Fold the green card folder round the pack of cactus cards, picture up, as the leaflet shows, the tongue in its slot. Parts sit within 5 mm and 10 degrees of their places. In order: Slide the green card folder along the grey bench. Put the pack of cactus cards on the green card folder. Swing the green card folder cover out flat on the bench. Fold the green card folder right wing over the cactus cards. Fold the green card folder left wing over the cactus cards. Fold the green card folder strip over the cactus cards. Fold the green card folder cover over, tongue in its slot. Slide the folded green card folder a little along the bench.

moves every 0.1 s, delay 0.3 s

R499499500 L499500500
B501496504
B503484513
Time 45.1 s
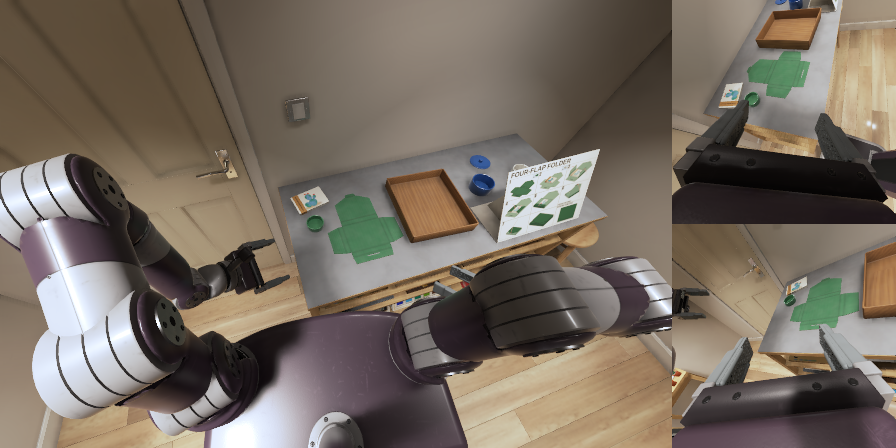C556 R570666317430533563572536560094e588582277 L457657328560559555540537416094e423554294

R501500500 L501499500 B505470525
B508456536
B510447544
B511444547
B511445546
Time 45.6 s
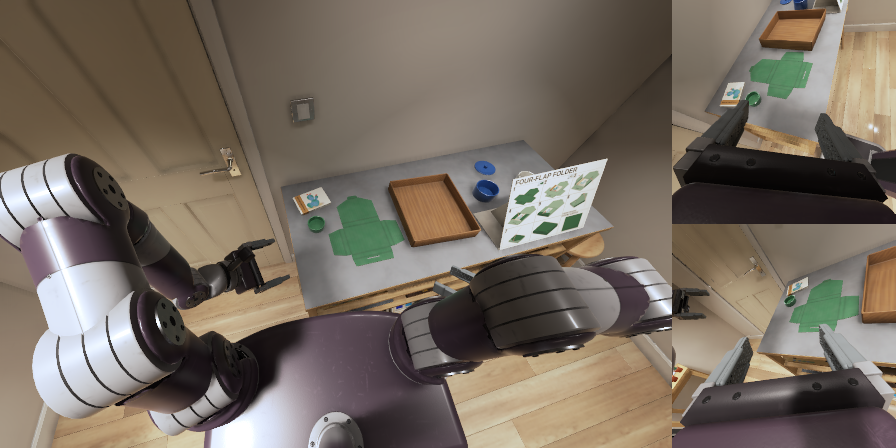C556 R571666317430533564572536560094e591583278 L458657328560558555540537416094e426554295

B510452541
B508463532
B504478519
hold
hold
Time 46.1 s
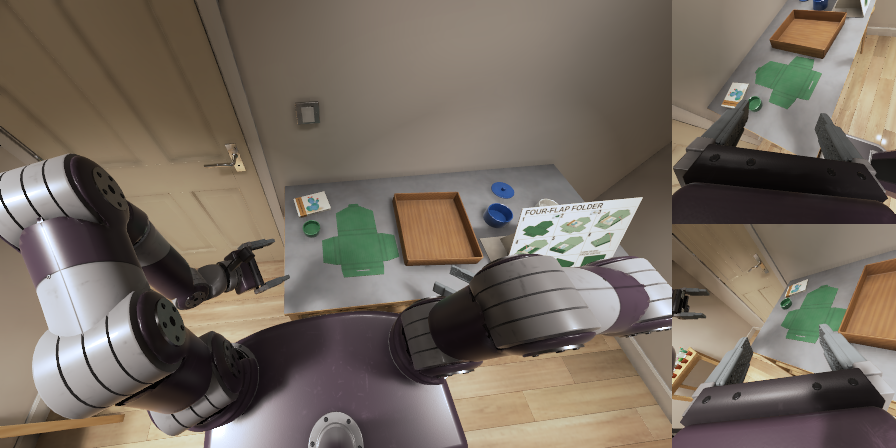C556 R569666317430533563571537560094e585582276 L456657328559559555540537416094e420554293

hold
hold
hold
hold
hold
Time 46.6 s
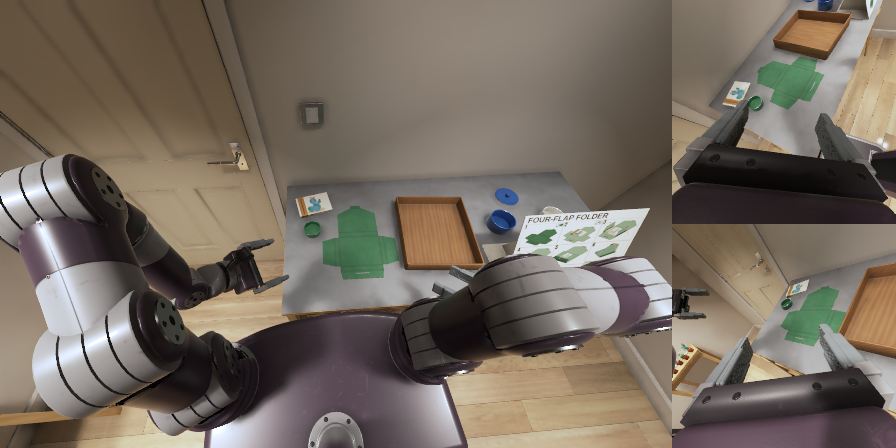C556 R570666317430533563572536560094e589582277 L457657328560559555541537416094e424554295

hold
hold
R499500499 L498501499
R500504500e500505500 L500504500e500505500
R500511500e500511500 L500510500e501511499
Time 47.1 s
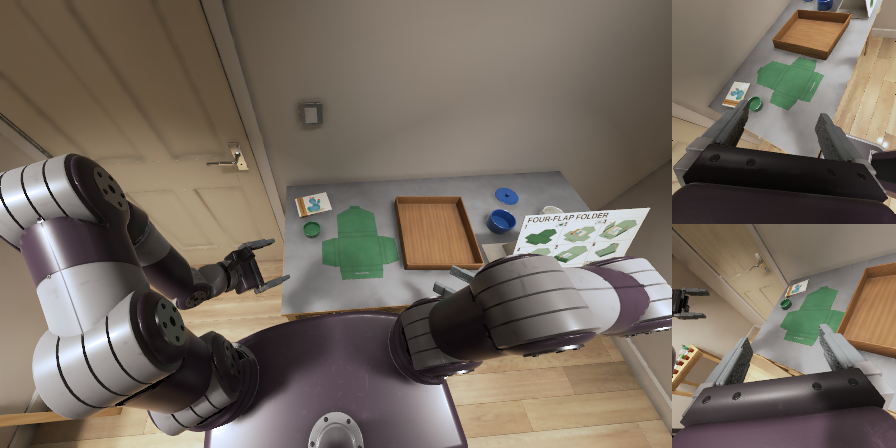C556 R570666317430533563571536560094e588582277 L457657328560559555540537416094e423554294

R499517500e500518500 L500517500e500517499
R499522500e501523500 L499523500e499523502
R499526500e502527500 L499527500e497528505
R499527500e502527500 L499527500e498527503
R499523499e500524500 L499524500e500524500
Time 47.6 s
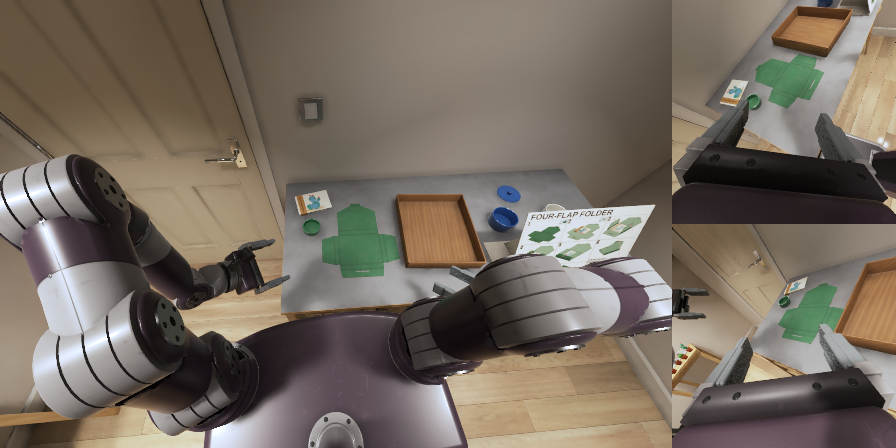C556 R570667317430533563571537560094e588583277 L457658328560559555540537416094e423555295

R500522499e499522500 L499522499e501522499
R500522499e499522500 L499521499e500522499
R499523500e500524500 L499523499e500523500
R499521500e500522500 L499522500e501522499
R499521500e500522500 L500522500e501522499
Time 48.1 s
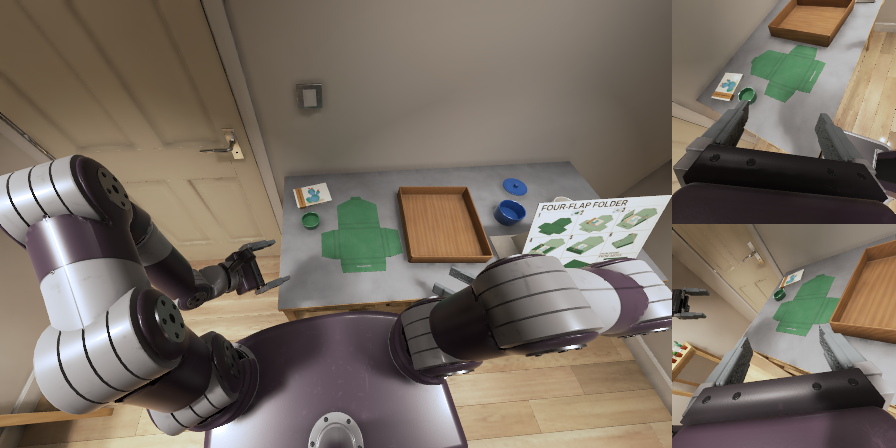C556 R570668317430533563571537560094e588584277 L457658328560559555540537416094e422555295

R500522499e500523500 L500522500e500523500
R499522499e500522500 L499522499e500522500
R499521500e500522500 L499521499e500522499
R499518500e498519500 L499518499e502518497
R500512500e497514500 L500513500e503513496
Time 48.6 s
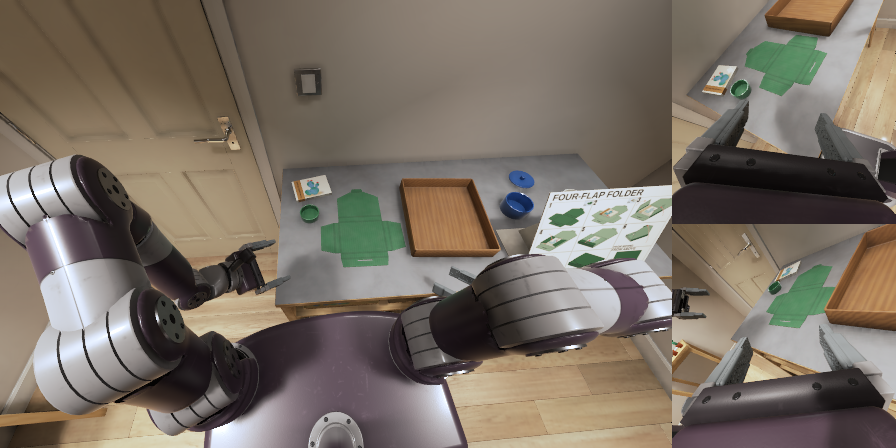C556 R570668317430533563571537560094e589584277 L457658328560559555540537416094e422555295

R500505499 L499506500e503506496
Le501502498
R499500500
hold
hold
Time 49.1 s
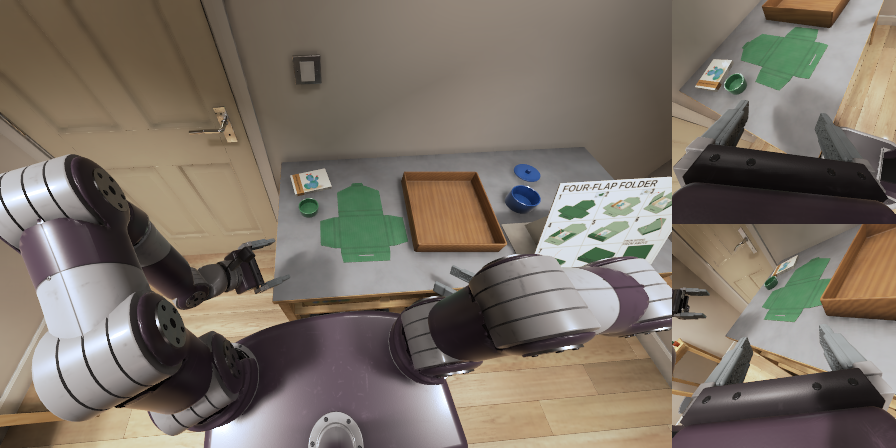C556 R570666317430533563572536560094e587582277 L457657328560559555540537416094e423554293

hold
L498501501500500501500
L494504505500499503500
L488507513501497506500
L481511520501495510500e503501508
L473514527500493514500e505501511
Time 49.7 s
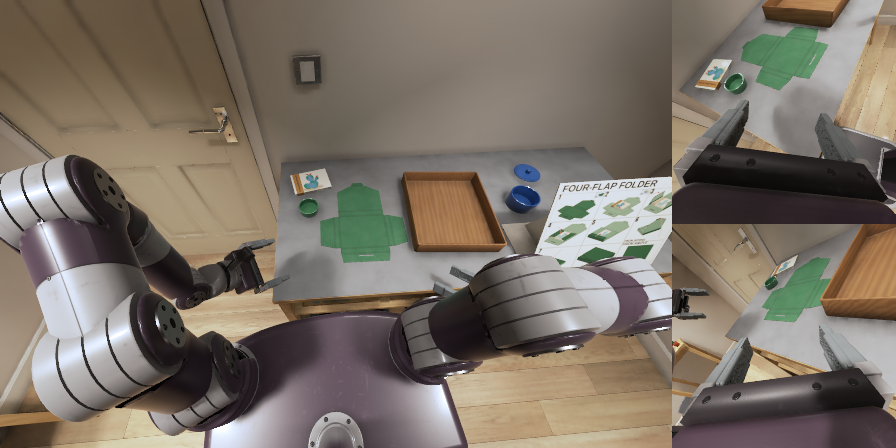C556 R570666317430533563572536560094e588582277 L457657329559560555540537416094e423554294

L468516532500491517500e507502512
L464517536499489519500
L462516538498487519500
L463514538497486519500
L468512535495485518500
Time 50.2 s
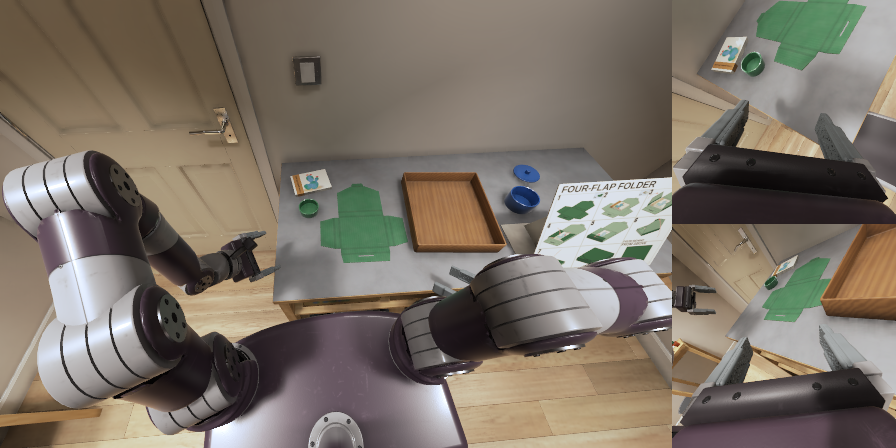C556 R570667317430533563572536560094e588583277 L445665342538570561540547421094e426556299

L475511533493485515500
L487510529491485511500
L500510526490485506500
L515509523490486501500
L530508520490488496500
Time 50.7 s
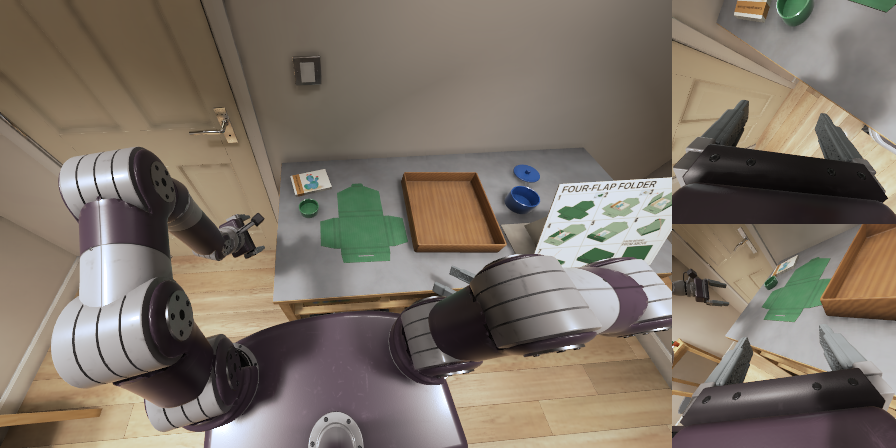C556 R570667317430533563572536560094e588583277 L429672361502581559544552427094e434560306

L544507517490491491500
L555506516492493486500
L563503516494496483500
L567498515495498482500
L569494514496499481500
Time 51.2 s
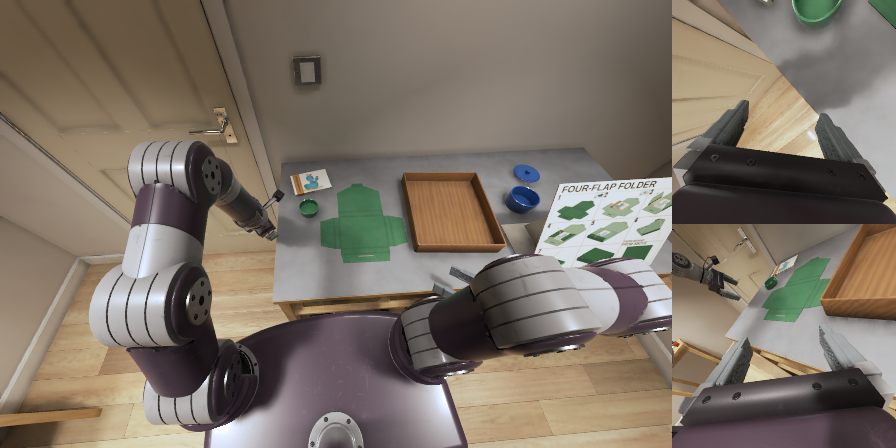C556 R570667317430533563572536560094e588583276 L444677372496591542561536429094e446563316

L565491513498500482500
L557489511500500483500
L546489508500501486500
L534491506500501489500
L521493504501501492500
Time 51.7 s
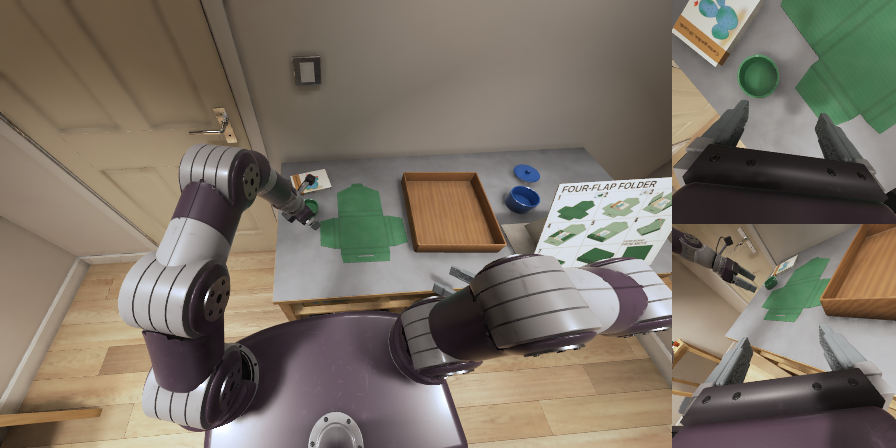C556 R570667317430533563572537560094e588583276 L478676379523591535570510429094e456569316

L508496502
hold
hold
L499499499
hold
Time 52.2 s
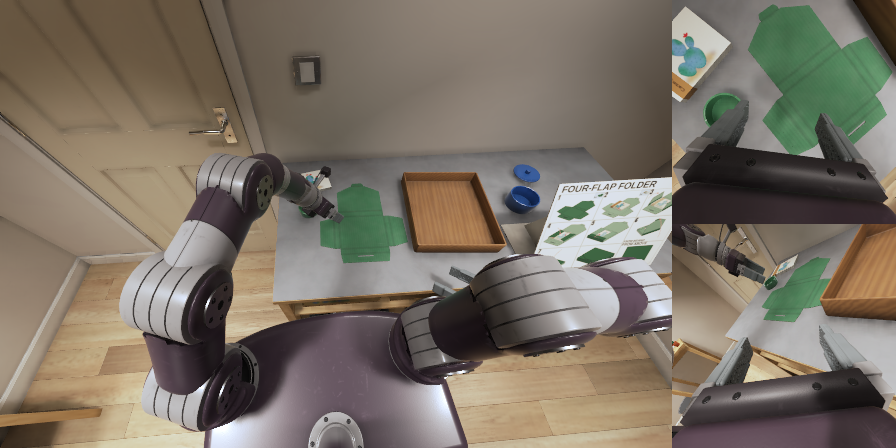C556 R570667317430533563572537560094e588583276 L491673381536587535570500428094e459572315

hold
hold
R492496510498500496491 L499501499500500500491
R484493522497500493482 L499504499500500500482
R479494529496499491500 L499507500
R479497530496499490489 L500507500500500500489
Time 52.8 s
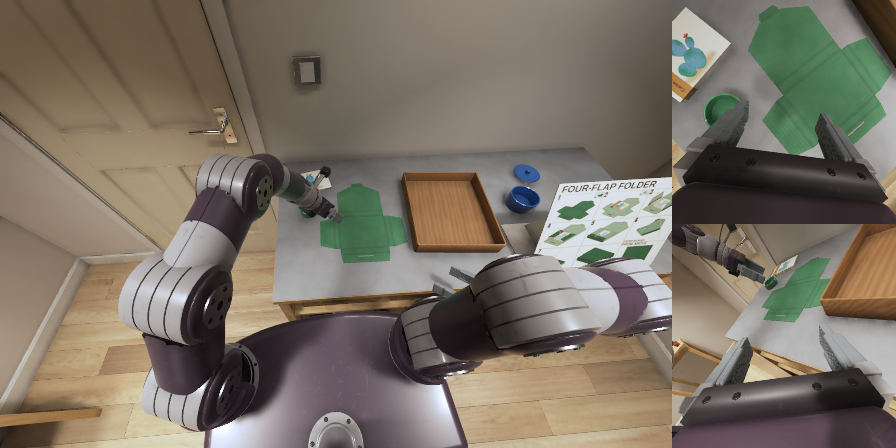C556 R569666319431535563572536559085e586581278 L491673381536587535570500428094e458572315

R478501532495500490500 L501507500
R478504533495500490488 L501507500500500500488
R477506535495500489500 L501508500
R475508537495500488488 L501508500500500499488
R474511539495500487500 L501508500
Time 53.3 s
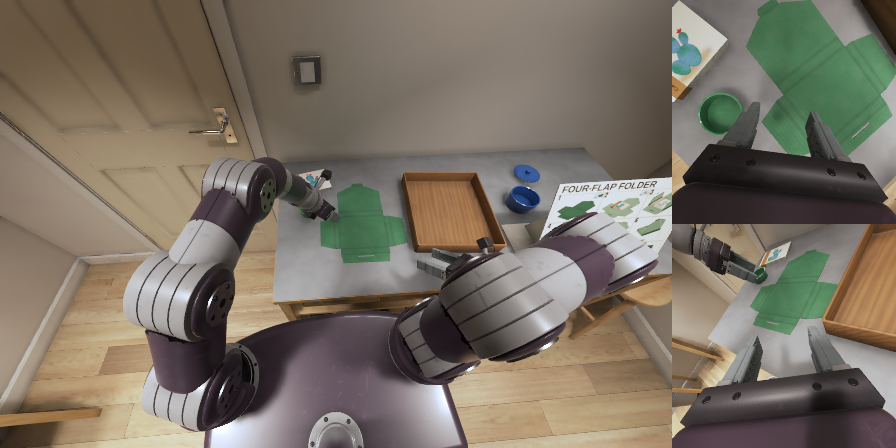C556 R558666336437552558577528558053e573572289 L492677381535587535570500428053e459575316

R474513539495499487488 L500509500500500500488
R475514539495500487500 L501510499
R476515538495500487489 L501508500500499500489
R476516536495500487500 L501507500
R477516535496500488491 L501508499501500500491
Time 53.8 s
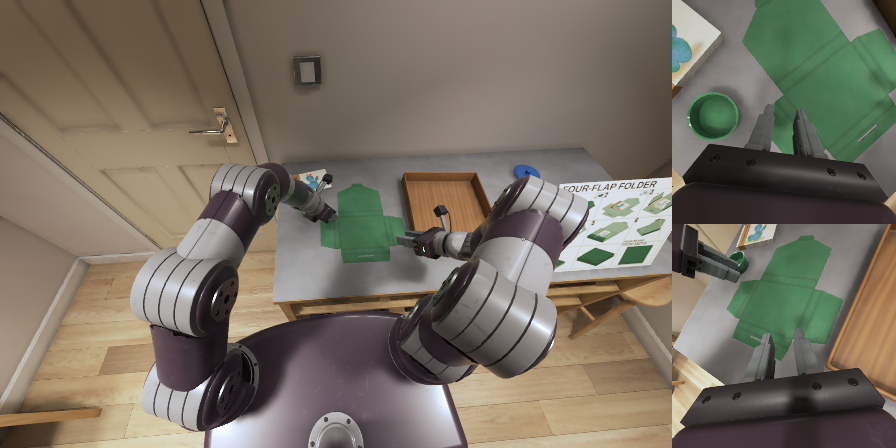C556 R546673357450570551581516557029e559570302 L493683382536587534570500428029e460579318

R479517533496500489500 L501507500
R480519531496500490492 L500506500500500500492
R482522529496500490500 L500506500
R483524526497500491500 L500507499
R489520516 L500508499
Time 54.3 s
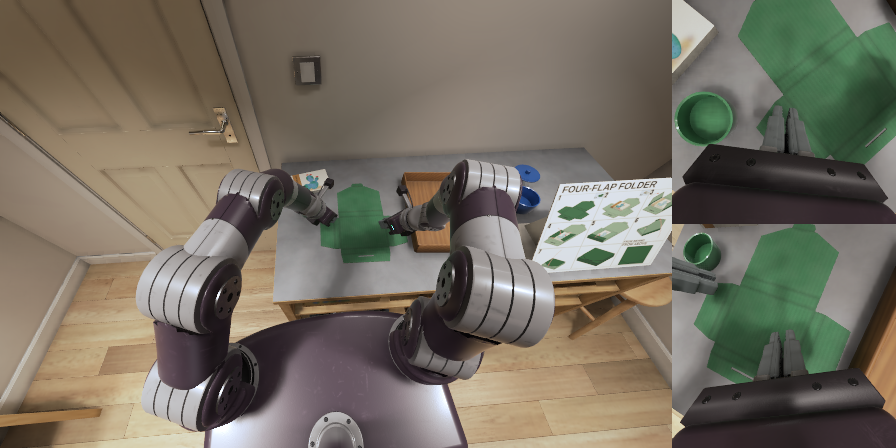C556 R534682375465583544582505556000e547575316 L494687382535587535570500429000e461583319

R496514505500500498500 L500510499
R500510499 L500510498
R500509498 L499509498
L499504500
hold
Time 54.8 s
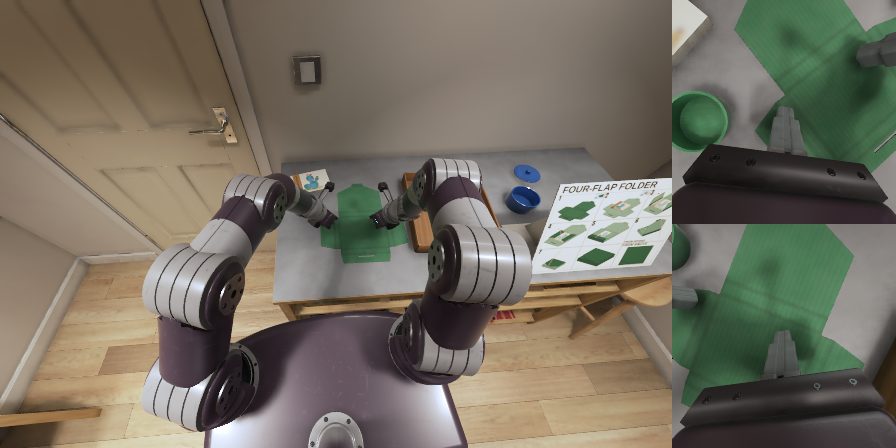C556 R530692383472587541582500557000e543582323 L494692382535587534570500429000e462588319

hold
L499502500
R499503499 L499503500
R499503495 L499503496
R499503488 L499503489500500500500
R499503477 L499504477
R499503466499499500500 L499504465
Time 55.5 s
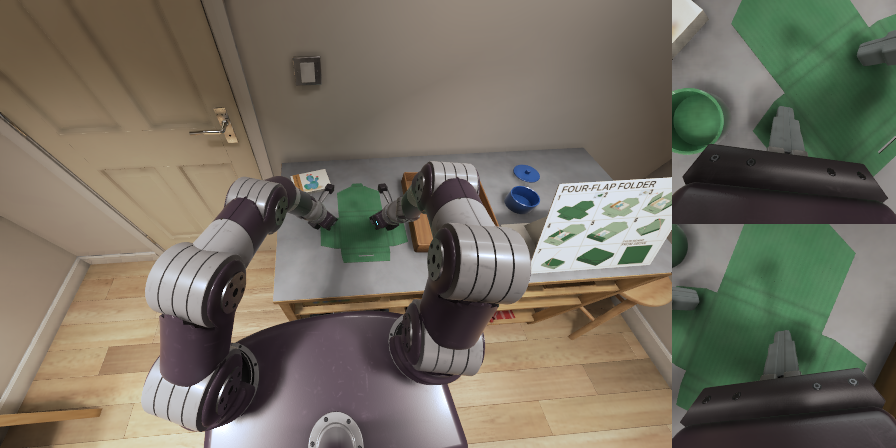C556 R530692384472586542583500557000e543583324 L494693383536587535570500429000e461589320

R499504457 L499504455499499500500
R498503451 L499504449
R498503451499499500500 L499504449
R498504453 L499504453
R499504462 L499504462499499500500
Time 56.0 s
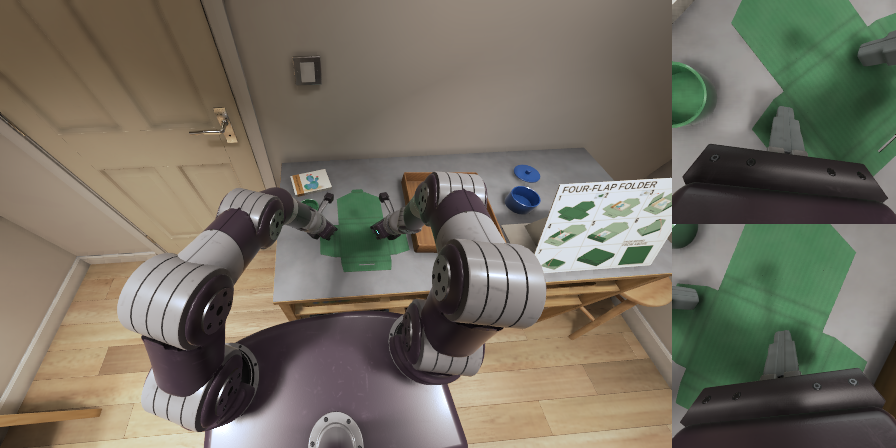C556 R530692370471586542582499557000e542581311 L494693369536586536571500430000e460587306

R499504472 L500504472
R499504483 L499504480
R498504490498499500500
hold
hold
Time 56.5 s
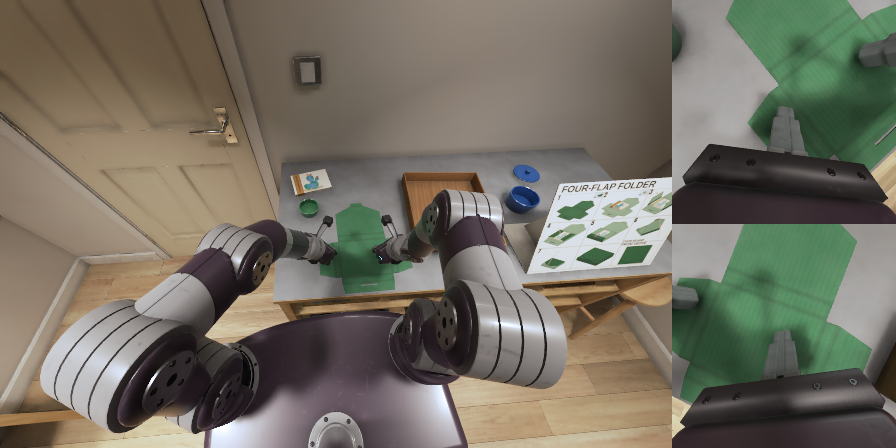C556 R530692352471586543582499558000e543578304 L493693351535586538572501431000e458585293

R499496496e500493505 L500496496e501501502
R497488499498500500510 L498487499498500500510
R490479518499500503508 L492470516500495498508
R481476537499501505509 L483460533500490495505
R475479550499501507500e495492516 L477462545501487493500e490469529
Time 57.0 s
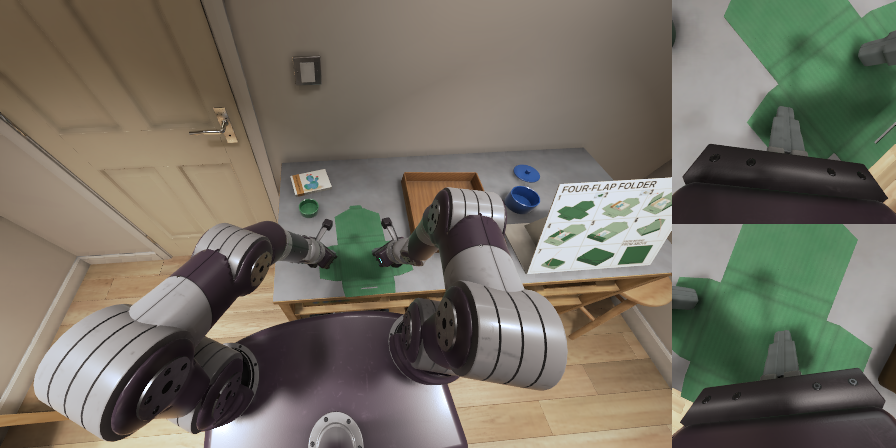C556 R529691350471586541581500558000e542575304 L493692349535586536572500430000e458583292

R472483555500502508511e495503506 L474470550501486492511e489478532
R471486558500502508500e495509504 L473477553501485492500e487491529
R469487561500502509508 L471481556502484492508
R468488566500502510500 L469485560502482491500
R467491568500502510507 L468490561502482491507
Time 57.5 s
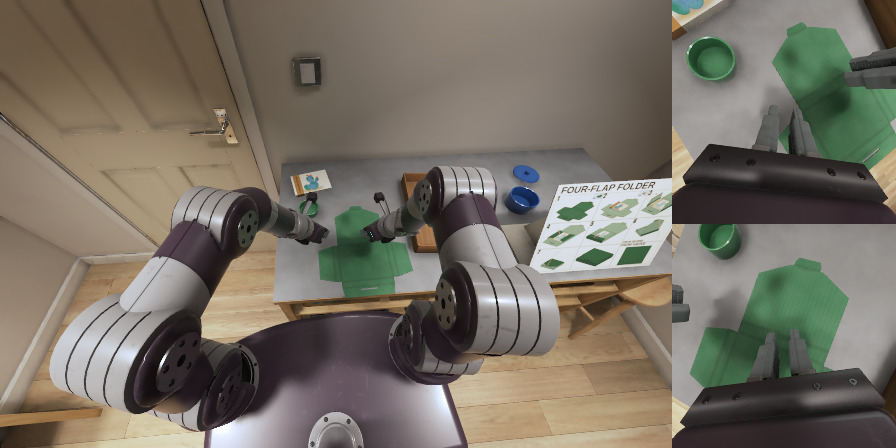C556 R518682372463584541582509556019e538576313 L483676368536582544583492445019e453571305

R467494568500502510500 L467496562502482491500
R468496566501502510507 L468501560503482491507
R470499561501502509500 L470506555503483491500
R472501556501502509505 L472512551503484492505
R474506552501502508500 L474521547502486493500
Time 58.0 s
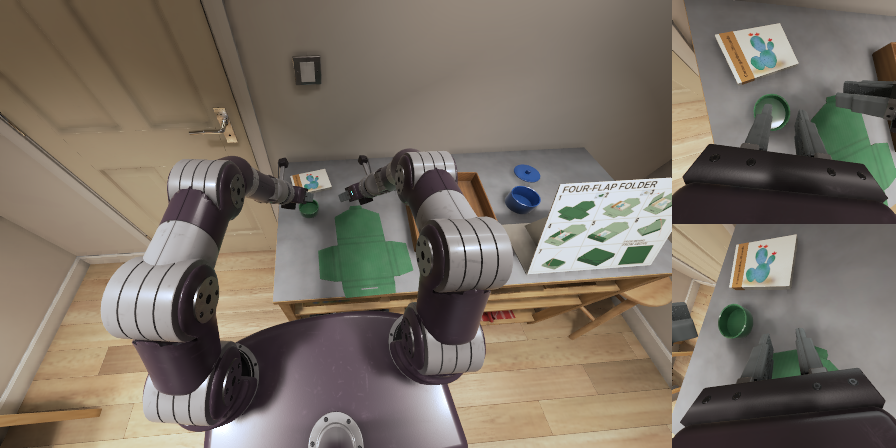C556 R502678406451577540581524554041e533587335 L468670399534576556594478473041e445578320

R477510546502502507500e492551527 L478527541502487494500
R487508528502501505500e496533517 L486520526
Re499515507 L494507510502496499500
hold
hold
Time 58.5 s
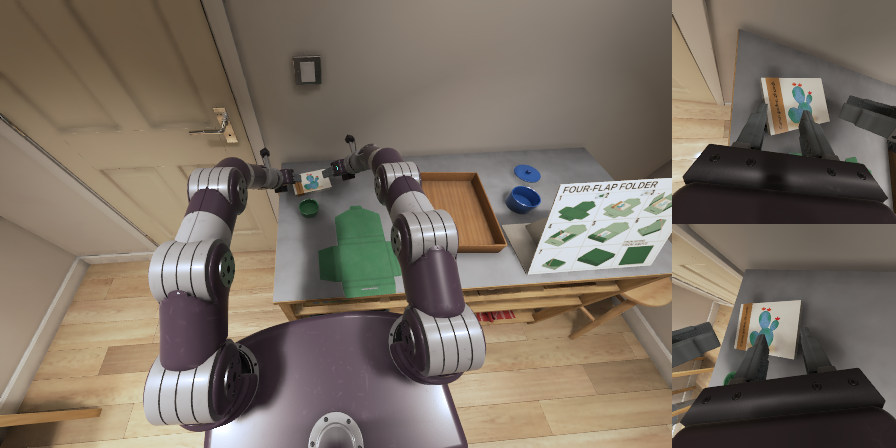C556 R489681433442571541579534552046e529609348 L455681423529571565594466496046e441597331

hold
hold
hold
L501500499
R500498498
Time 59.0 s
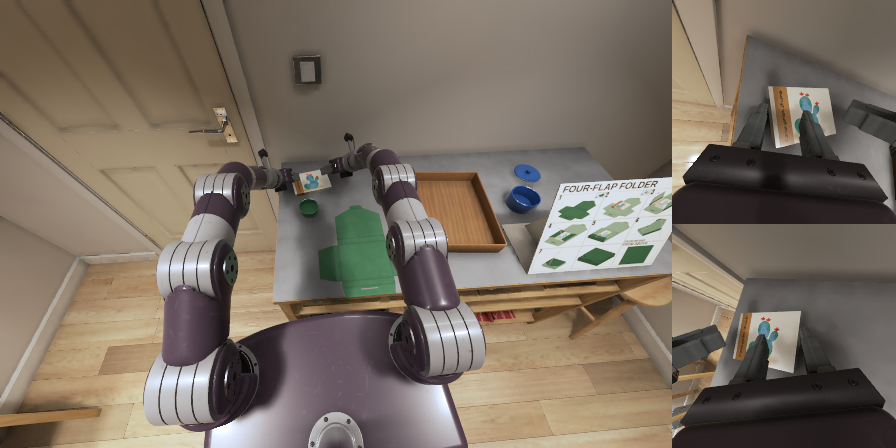C556 R488681435441569542578535552046e529609349 L454681425528570566594466497046e441598332

hold
hold
hold
R497505498 L501506499
R495510497 L503512500
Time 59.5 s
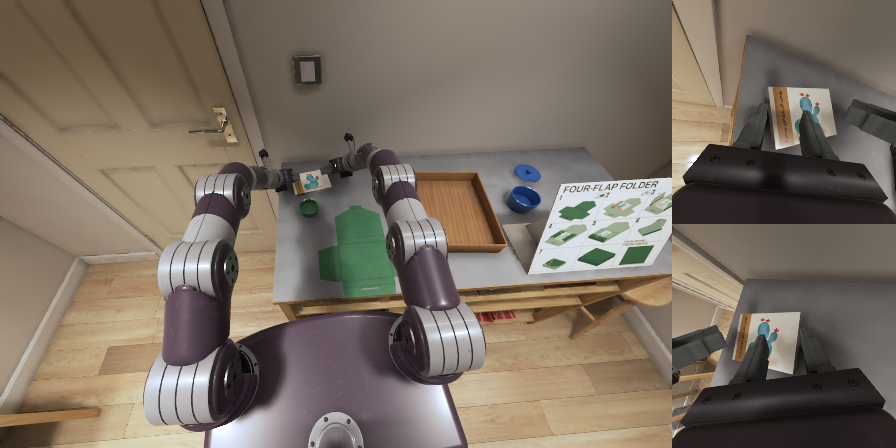C556 R488681435441569542578535552046e529609349 L455681425528570566594466497046e441598332

R494514496 L504516500
R495513497 L504514500
R497512497 L503512499
R498509497 L503509499
R499508497 L502507499
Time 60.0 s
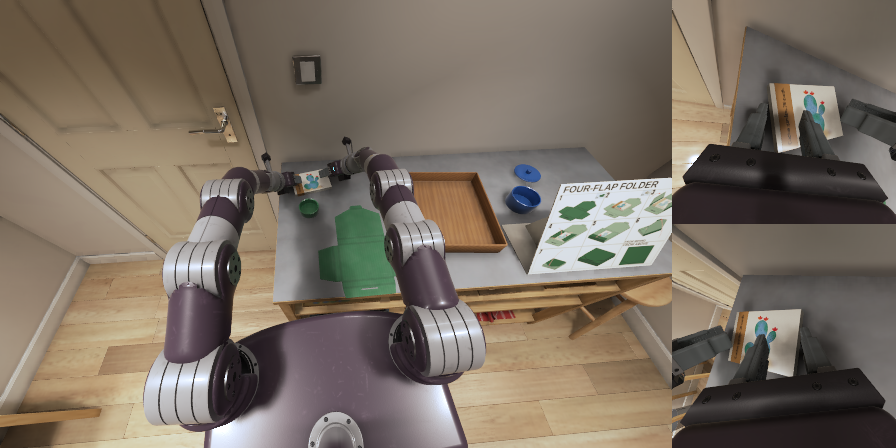C556 R486686434441569542578535552046e528614348 L456687426528570566594466497046e442604332

R499506498 L501507499
L501508499
R500504499
hold
hold
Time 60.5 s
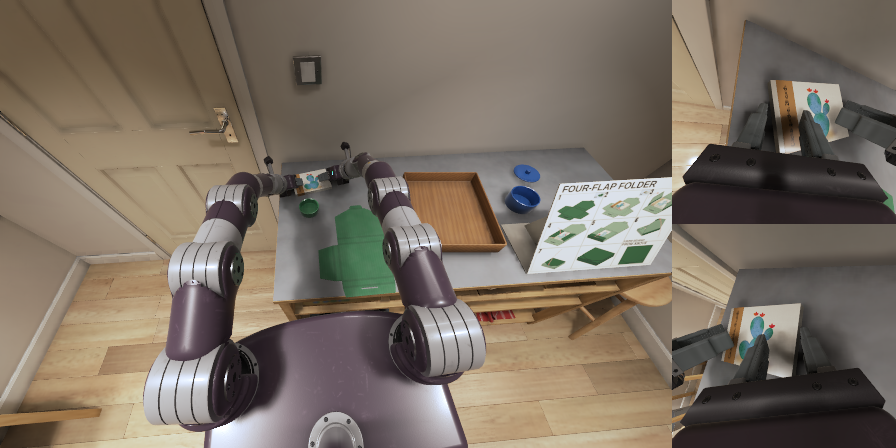C556 R485689435441569543578534552045e527619350 L456689427527569567594466497045e442607334

R498503499 L503505499
R497502498 L505503500
R493501497 L509503501
R488502496 L513503502
R487502496 L514503503
R488502495 L513503503
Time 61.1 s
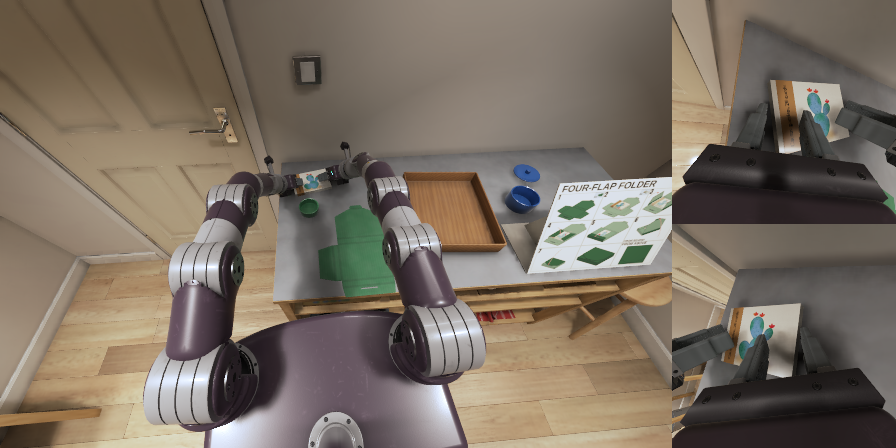C556 R485689435442569543579534552046e527617349 L457689427526570567594467497046e443606334

R488501493
L512503499
hold
R489501494498497503507 L511503499500503496507
R489501494498497503500
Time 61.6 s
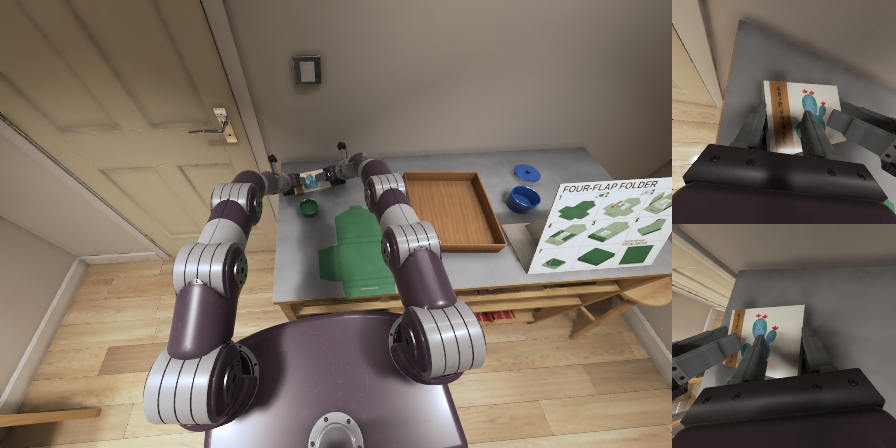C556 R483689434444570544580532550049e525615348 L459689428524570567595469499049e445606334

hold
L511502500
R490497493 L511499500
R490492493 L510493499
R490480494 L510481500
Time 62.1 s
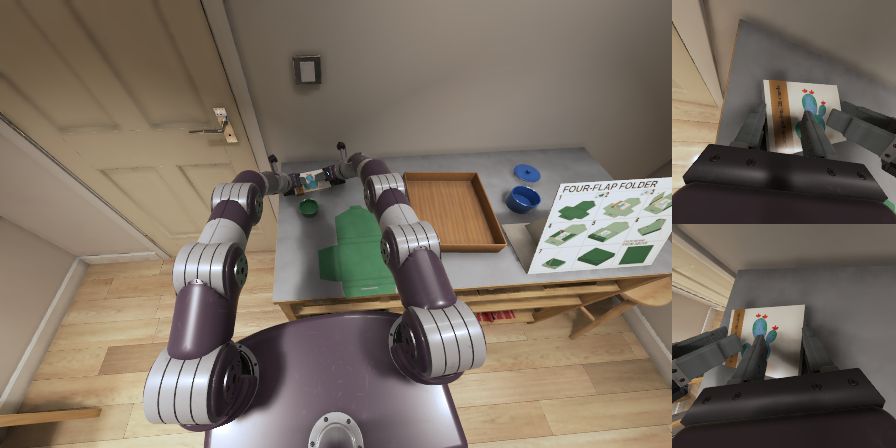C556 R483689434445571544581532550050e525615348 L459689428524571567595469499049e445606334

R490470494 L510469500
R492464494 L509462499
R500462498 L501463498
R501470498 L500470498
R500479498 L499480498
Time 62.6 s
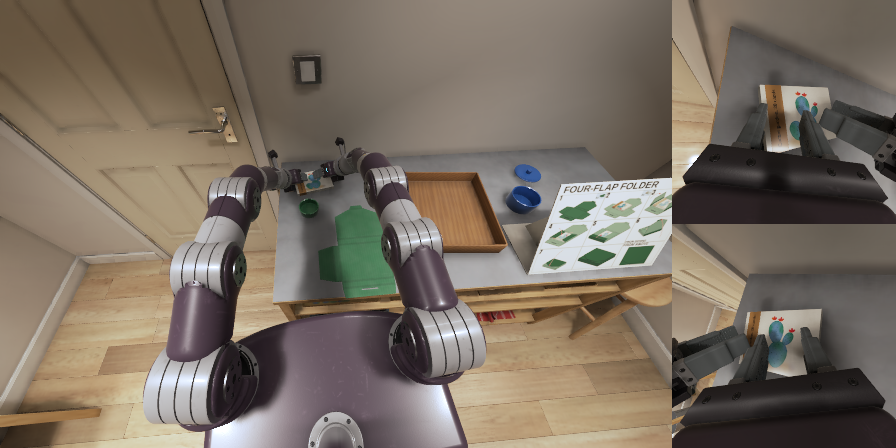C556 R481681433442570542579534552046e525605347 L462681427528570566594466497046e445597332

R500490498 L499490498
hold
hold
hold
hold
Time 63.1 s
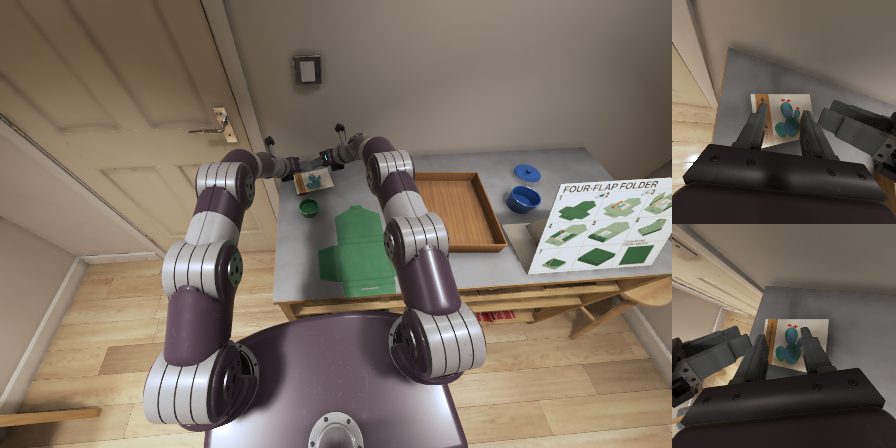C556 R481670433442570542578535552046e525598347 L462670427528570566594465497046e445590332

hold
R500498497 L500498497
hold
R500498497 L500498497
hold
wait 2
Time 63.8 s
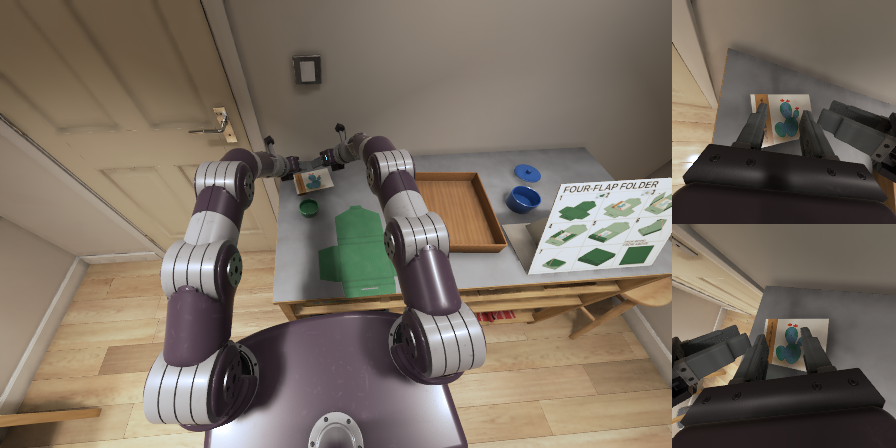C556 R481670432442570542578535552046e525597347 L462670427528570566594466497046e445589331

R514509505501501500500 L494509498501499501500
R527519510502501500500 L488519498502499501500
R525528508502501500500 L487528497
R514530504 L491530497
R504527499 L496527498
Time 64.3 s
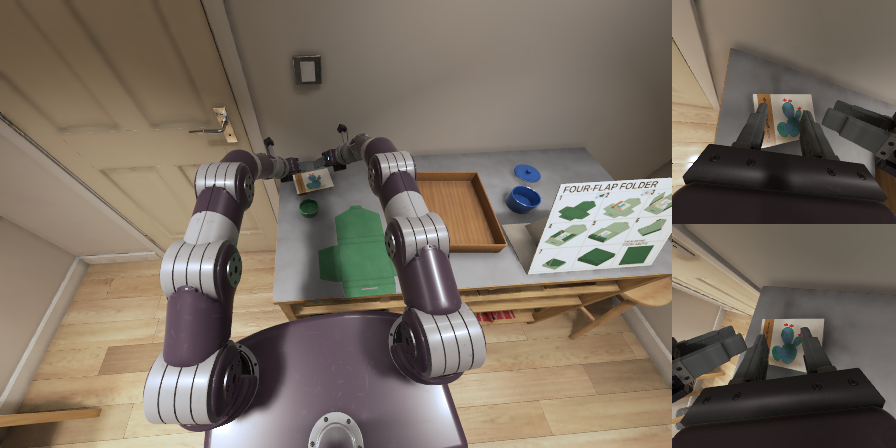C556 R486673434442569543579534552046e528602348 L459674427527569567594466497046e444592332

R499522497 L500522498
R496516497 L503516499
R496511497 L504511499
R496507497 L504506500
R496503497 L504503500
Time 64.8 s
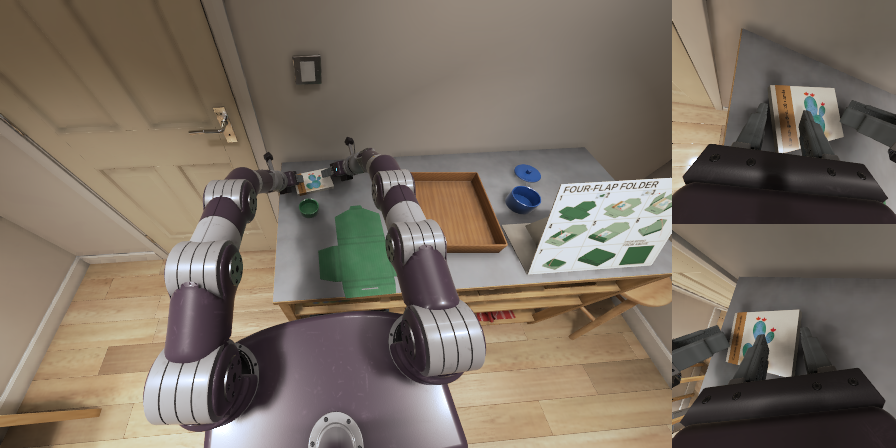C556 R489687435442569544579534552046e529615348 L458687427527569567594466497046e443604332

R493499496 L507500501
R490499495 L510499500
R489499495 L511499501
R489499495 L511499501
L511499501
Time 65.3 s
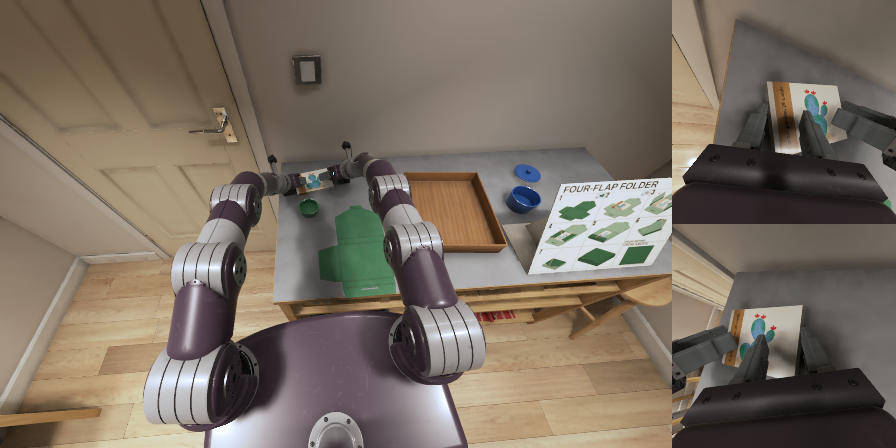C556 R486689435442569544579533551047e527616348 L461689428526569567594467497047e445607333

R490499494
L509499500501502498500
R491499494499498502507
hold
hold
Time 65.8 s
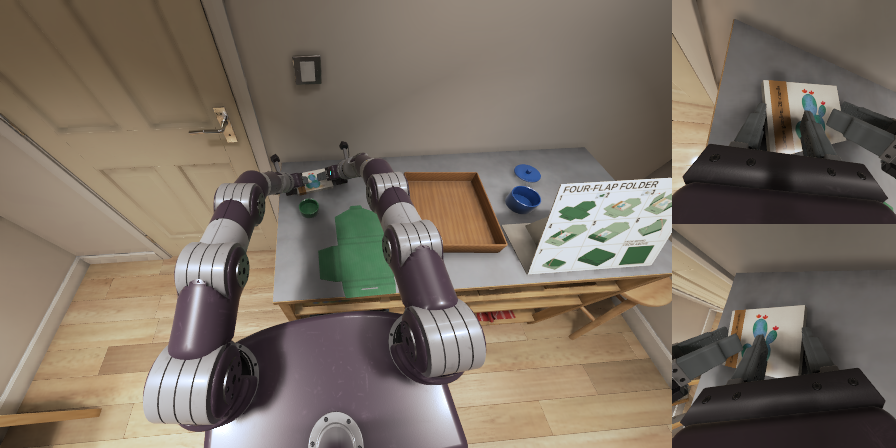C556 R485689435445570546581531550049e526614348 L461689428523570568595469499049e446606333

R490498494 L510497500
R490497494 L510496500
R490495494 L510493500501502497507
R490493494 L510491500
R491491494 L510490500
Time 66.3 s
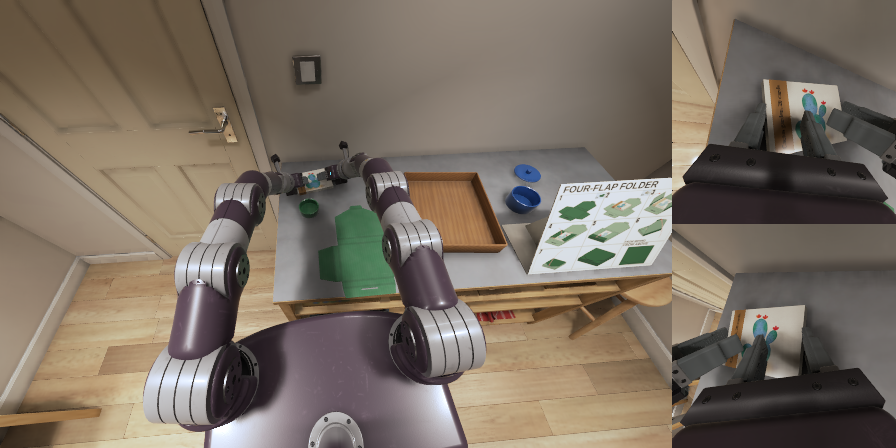C556 R485688435445570546581530550050e526613348 L461689428523570568595469500049e446606333

R491491493 L510490500
L510492500
R490497494
hold
L509497501
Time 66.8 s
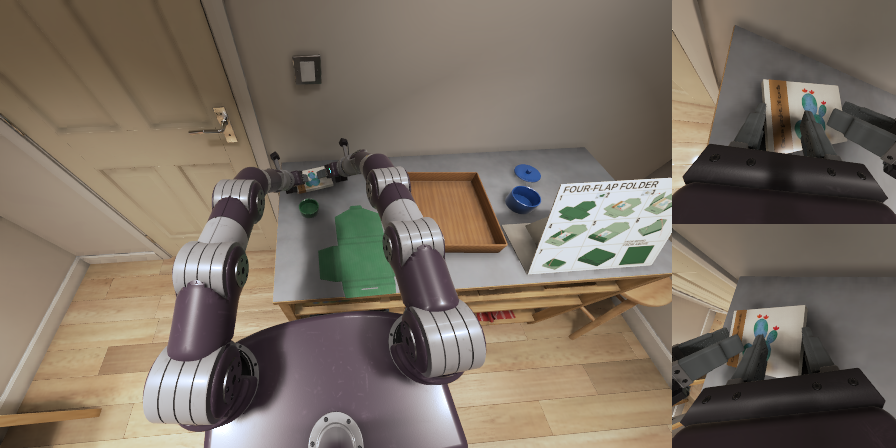C556 R485685434445570546581530550049e526610348 L461686428523570568595469500049e446603333

hold
hold
hold
R490495494 L510493500
R490490494 L510488500
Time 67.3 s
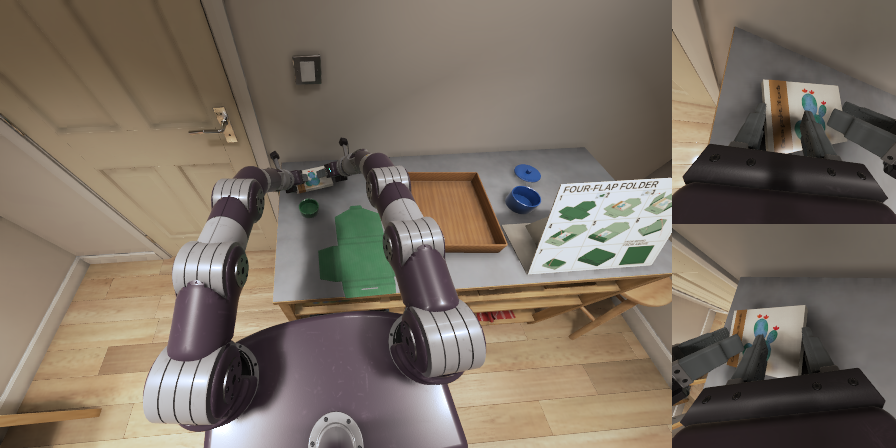C556 R485685434445570546581530550049e526610348 L461686428523570568595469500049e446603333

R490484494 L510482500
R490481494 L510478500
R490478494 L510475500
R490477494 L510475501
R490478495 L510477500
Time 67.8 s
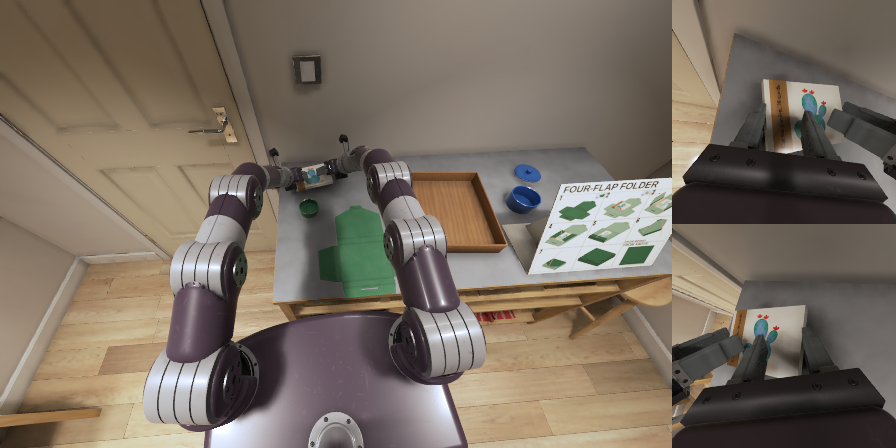C556 R485679434446570546581530550050e526604347 L461681428523570568595469500049e446598333

R490482495 L510480500
R490486495 L510484500
R490490495 L510488501
R490494495 L510492501
hold
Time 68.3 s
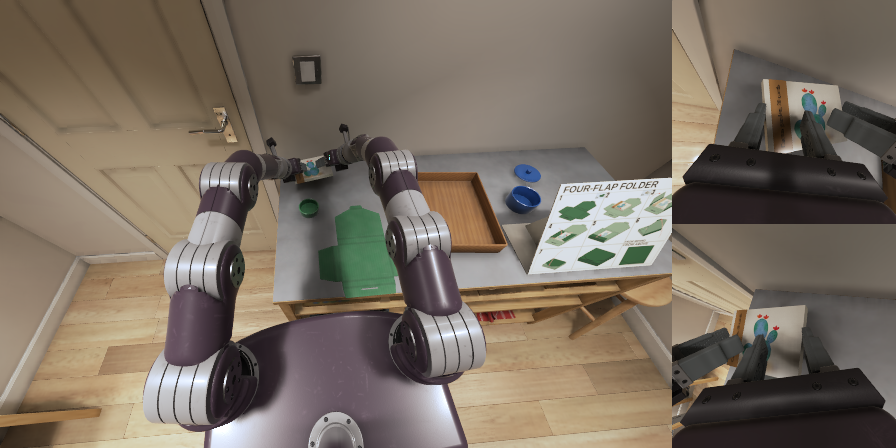C556 R485670434446570546581530550050e526597347 L461671428523570568595469500050e446589331

hold
hold
hold
hold
hold
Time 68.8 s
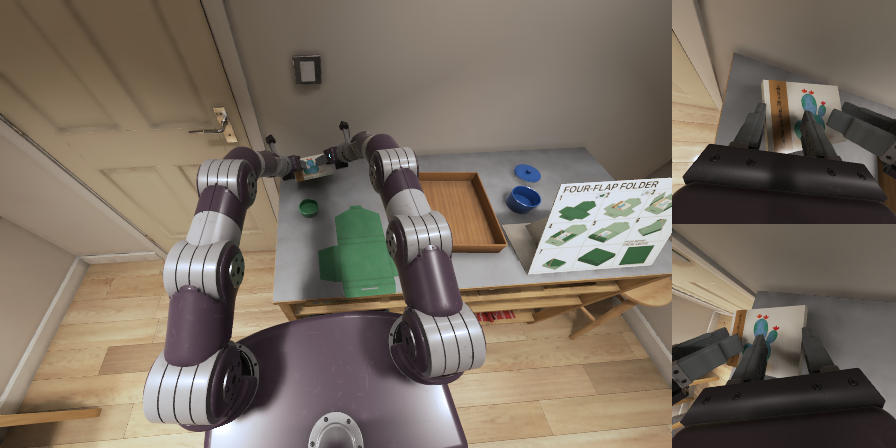C556 R485669434446570546581530550050e526596346 L461669428523570568595469500050e446588331

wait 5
B499500499
B495498492
B487495479
B477492463
L513495498 B469490449
B462488439
B456486431
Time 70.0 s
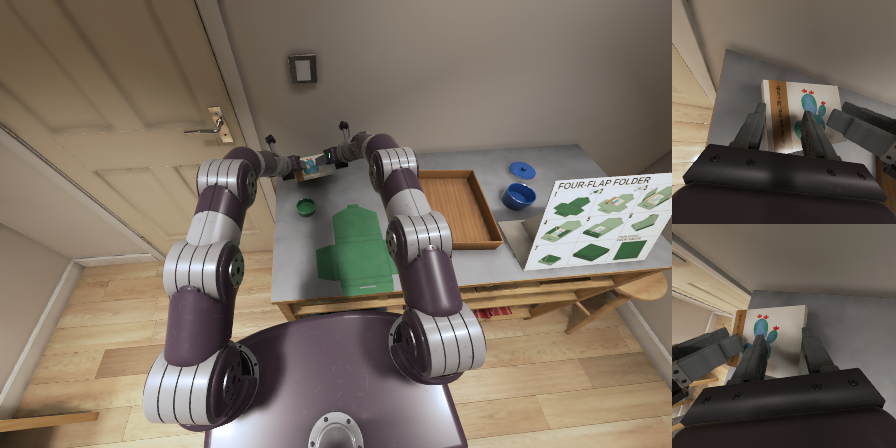C556 R486669434446570546581530550050e530595343 L462670427523570567595469500050e450588329

B453485426
B454486426
B457487431
B461488437
B469490449
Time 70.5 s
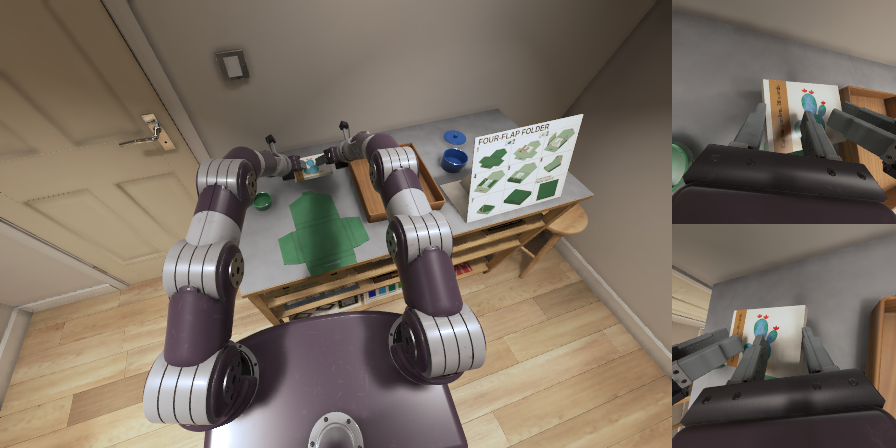C556 R485668434445570546581530550050e529595343 L461669428523570568595469500050e449588330

B477492462
B486495477
hold
hold
hold
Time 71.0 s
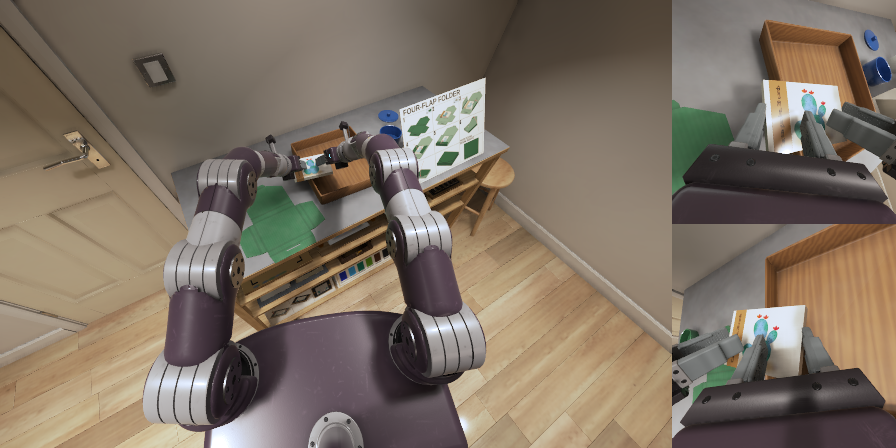C556 R485668435445570546581531550050e526596347 L461669428522570568595469500050e446589332

hold
hold
hold
hold
hold
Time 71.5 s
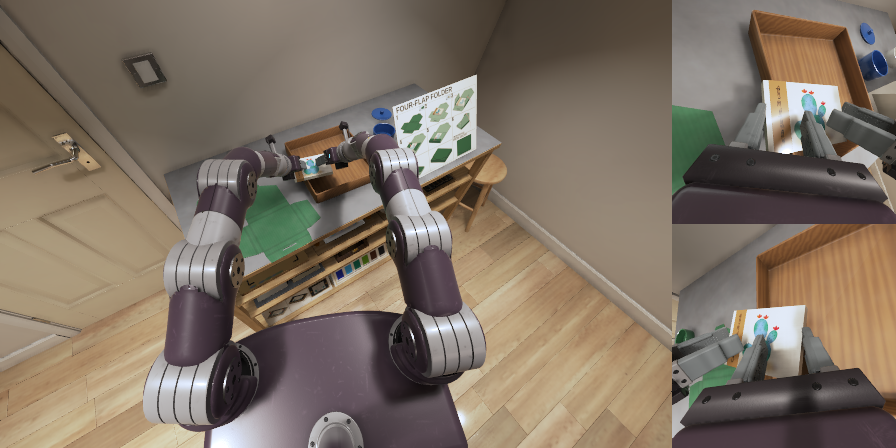C556 R485669434446570546581530550050e526595346 L461670428523570568595469500050e447588331

hold
hold
hold
R488499490499496504500 L507497496501502497500
R485499486 L504497491501501497500
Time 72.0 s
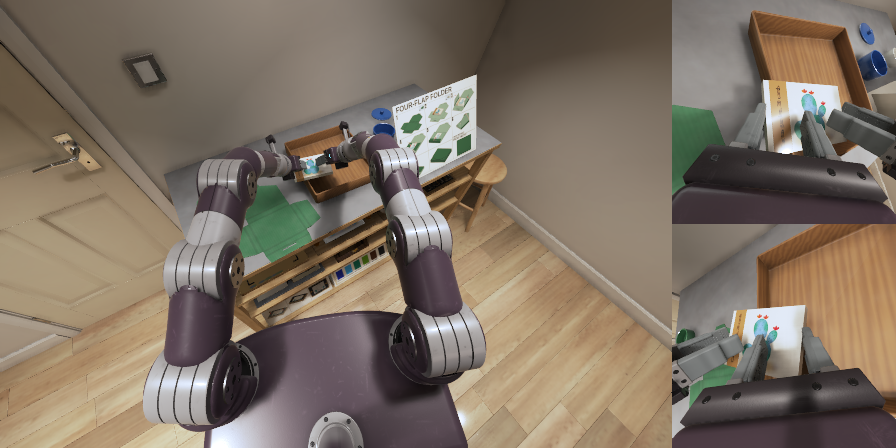C556 R485669434446570546581530550050e526596346 L461669428523570568595469500050e446588331

R482499482499495503500 L502497486501500497500
R480499479499494503500 L500498482501500497500
R477499475498494503500 L497498478501499497500
R475499471498493503500 L495498475501498497500
R472499467498492503500 L492497470501497497500
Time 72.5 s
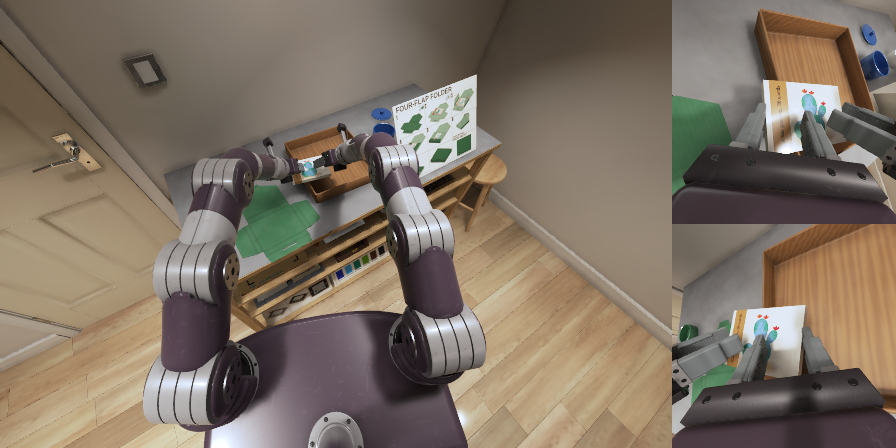C556 R482668430444570544579530553050e525592345 L458669423520570568595469503050e445585328

R470500463498491503500 L490498466501497497500
R468501460499490503500 L488499463501496497500
R466503457499490503500 L486501460501495497500
R465505456498490504500 L486504460502495497500
R466508456498489503500 L486506461502495497500
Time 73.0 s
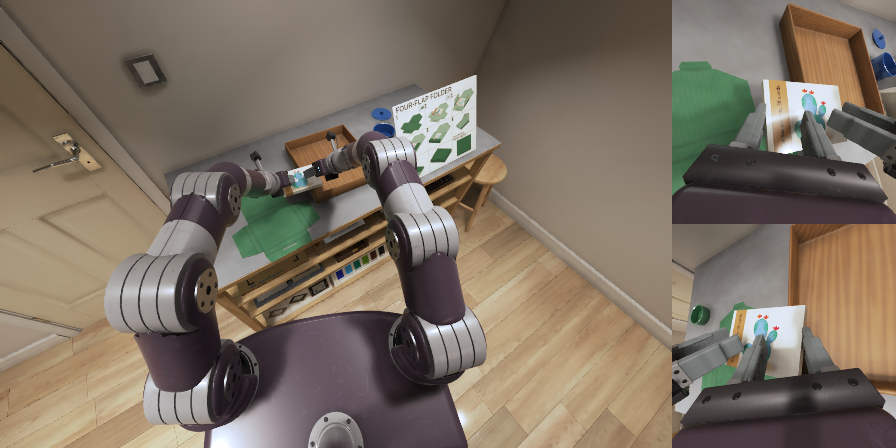C556 R472669415440570539574530560049e520584340 L449669406514570570594469512049e443582313

R468513457498489503500e490503496 L487510464502495498500e496507471
R469517460498490503500e485508495 L488514467502496498500e496504481
R472519464497491504500e486512496 L490517472502497498500e495502492
R474519467498492504500e486515497 L492516476502497498500e495500499
R477517471498493503500e488514497 L494514481503498498500e495500503
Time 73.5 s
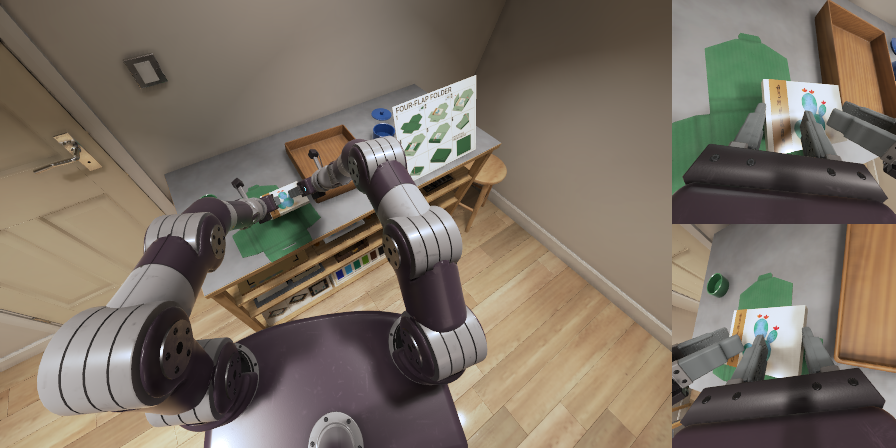C556 R459674398436570530566530569050e513582336 L438675385505570571592469524050e440584296

R480516475498494503500 L497513485503499498500e495503506
R483515478498494503500 L499513489503499498500e496505508
R485515481 L500511493e496505509
R488509486 L503506499503501498500
L505500503
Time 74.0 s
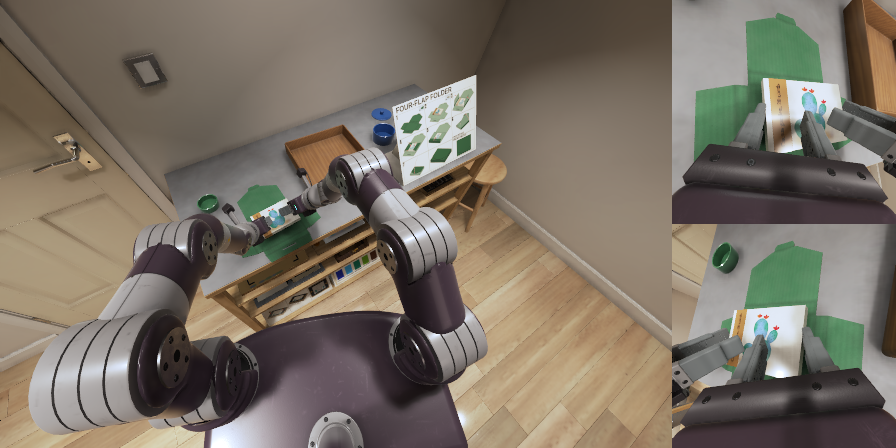C556 R452683387434570525560530574050e508587334 L432684373500570571590469531050e438584295

R492499493498497504500
hold
hold
hold
hold
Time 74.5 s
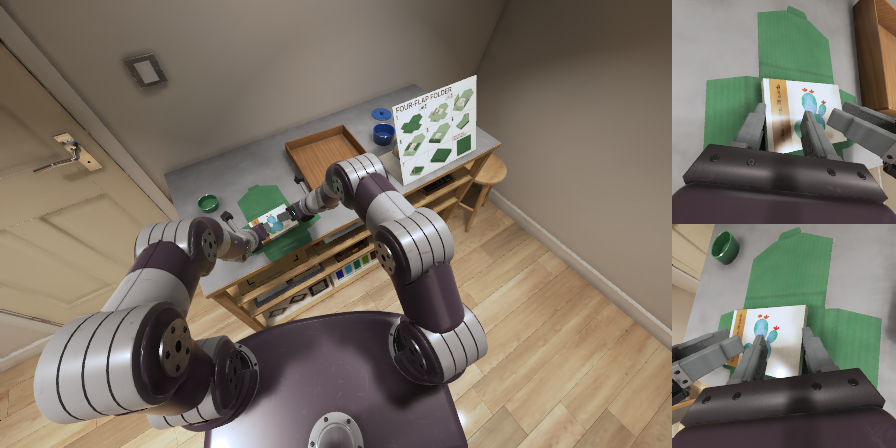C556 R451685385433570525559531574050e507589334 L431686371499570571589468532050e437585296

hold
hold
R495503492498497503500 L509500505503502499500
R497506492 L511503505
R496506492 L510503505503502498500
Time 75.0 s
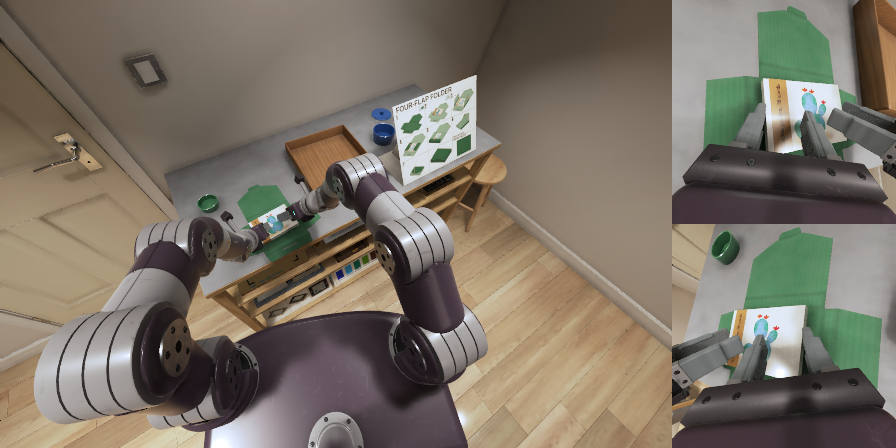C556 R451685385433570525559531574050e507589334 L431687371499570571589468532050e437585296

R495504493 L507501505
R498502497 L500499502
R503501501498497503500e501506503 L496497498e493498506
R506499503 L494496495
R508495505 L493495494
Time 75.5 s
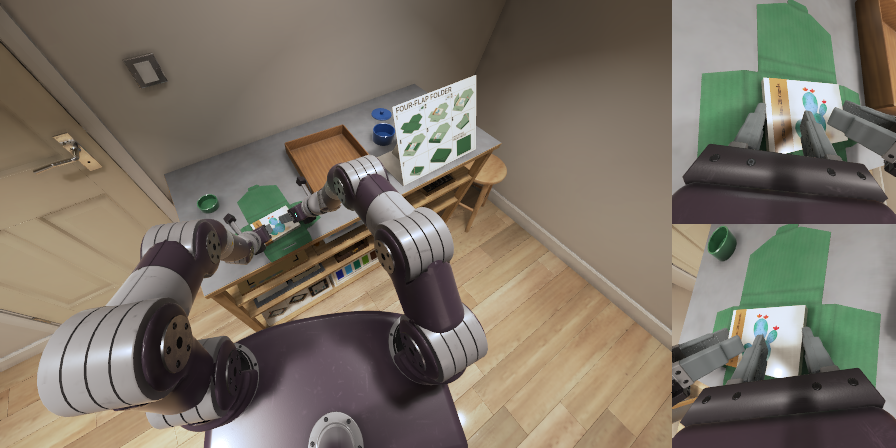C556 R452688385432570523558531575048e508591335 L432689371500570572589468532048e437587297

R507487503 L495487495
R505479501501499500496 L497479498500501500495
R504481491502497499500 L501479509500505502500
R503489481502495498495 L506484520500509504495
R503494476503493498500 L509489528500512505500
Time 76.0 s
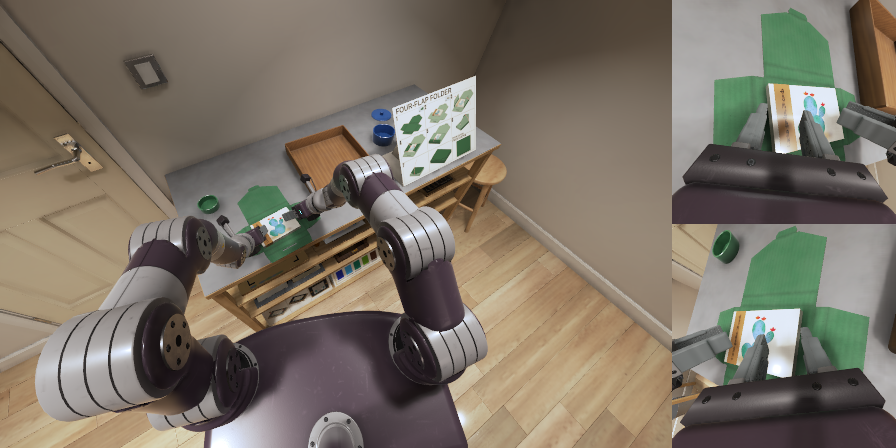C556 R455684387431569521556533576043e511589335 L429685369502569573590466529041e435583296

R503496474503492498496 L510492530500513506494
R504496471504491498500 L510495533501515506500
R504497470504491497495 L511496535501516506493
R504498468504491497500 L511498536501516506500
R504499467504490497494 L511500537501517507493
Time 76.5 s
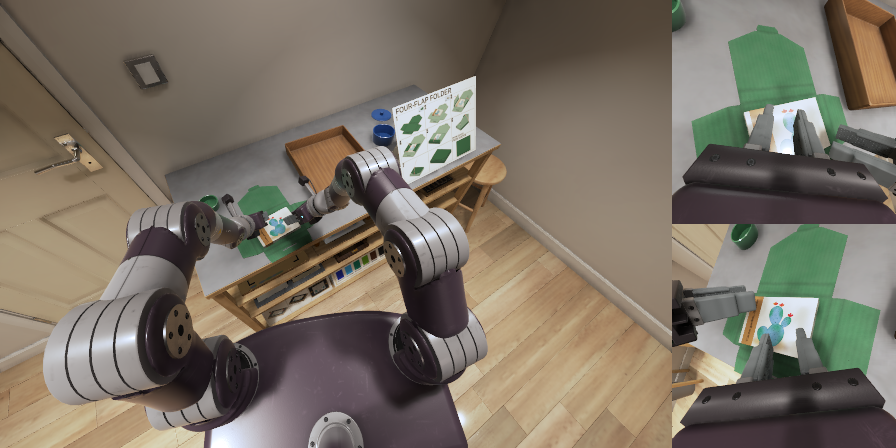C556 R456681375431570517548526584034e512582330 L433680383511569571596475510030e435582303

R504499465504489497500 L512502538501518507500
R504500464504489497495 L513503539500518507494
R504501464504489497500 L512505537501517507500
R505501464505489497494 L511506535501516506497
R505501465505489497500 L510508532501515506500
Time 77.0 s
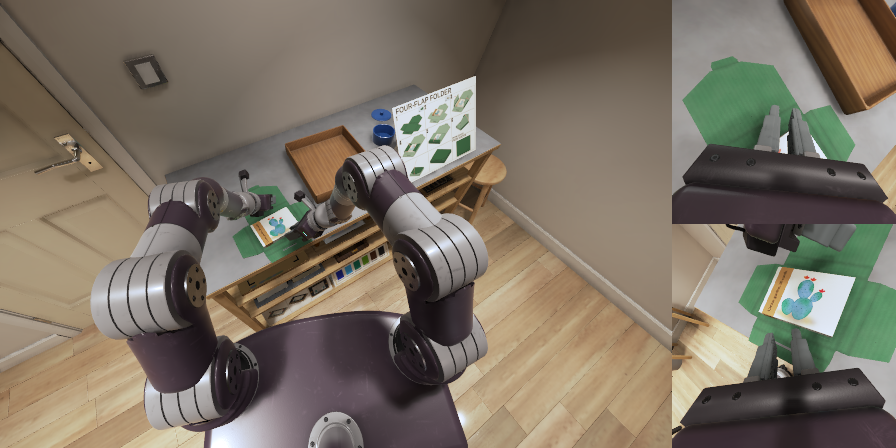C556 R458680358432573511534517593018e512577323 L439681403524571566597487479010e433587319

R505502466504490497497 L509510531501514506495
R504503468504490497500 L509513529501513505500
R504504469504490497500 L508515525501511504500
R504504470503491497500 L504515514501507503500
R504504473503492498492 L500513503
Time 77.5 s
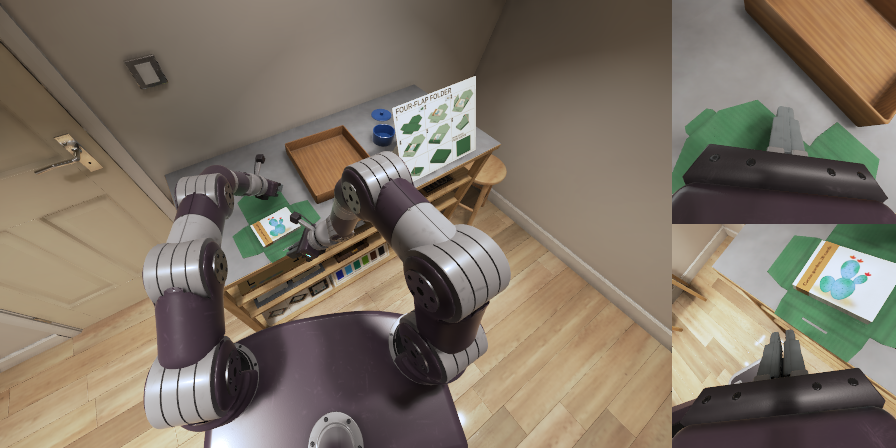C556 R460681341435576506517507598008e511573315 L444687421533574559589498454000e433600332

R503505474503492498500 L499509499
R503506476503493498500 L499506498
R502504485 L499503499
hold
R501501499500499500500
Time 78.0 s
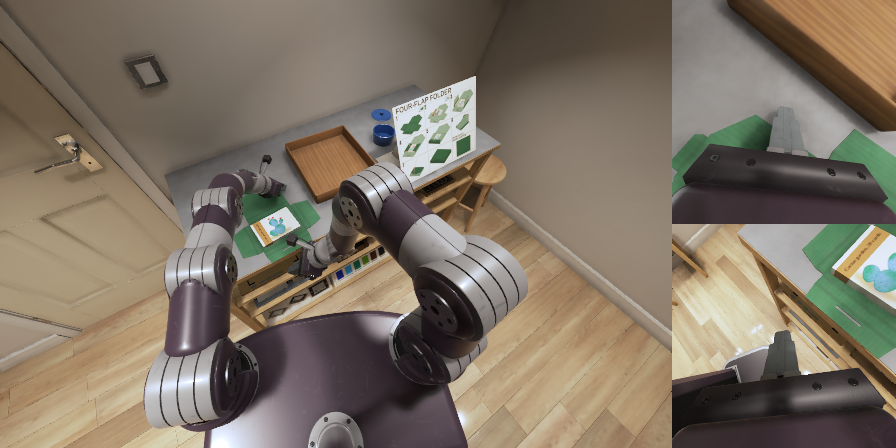C556 R462684328438579502503500600000e510573309 L445693424534574557586500448000e433611334

R500500501
hold
L499502498
L497502497
L493501495
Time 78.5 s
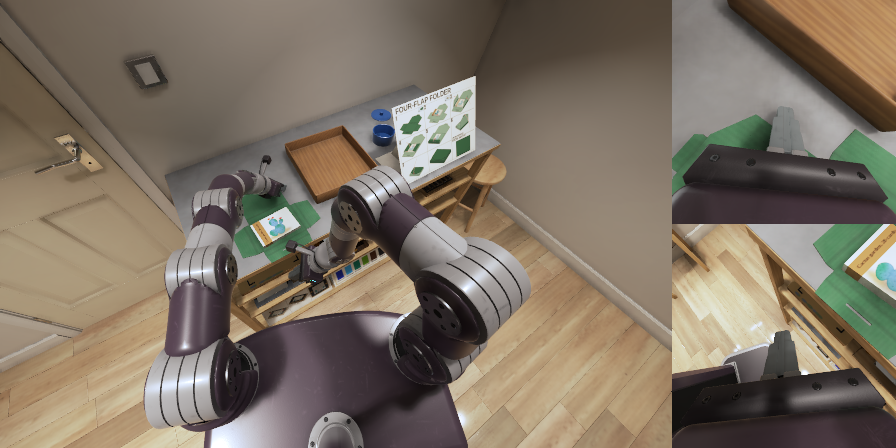C556 R462685327438579501501500600000e510574309 L445693425534574558586500448000e433611334

L489501493
L487501491
L482501489498501501500
L479502487
L478502487498501501500
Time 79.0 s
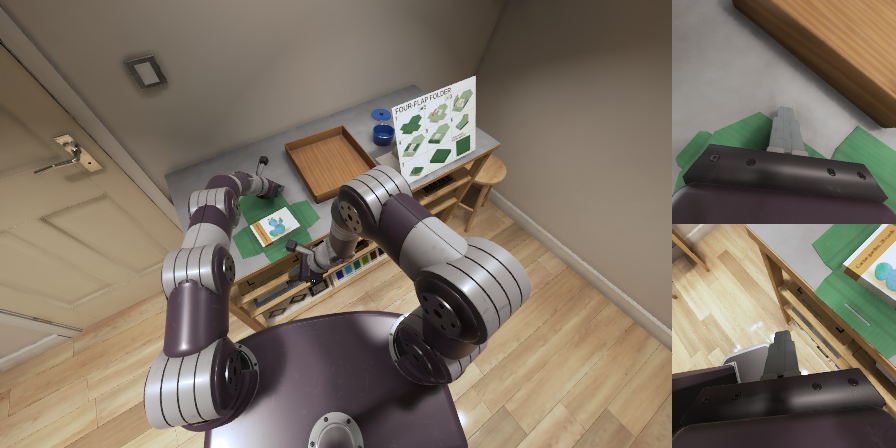C556 R462685327438579501501500600000e510573309 L441693423535574558586500448000e431610333

L478502485498501501500
L479502484498501501500
L479502483498501501500
L480501483
L480501482499501501500
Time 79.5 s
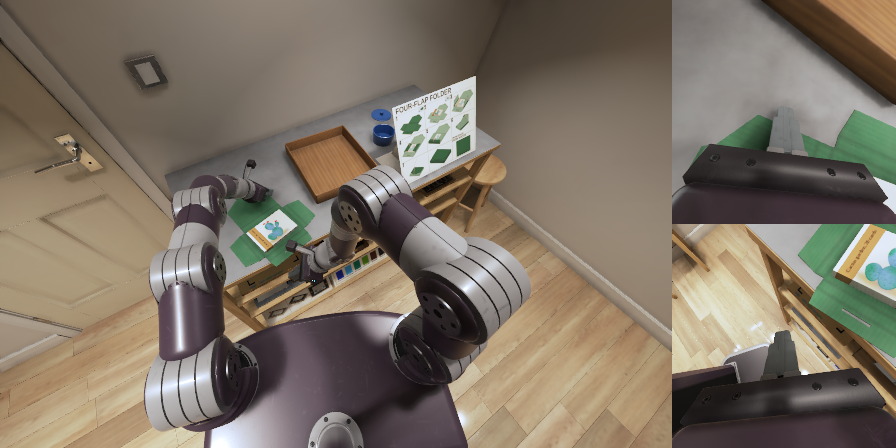C556 R462685327438579501501500600000e510573309 L430693417535576556585500447000e424607331

L481501481499501500500
L482501480498502500500
L483501480
L485501481498501501500
L486501480498501502500
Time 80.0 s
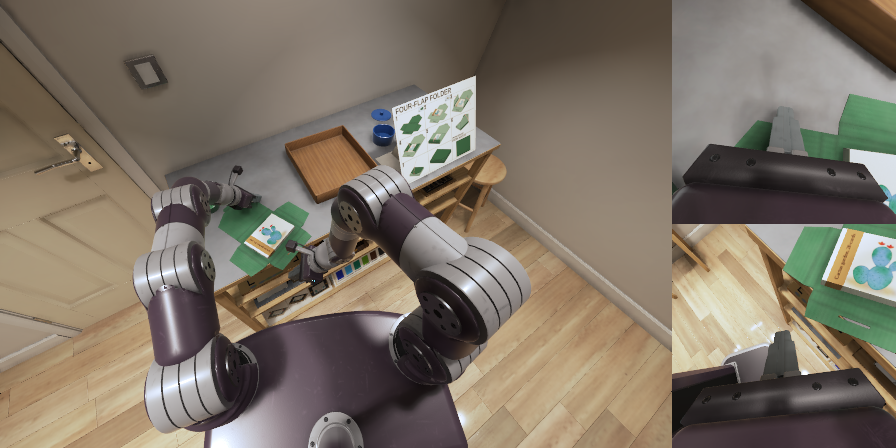C556 R462685327438579501501500600000e510573309 L420693409535577554583500445000e417603328

L486501478
L486501477498501501500
L487501477497502501500
L489501477
L490501478
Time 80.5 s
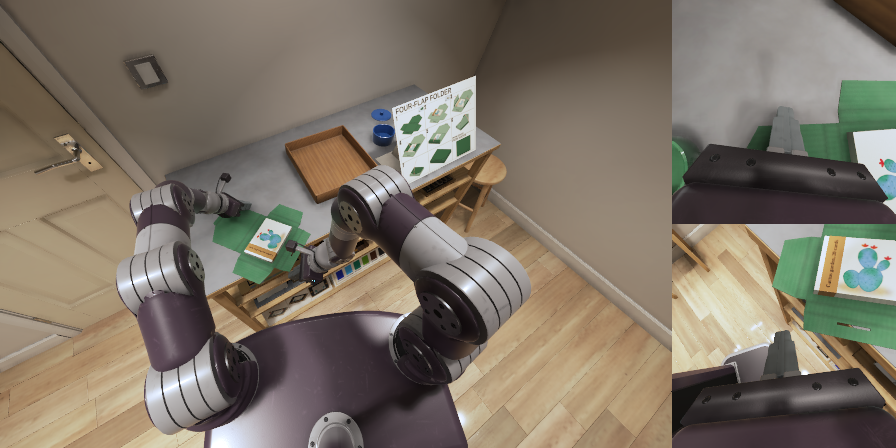C556 R462685327438579501501500600000e510573309 L412693399535577553582501443000e412599324

L492501477499502501500
L492501477
L493501476
L493501476499501500500
L496501480
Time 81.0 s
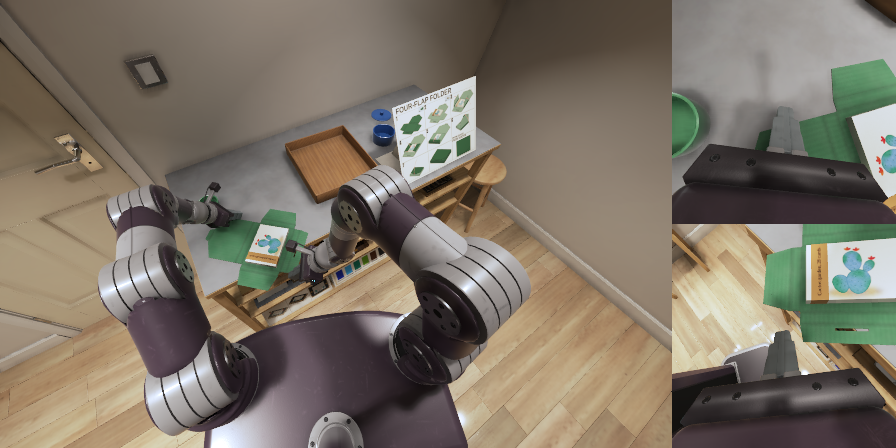C556 R462685327438579501501500600000e510573309 L406693389536578551581501441000e407594320

L498501485
L500501492499501500500
hold
hold
L501501499500500500500
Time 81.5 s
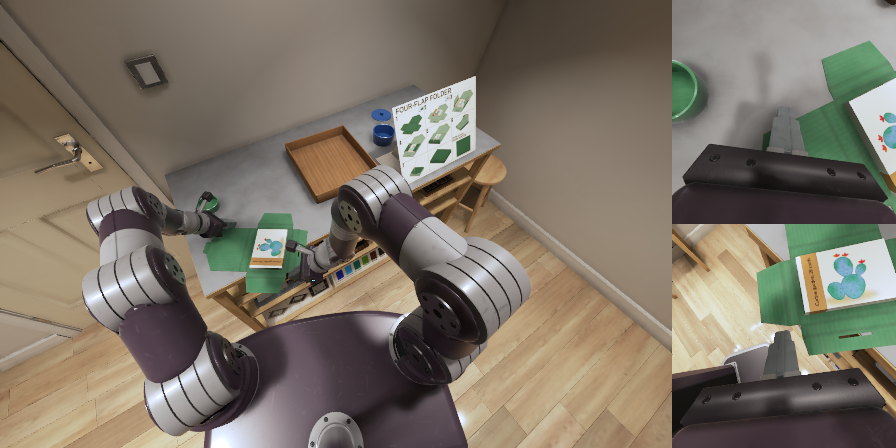C556 R462685327438579501501500600000e510574309 L403693380537579550580500440000e405592316

hold
hold
R499505501500502500500e501507498
R498511504500503500500e500514498 Le499498503
R498514505500503500500
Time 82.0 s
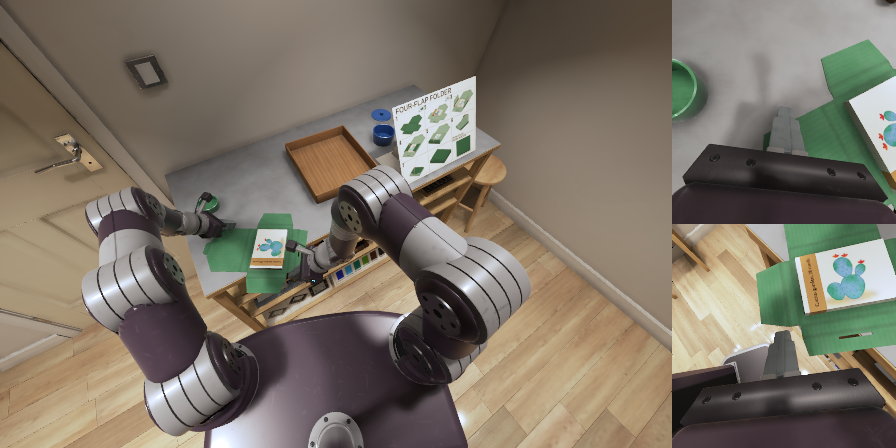C556 R462685327438579501501500600000e510573309 L403693380537578550580500440000e404592316

R497513505500503500500
R499517504 L502501499
R501518504
R502513505
R502505505 L501501498
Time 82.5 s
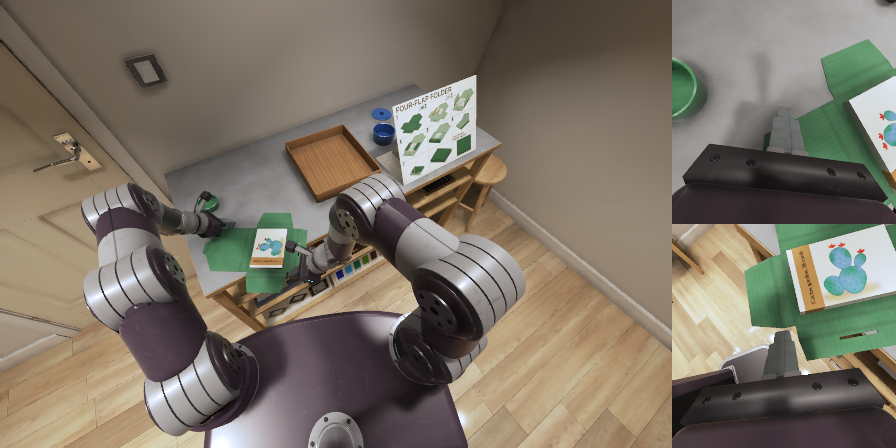C556 R460691329439579504506500600000e509580310 L403692380537578550580500440000e404590317

R503500506500498500500 L500501495
R505499506500495500500 L498501490
R507499507501492500500 L496501485500502500500
R509499507500489500500 L495502481499504500500
R510499507500488501500e510504511 L495502480499505500500e495500498
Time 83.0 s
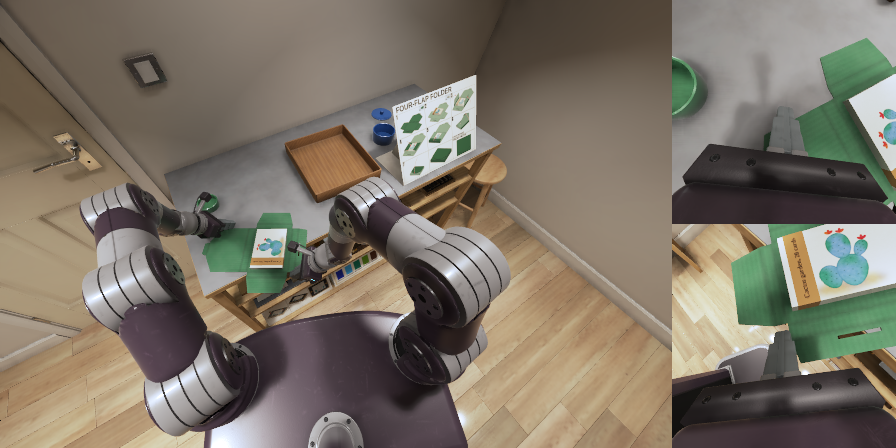C556 R461695332438579501503500600000e509583314 L403692379537578550580500440000e403590316

R510499508500488501500 L496502479499506500500
R510499508500488500500 L498502478499506500500
R509499509500487500500 L498502478499505500500
R508500509500487500500 L499501478499505500500
R508499509500488500500 L500501477499505500500
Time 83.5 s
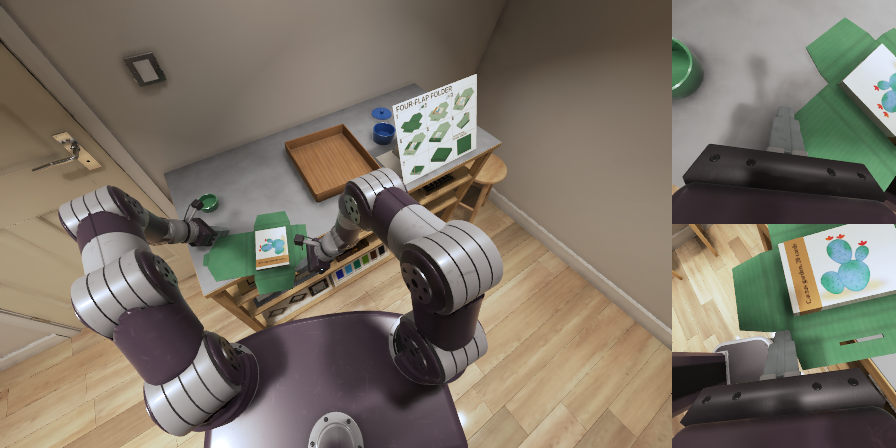C556 R466694337439578489482500598000e513584321 L399691369541578547575501434000e399587312

R508499510500488500500 L501501477500505500500
R508499510501488500500 L502501477500506500500
R507500510500488500500 L503501478499506500500
R506499511500488500500 L504501477499506500500
R505499511500488500500 L505501477499505500500
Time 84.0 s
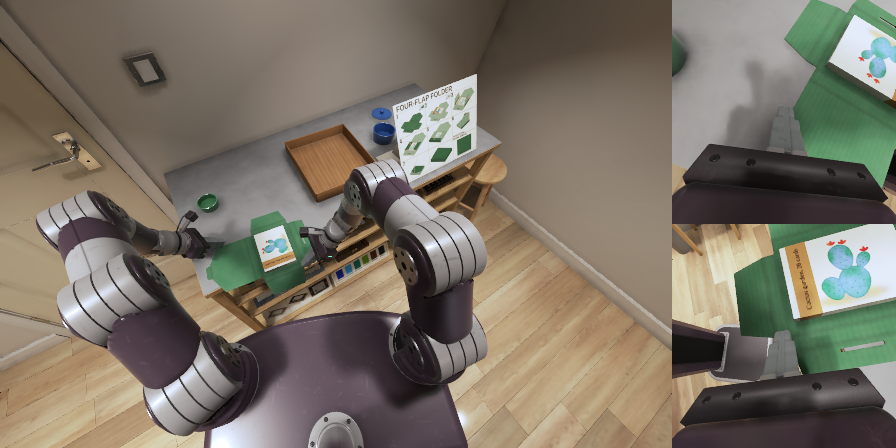C556 R471694342443579475460500592000e515586328 L398691358545578543569501428000e396585307

R505500511500488500500 L506501477499505500500
R505500511501488501500 L507501478499505500500
R505500511501488500500 L507501479499504500500
R503500510500490500500 L507501482499503500500
R502499506500493500500 L505500487
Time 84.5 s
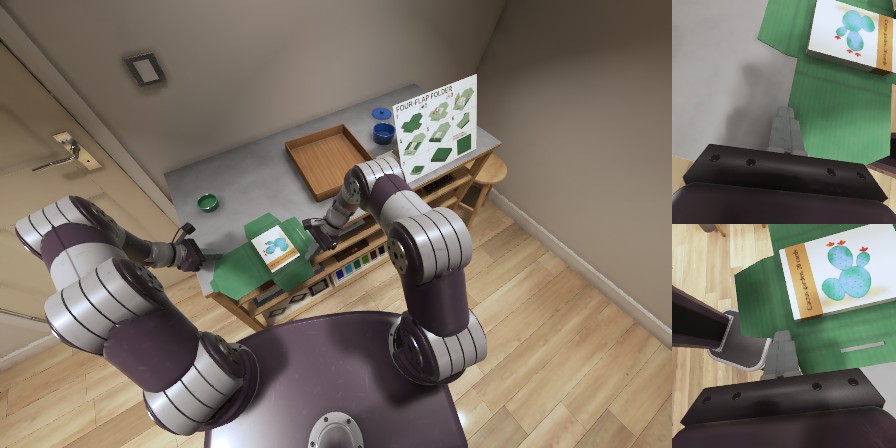C556 R474694348450578463440500580000e516591333 L400691347548578539562501422000e394583303

R504497500 L502495495
R505493496501499500500 L498490503500500500500
R505485495 L497488510502496498500
R502479496500501500513 L499489515504493497500
R492479497500505500500 L499491519505490495500
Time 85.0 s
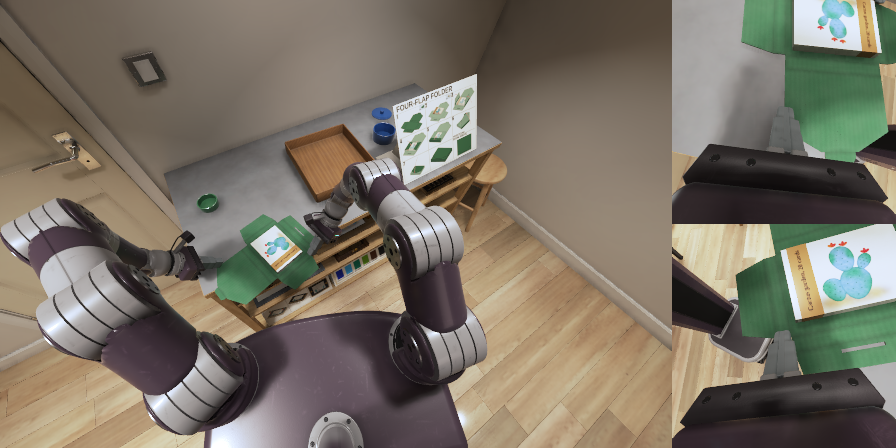C556 R476693350455579458432500573000e516592335 L401690342549579538561500420000e394581301

R482481497500510499515 L499491521506488495500
R475485497500514499500 L499492521506487495500
R472487497500517499518 L499492522506488495500
R470491496501519499500 L498494520506489495500
R470493496501519499516 L499496516505490496500
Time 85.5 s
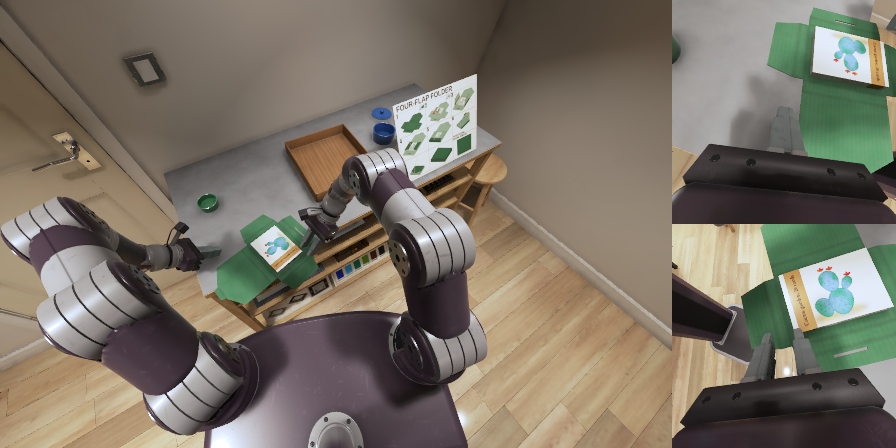C556 R470683349451580465442500581028e514582330 L400685352547571552574501432000e394581301

R470496497501518499500 L500498509503494497500
R472498497501517499513 L500498503502497499500
R474503497501516499500
R478506497501514499500
R488504498501509499500
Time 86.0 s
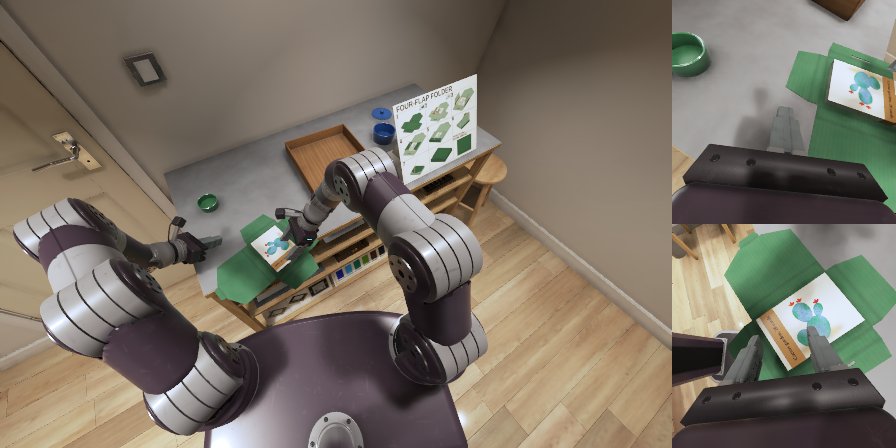C556 R453680347444581483471500596075e507577322 L399684359544564563582500443000e395584302

R496501499 L502499500
hold
hold
hold
hold
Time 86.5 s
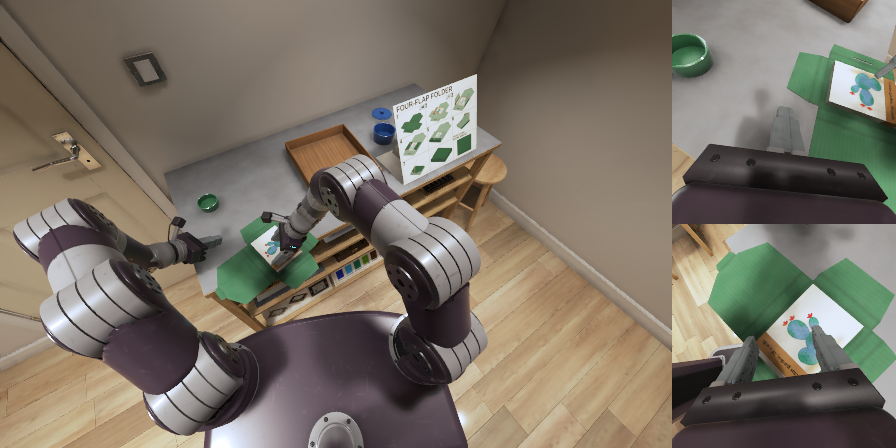C556 R447682347444582491485500599075e503578319 L400684359544564563582500443000e395583303

R501499500
R502499500 L502499500
hold
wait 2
R506506507 L507505512500501500500
R511512514 L512511523
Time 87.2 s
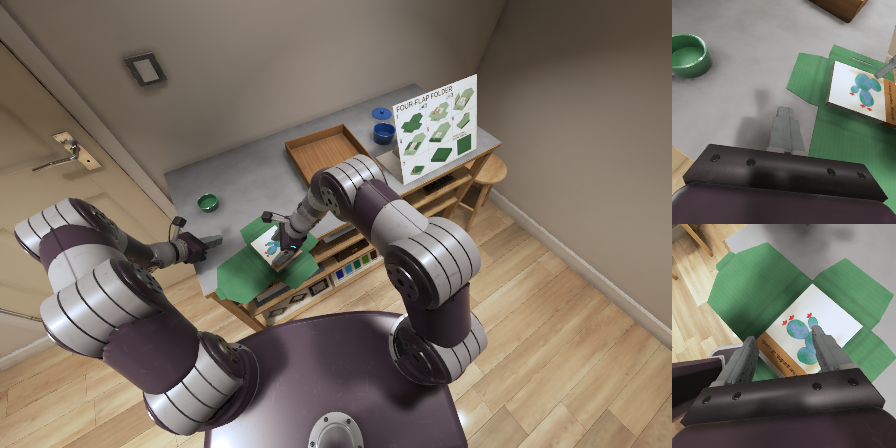C556 R447682347443582491484500599075e503578320 L400684359544564563582500443000e395583303

R509514512 L511513519
R504511504500501501500 L507510508
R501506498503501503500 L504505501
R502503496507500504500 L503501500
R503503496510500505500 L504501502
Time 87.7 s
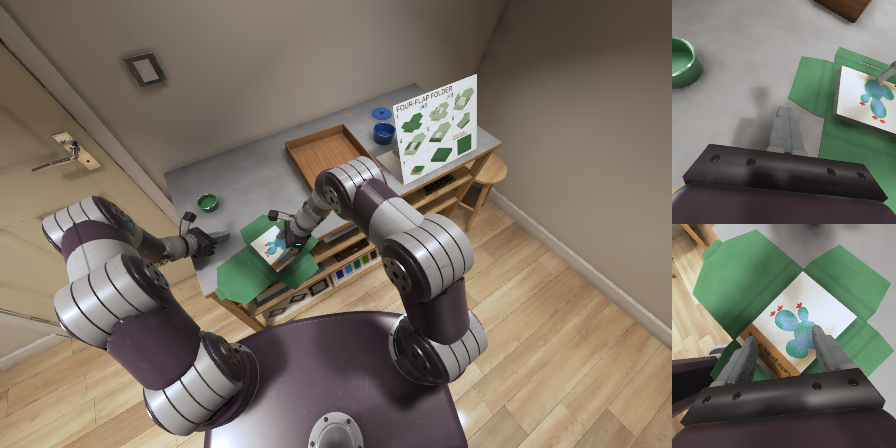C556 R450687351443582491485500599075e504583322 L404689366545564562582500442000e397589307

R503503496511500506500 L504501503
R504503496510500506500 L505500504
R504504496509500505500 L508499506
R503504497506500502500 L512499508
L514499510
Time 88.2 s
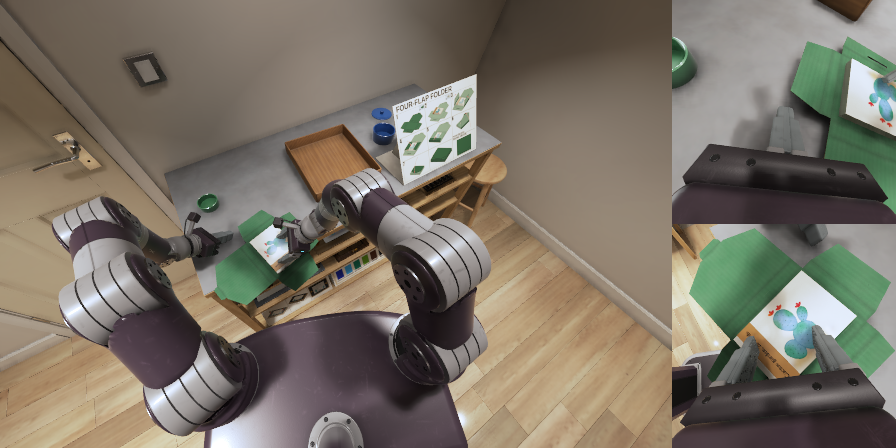C556 R450687351434575505486481597075e508585317 L405690368544564563582500442000e398590310

R502505498498499498500 L515499511
R501505499495499497500 L514499509
R501505499492500494500e494500508 L511498504
R500505500490500492500 L508498499
R499505501490500492500 L507498496
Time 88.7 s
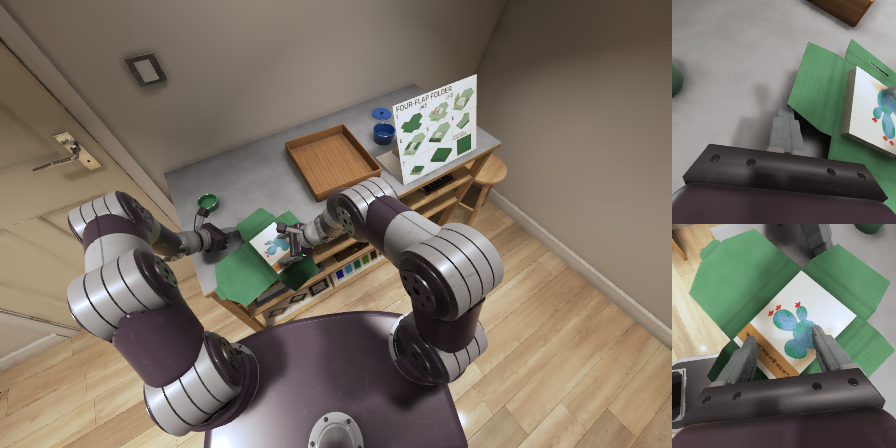C556 R450687351433574507486479597075e509585316 L412690373544564563582500442000e403590313

R499504501490500494500 L507496495
R499504500493500496500 L508491493
R499504500496500497500 L510486491
L512483490
L513481491
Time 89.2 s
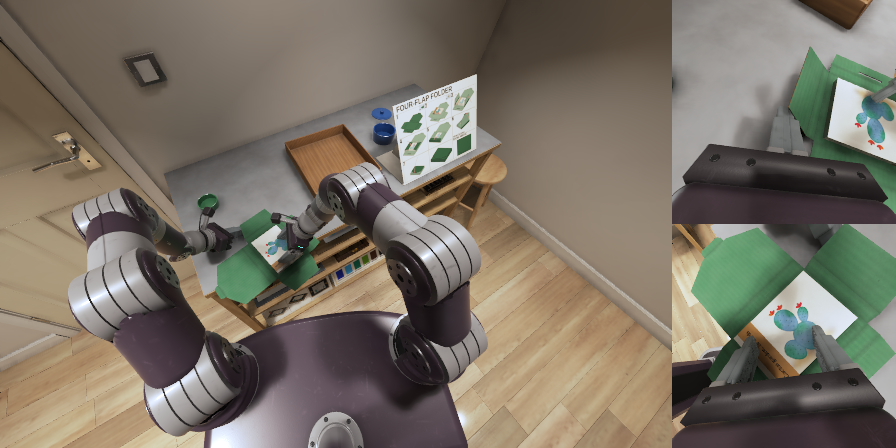C556 R450687351442581493485498599075e505584322 L415688371544564563582500443000e405587312

L514483491
L515485490
L518490488
L520496486
L521504487
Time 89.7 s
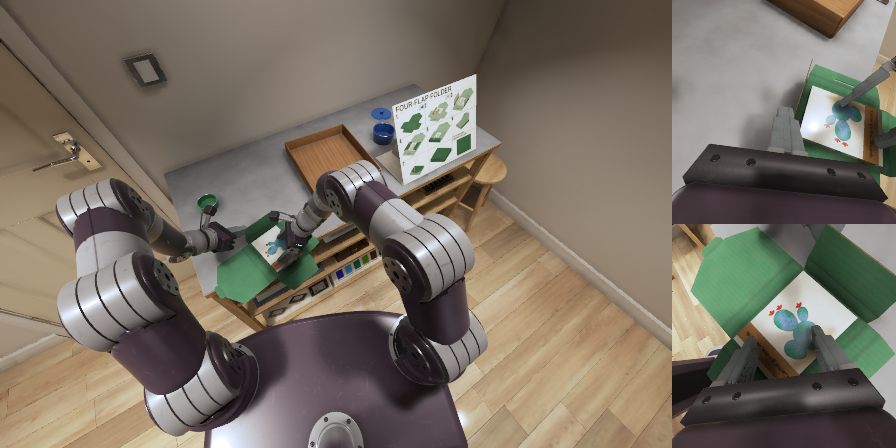C556 R450688352443582492485500599075e504584323 L421680366544564563582500443000e409578309

L520510489
L518514490
L516515491
L511512493498500501500
L507508496496500503500
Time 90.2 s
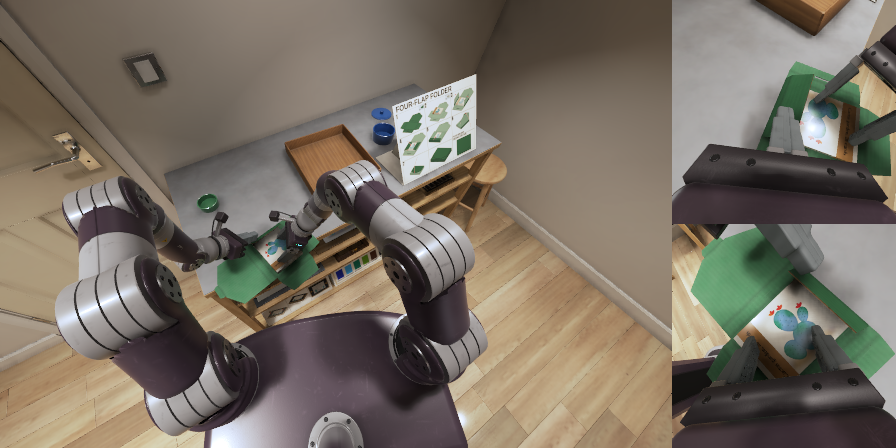C556 R450688352443582492485499599075e505584323 L431683360544564563582500443000e414579309

L503505498493501505500
L501504500491500506500
L501504501490500507500
L501504501491500506500
L501504500494500504500
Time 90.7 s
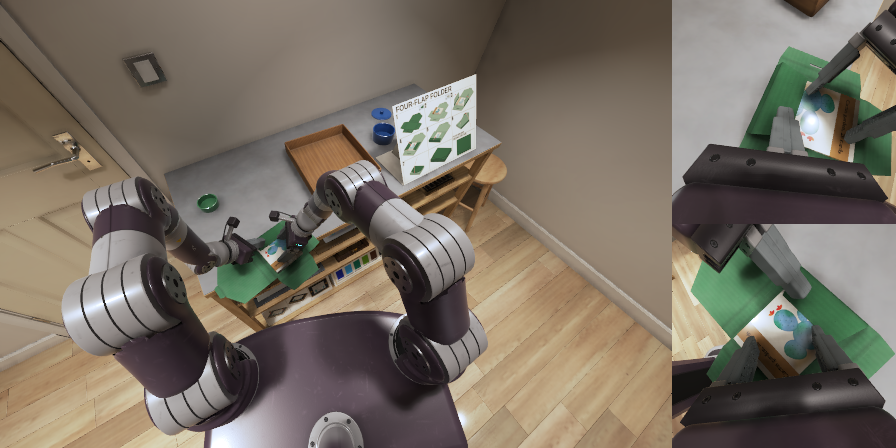C556 R450688352443582492485499599075e504584323 L434687359540572557582500442000e418578311

hold
hold
R501497498500502499500 L500504500
R502491497500502500489
R505489497499497502500
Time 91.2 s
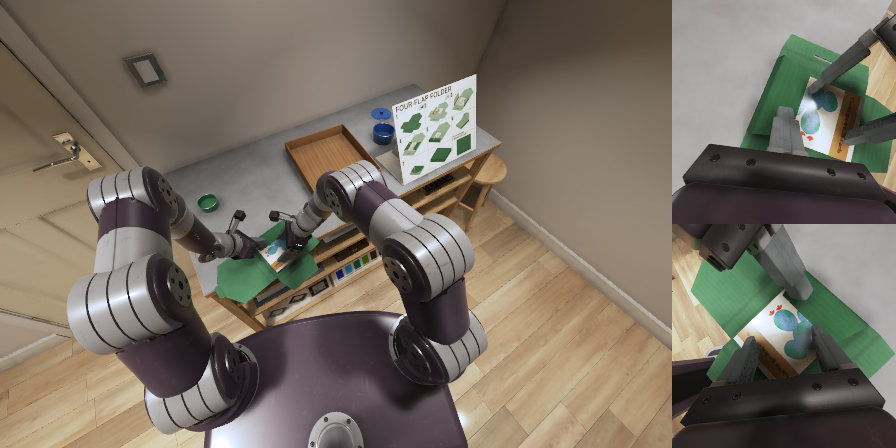C556 R450688352443582492485499599075e504584324 L434687359535579551582501442000e421575312

R508492497498490504488
R510495497498486506500 L501505500
R510496497499485506488
R510496497498486505500
R512495497498487506468
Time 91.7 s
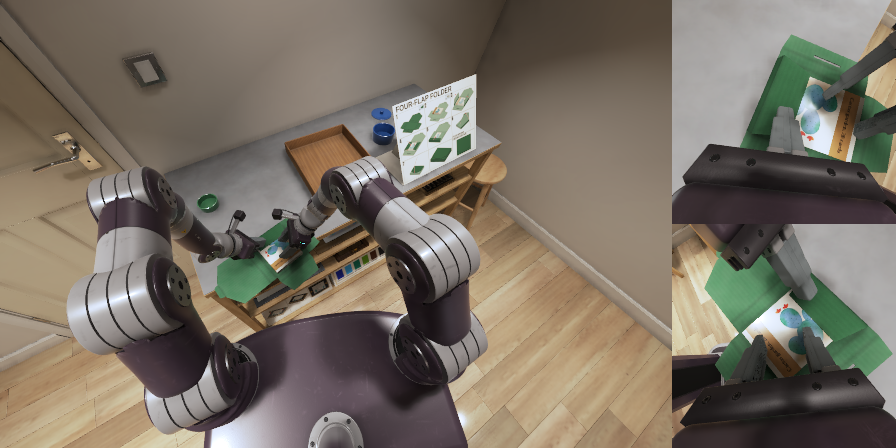C556 R453684350440579485475500597052e507582325 L434687359536578551582500442000e421575312

R526497497496491509500
R539500496495497511490
R546505496496500509500
R544510495497500506500
R538516495498500503500
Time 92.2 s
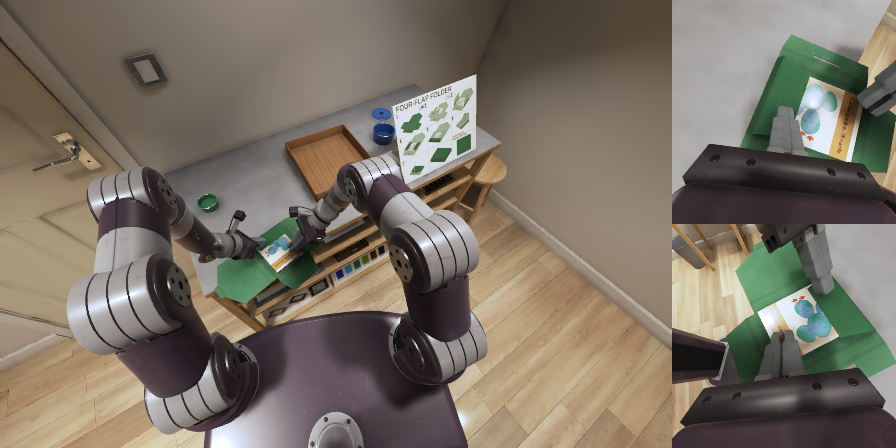C556 R465683349434569470458500591000e516586330 L435687359536578551582500442000e421575312

R532522495
R520527496
R507528494
R490519485
R480508477
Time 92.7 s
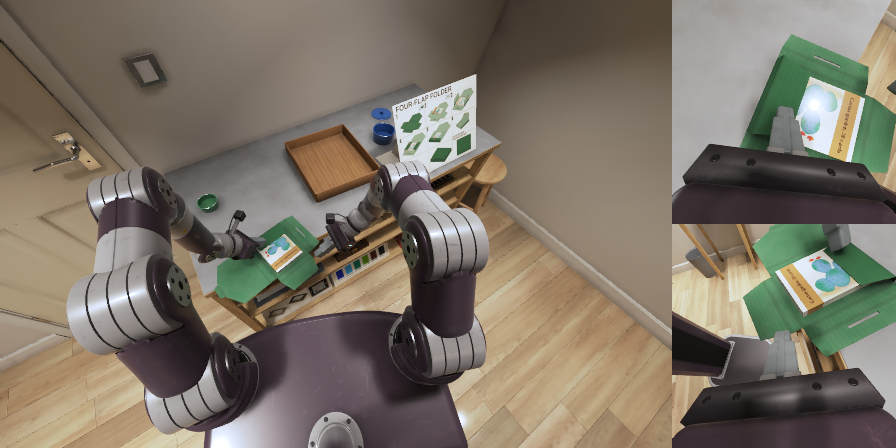C556 R482692346430564468458500591000e528594334 L434687359535579551582501442000e421575312

R483492481
R490482491 L501505499
R493479499
R494482502
R493484505
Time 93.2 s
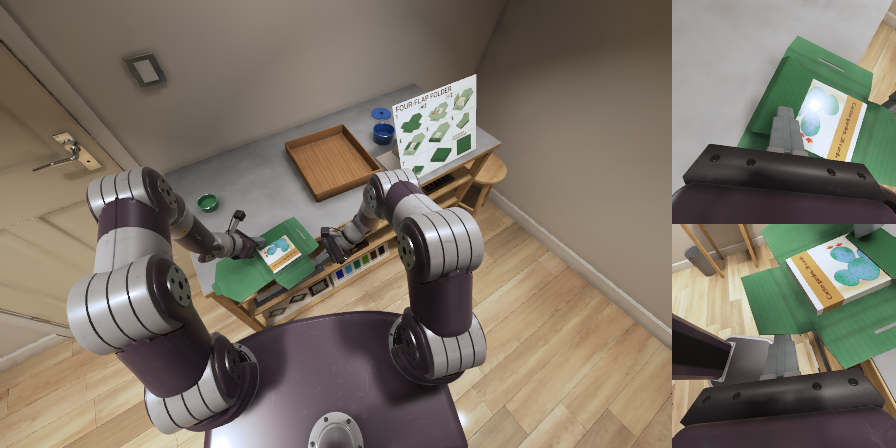C556 R477694339430564468458500591000e524593331 L434687359535579551582501442000e421575312

R492486506
R494491505
R498496502
hold
hold
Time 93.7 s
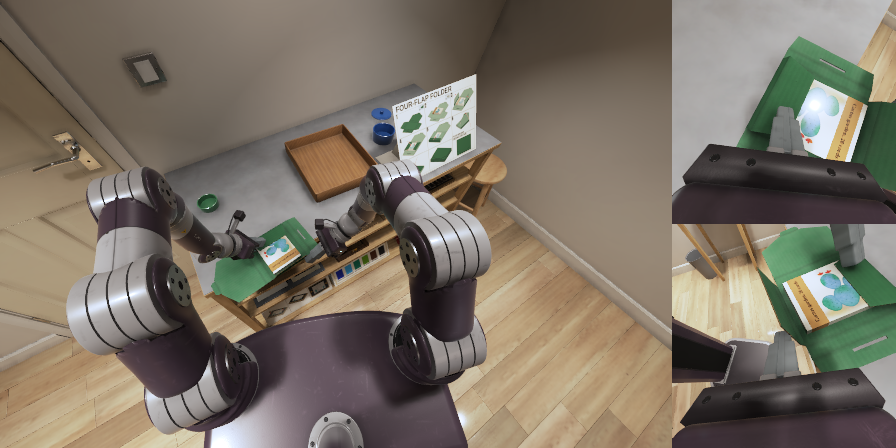C556 R473686341430564468458500591000e522588330 L434687359535578551582501442000e421575312

hold
hold
hold
R500500501
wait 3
R496492503
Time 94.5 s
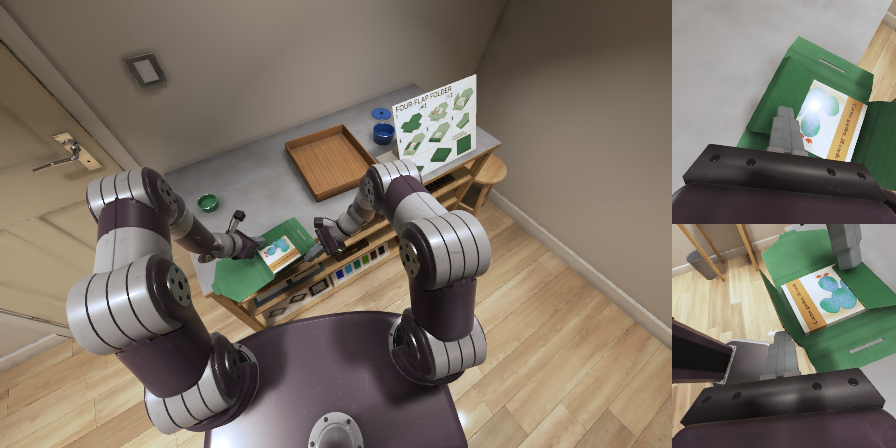C556 R473686342430564468458500591000e522588330 L434687359535578551582501442000e421575312

R491484507
R487482510
R485485510
R483490512
R481496514
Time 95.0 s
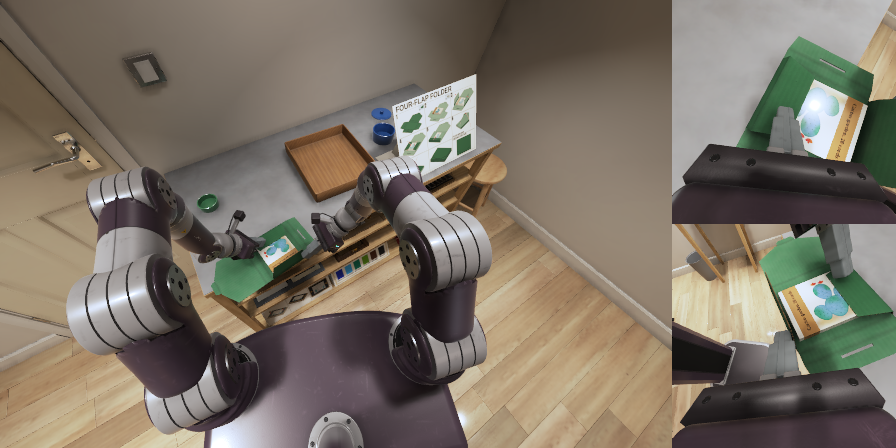C556 R470681344430564468458500591000e520585329 L434687359535578551582501442000e421575312

R480504513
R482511511
R484514509
R487514507
R491512504501500499500
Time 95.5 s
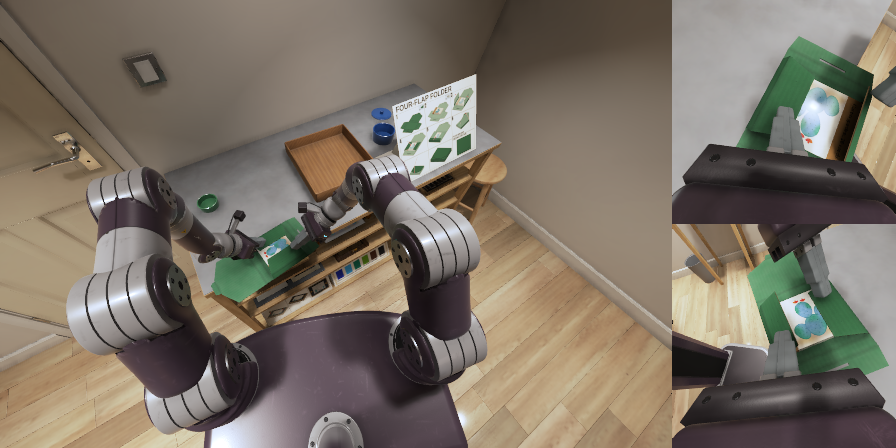C556 R460681351431564467458500591000e515589332 L434687359535579551582501442000e421575312

R495508502502500497500 L502504499500501499500
R498504501 L503501499504502496500
R500502500 L504497499509504493511
L503496499510506490500
L502496498508507489532
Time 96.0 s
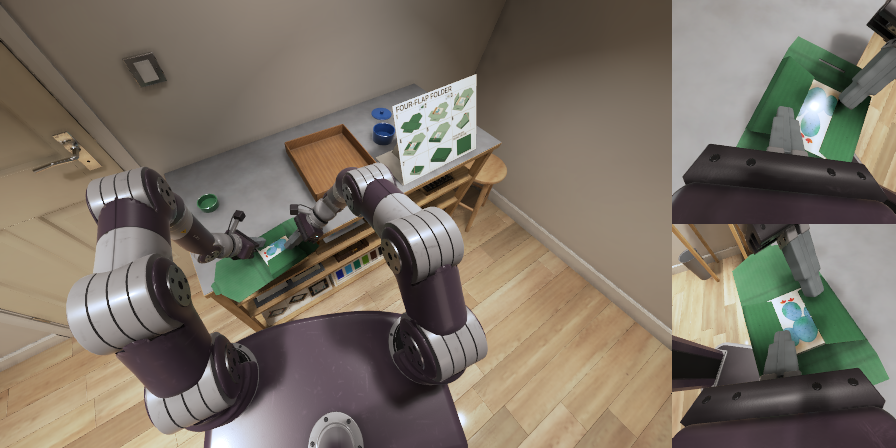C556 R456686353432566468458500591000e512593333 L434687359538577552581500441000e420576312

L504497495504505491500
L507497492500502495526
L511498490498501497500
L513498489499500499513
L513498490500500500500
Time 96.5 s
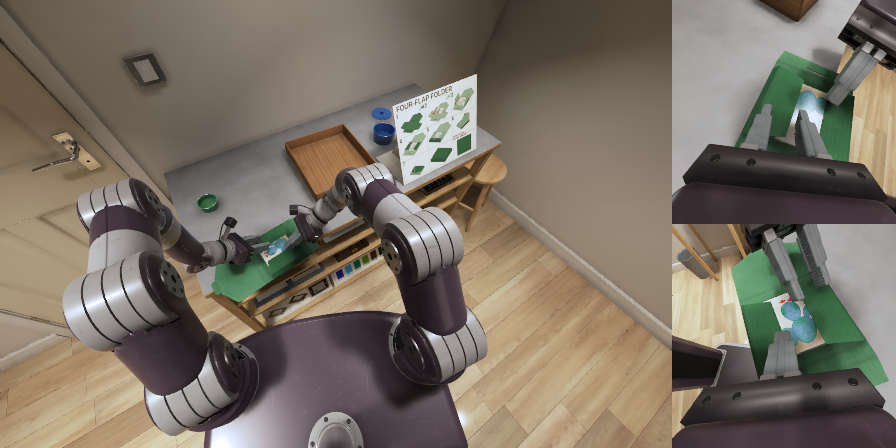C556 R456687353432566469458500591000e512593332 L437686357553565555575495435061e414581311

L512499490500500501500
L508502493499501506500
L504505497497501511500
L502507499494501512500
L501507500491500511500
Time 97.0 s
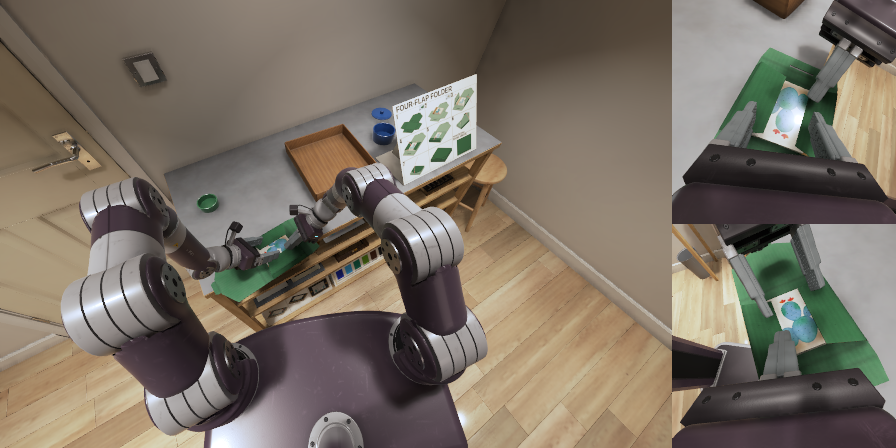C556 R456687353432566469458500591000e512593332 L442686352551567554575496434074e417579310

L501505500492500507500
hold
hold
hold
R500494499502500496500 L501504499500499500500
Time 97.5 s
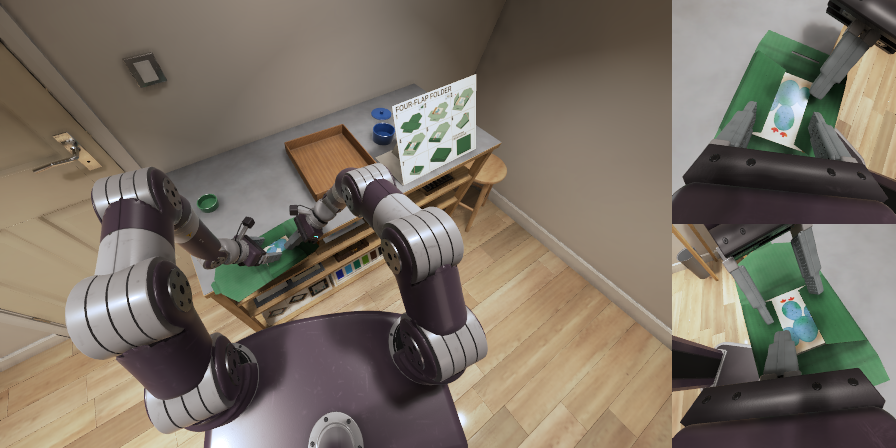C556 R456687353432566469458500591000e512594333 L442688353540579547575500434074e423574311

R501488499503501494500 L501504499500497500500
R511489503502508497500 L501504499500496500500
R522496506499515503500 L501504499499496500500
R529500509498518506500 L502504499499496500500
R531501509498517507500 L502504498499495500500
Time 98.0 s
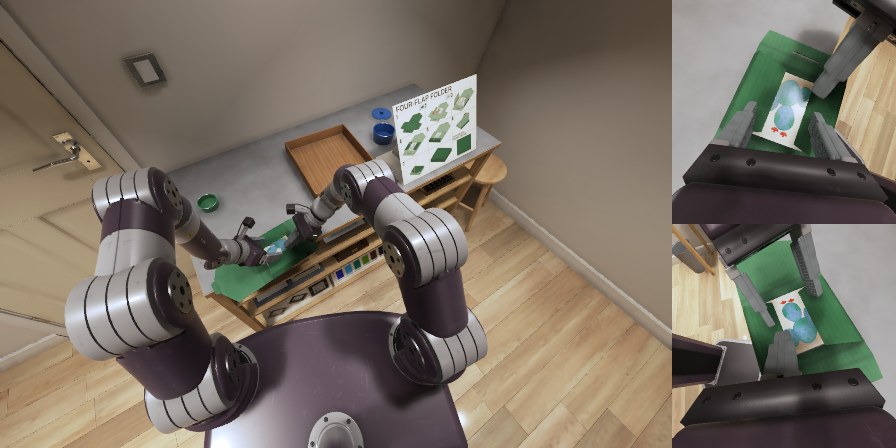C556 R458684353434570473462500593000e513588331 L442687353540578548577501436074e424574311

R538503512499511504500 L502504498499494500500
R543506514 L502504498499493500500
R531505509
R513502503 L501504498
hold
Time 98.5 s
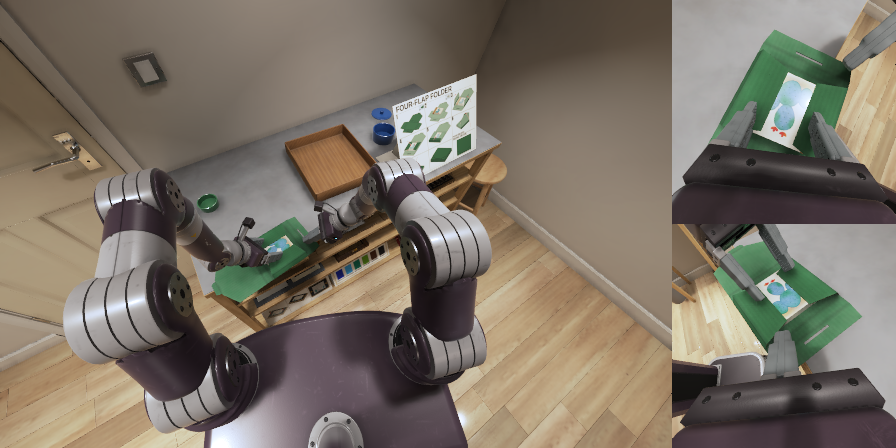C556 R476685359424564488485500599000e527589332 L442687353536578551581500442074e426574310

hold
R499500499500500500500
hold
R510505502 L501504498499498500500
R527515507500502500500 L501504498499497500500
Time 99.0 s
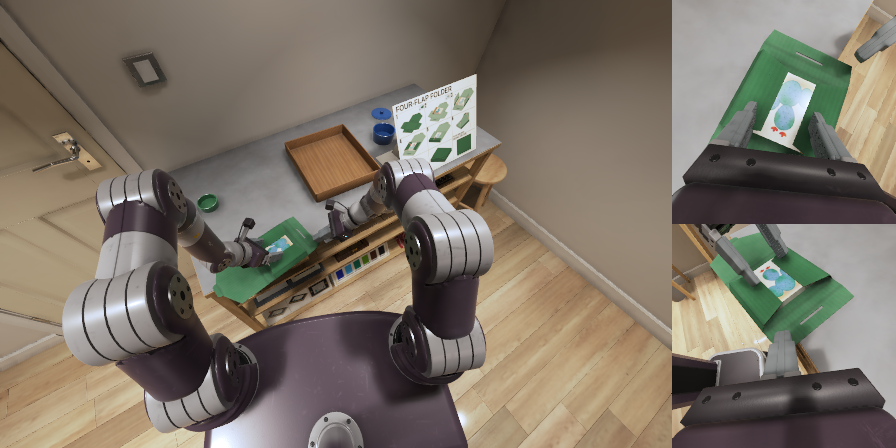C556 R479686360424564488484500599000e528589332 L442687353535578551582500443074e426574310

R531525507 L501504498499496500500
R520531504 L502504498499495500500
R498525499 L502504498499496500500
R477513494 L501504498
R471498492
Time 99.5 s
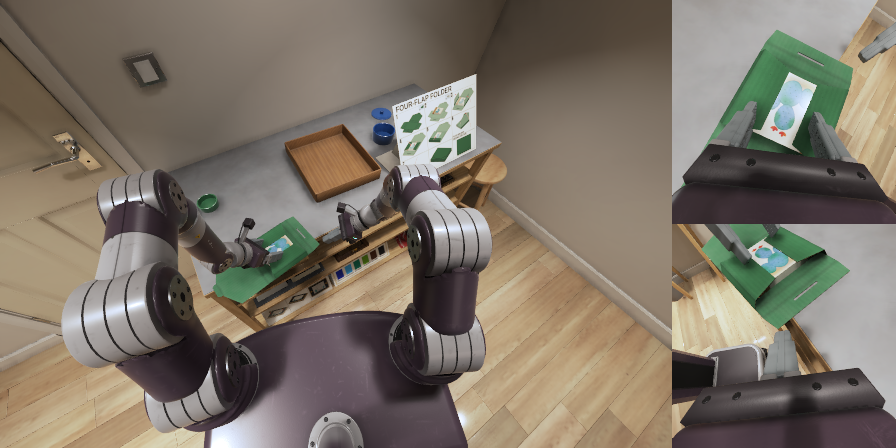C556 R488695362424564489486500599000e534598335 L442687352533578553584501446074e427574309

R480484494
R485475498
R481473502
R474475505
R469479505
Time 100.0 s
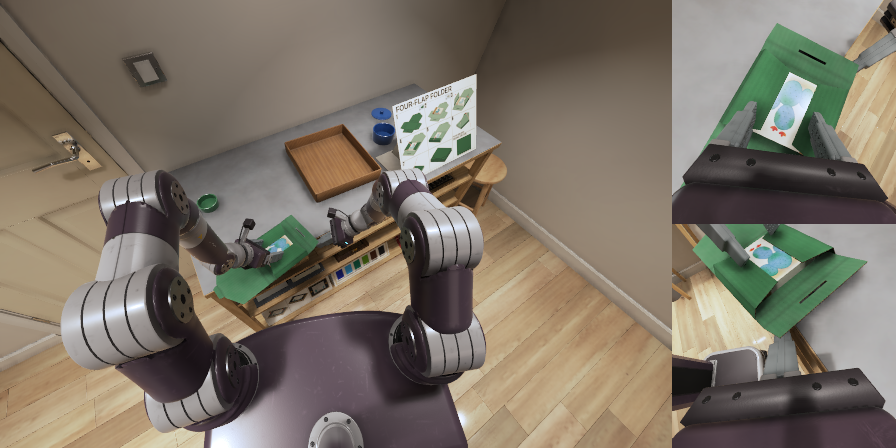C556 R479693360424564490486500599000e528595334 L442687352532578553585501448074e427574309

R467485510
R467491519
R466494524
R465494523
R464493519501501500500
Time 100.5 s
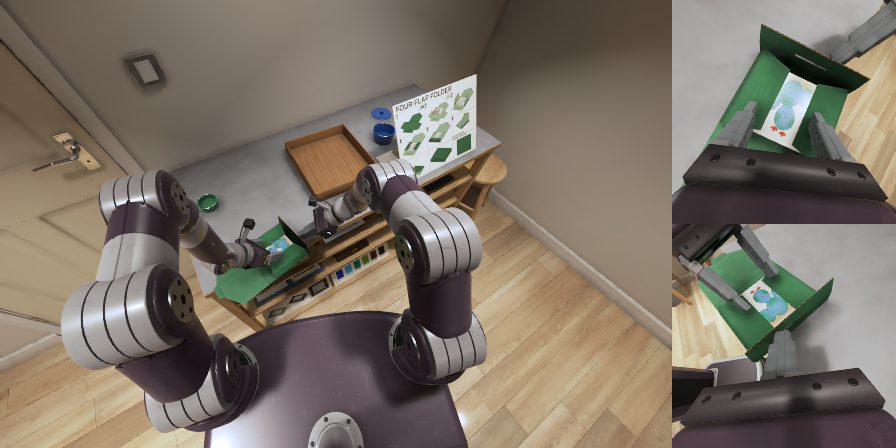C556 R463684366424564489486500599000e519591333 L442687353532578553585500448074e428574309

R466492515501501498500
R470496514501501497500
R477504515
R485509513501501499500
R491510510501501498500
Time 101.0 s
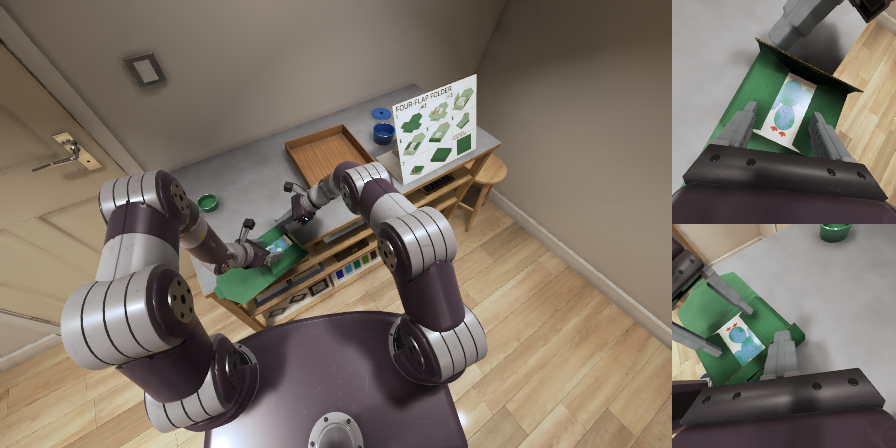C556 R446681375426566489486500599000e509596335 L442687352532578553586500448074e428574309

R495509505502500493500
R497509502502500487500
R499507501502500487500
R500505500502501492500
hold
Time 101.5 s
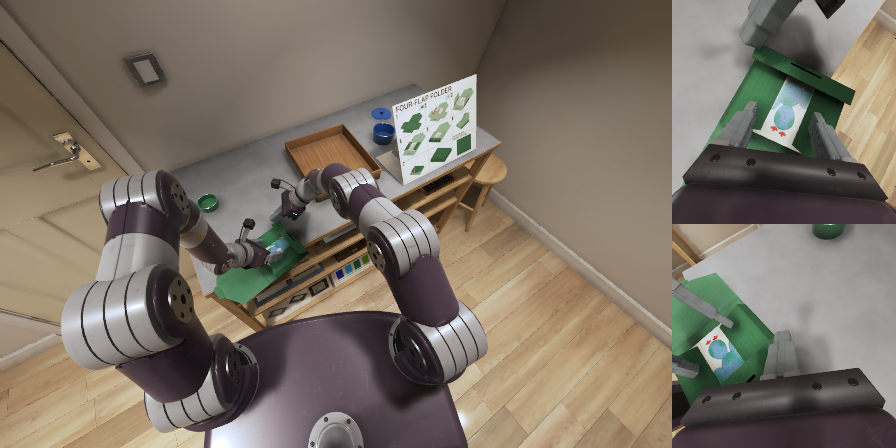C556 R441685380434574490486500599000e504600337 L442687353532578553586500448074e428574309

hold
L501500498504500497500
L502496498509501494486
L503494500509507494500
L503494502507514495473
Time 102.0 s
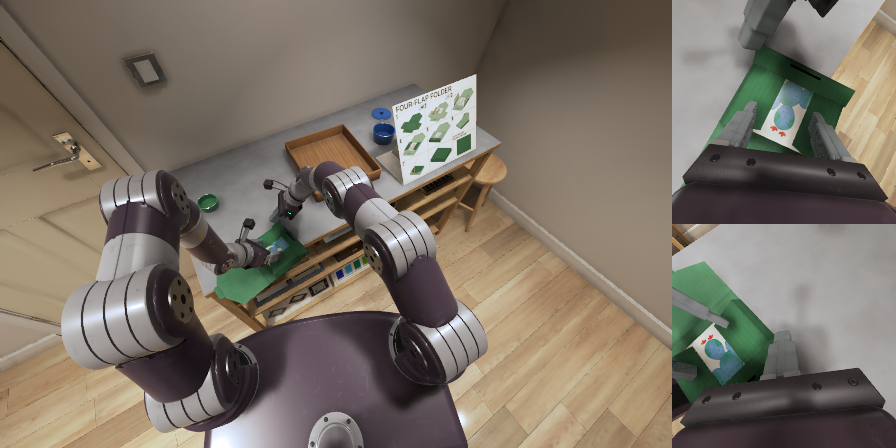C556 R440686380439579492487500599000e502599336 L442687352533576555586500448074e427575309

L503495503506517495500
L504495503505516495467
L509496506503511497500
L512499509
L510502507
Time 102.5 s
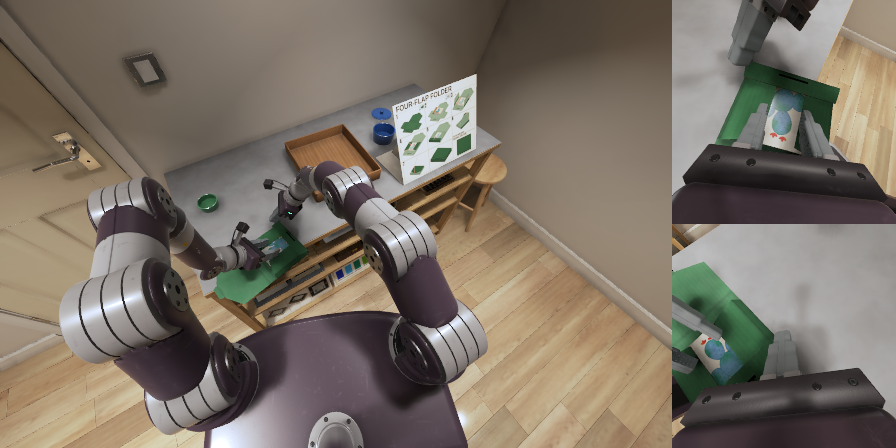C556 R440686380439579492487500599000e503599336 L444685353552565555572500431015e419579310

L504504503
L501506500
L500506499501500500512
L500504500
hold
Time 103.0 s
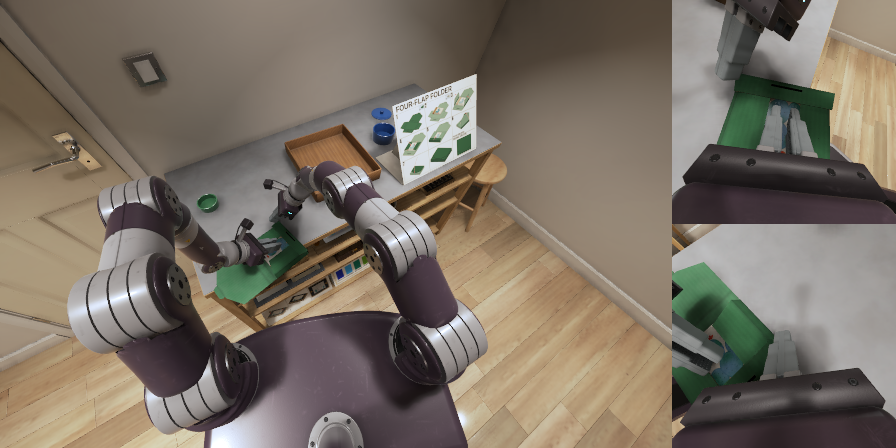C556 R440686380439579492487500599000e502599336 L447686356555564553569500428012e420581312

hold
L500500500500499500520
hold
L500500500499500500510
hold
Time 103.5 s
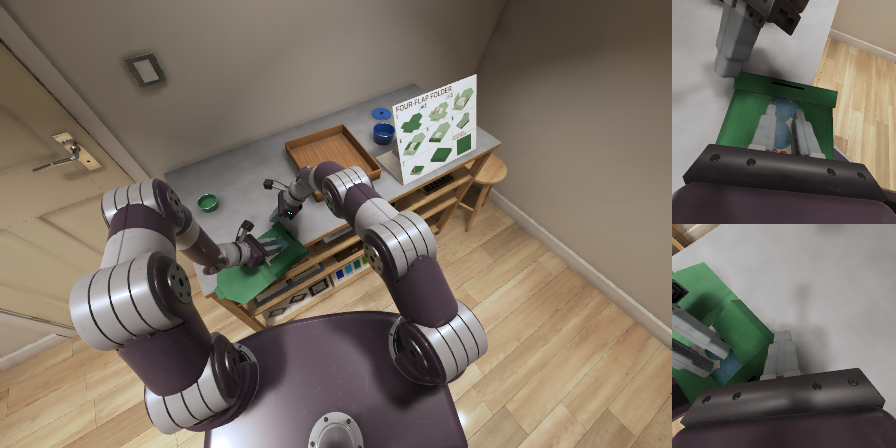C556 R440686380439579492487500599000e502599336 L447687356555564554570501428044e420582313

L500500500500500500500
hold
hold
hold
L501500500500500500513
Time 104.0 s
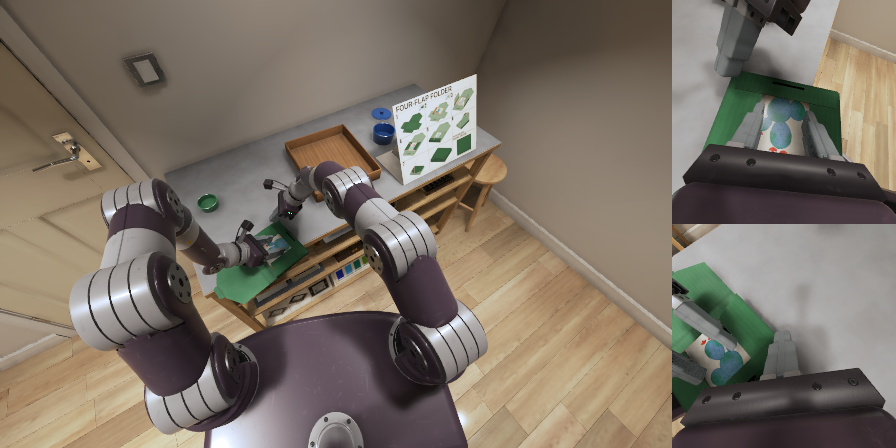C556 R440686380439579492487500599000e502599336 L447687356555564554570500428054e420582313

hold
hold
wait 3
L501500500500500500490
L501499500500500500490
L499494499500500500490
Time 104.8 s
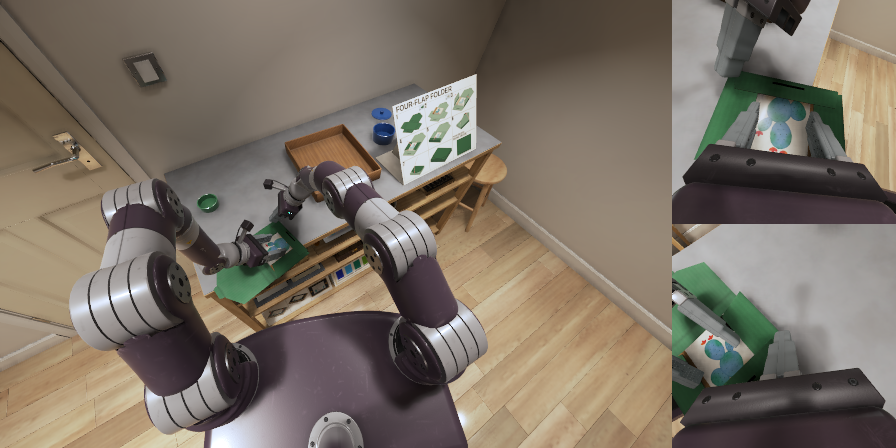C556 R440686380439579492487500599000e502599336 L447687356555564554570500428066e420582313

L496486498500500500474
L490481492502505504475
R502503499 L482483481507514510500
L475488473511521516500
L472494469514525519500
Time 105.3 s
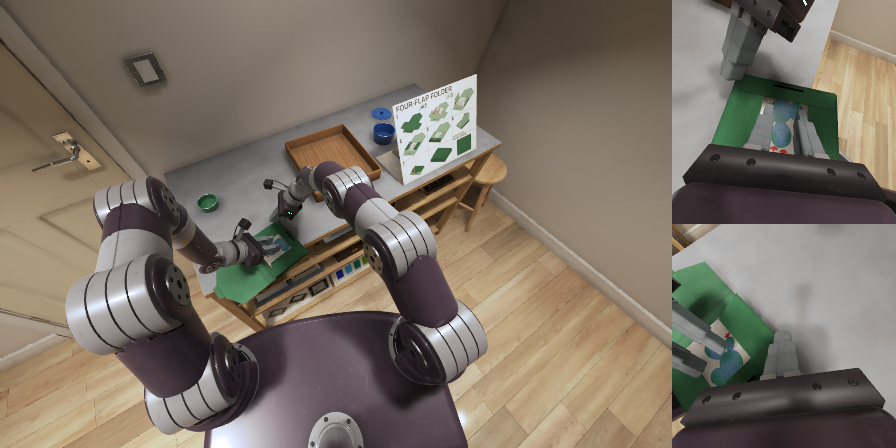C556 R440686380439579492487500599000e502599336 L445683355555564553568502427031e419578310

L469498466515529521503
L467501464515531522500
L465505461516532523500
L465507461516532523500
L465509463516532523503
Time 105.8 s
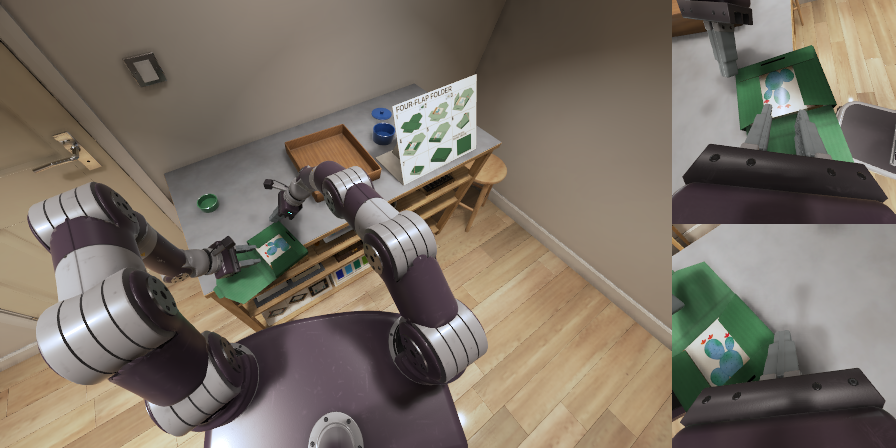C556 R440686380439579492487500599000e503599336 L429680339554571545522539411034e409572298

L466512465515530523500
L469515468514527521500
L472518470512525519500
L480515478508519514500
L490508489504509508500
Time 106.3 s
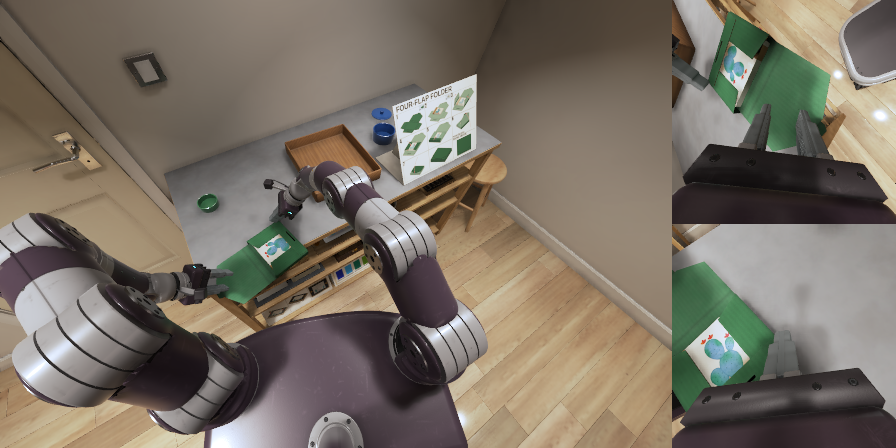C556 R440686380439579492487500599000e503599336 L411685321547579540458560432037e401573285

hold
hold
hold
hold
L505505502
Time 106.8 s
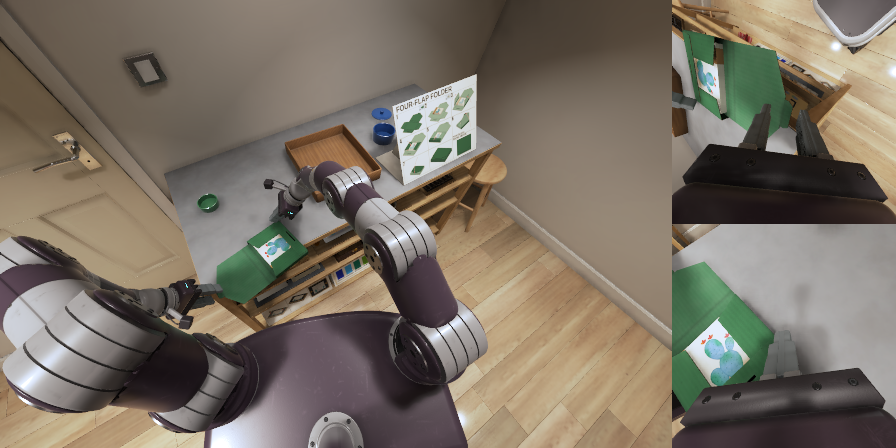C556 R440686380439579492487500599000e503599336 L405689315543582539440558445037e399576282

L508510504500501500500
L509512504
L507510504
L506508504
L504506504
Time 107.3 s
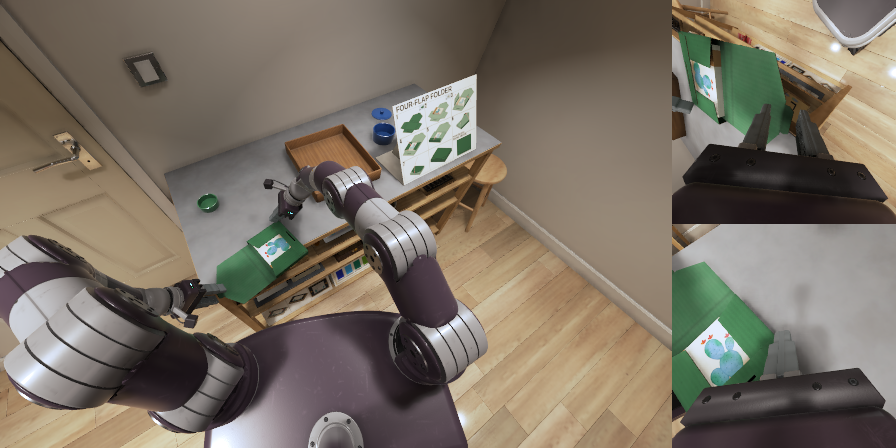C556 R440686380439579492487500599000e503599336 L408693316543582538439558446037e399579284

L503504502
L503503501499500501496
L502500500495500505500
L502498500491500510492
L502498500488500513500
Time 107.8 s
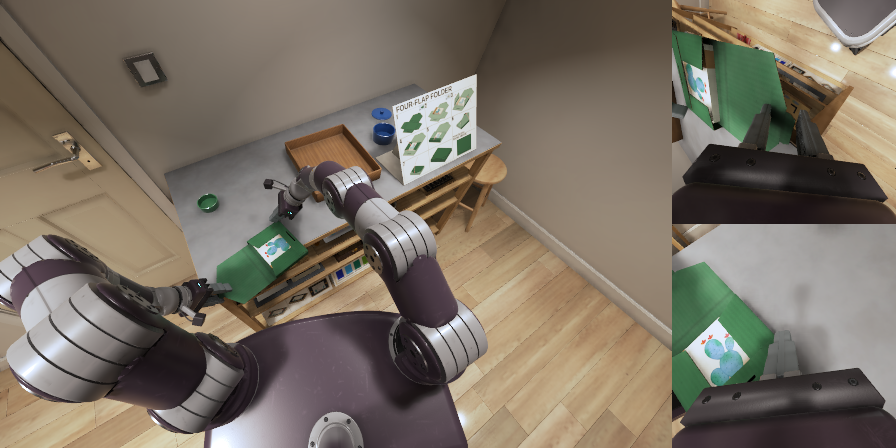C556 R440686380439579492487500599000e503599336 L409696318543582538439557445037e399582286

L502498500487500514500
L502498499487500514500
L502498499487500514500
L501498499486501514500
L501498499487501514500
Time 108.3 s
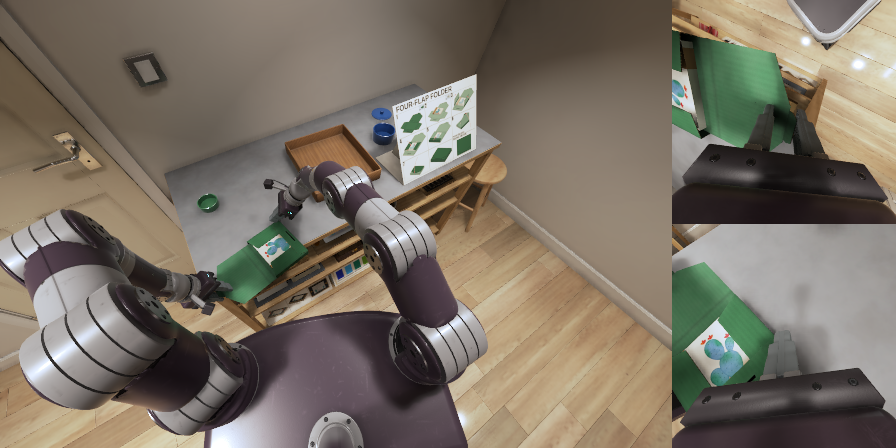C556 R440686380439579492487500599000e503599336 L410695318523595521430531436030e409573293

L501498500490501511500
L501498501493500508500
L500497503494500507500
L500498502494501507496
L501499501493501508500
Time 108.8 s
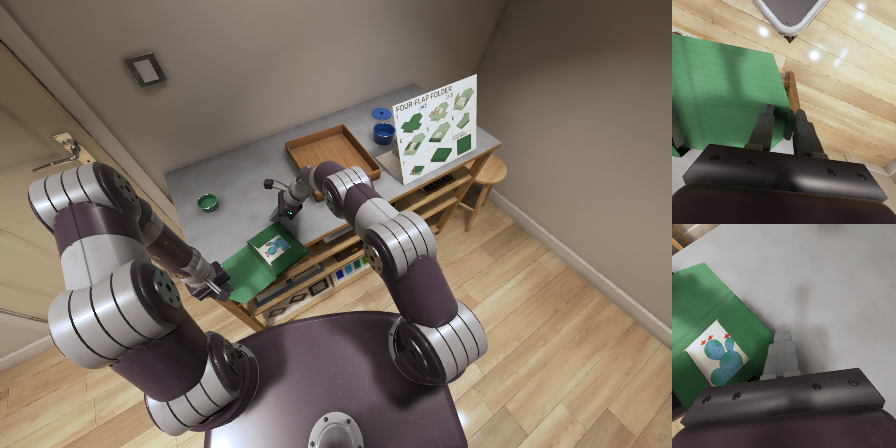C556 R440686380439579492487500599000e503599336 L410694318502600501426502433029e414567308

L501499499493500509500
L502498499492500508493
L503498500493500507500
L504498501494500505493
L504500502
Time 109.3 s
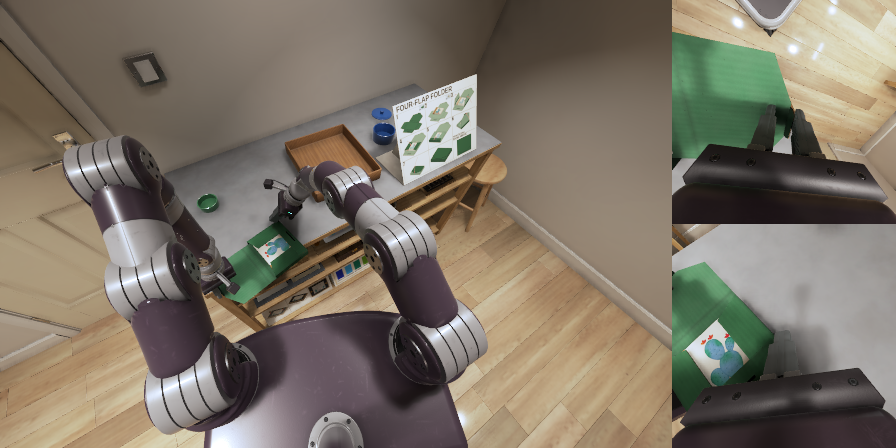C556 R440686380439579492487500599000e502599336 L410693319488599489427484434018e419567319

L504500503500501500495
L504500503502501499500
L505501503502500498500
hold
L504500503
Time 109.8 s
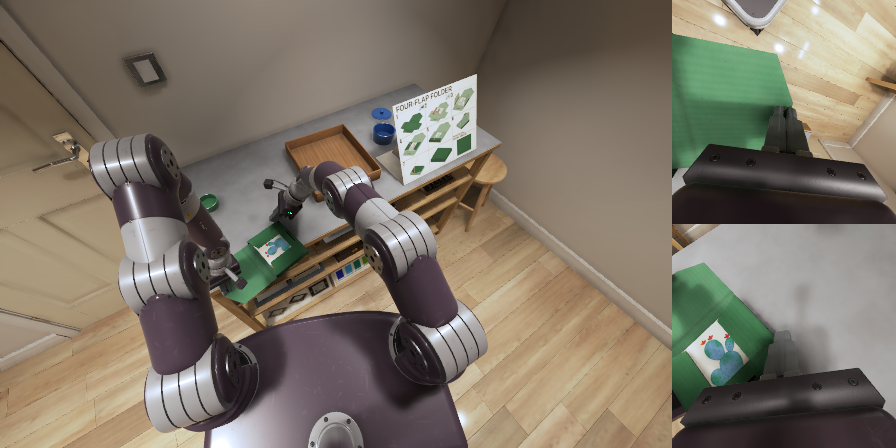C556 R440686380439579492487499599000e503599336 L411693319483597484428477435006e424567321

L502497503
L501492501
L500485496
L500484492
L500490495
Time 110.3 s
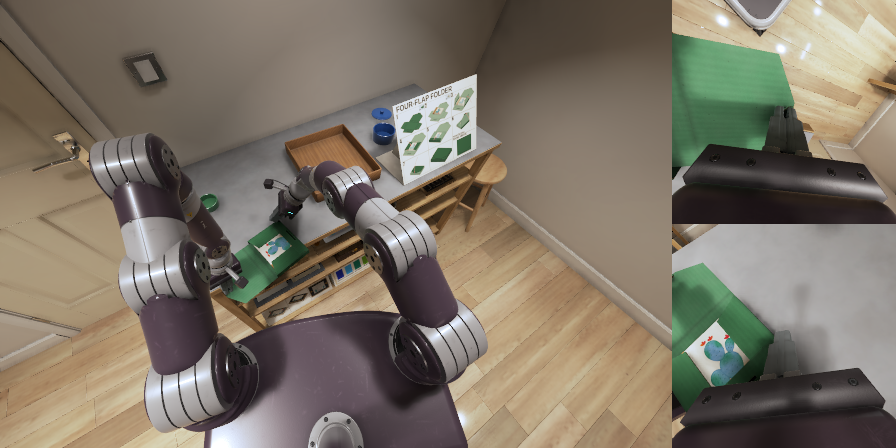C556 R440686380439579493487499599000e503599336 L412692320485598485428479434003e424566320

hold
hold
R501499499500500500500
L501499499
hold
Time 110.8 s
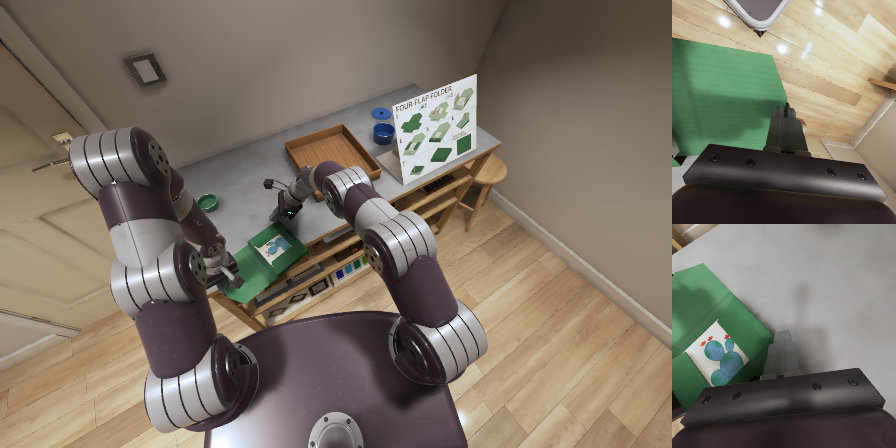C556 R440686380439579493487499599000e503599336 L412687318485598486427479434003e424562317

R501501499
hold
L500500499501500499500
L497501497506500495500
R501502499 L495501495511499490500
L496500493512499487500
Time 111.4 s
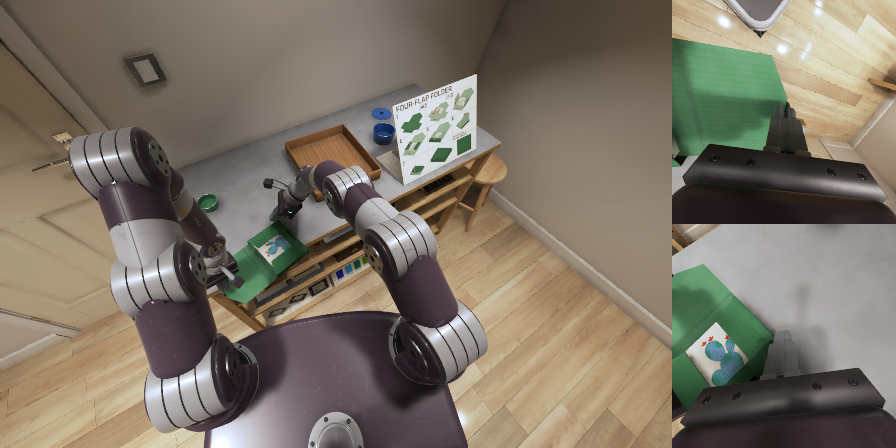C556 R440685380439579493487499599000e502599336 L412687318486598486427480434003e424562317

R501503499 L497500493513499487495
L497501492513499487500
R502503499 L497500492513499487500
Re498499503 L496499495513499487500
R501504499 L496500495512499487500
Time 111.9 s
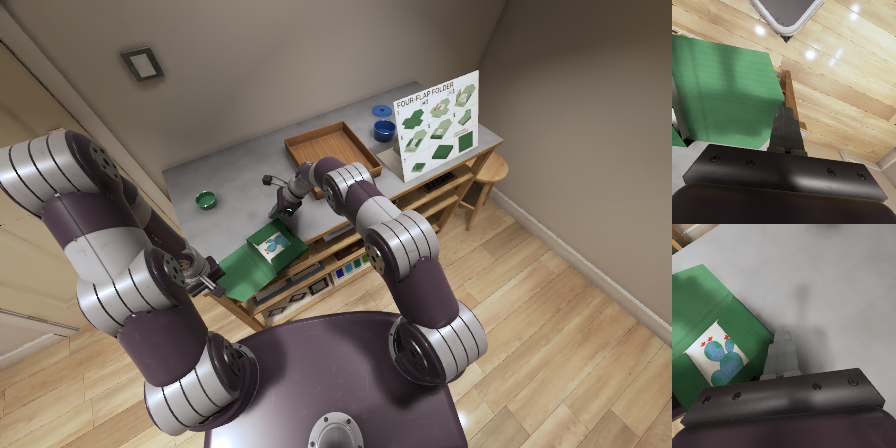C556 R440680381439579493487499599000e503595335 L409682316507600506427510432000e410556304

L497503496512500488500
L498506497512500489500
R502504498 L499506499511500489500
L499506499511500488500
L499505498511499488500
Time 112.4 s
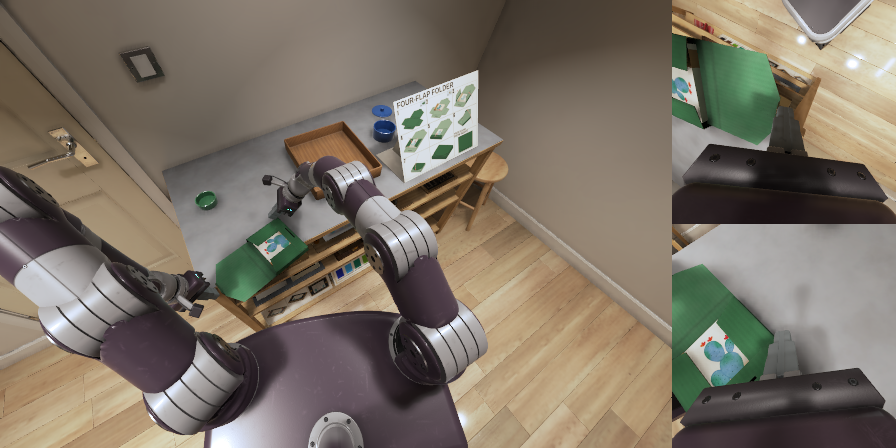C556 R440682381439579493487499599000e503596336 L407685314529592528433540437000e393563295

L500508498510499490500
L501520500506500494500
L505528504
L511520510
L516504514
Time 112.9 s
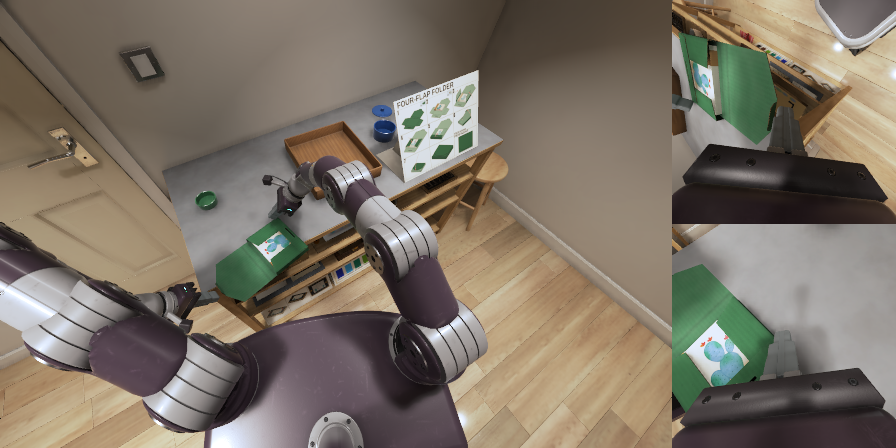C556 R440682381438578493487499599000e503595336 L406691313545579542443561446000e380576289

L514488511
L509477507
L508471507
L511467509
L513460511
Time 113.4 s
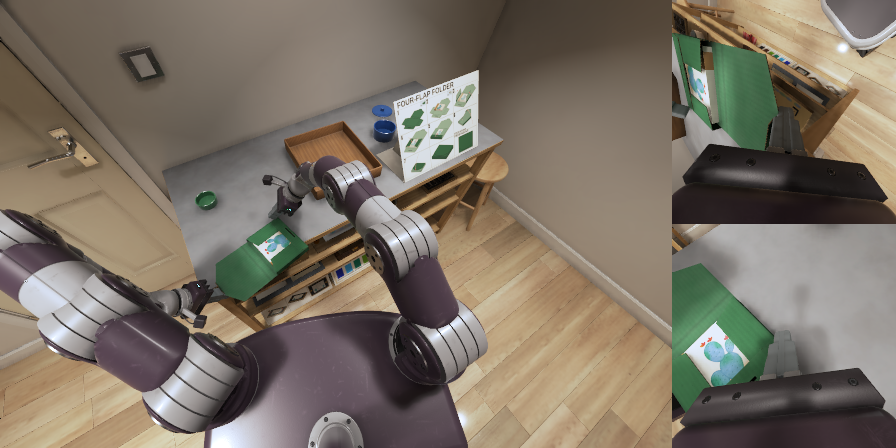C556 R440682381438578493487499599000e503595336 L411692318544579542443561446000e383577295

L515455513
L519457516
L522463521e538468502
L525469528e538474508
L527475533e535481512
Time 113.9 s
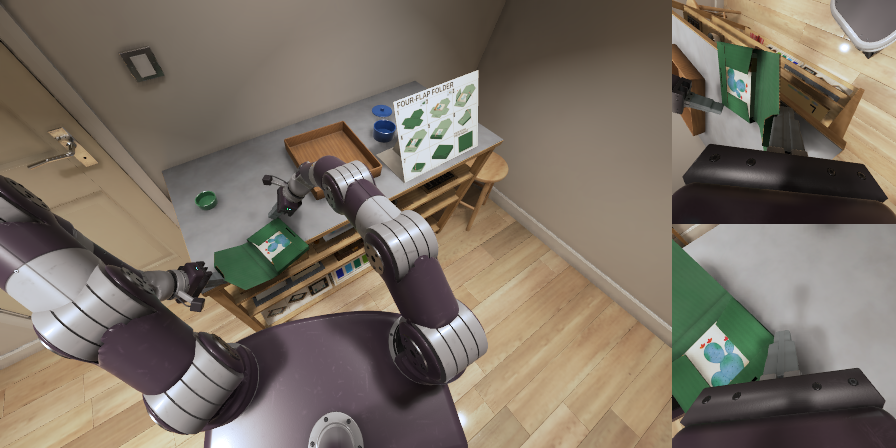C556 R440682381438578493487499599000e503595336 L418671324544579542442561446000e398557294

L530483537e532488517
L532491538e529495521
L533500537e525503525
L531508534
L528516530
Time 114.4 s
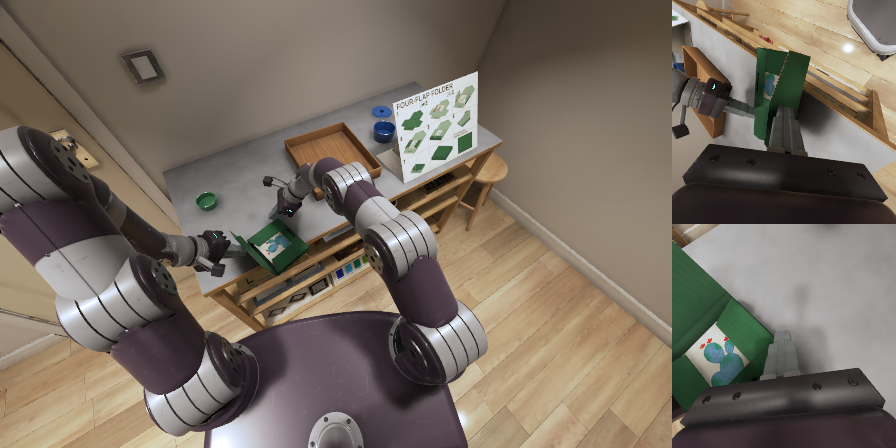C556 R440684381438578493487499599000e502597336 L433662342545579542442561446000e417550301

R501504497 L525522525
R500504496 L525521524
L523518522
L515517514
L507519506
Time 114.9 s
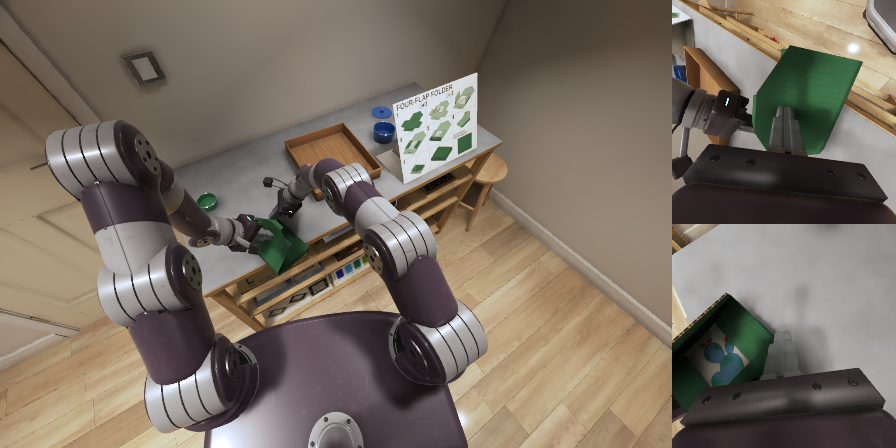C556 R440684381438578493487499599000e502597336 L448671357545579542443562446000e427558315

L502517501
L500512500
L500506500
L500502499
hold
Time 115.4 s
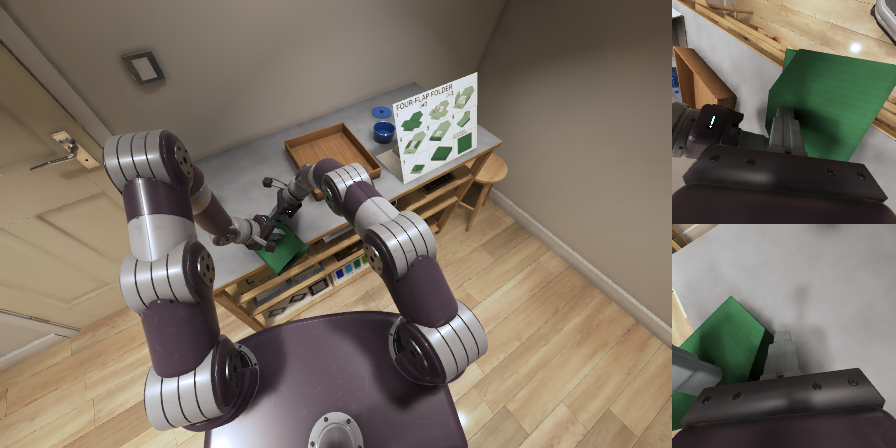C556 R440684381438579493487499599000e502597336 L452680361545578542443562446000e429566321

hold
hold
R502504498 L500501499
R504504499
R505504500 L501502500
R505504501 L501502500
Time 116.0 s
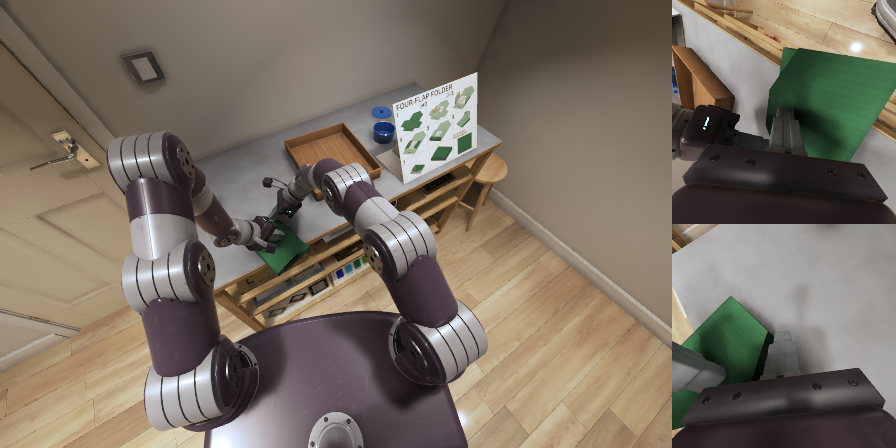C556 R440684381438578493487499599000e502597336 L452680361545578543443562446000e429567322

hold
hold
hold
hold
hold
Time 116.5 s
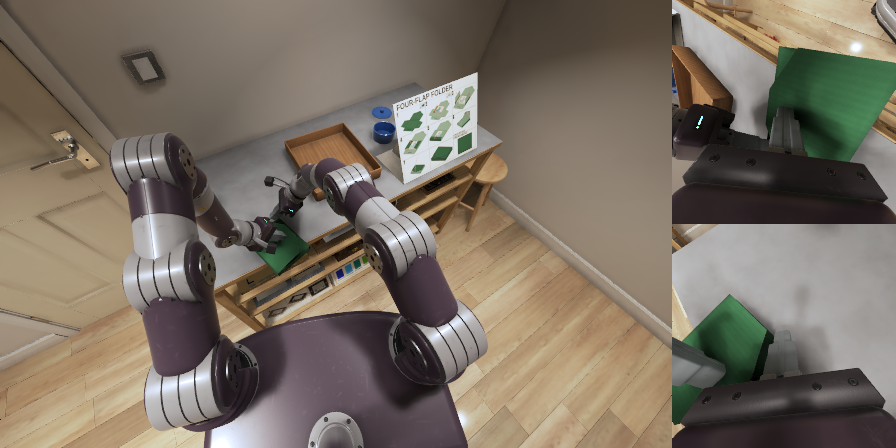C556 R441684381438578493487499599000e503598337 L452681361545578543443562446000e429568322

R504504499 L501500500
R505504500 L501501500
R505504500 L501502500
R505504500
hold
hold
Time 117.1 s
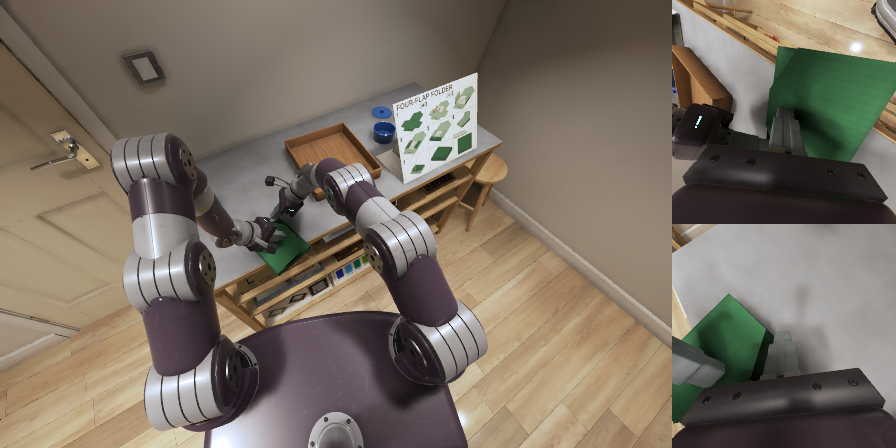C556 R441684382438578493487499599000e503598337 L452682361545578543443562446000e429568323

hold
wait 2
R502504498 L501501499
R502504497
L501502500
R501504497
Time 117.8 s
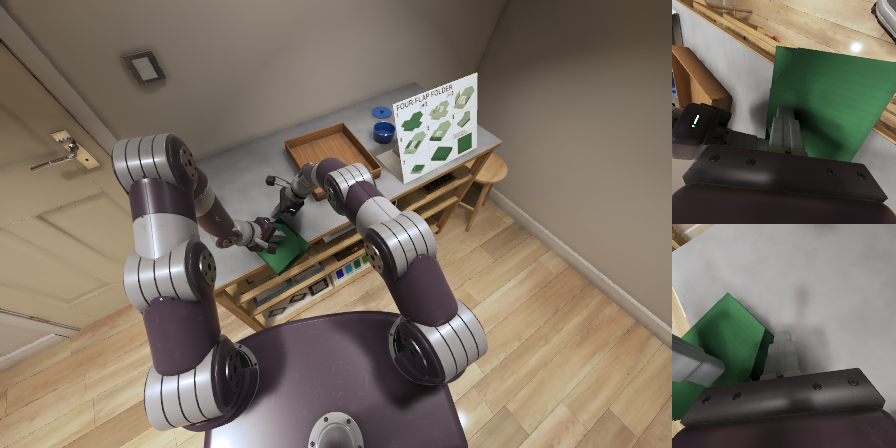C556 R442684382438578493487499599000e503598337 L452682361545578543443562446000e429569323

R501504496 L501502500
R500504496 L500502499
hold
L500500499
hold
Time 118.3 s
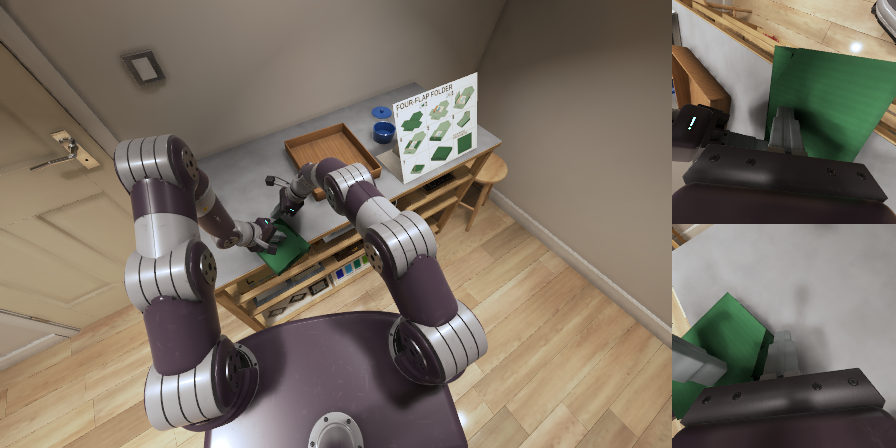C556 R441684382438578493487499599000e503598337 L453683361545578543443562446000e429570323

hold
hold
R500504496
R499504494 L500500499
R498504494 L499501498
R498504494 L499502498
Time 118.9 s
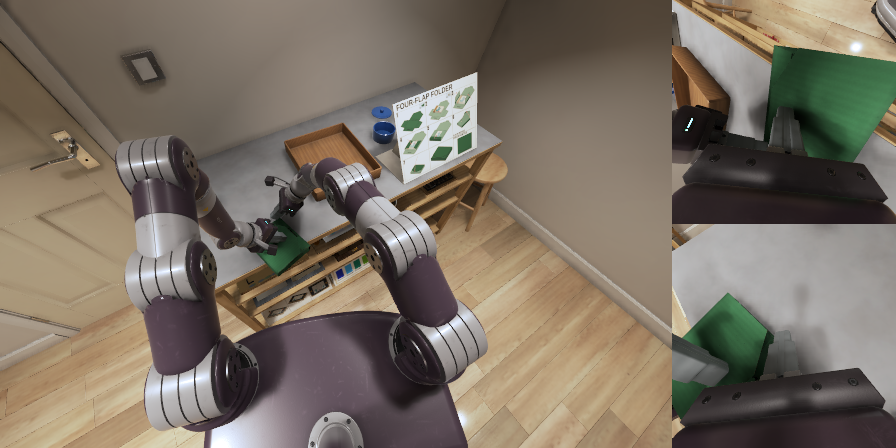C556 R441684382438579493487499599000e503598336 L452683361545578543443562446000e429570323

R499504495 L499502498
L499503499
L500504499
L500504499
L500504499
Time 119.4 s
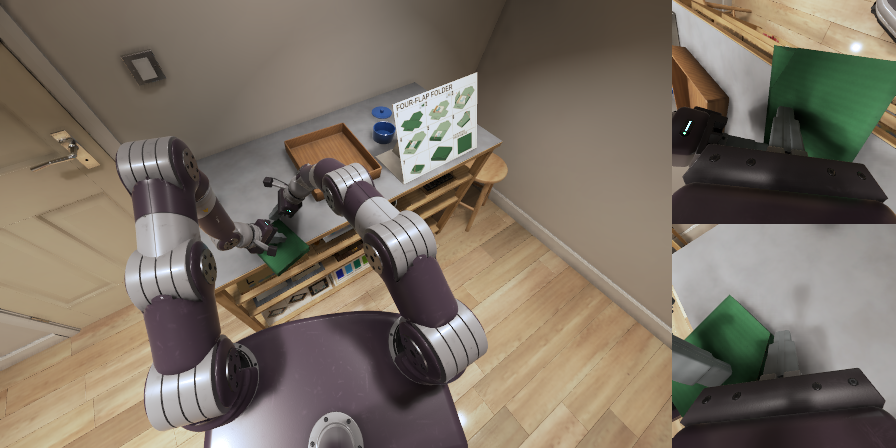C556 R440684381438578493487499599000e502597336 L452684361545578543443562446000e428571324

hold
L500503499499500501500
hold
hold
R499504499 L498503501
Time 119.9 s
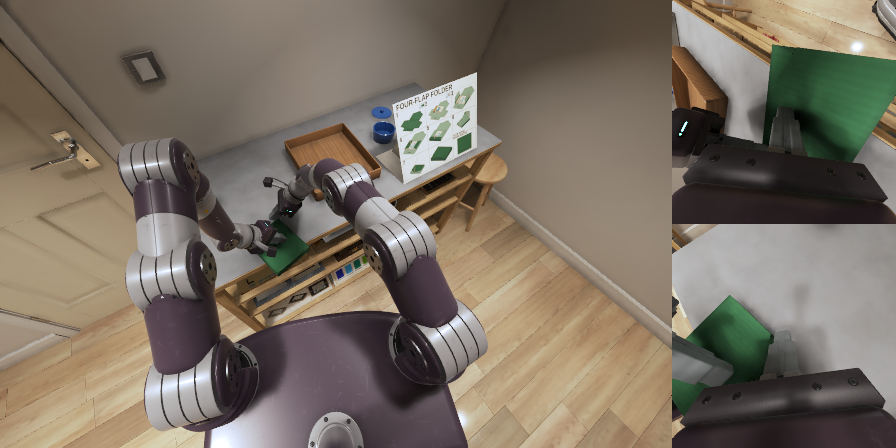C556 R440684381438578493487498599000e502597336 L452685361545578543443562447000e428572324

R497504502 L496503505
R494504508 L493503510
R492504512 L491503514
R491504514 L490503517
R490504516 L489503518
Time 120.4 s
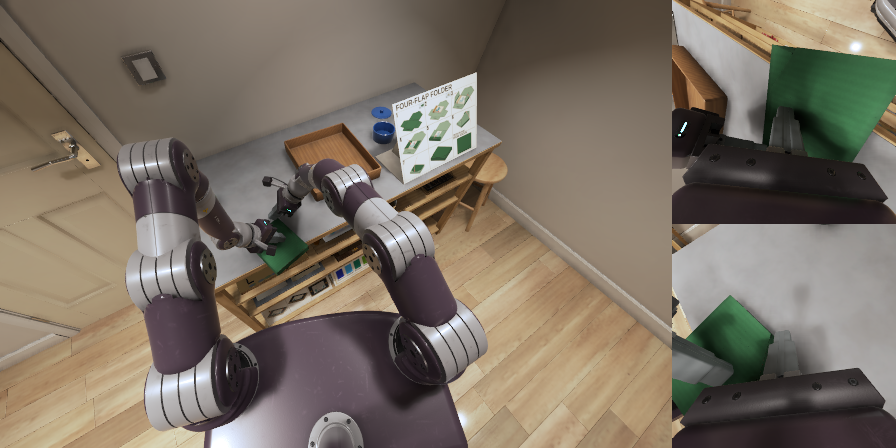C556 R439684383438578493487499599000e501600338 L450685364545579542443562446000e427572325

R490504516 L489503518
R490504516 L490503517
R491504514 L492503515
R494504510 L494503512
R497504505 L496503508
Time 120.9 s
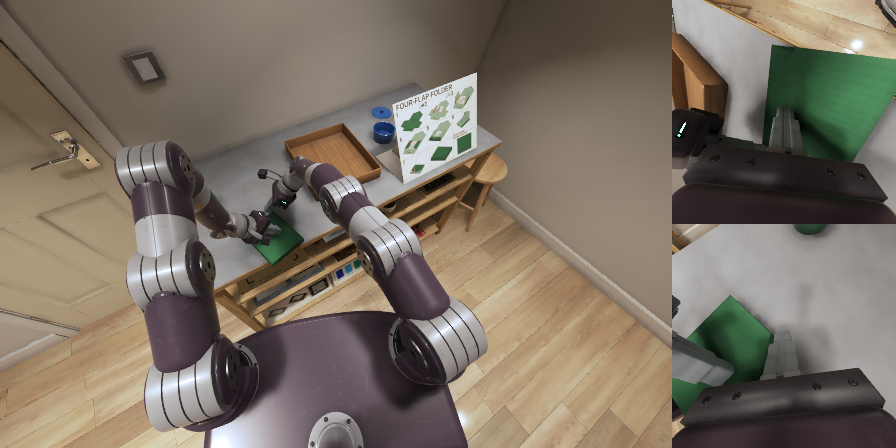C556 R434684391439579492487499599000e500613340 L445685372545579542443562446000e425574325

R499504502 L497503505
Re501506499
hold
hold
R501498500e500494500 L498497501
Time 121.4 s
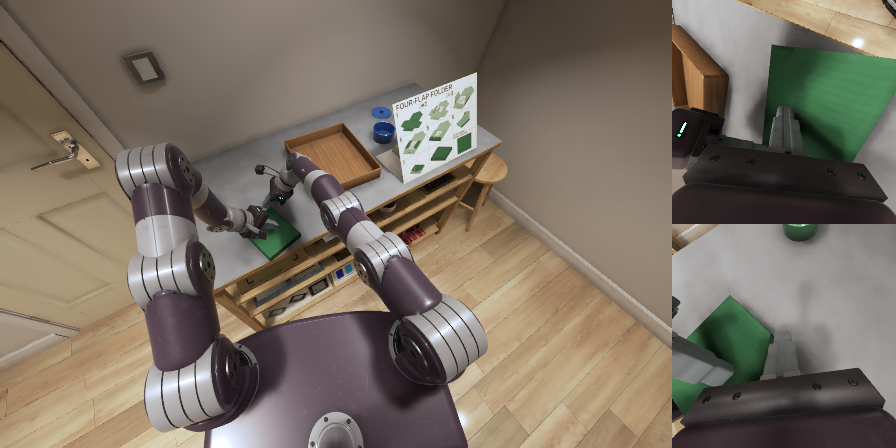C556 R432684394439579493487499599000e500623340 L444685375545579542443562446000e424575326

R503491501500500500510e500479504 L497490498500499501510
R513476502e504453506 L493477489e500492495
R525464499500500500540e511437506 L491465477501500500535e496469479
R536458495500500500535 L491459466
R542460492500500500540 L492461458500500500540
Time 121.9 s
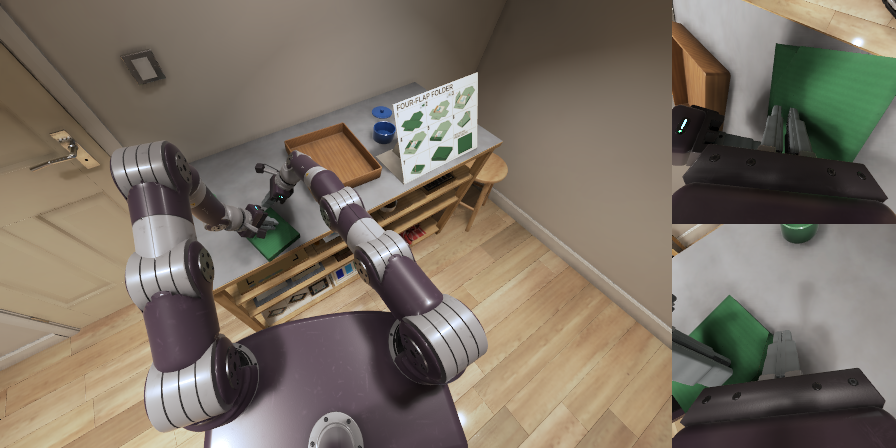C556 R434681394438578493487499599010e501613340 L443681372545579542443561446010e424571322

R544465491500499499535 L493466457
R543472490499499499500 L495473458
R536480492 L497481465
R527487493 L499488474
R515494495 L501494486
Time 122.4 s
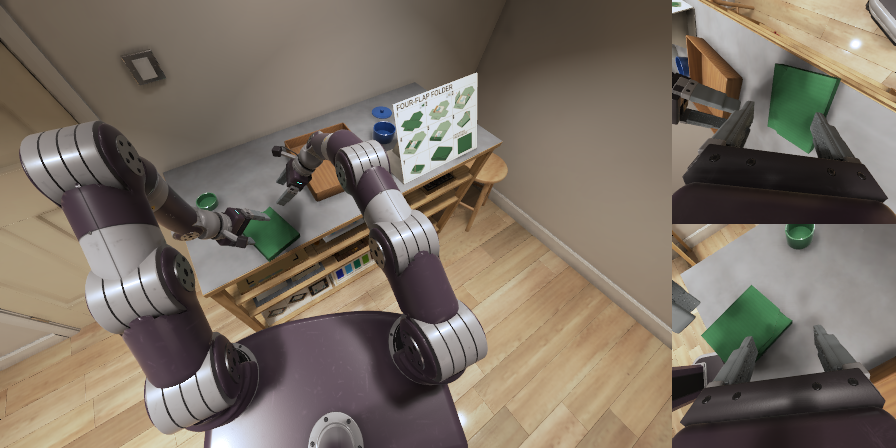C556 R453662392438578493487498599080e511582339 L437663353544579543443562446080e421552306

hold
hold
hold
R501499499
hold
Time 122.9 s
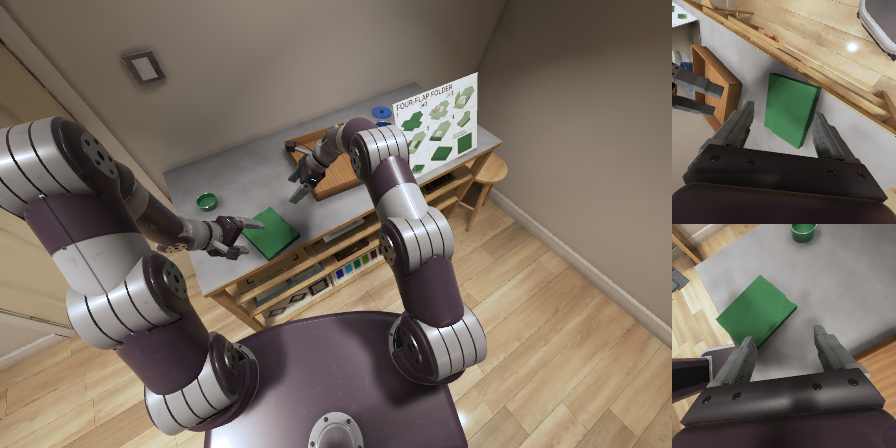C556 R460659390439579493487499599080e515577338 L437660347544579543443562446080e421548301

hold
R502499499
hold
hold
hold
L498508508500500500483
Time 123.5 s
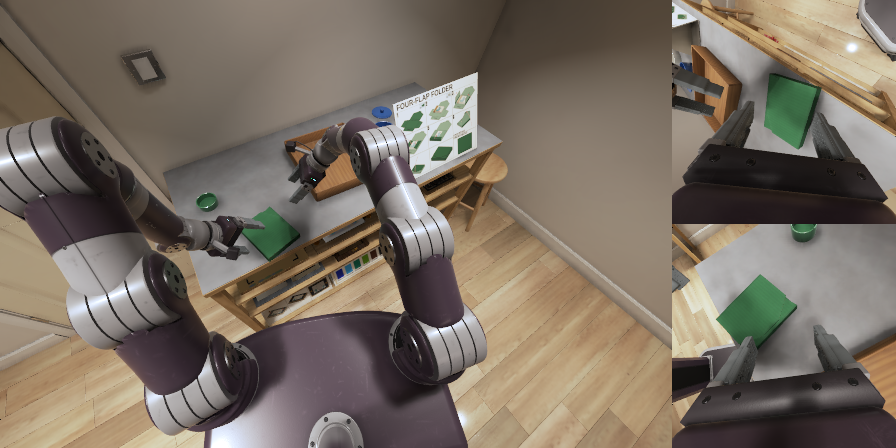C556 R461659390439579492487499599080e515577338 L437660347545579543443562446080e421548301

L496517518500500500460
R500499499 L494524525
L493526527500500500476
L493528528
L494527528501500501483
L494525526
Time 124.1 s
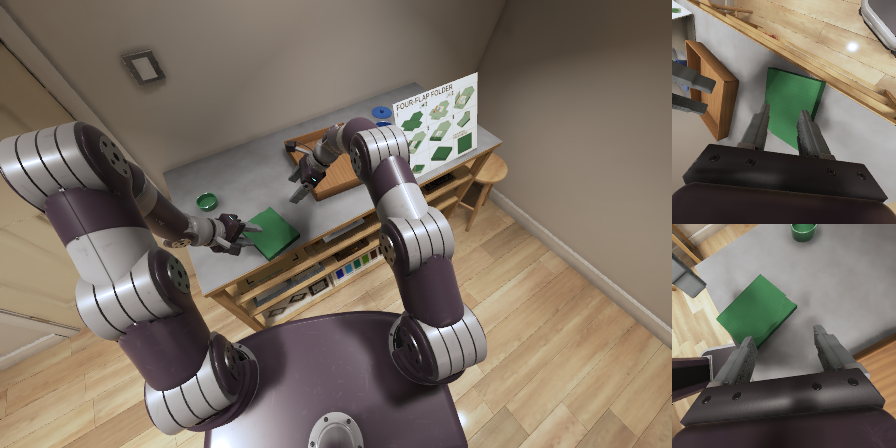C556 R461659390439579492487499599080e515577338 L435667354545579542443562446025e418558310

L495522522
L497519513
L499515504
L499511500
L500508499
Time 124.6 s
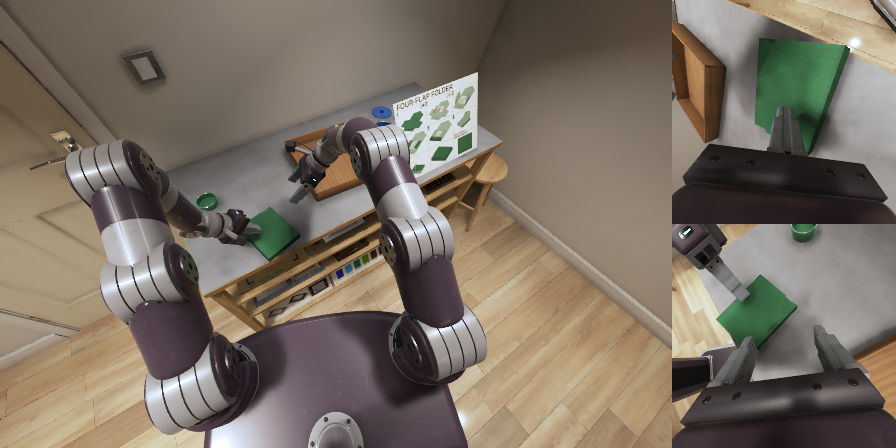C556 R461659389439579492487499599080e515577338 L432681368545579542442562446000e416571320

L500505500
L501505499
L502505497
L504505493
L508504488
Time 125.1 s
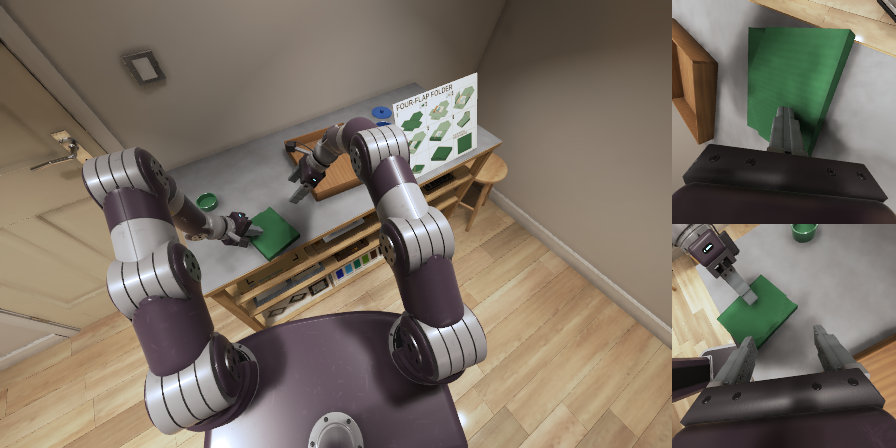C556 R461658390439579493487499599080e515577339 L431685369545578543442562447000e415575322

L511504482
L513504480
L513504479
L513504480
L512504482
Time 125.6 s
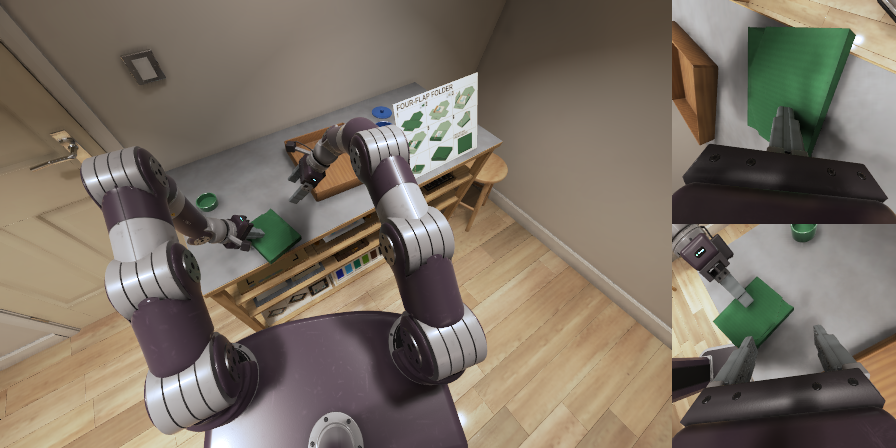C556 R461659390439579492487499599080e515577338 L434685364544578544443562447000e416573320

L510504485
L507504488
L505504493
hold
L503501496
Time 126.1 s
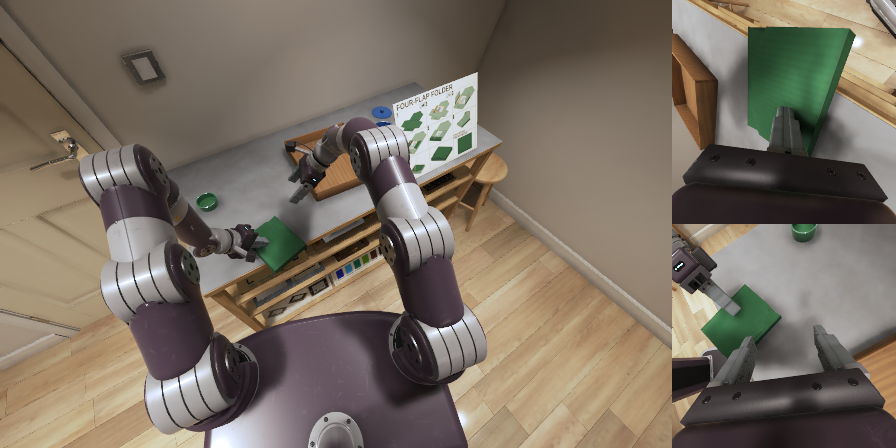C556 R461659390439579492487499599080e515577338 L438685357544578544443562447000e417571320

L502498495
L501491495
L498483495499500500525
L494472491
L491465484500500500540
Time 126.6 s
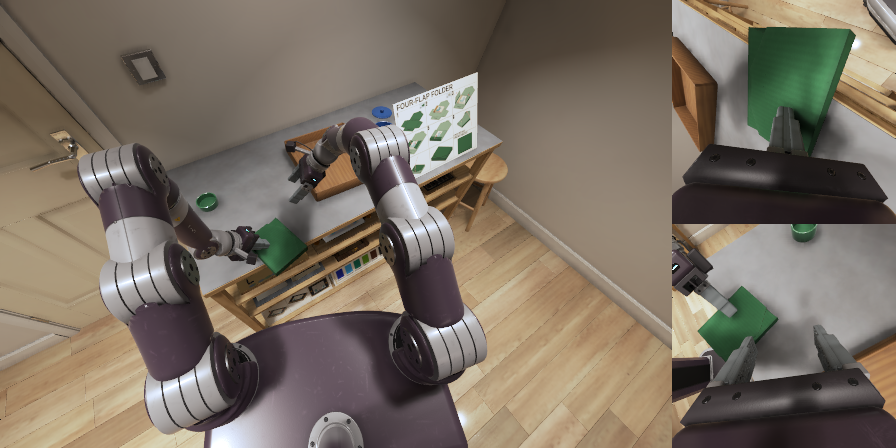C556 R461659390439579492487499599080e515577338 L439684355545579543443562446000e417570318

L490462480500500500540
L490463479500501500540
L492470482
L495478486
L498488493
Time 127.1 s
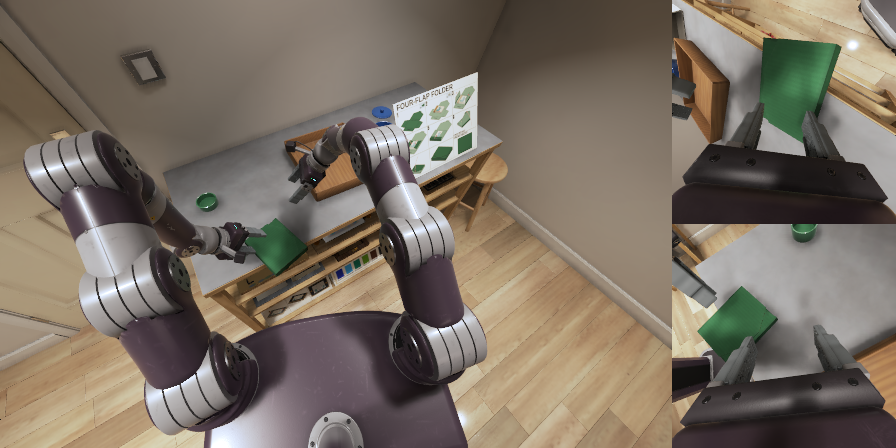C556 R461658390439579492487500599080e515577338 L435669349544579543443562446079e417554305

hold
hold
hold
hold
hold
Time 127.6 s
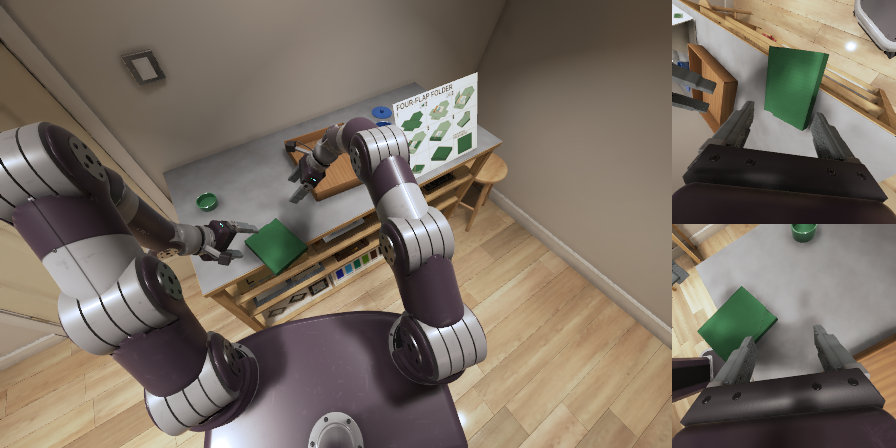C556 R461659390439579492487499599080e515577338 L432661344544579542442561446080e418549300

hold
hold
hold
hold
hold
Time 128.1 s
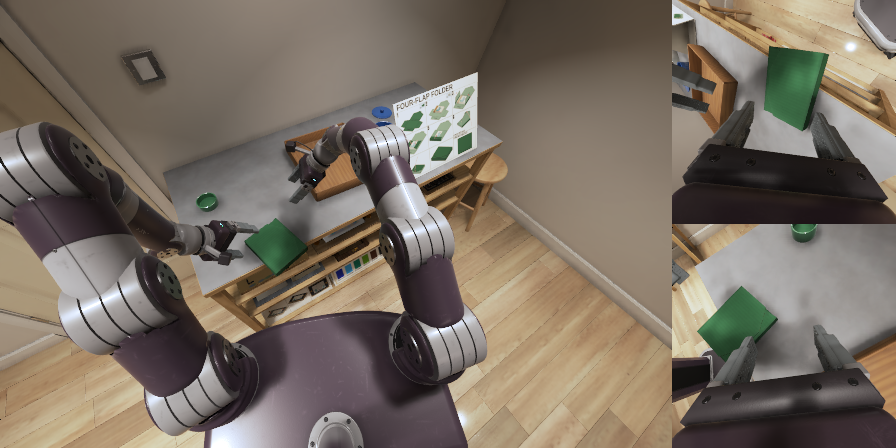C556 R461659390439579492487499599080e515577338 L432661344545579542442561446080e418549300

hold
hold
hold
hold
hold
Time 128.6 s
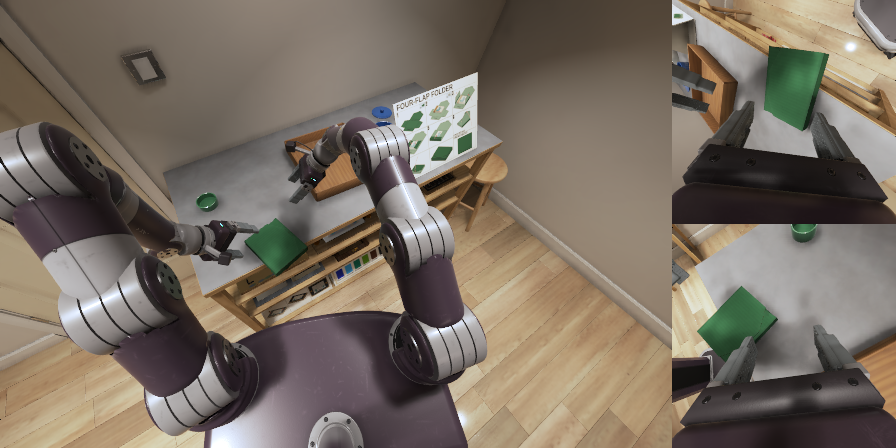C556 R461659390439579492487499599080e515577338 L432661344545579542442561446080e418549300

done
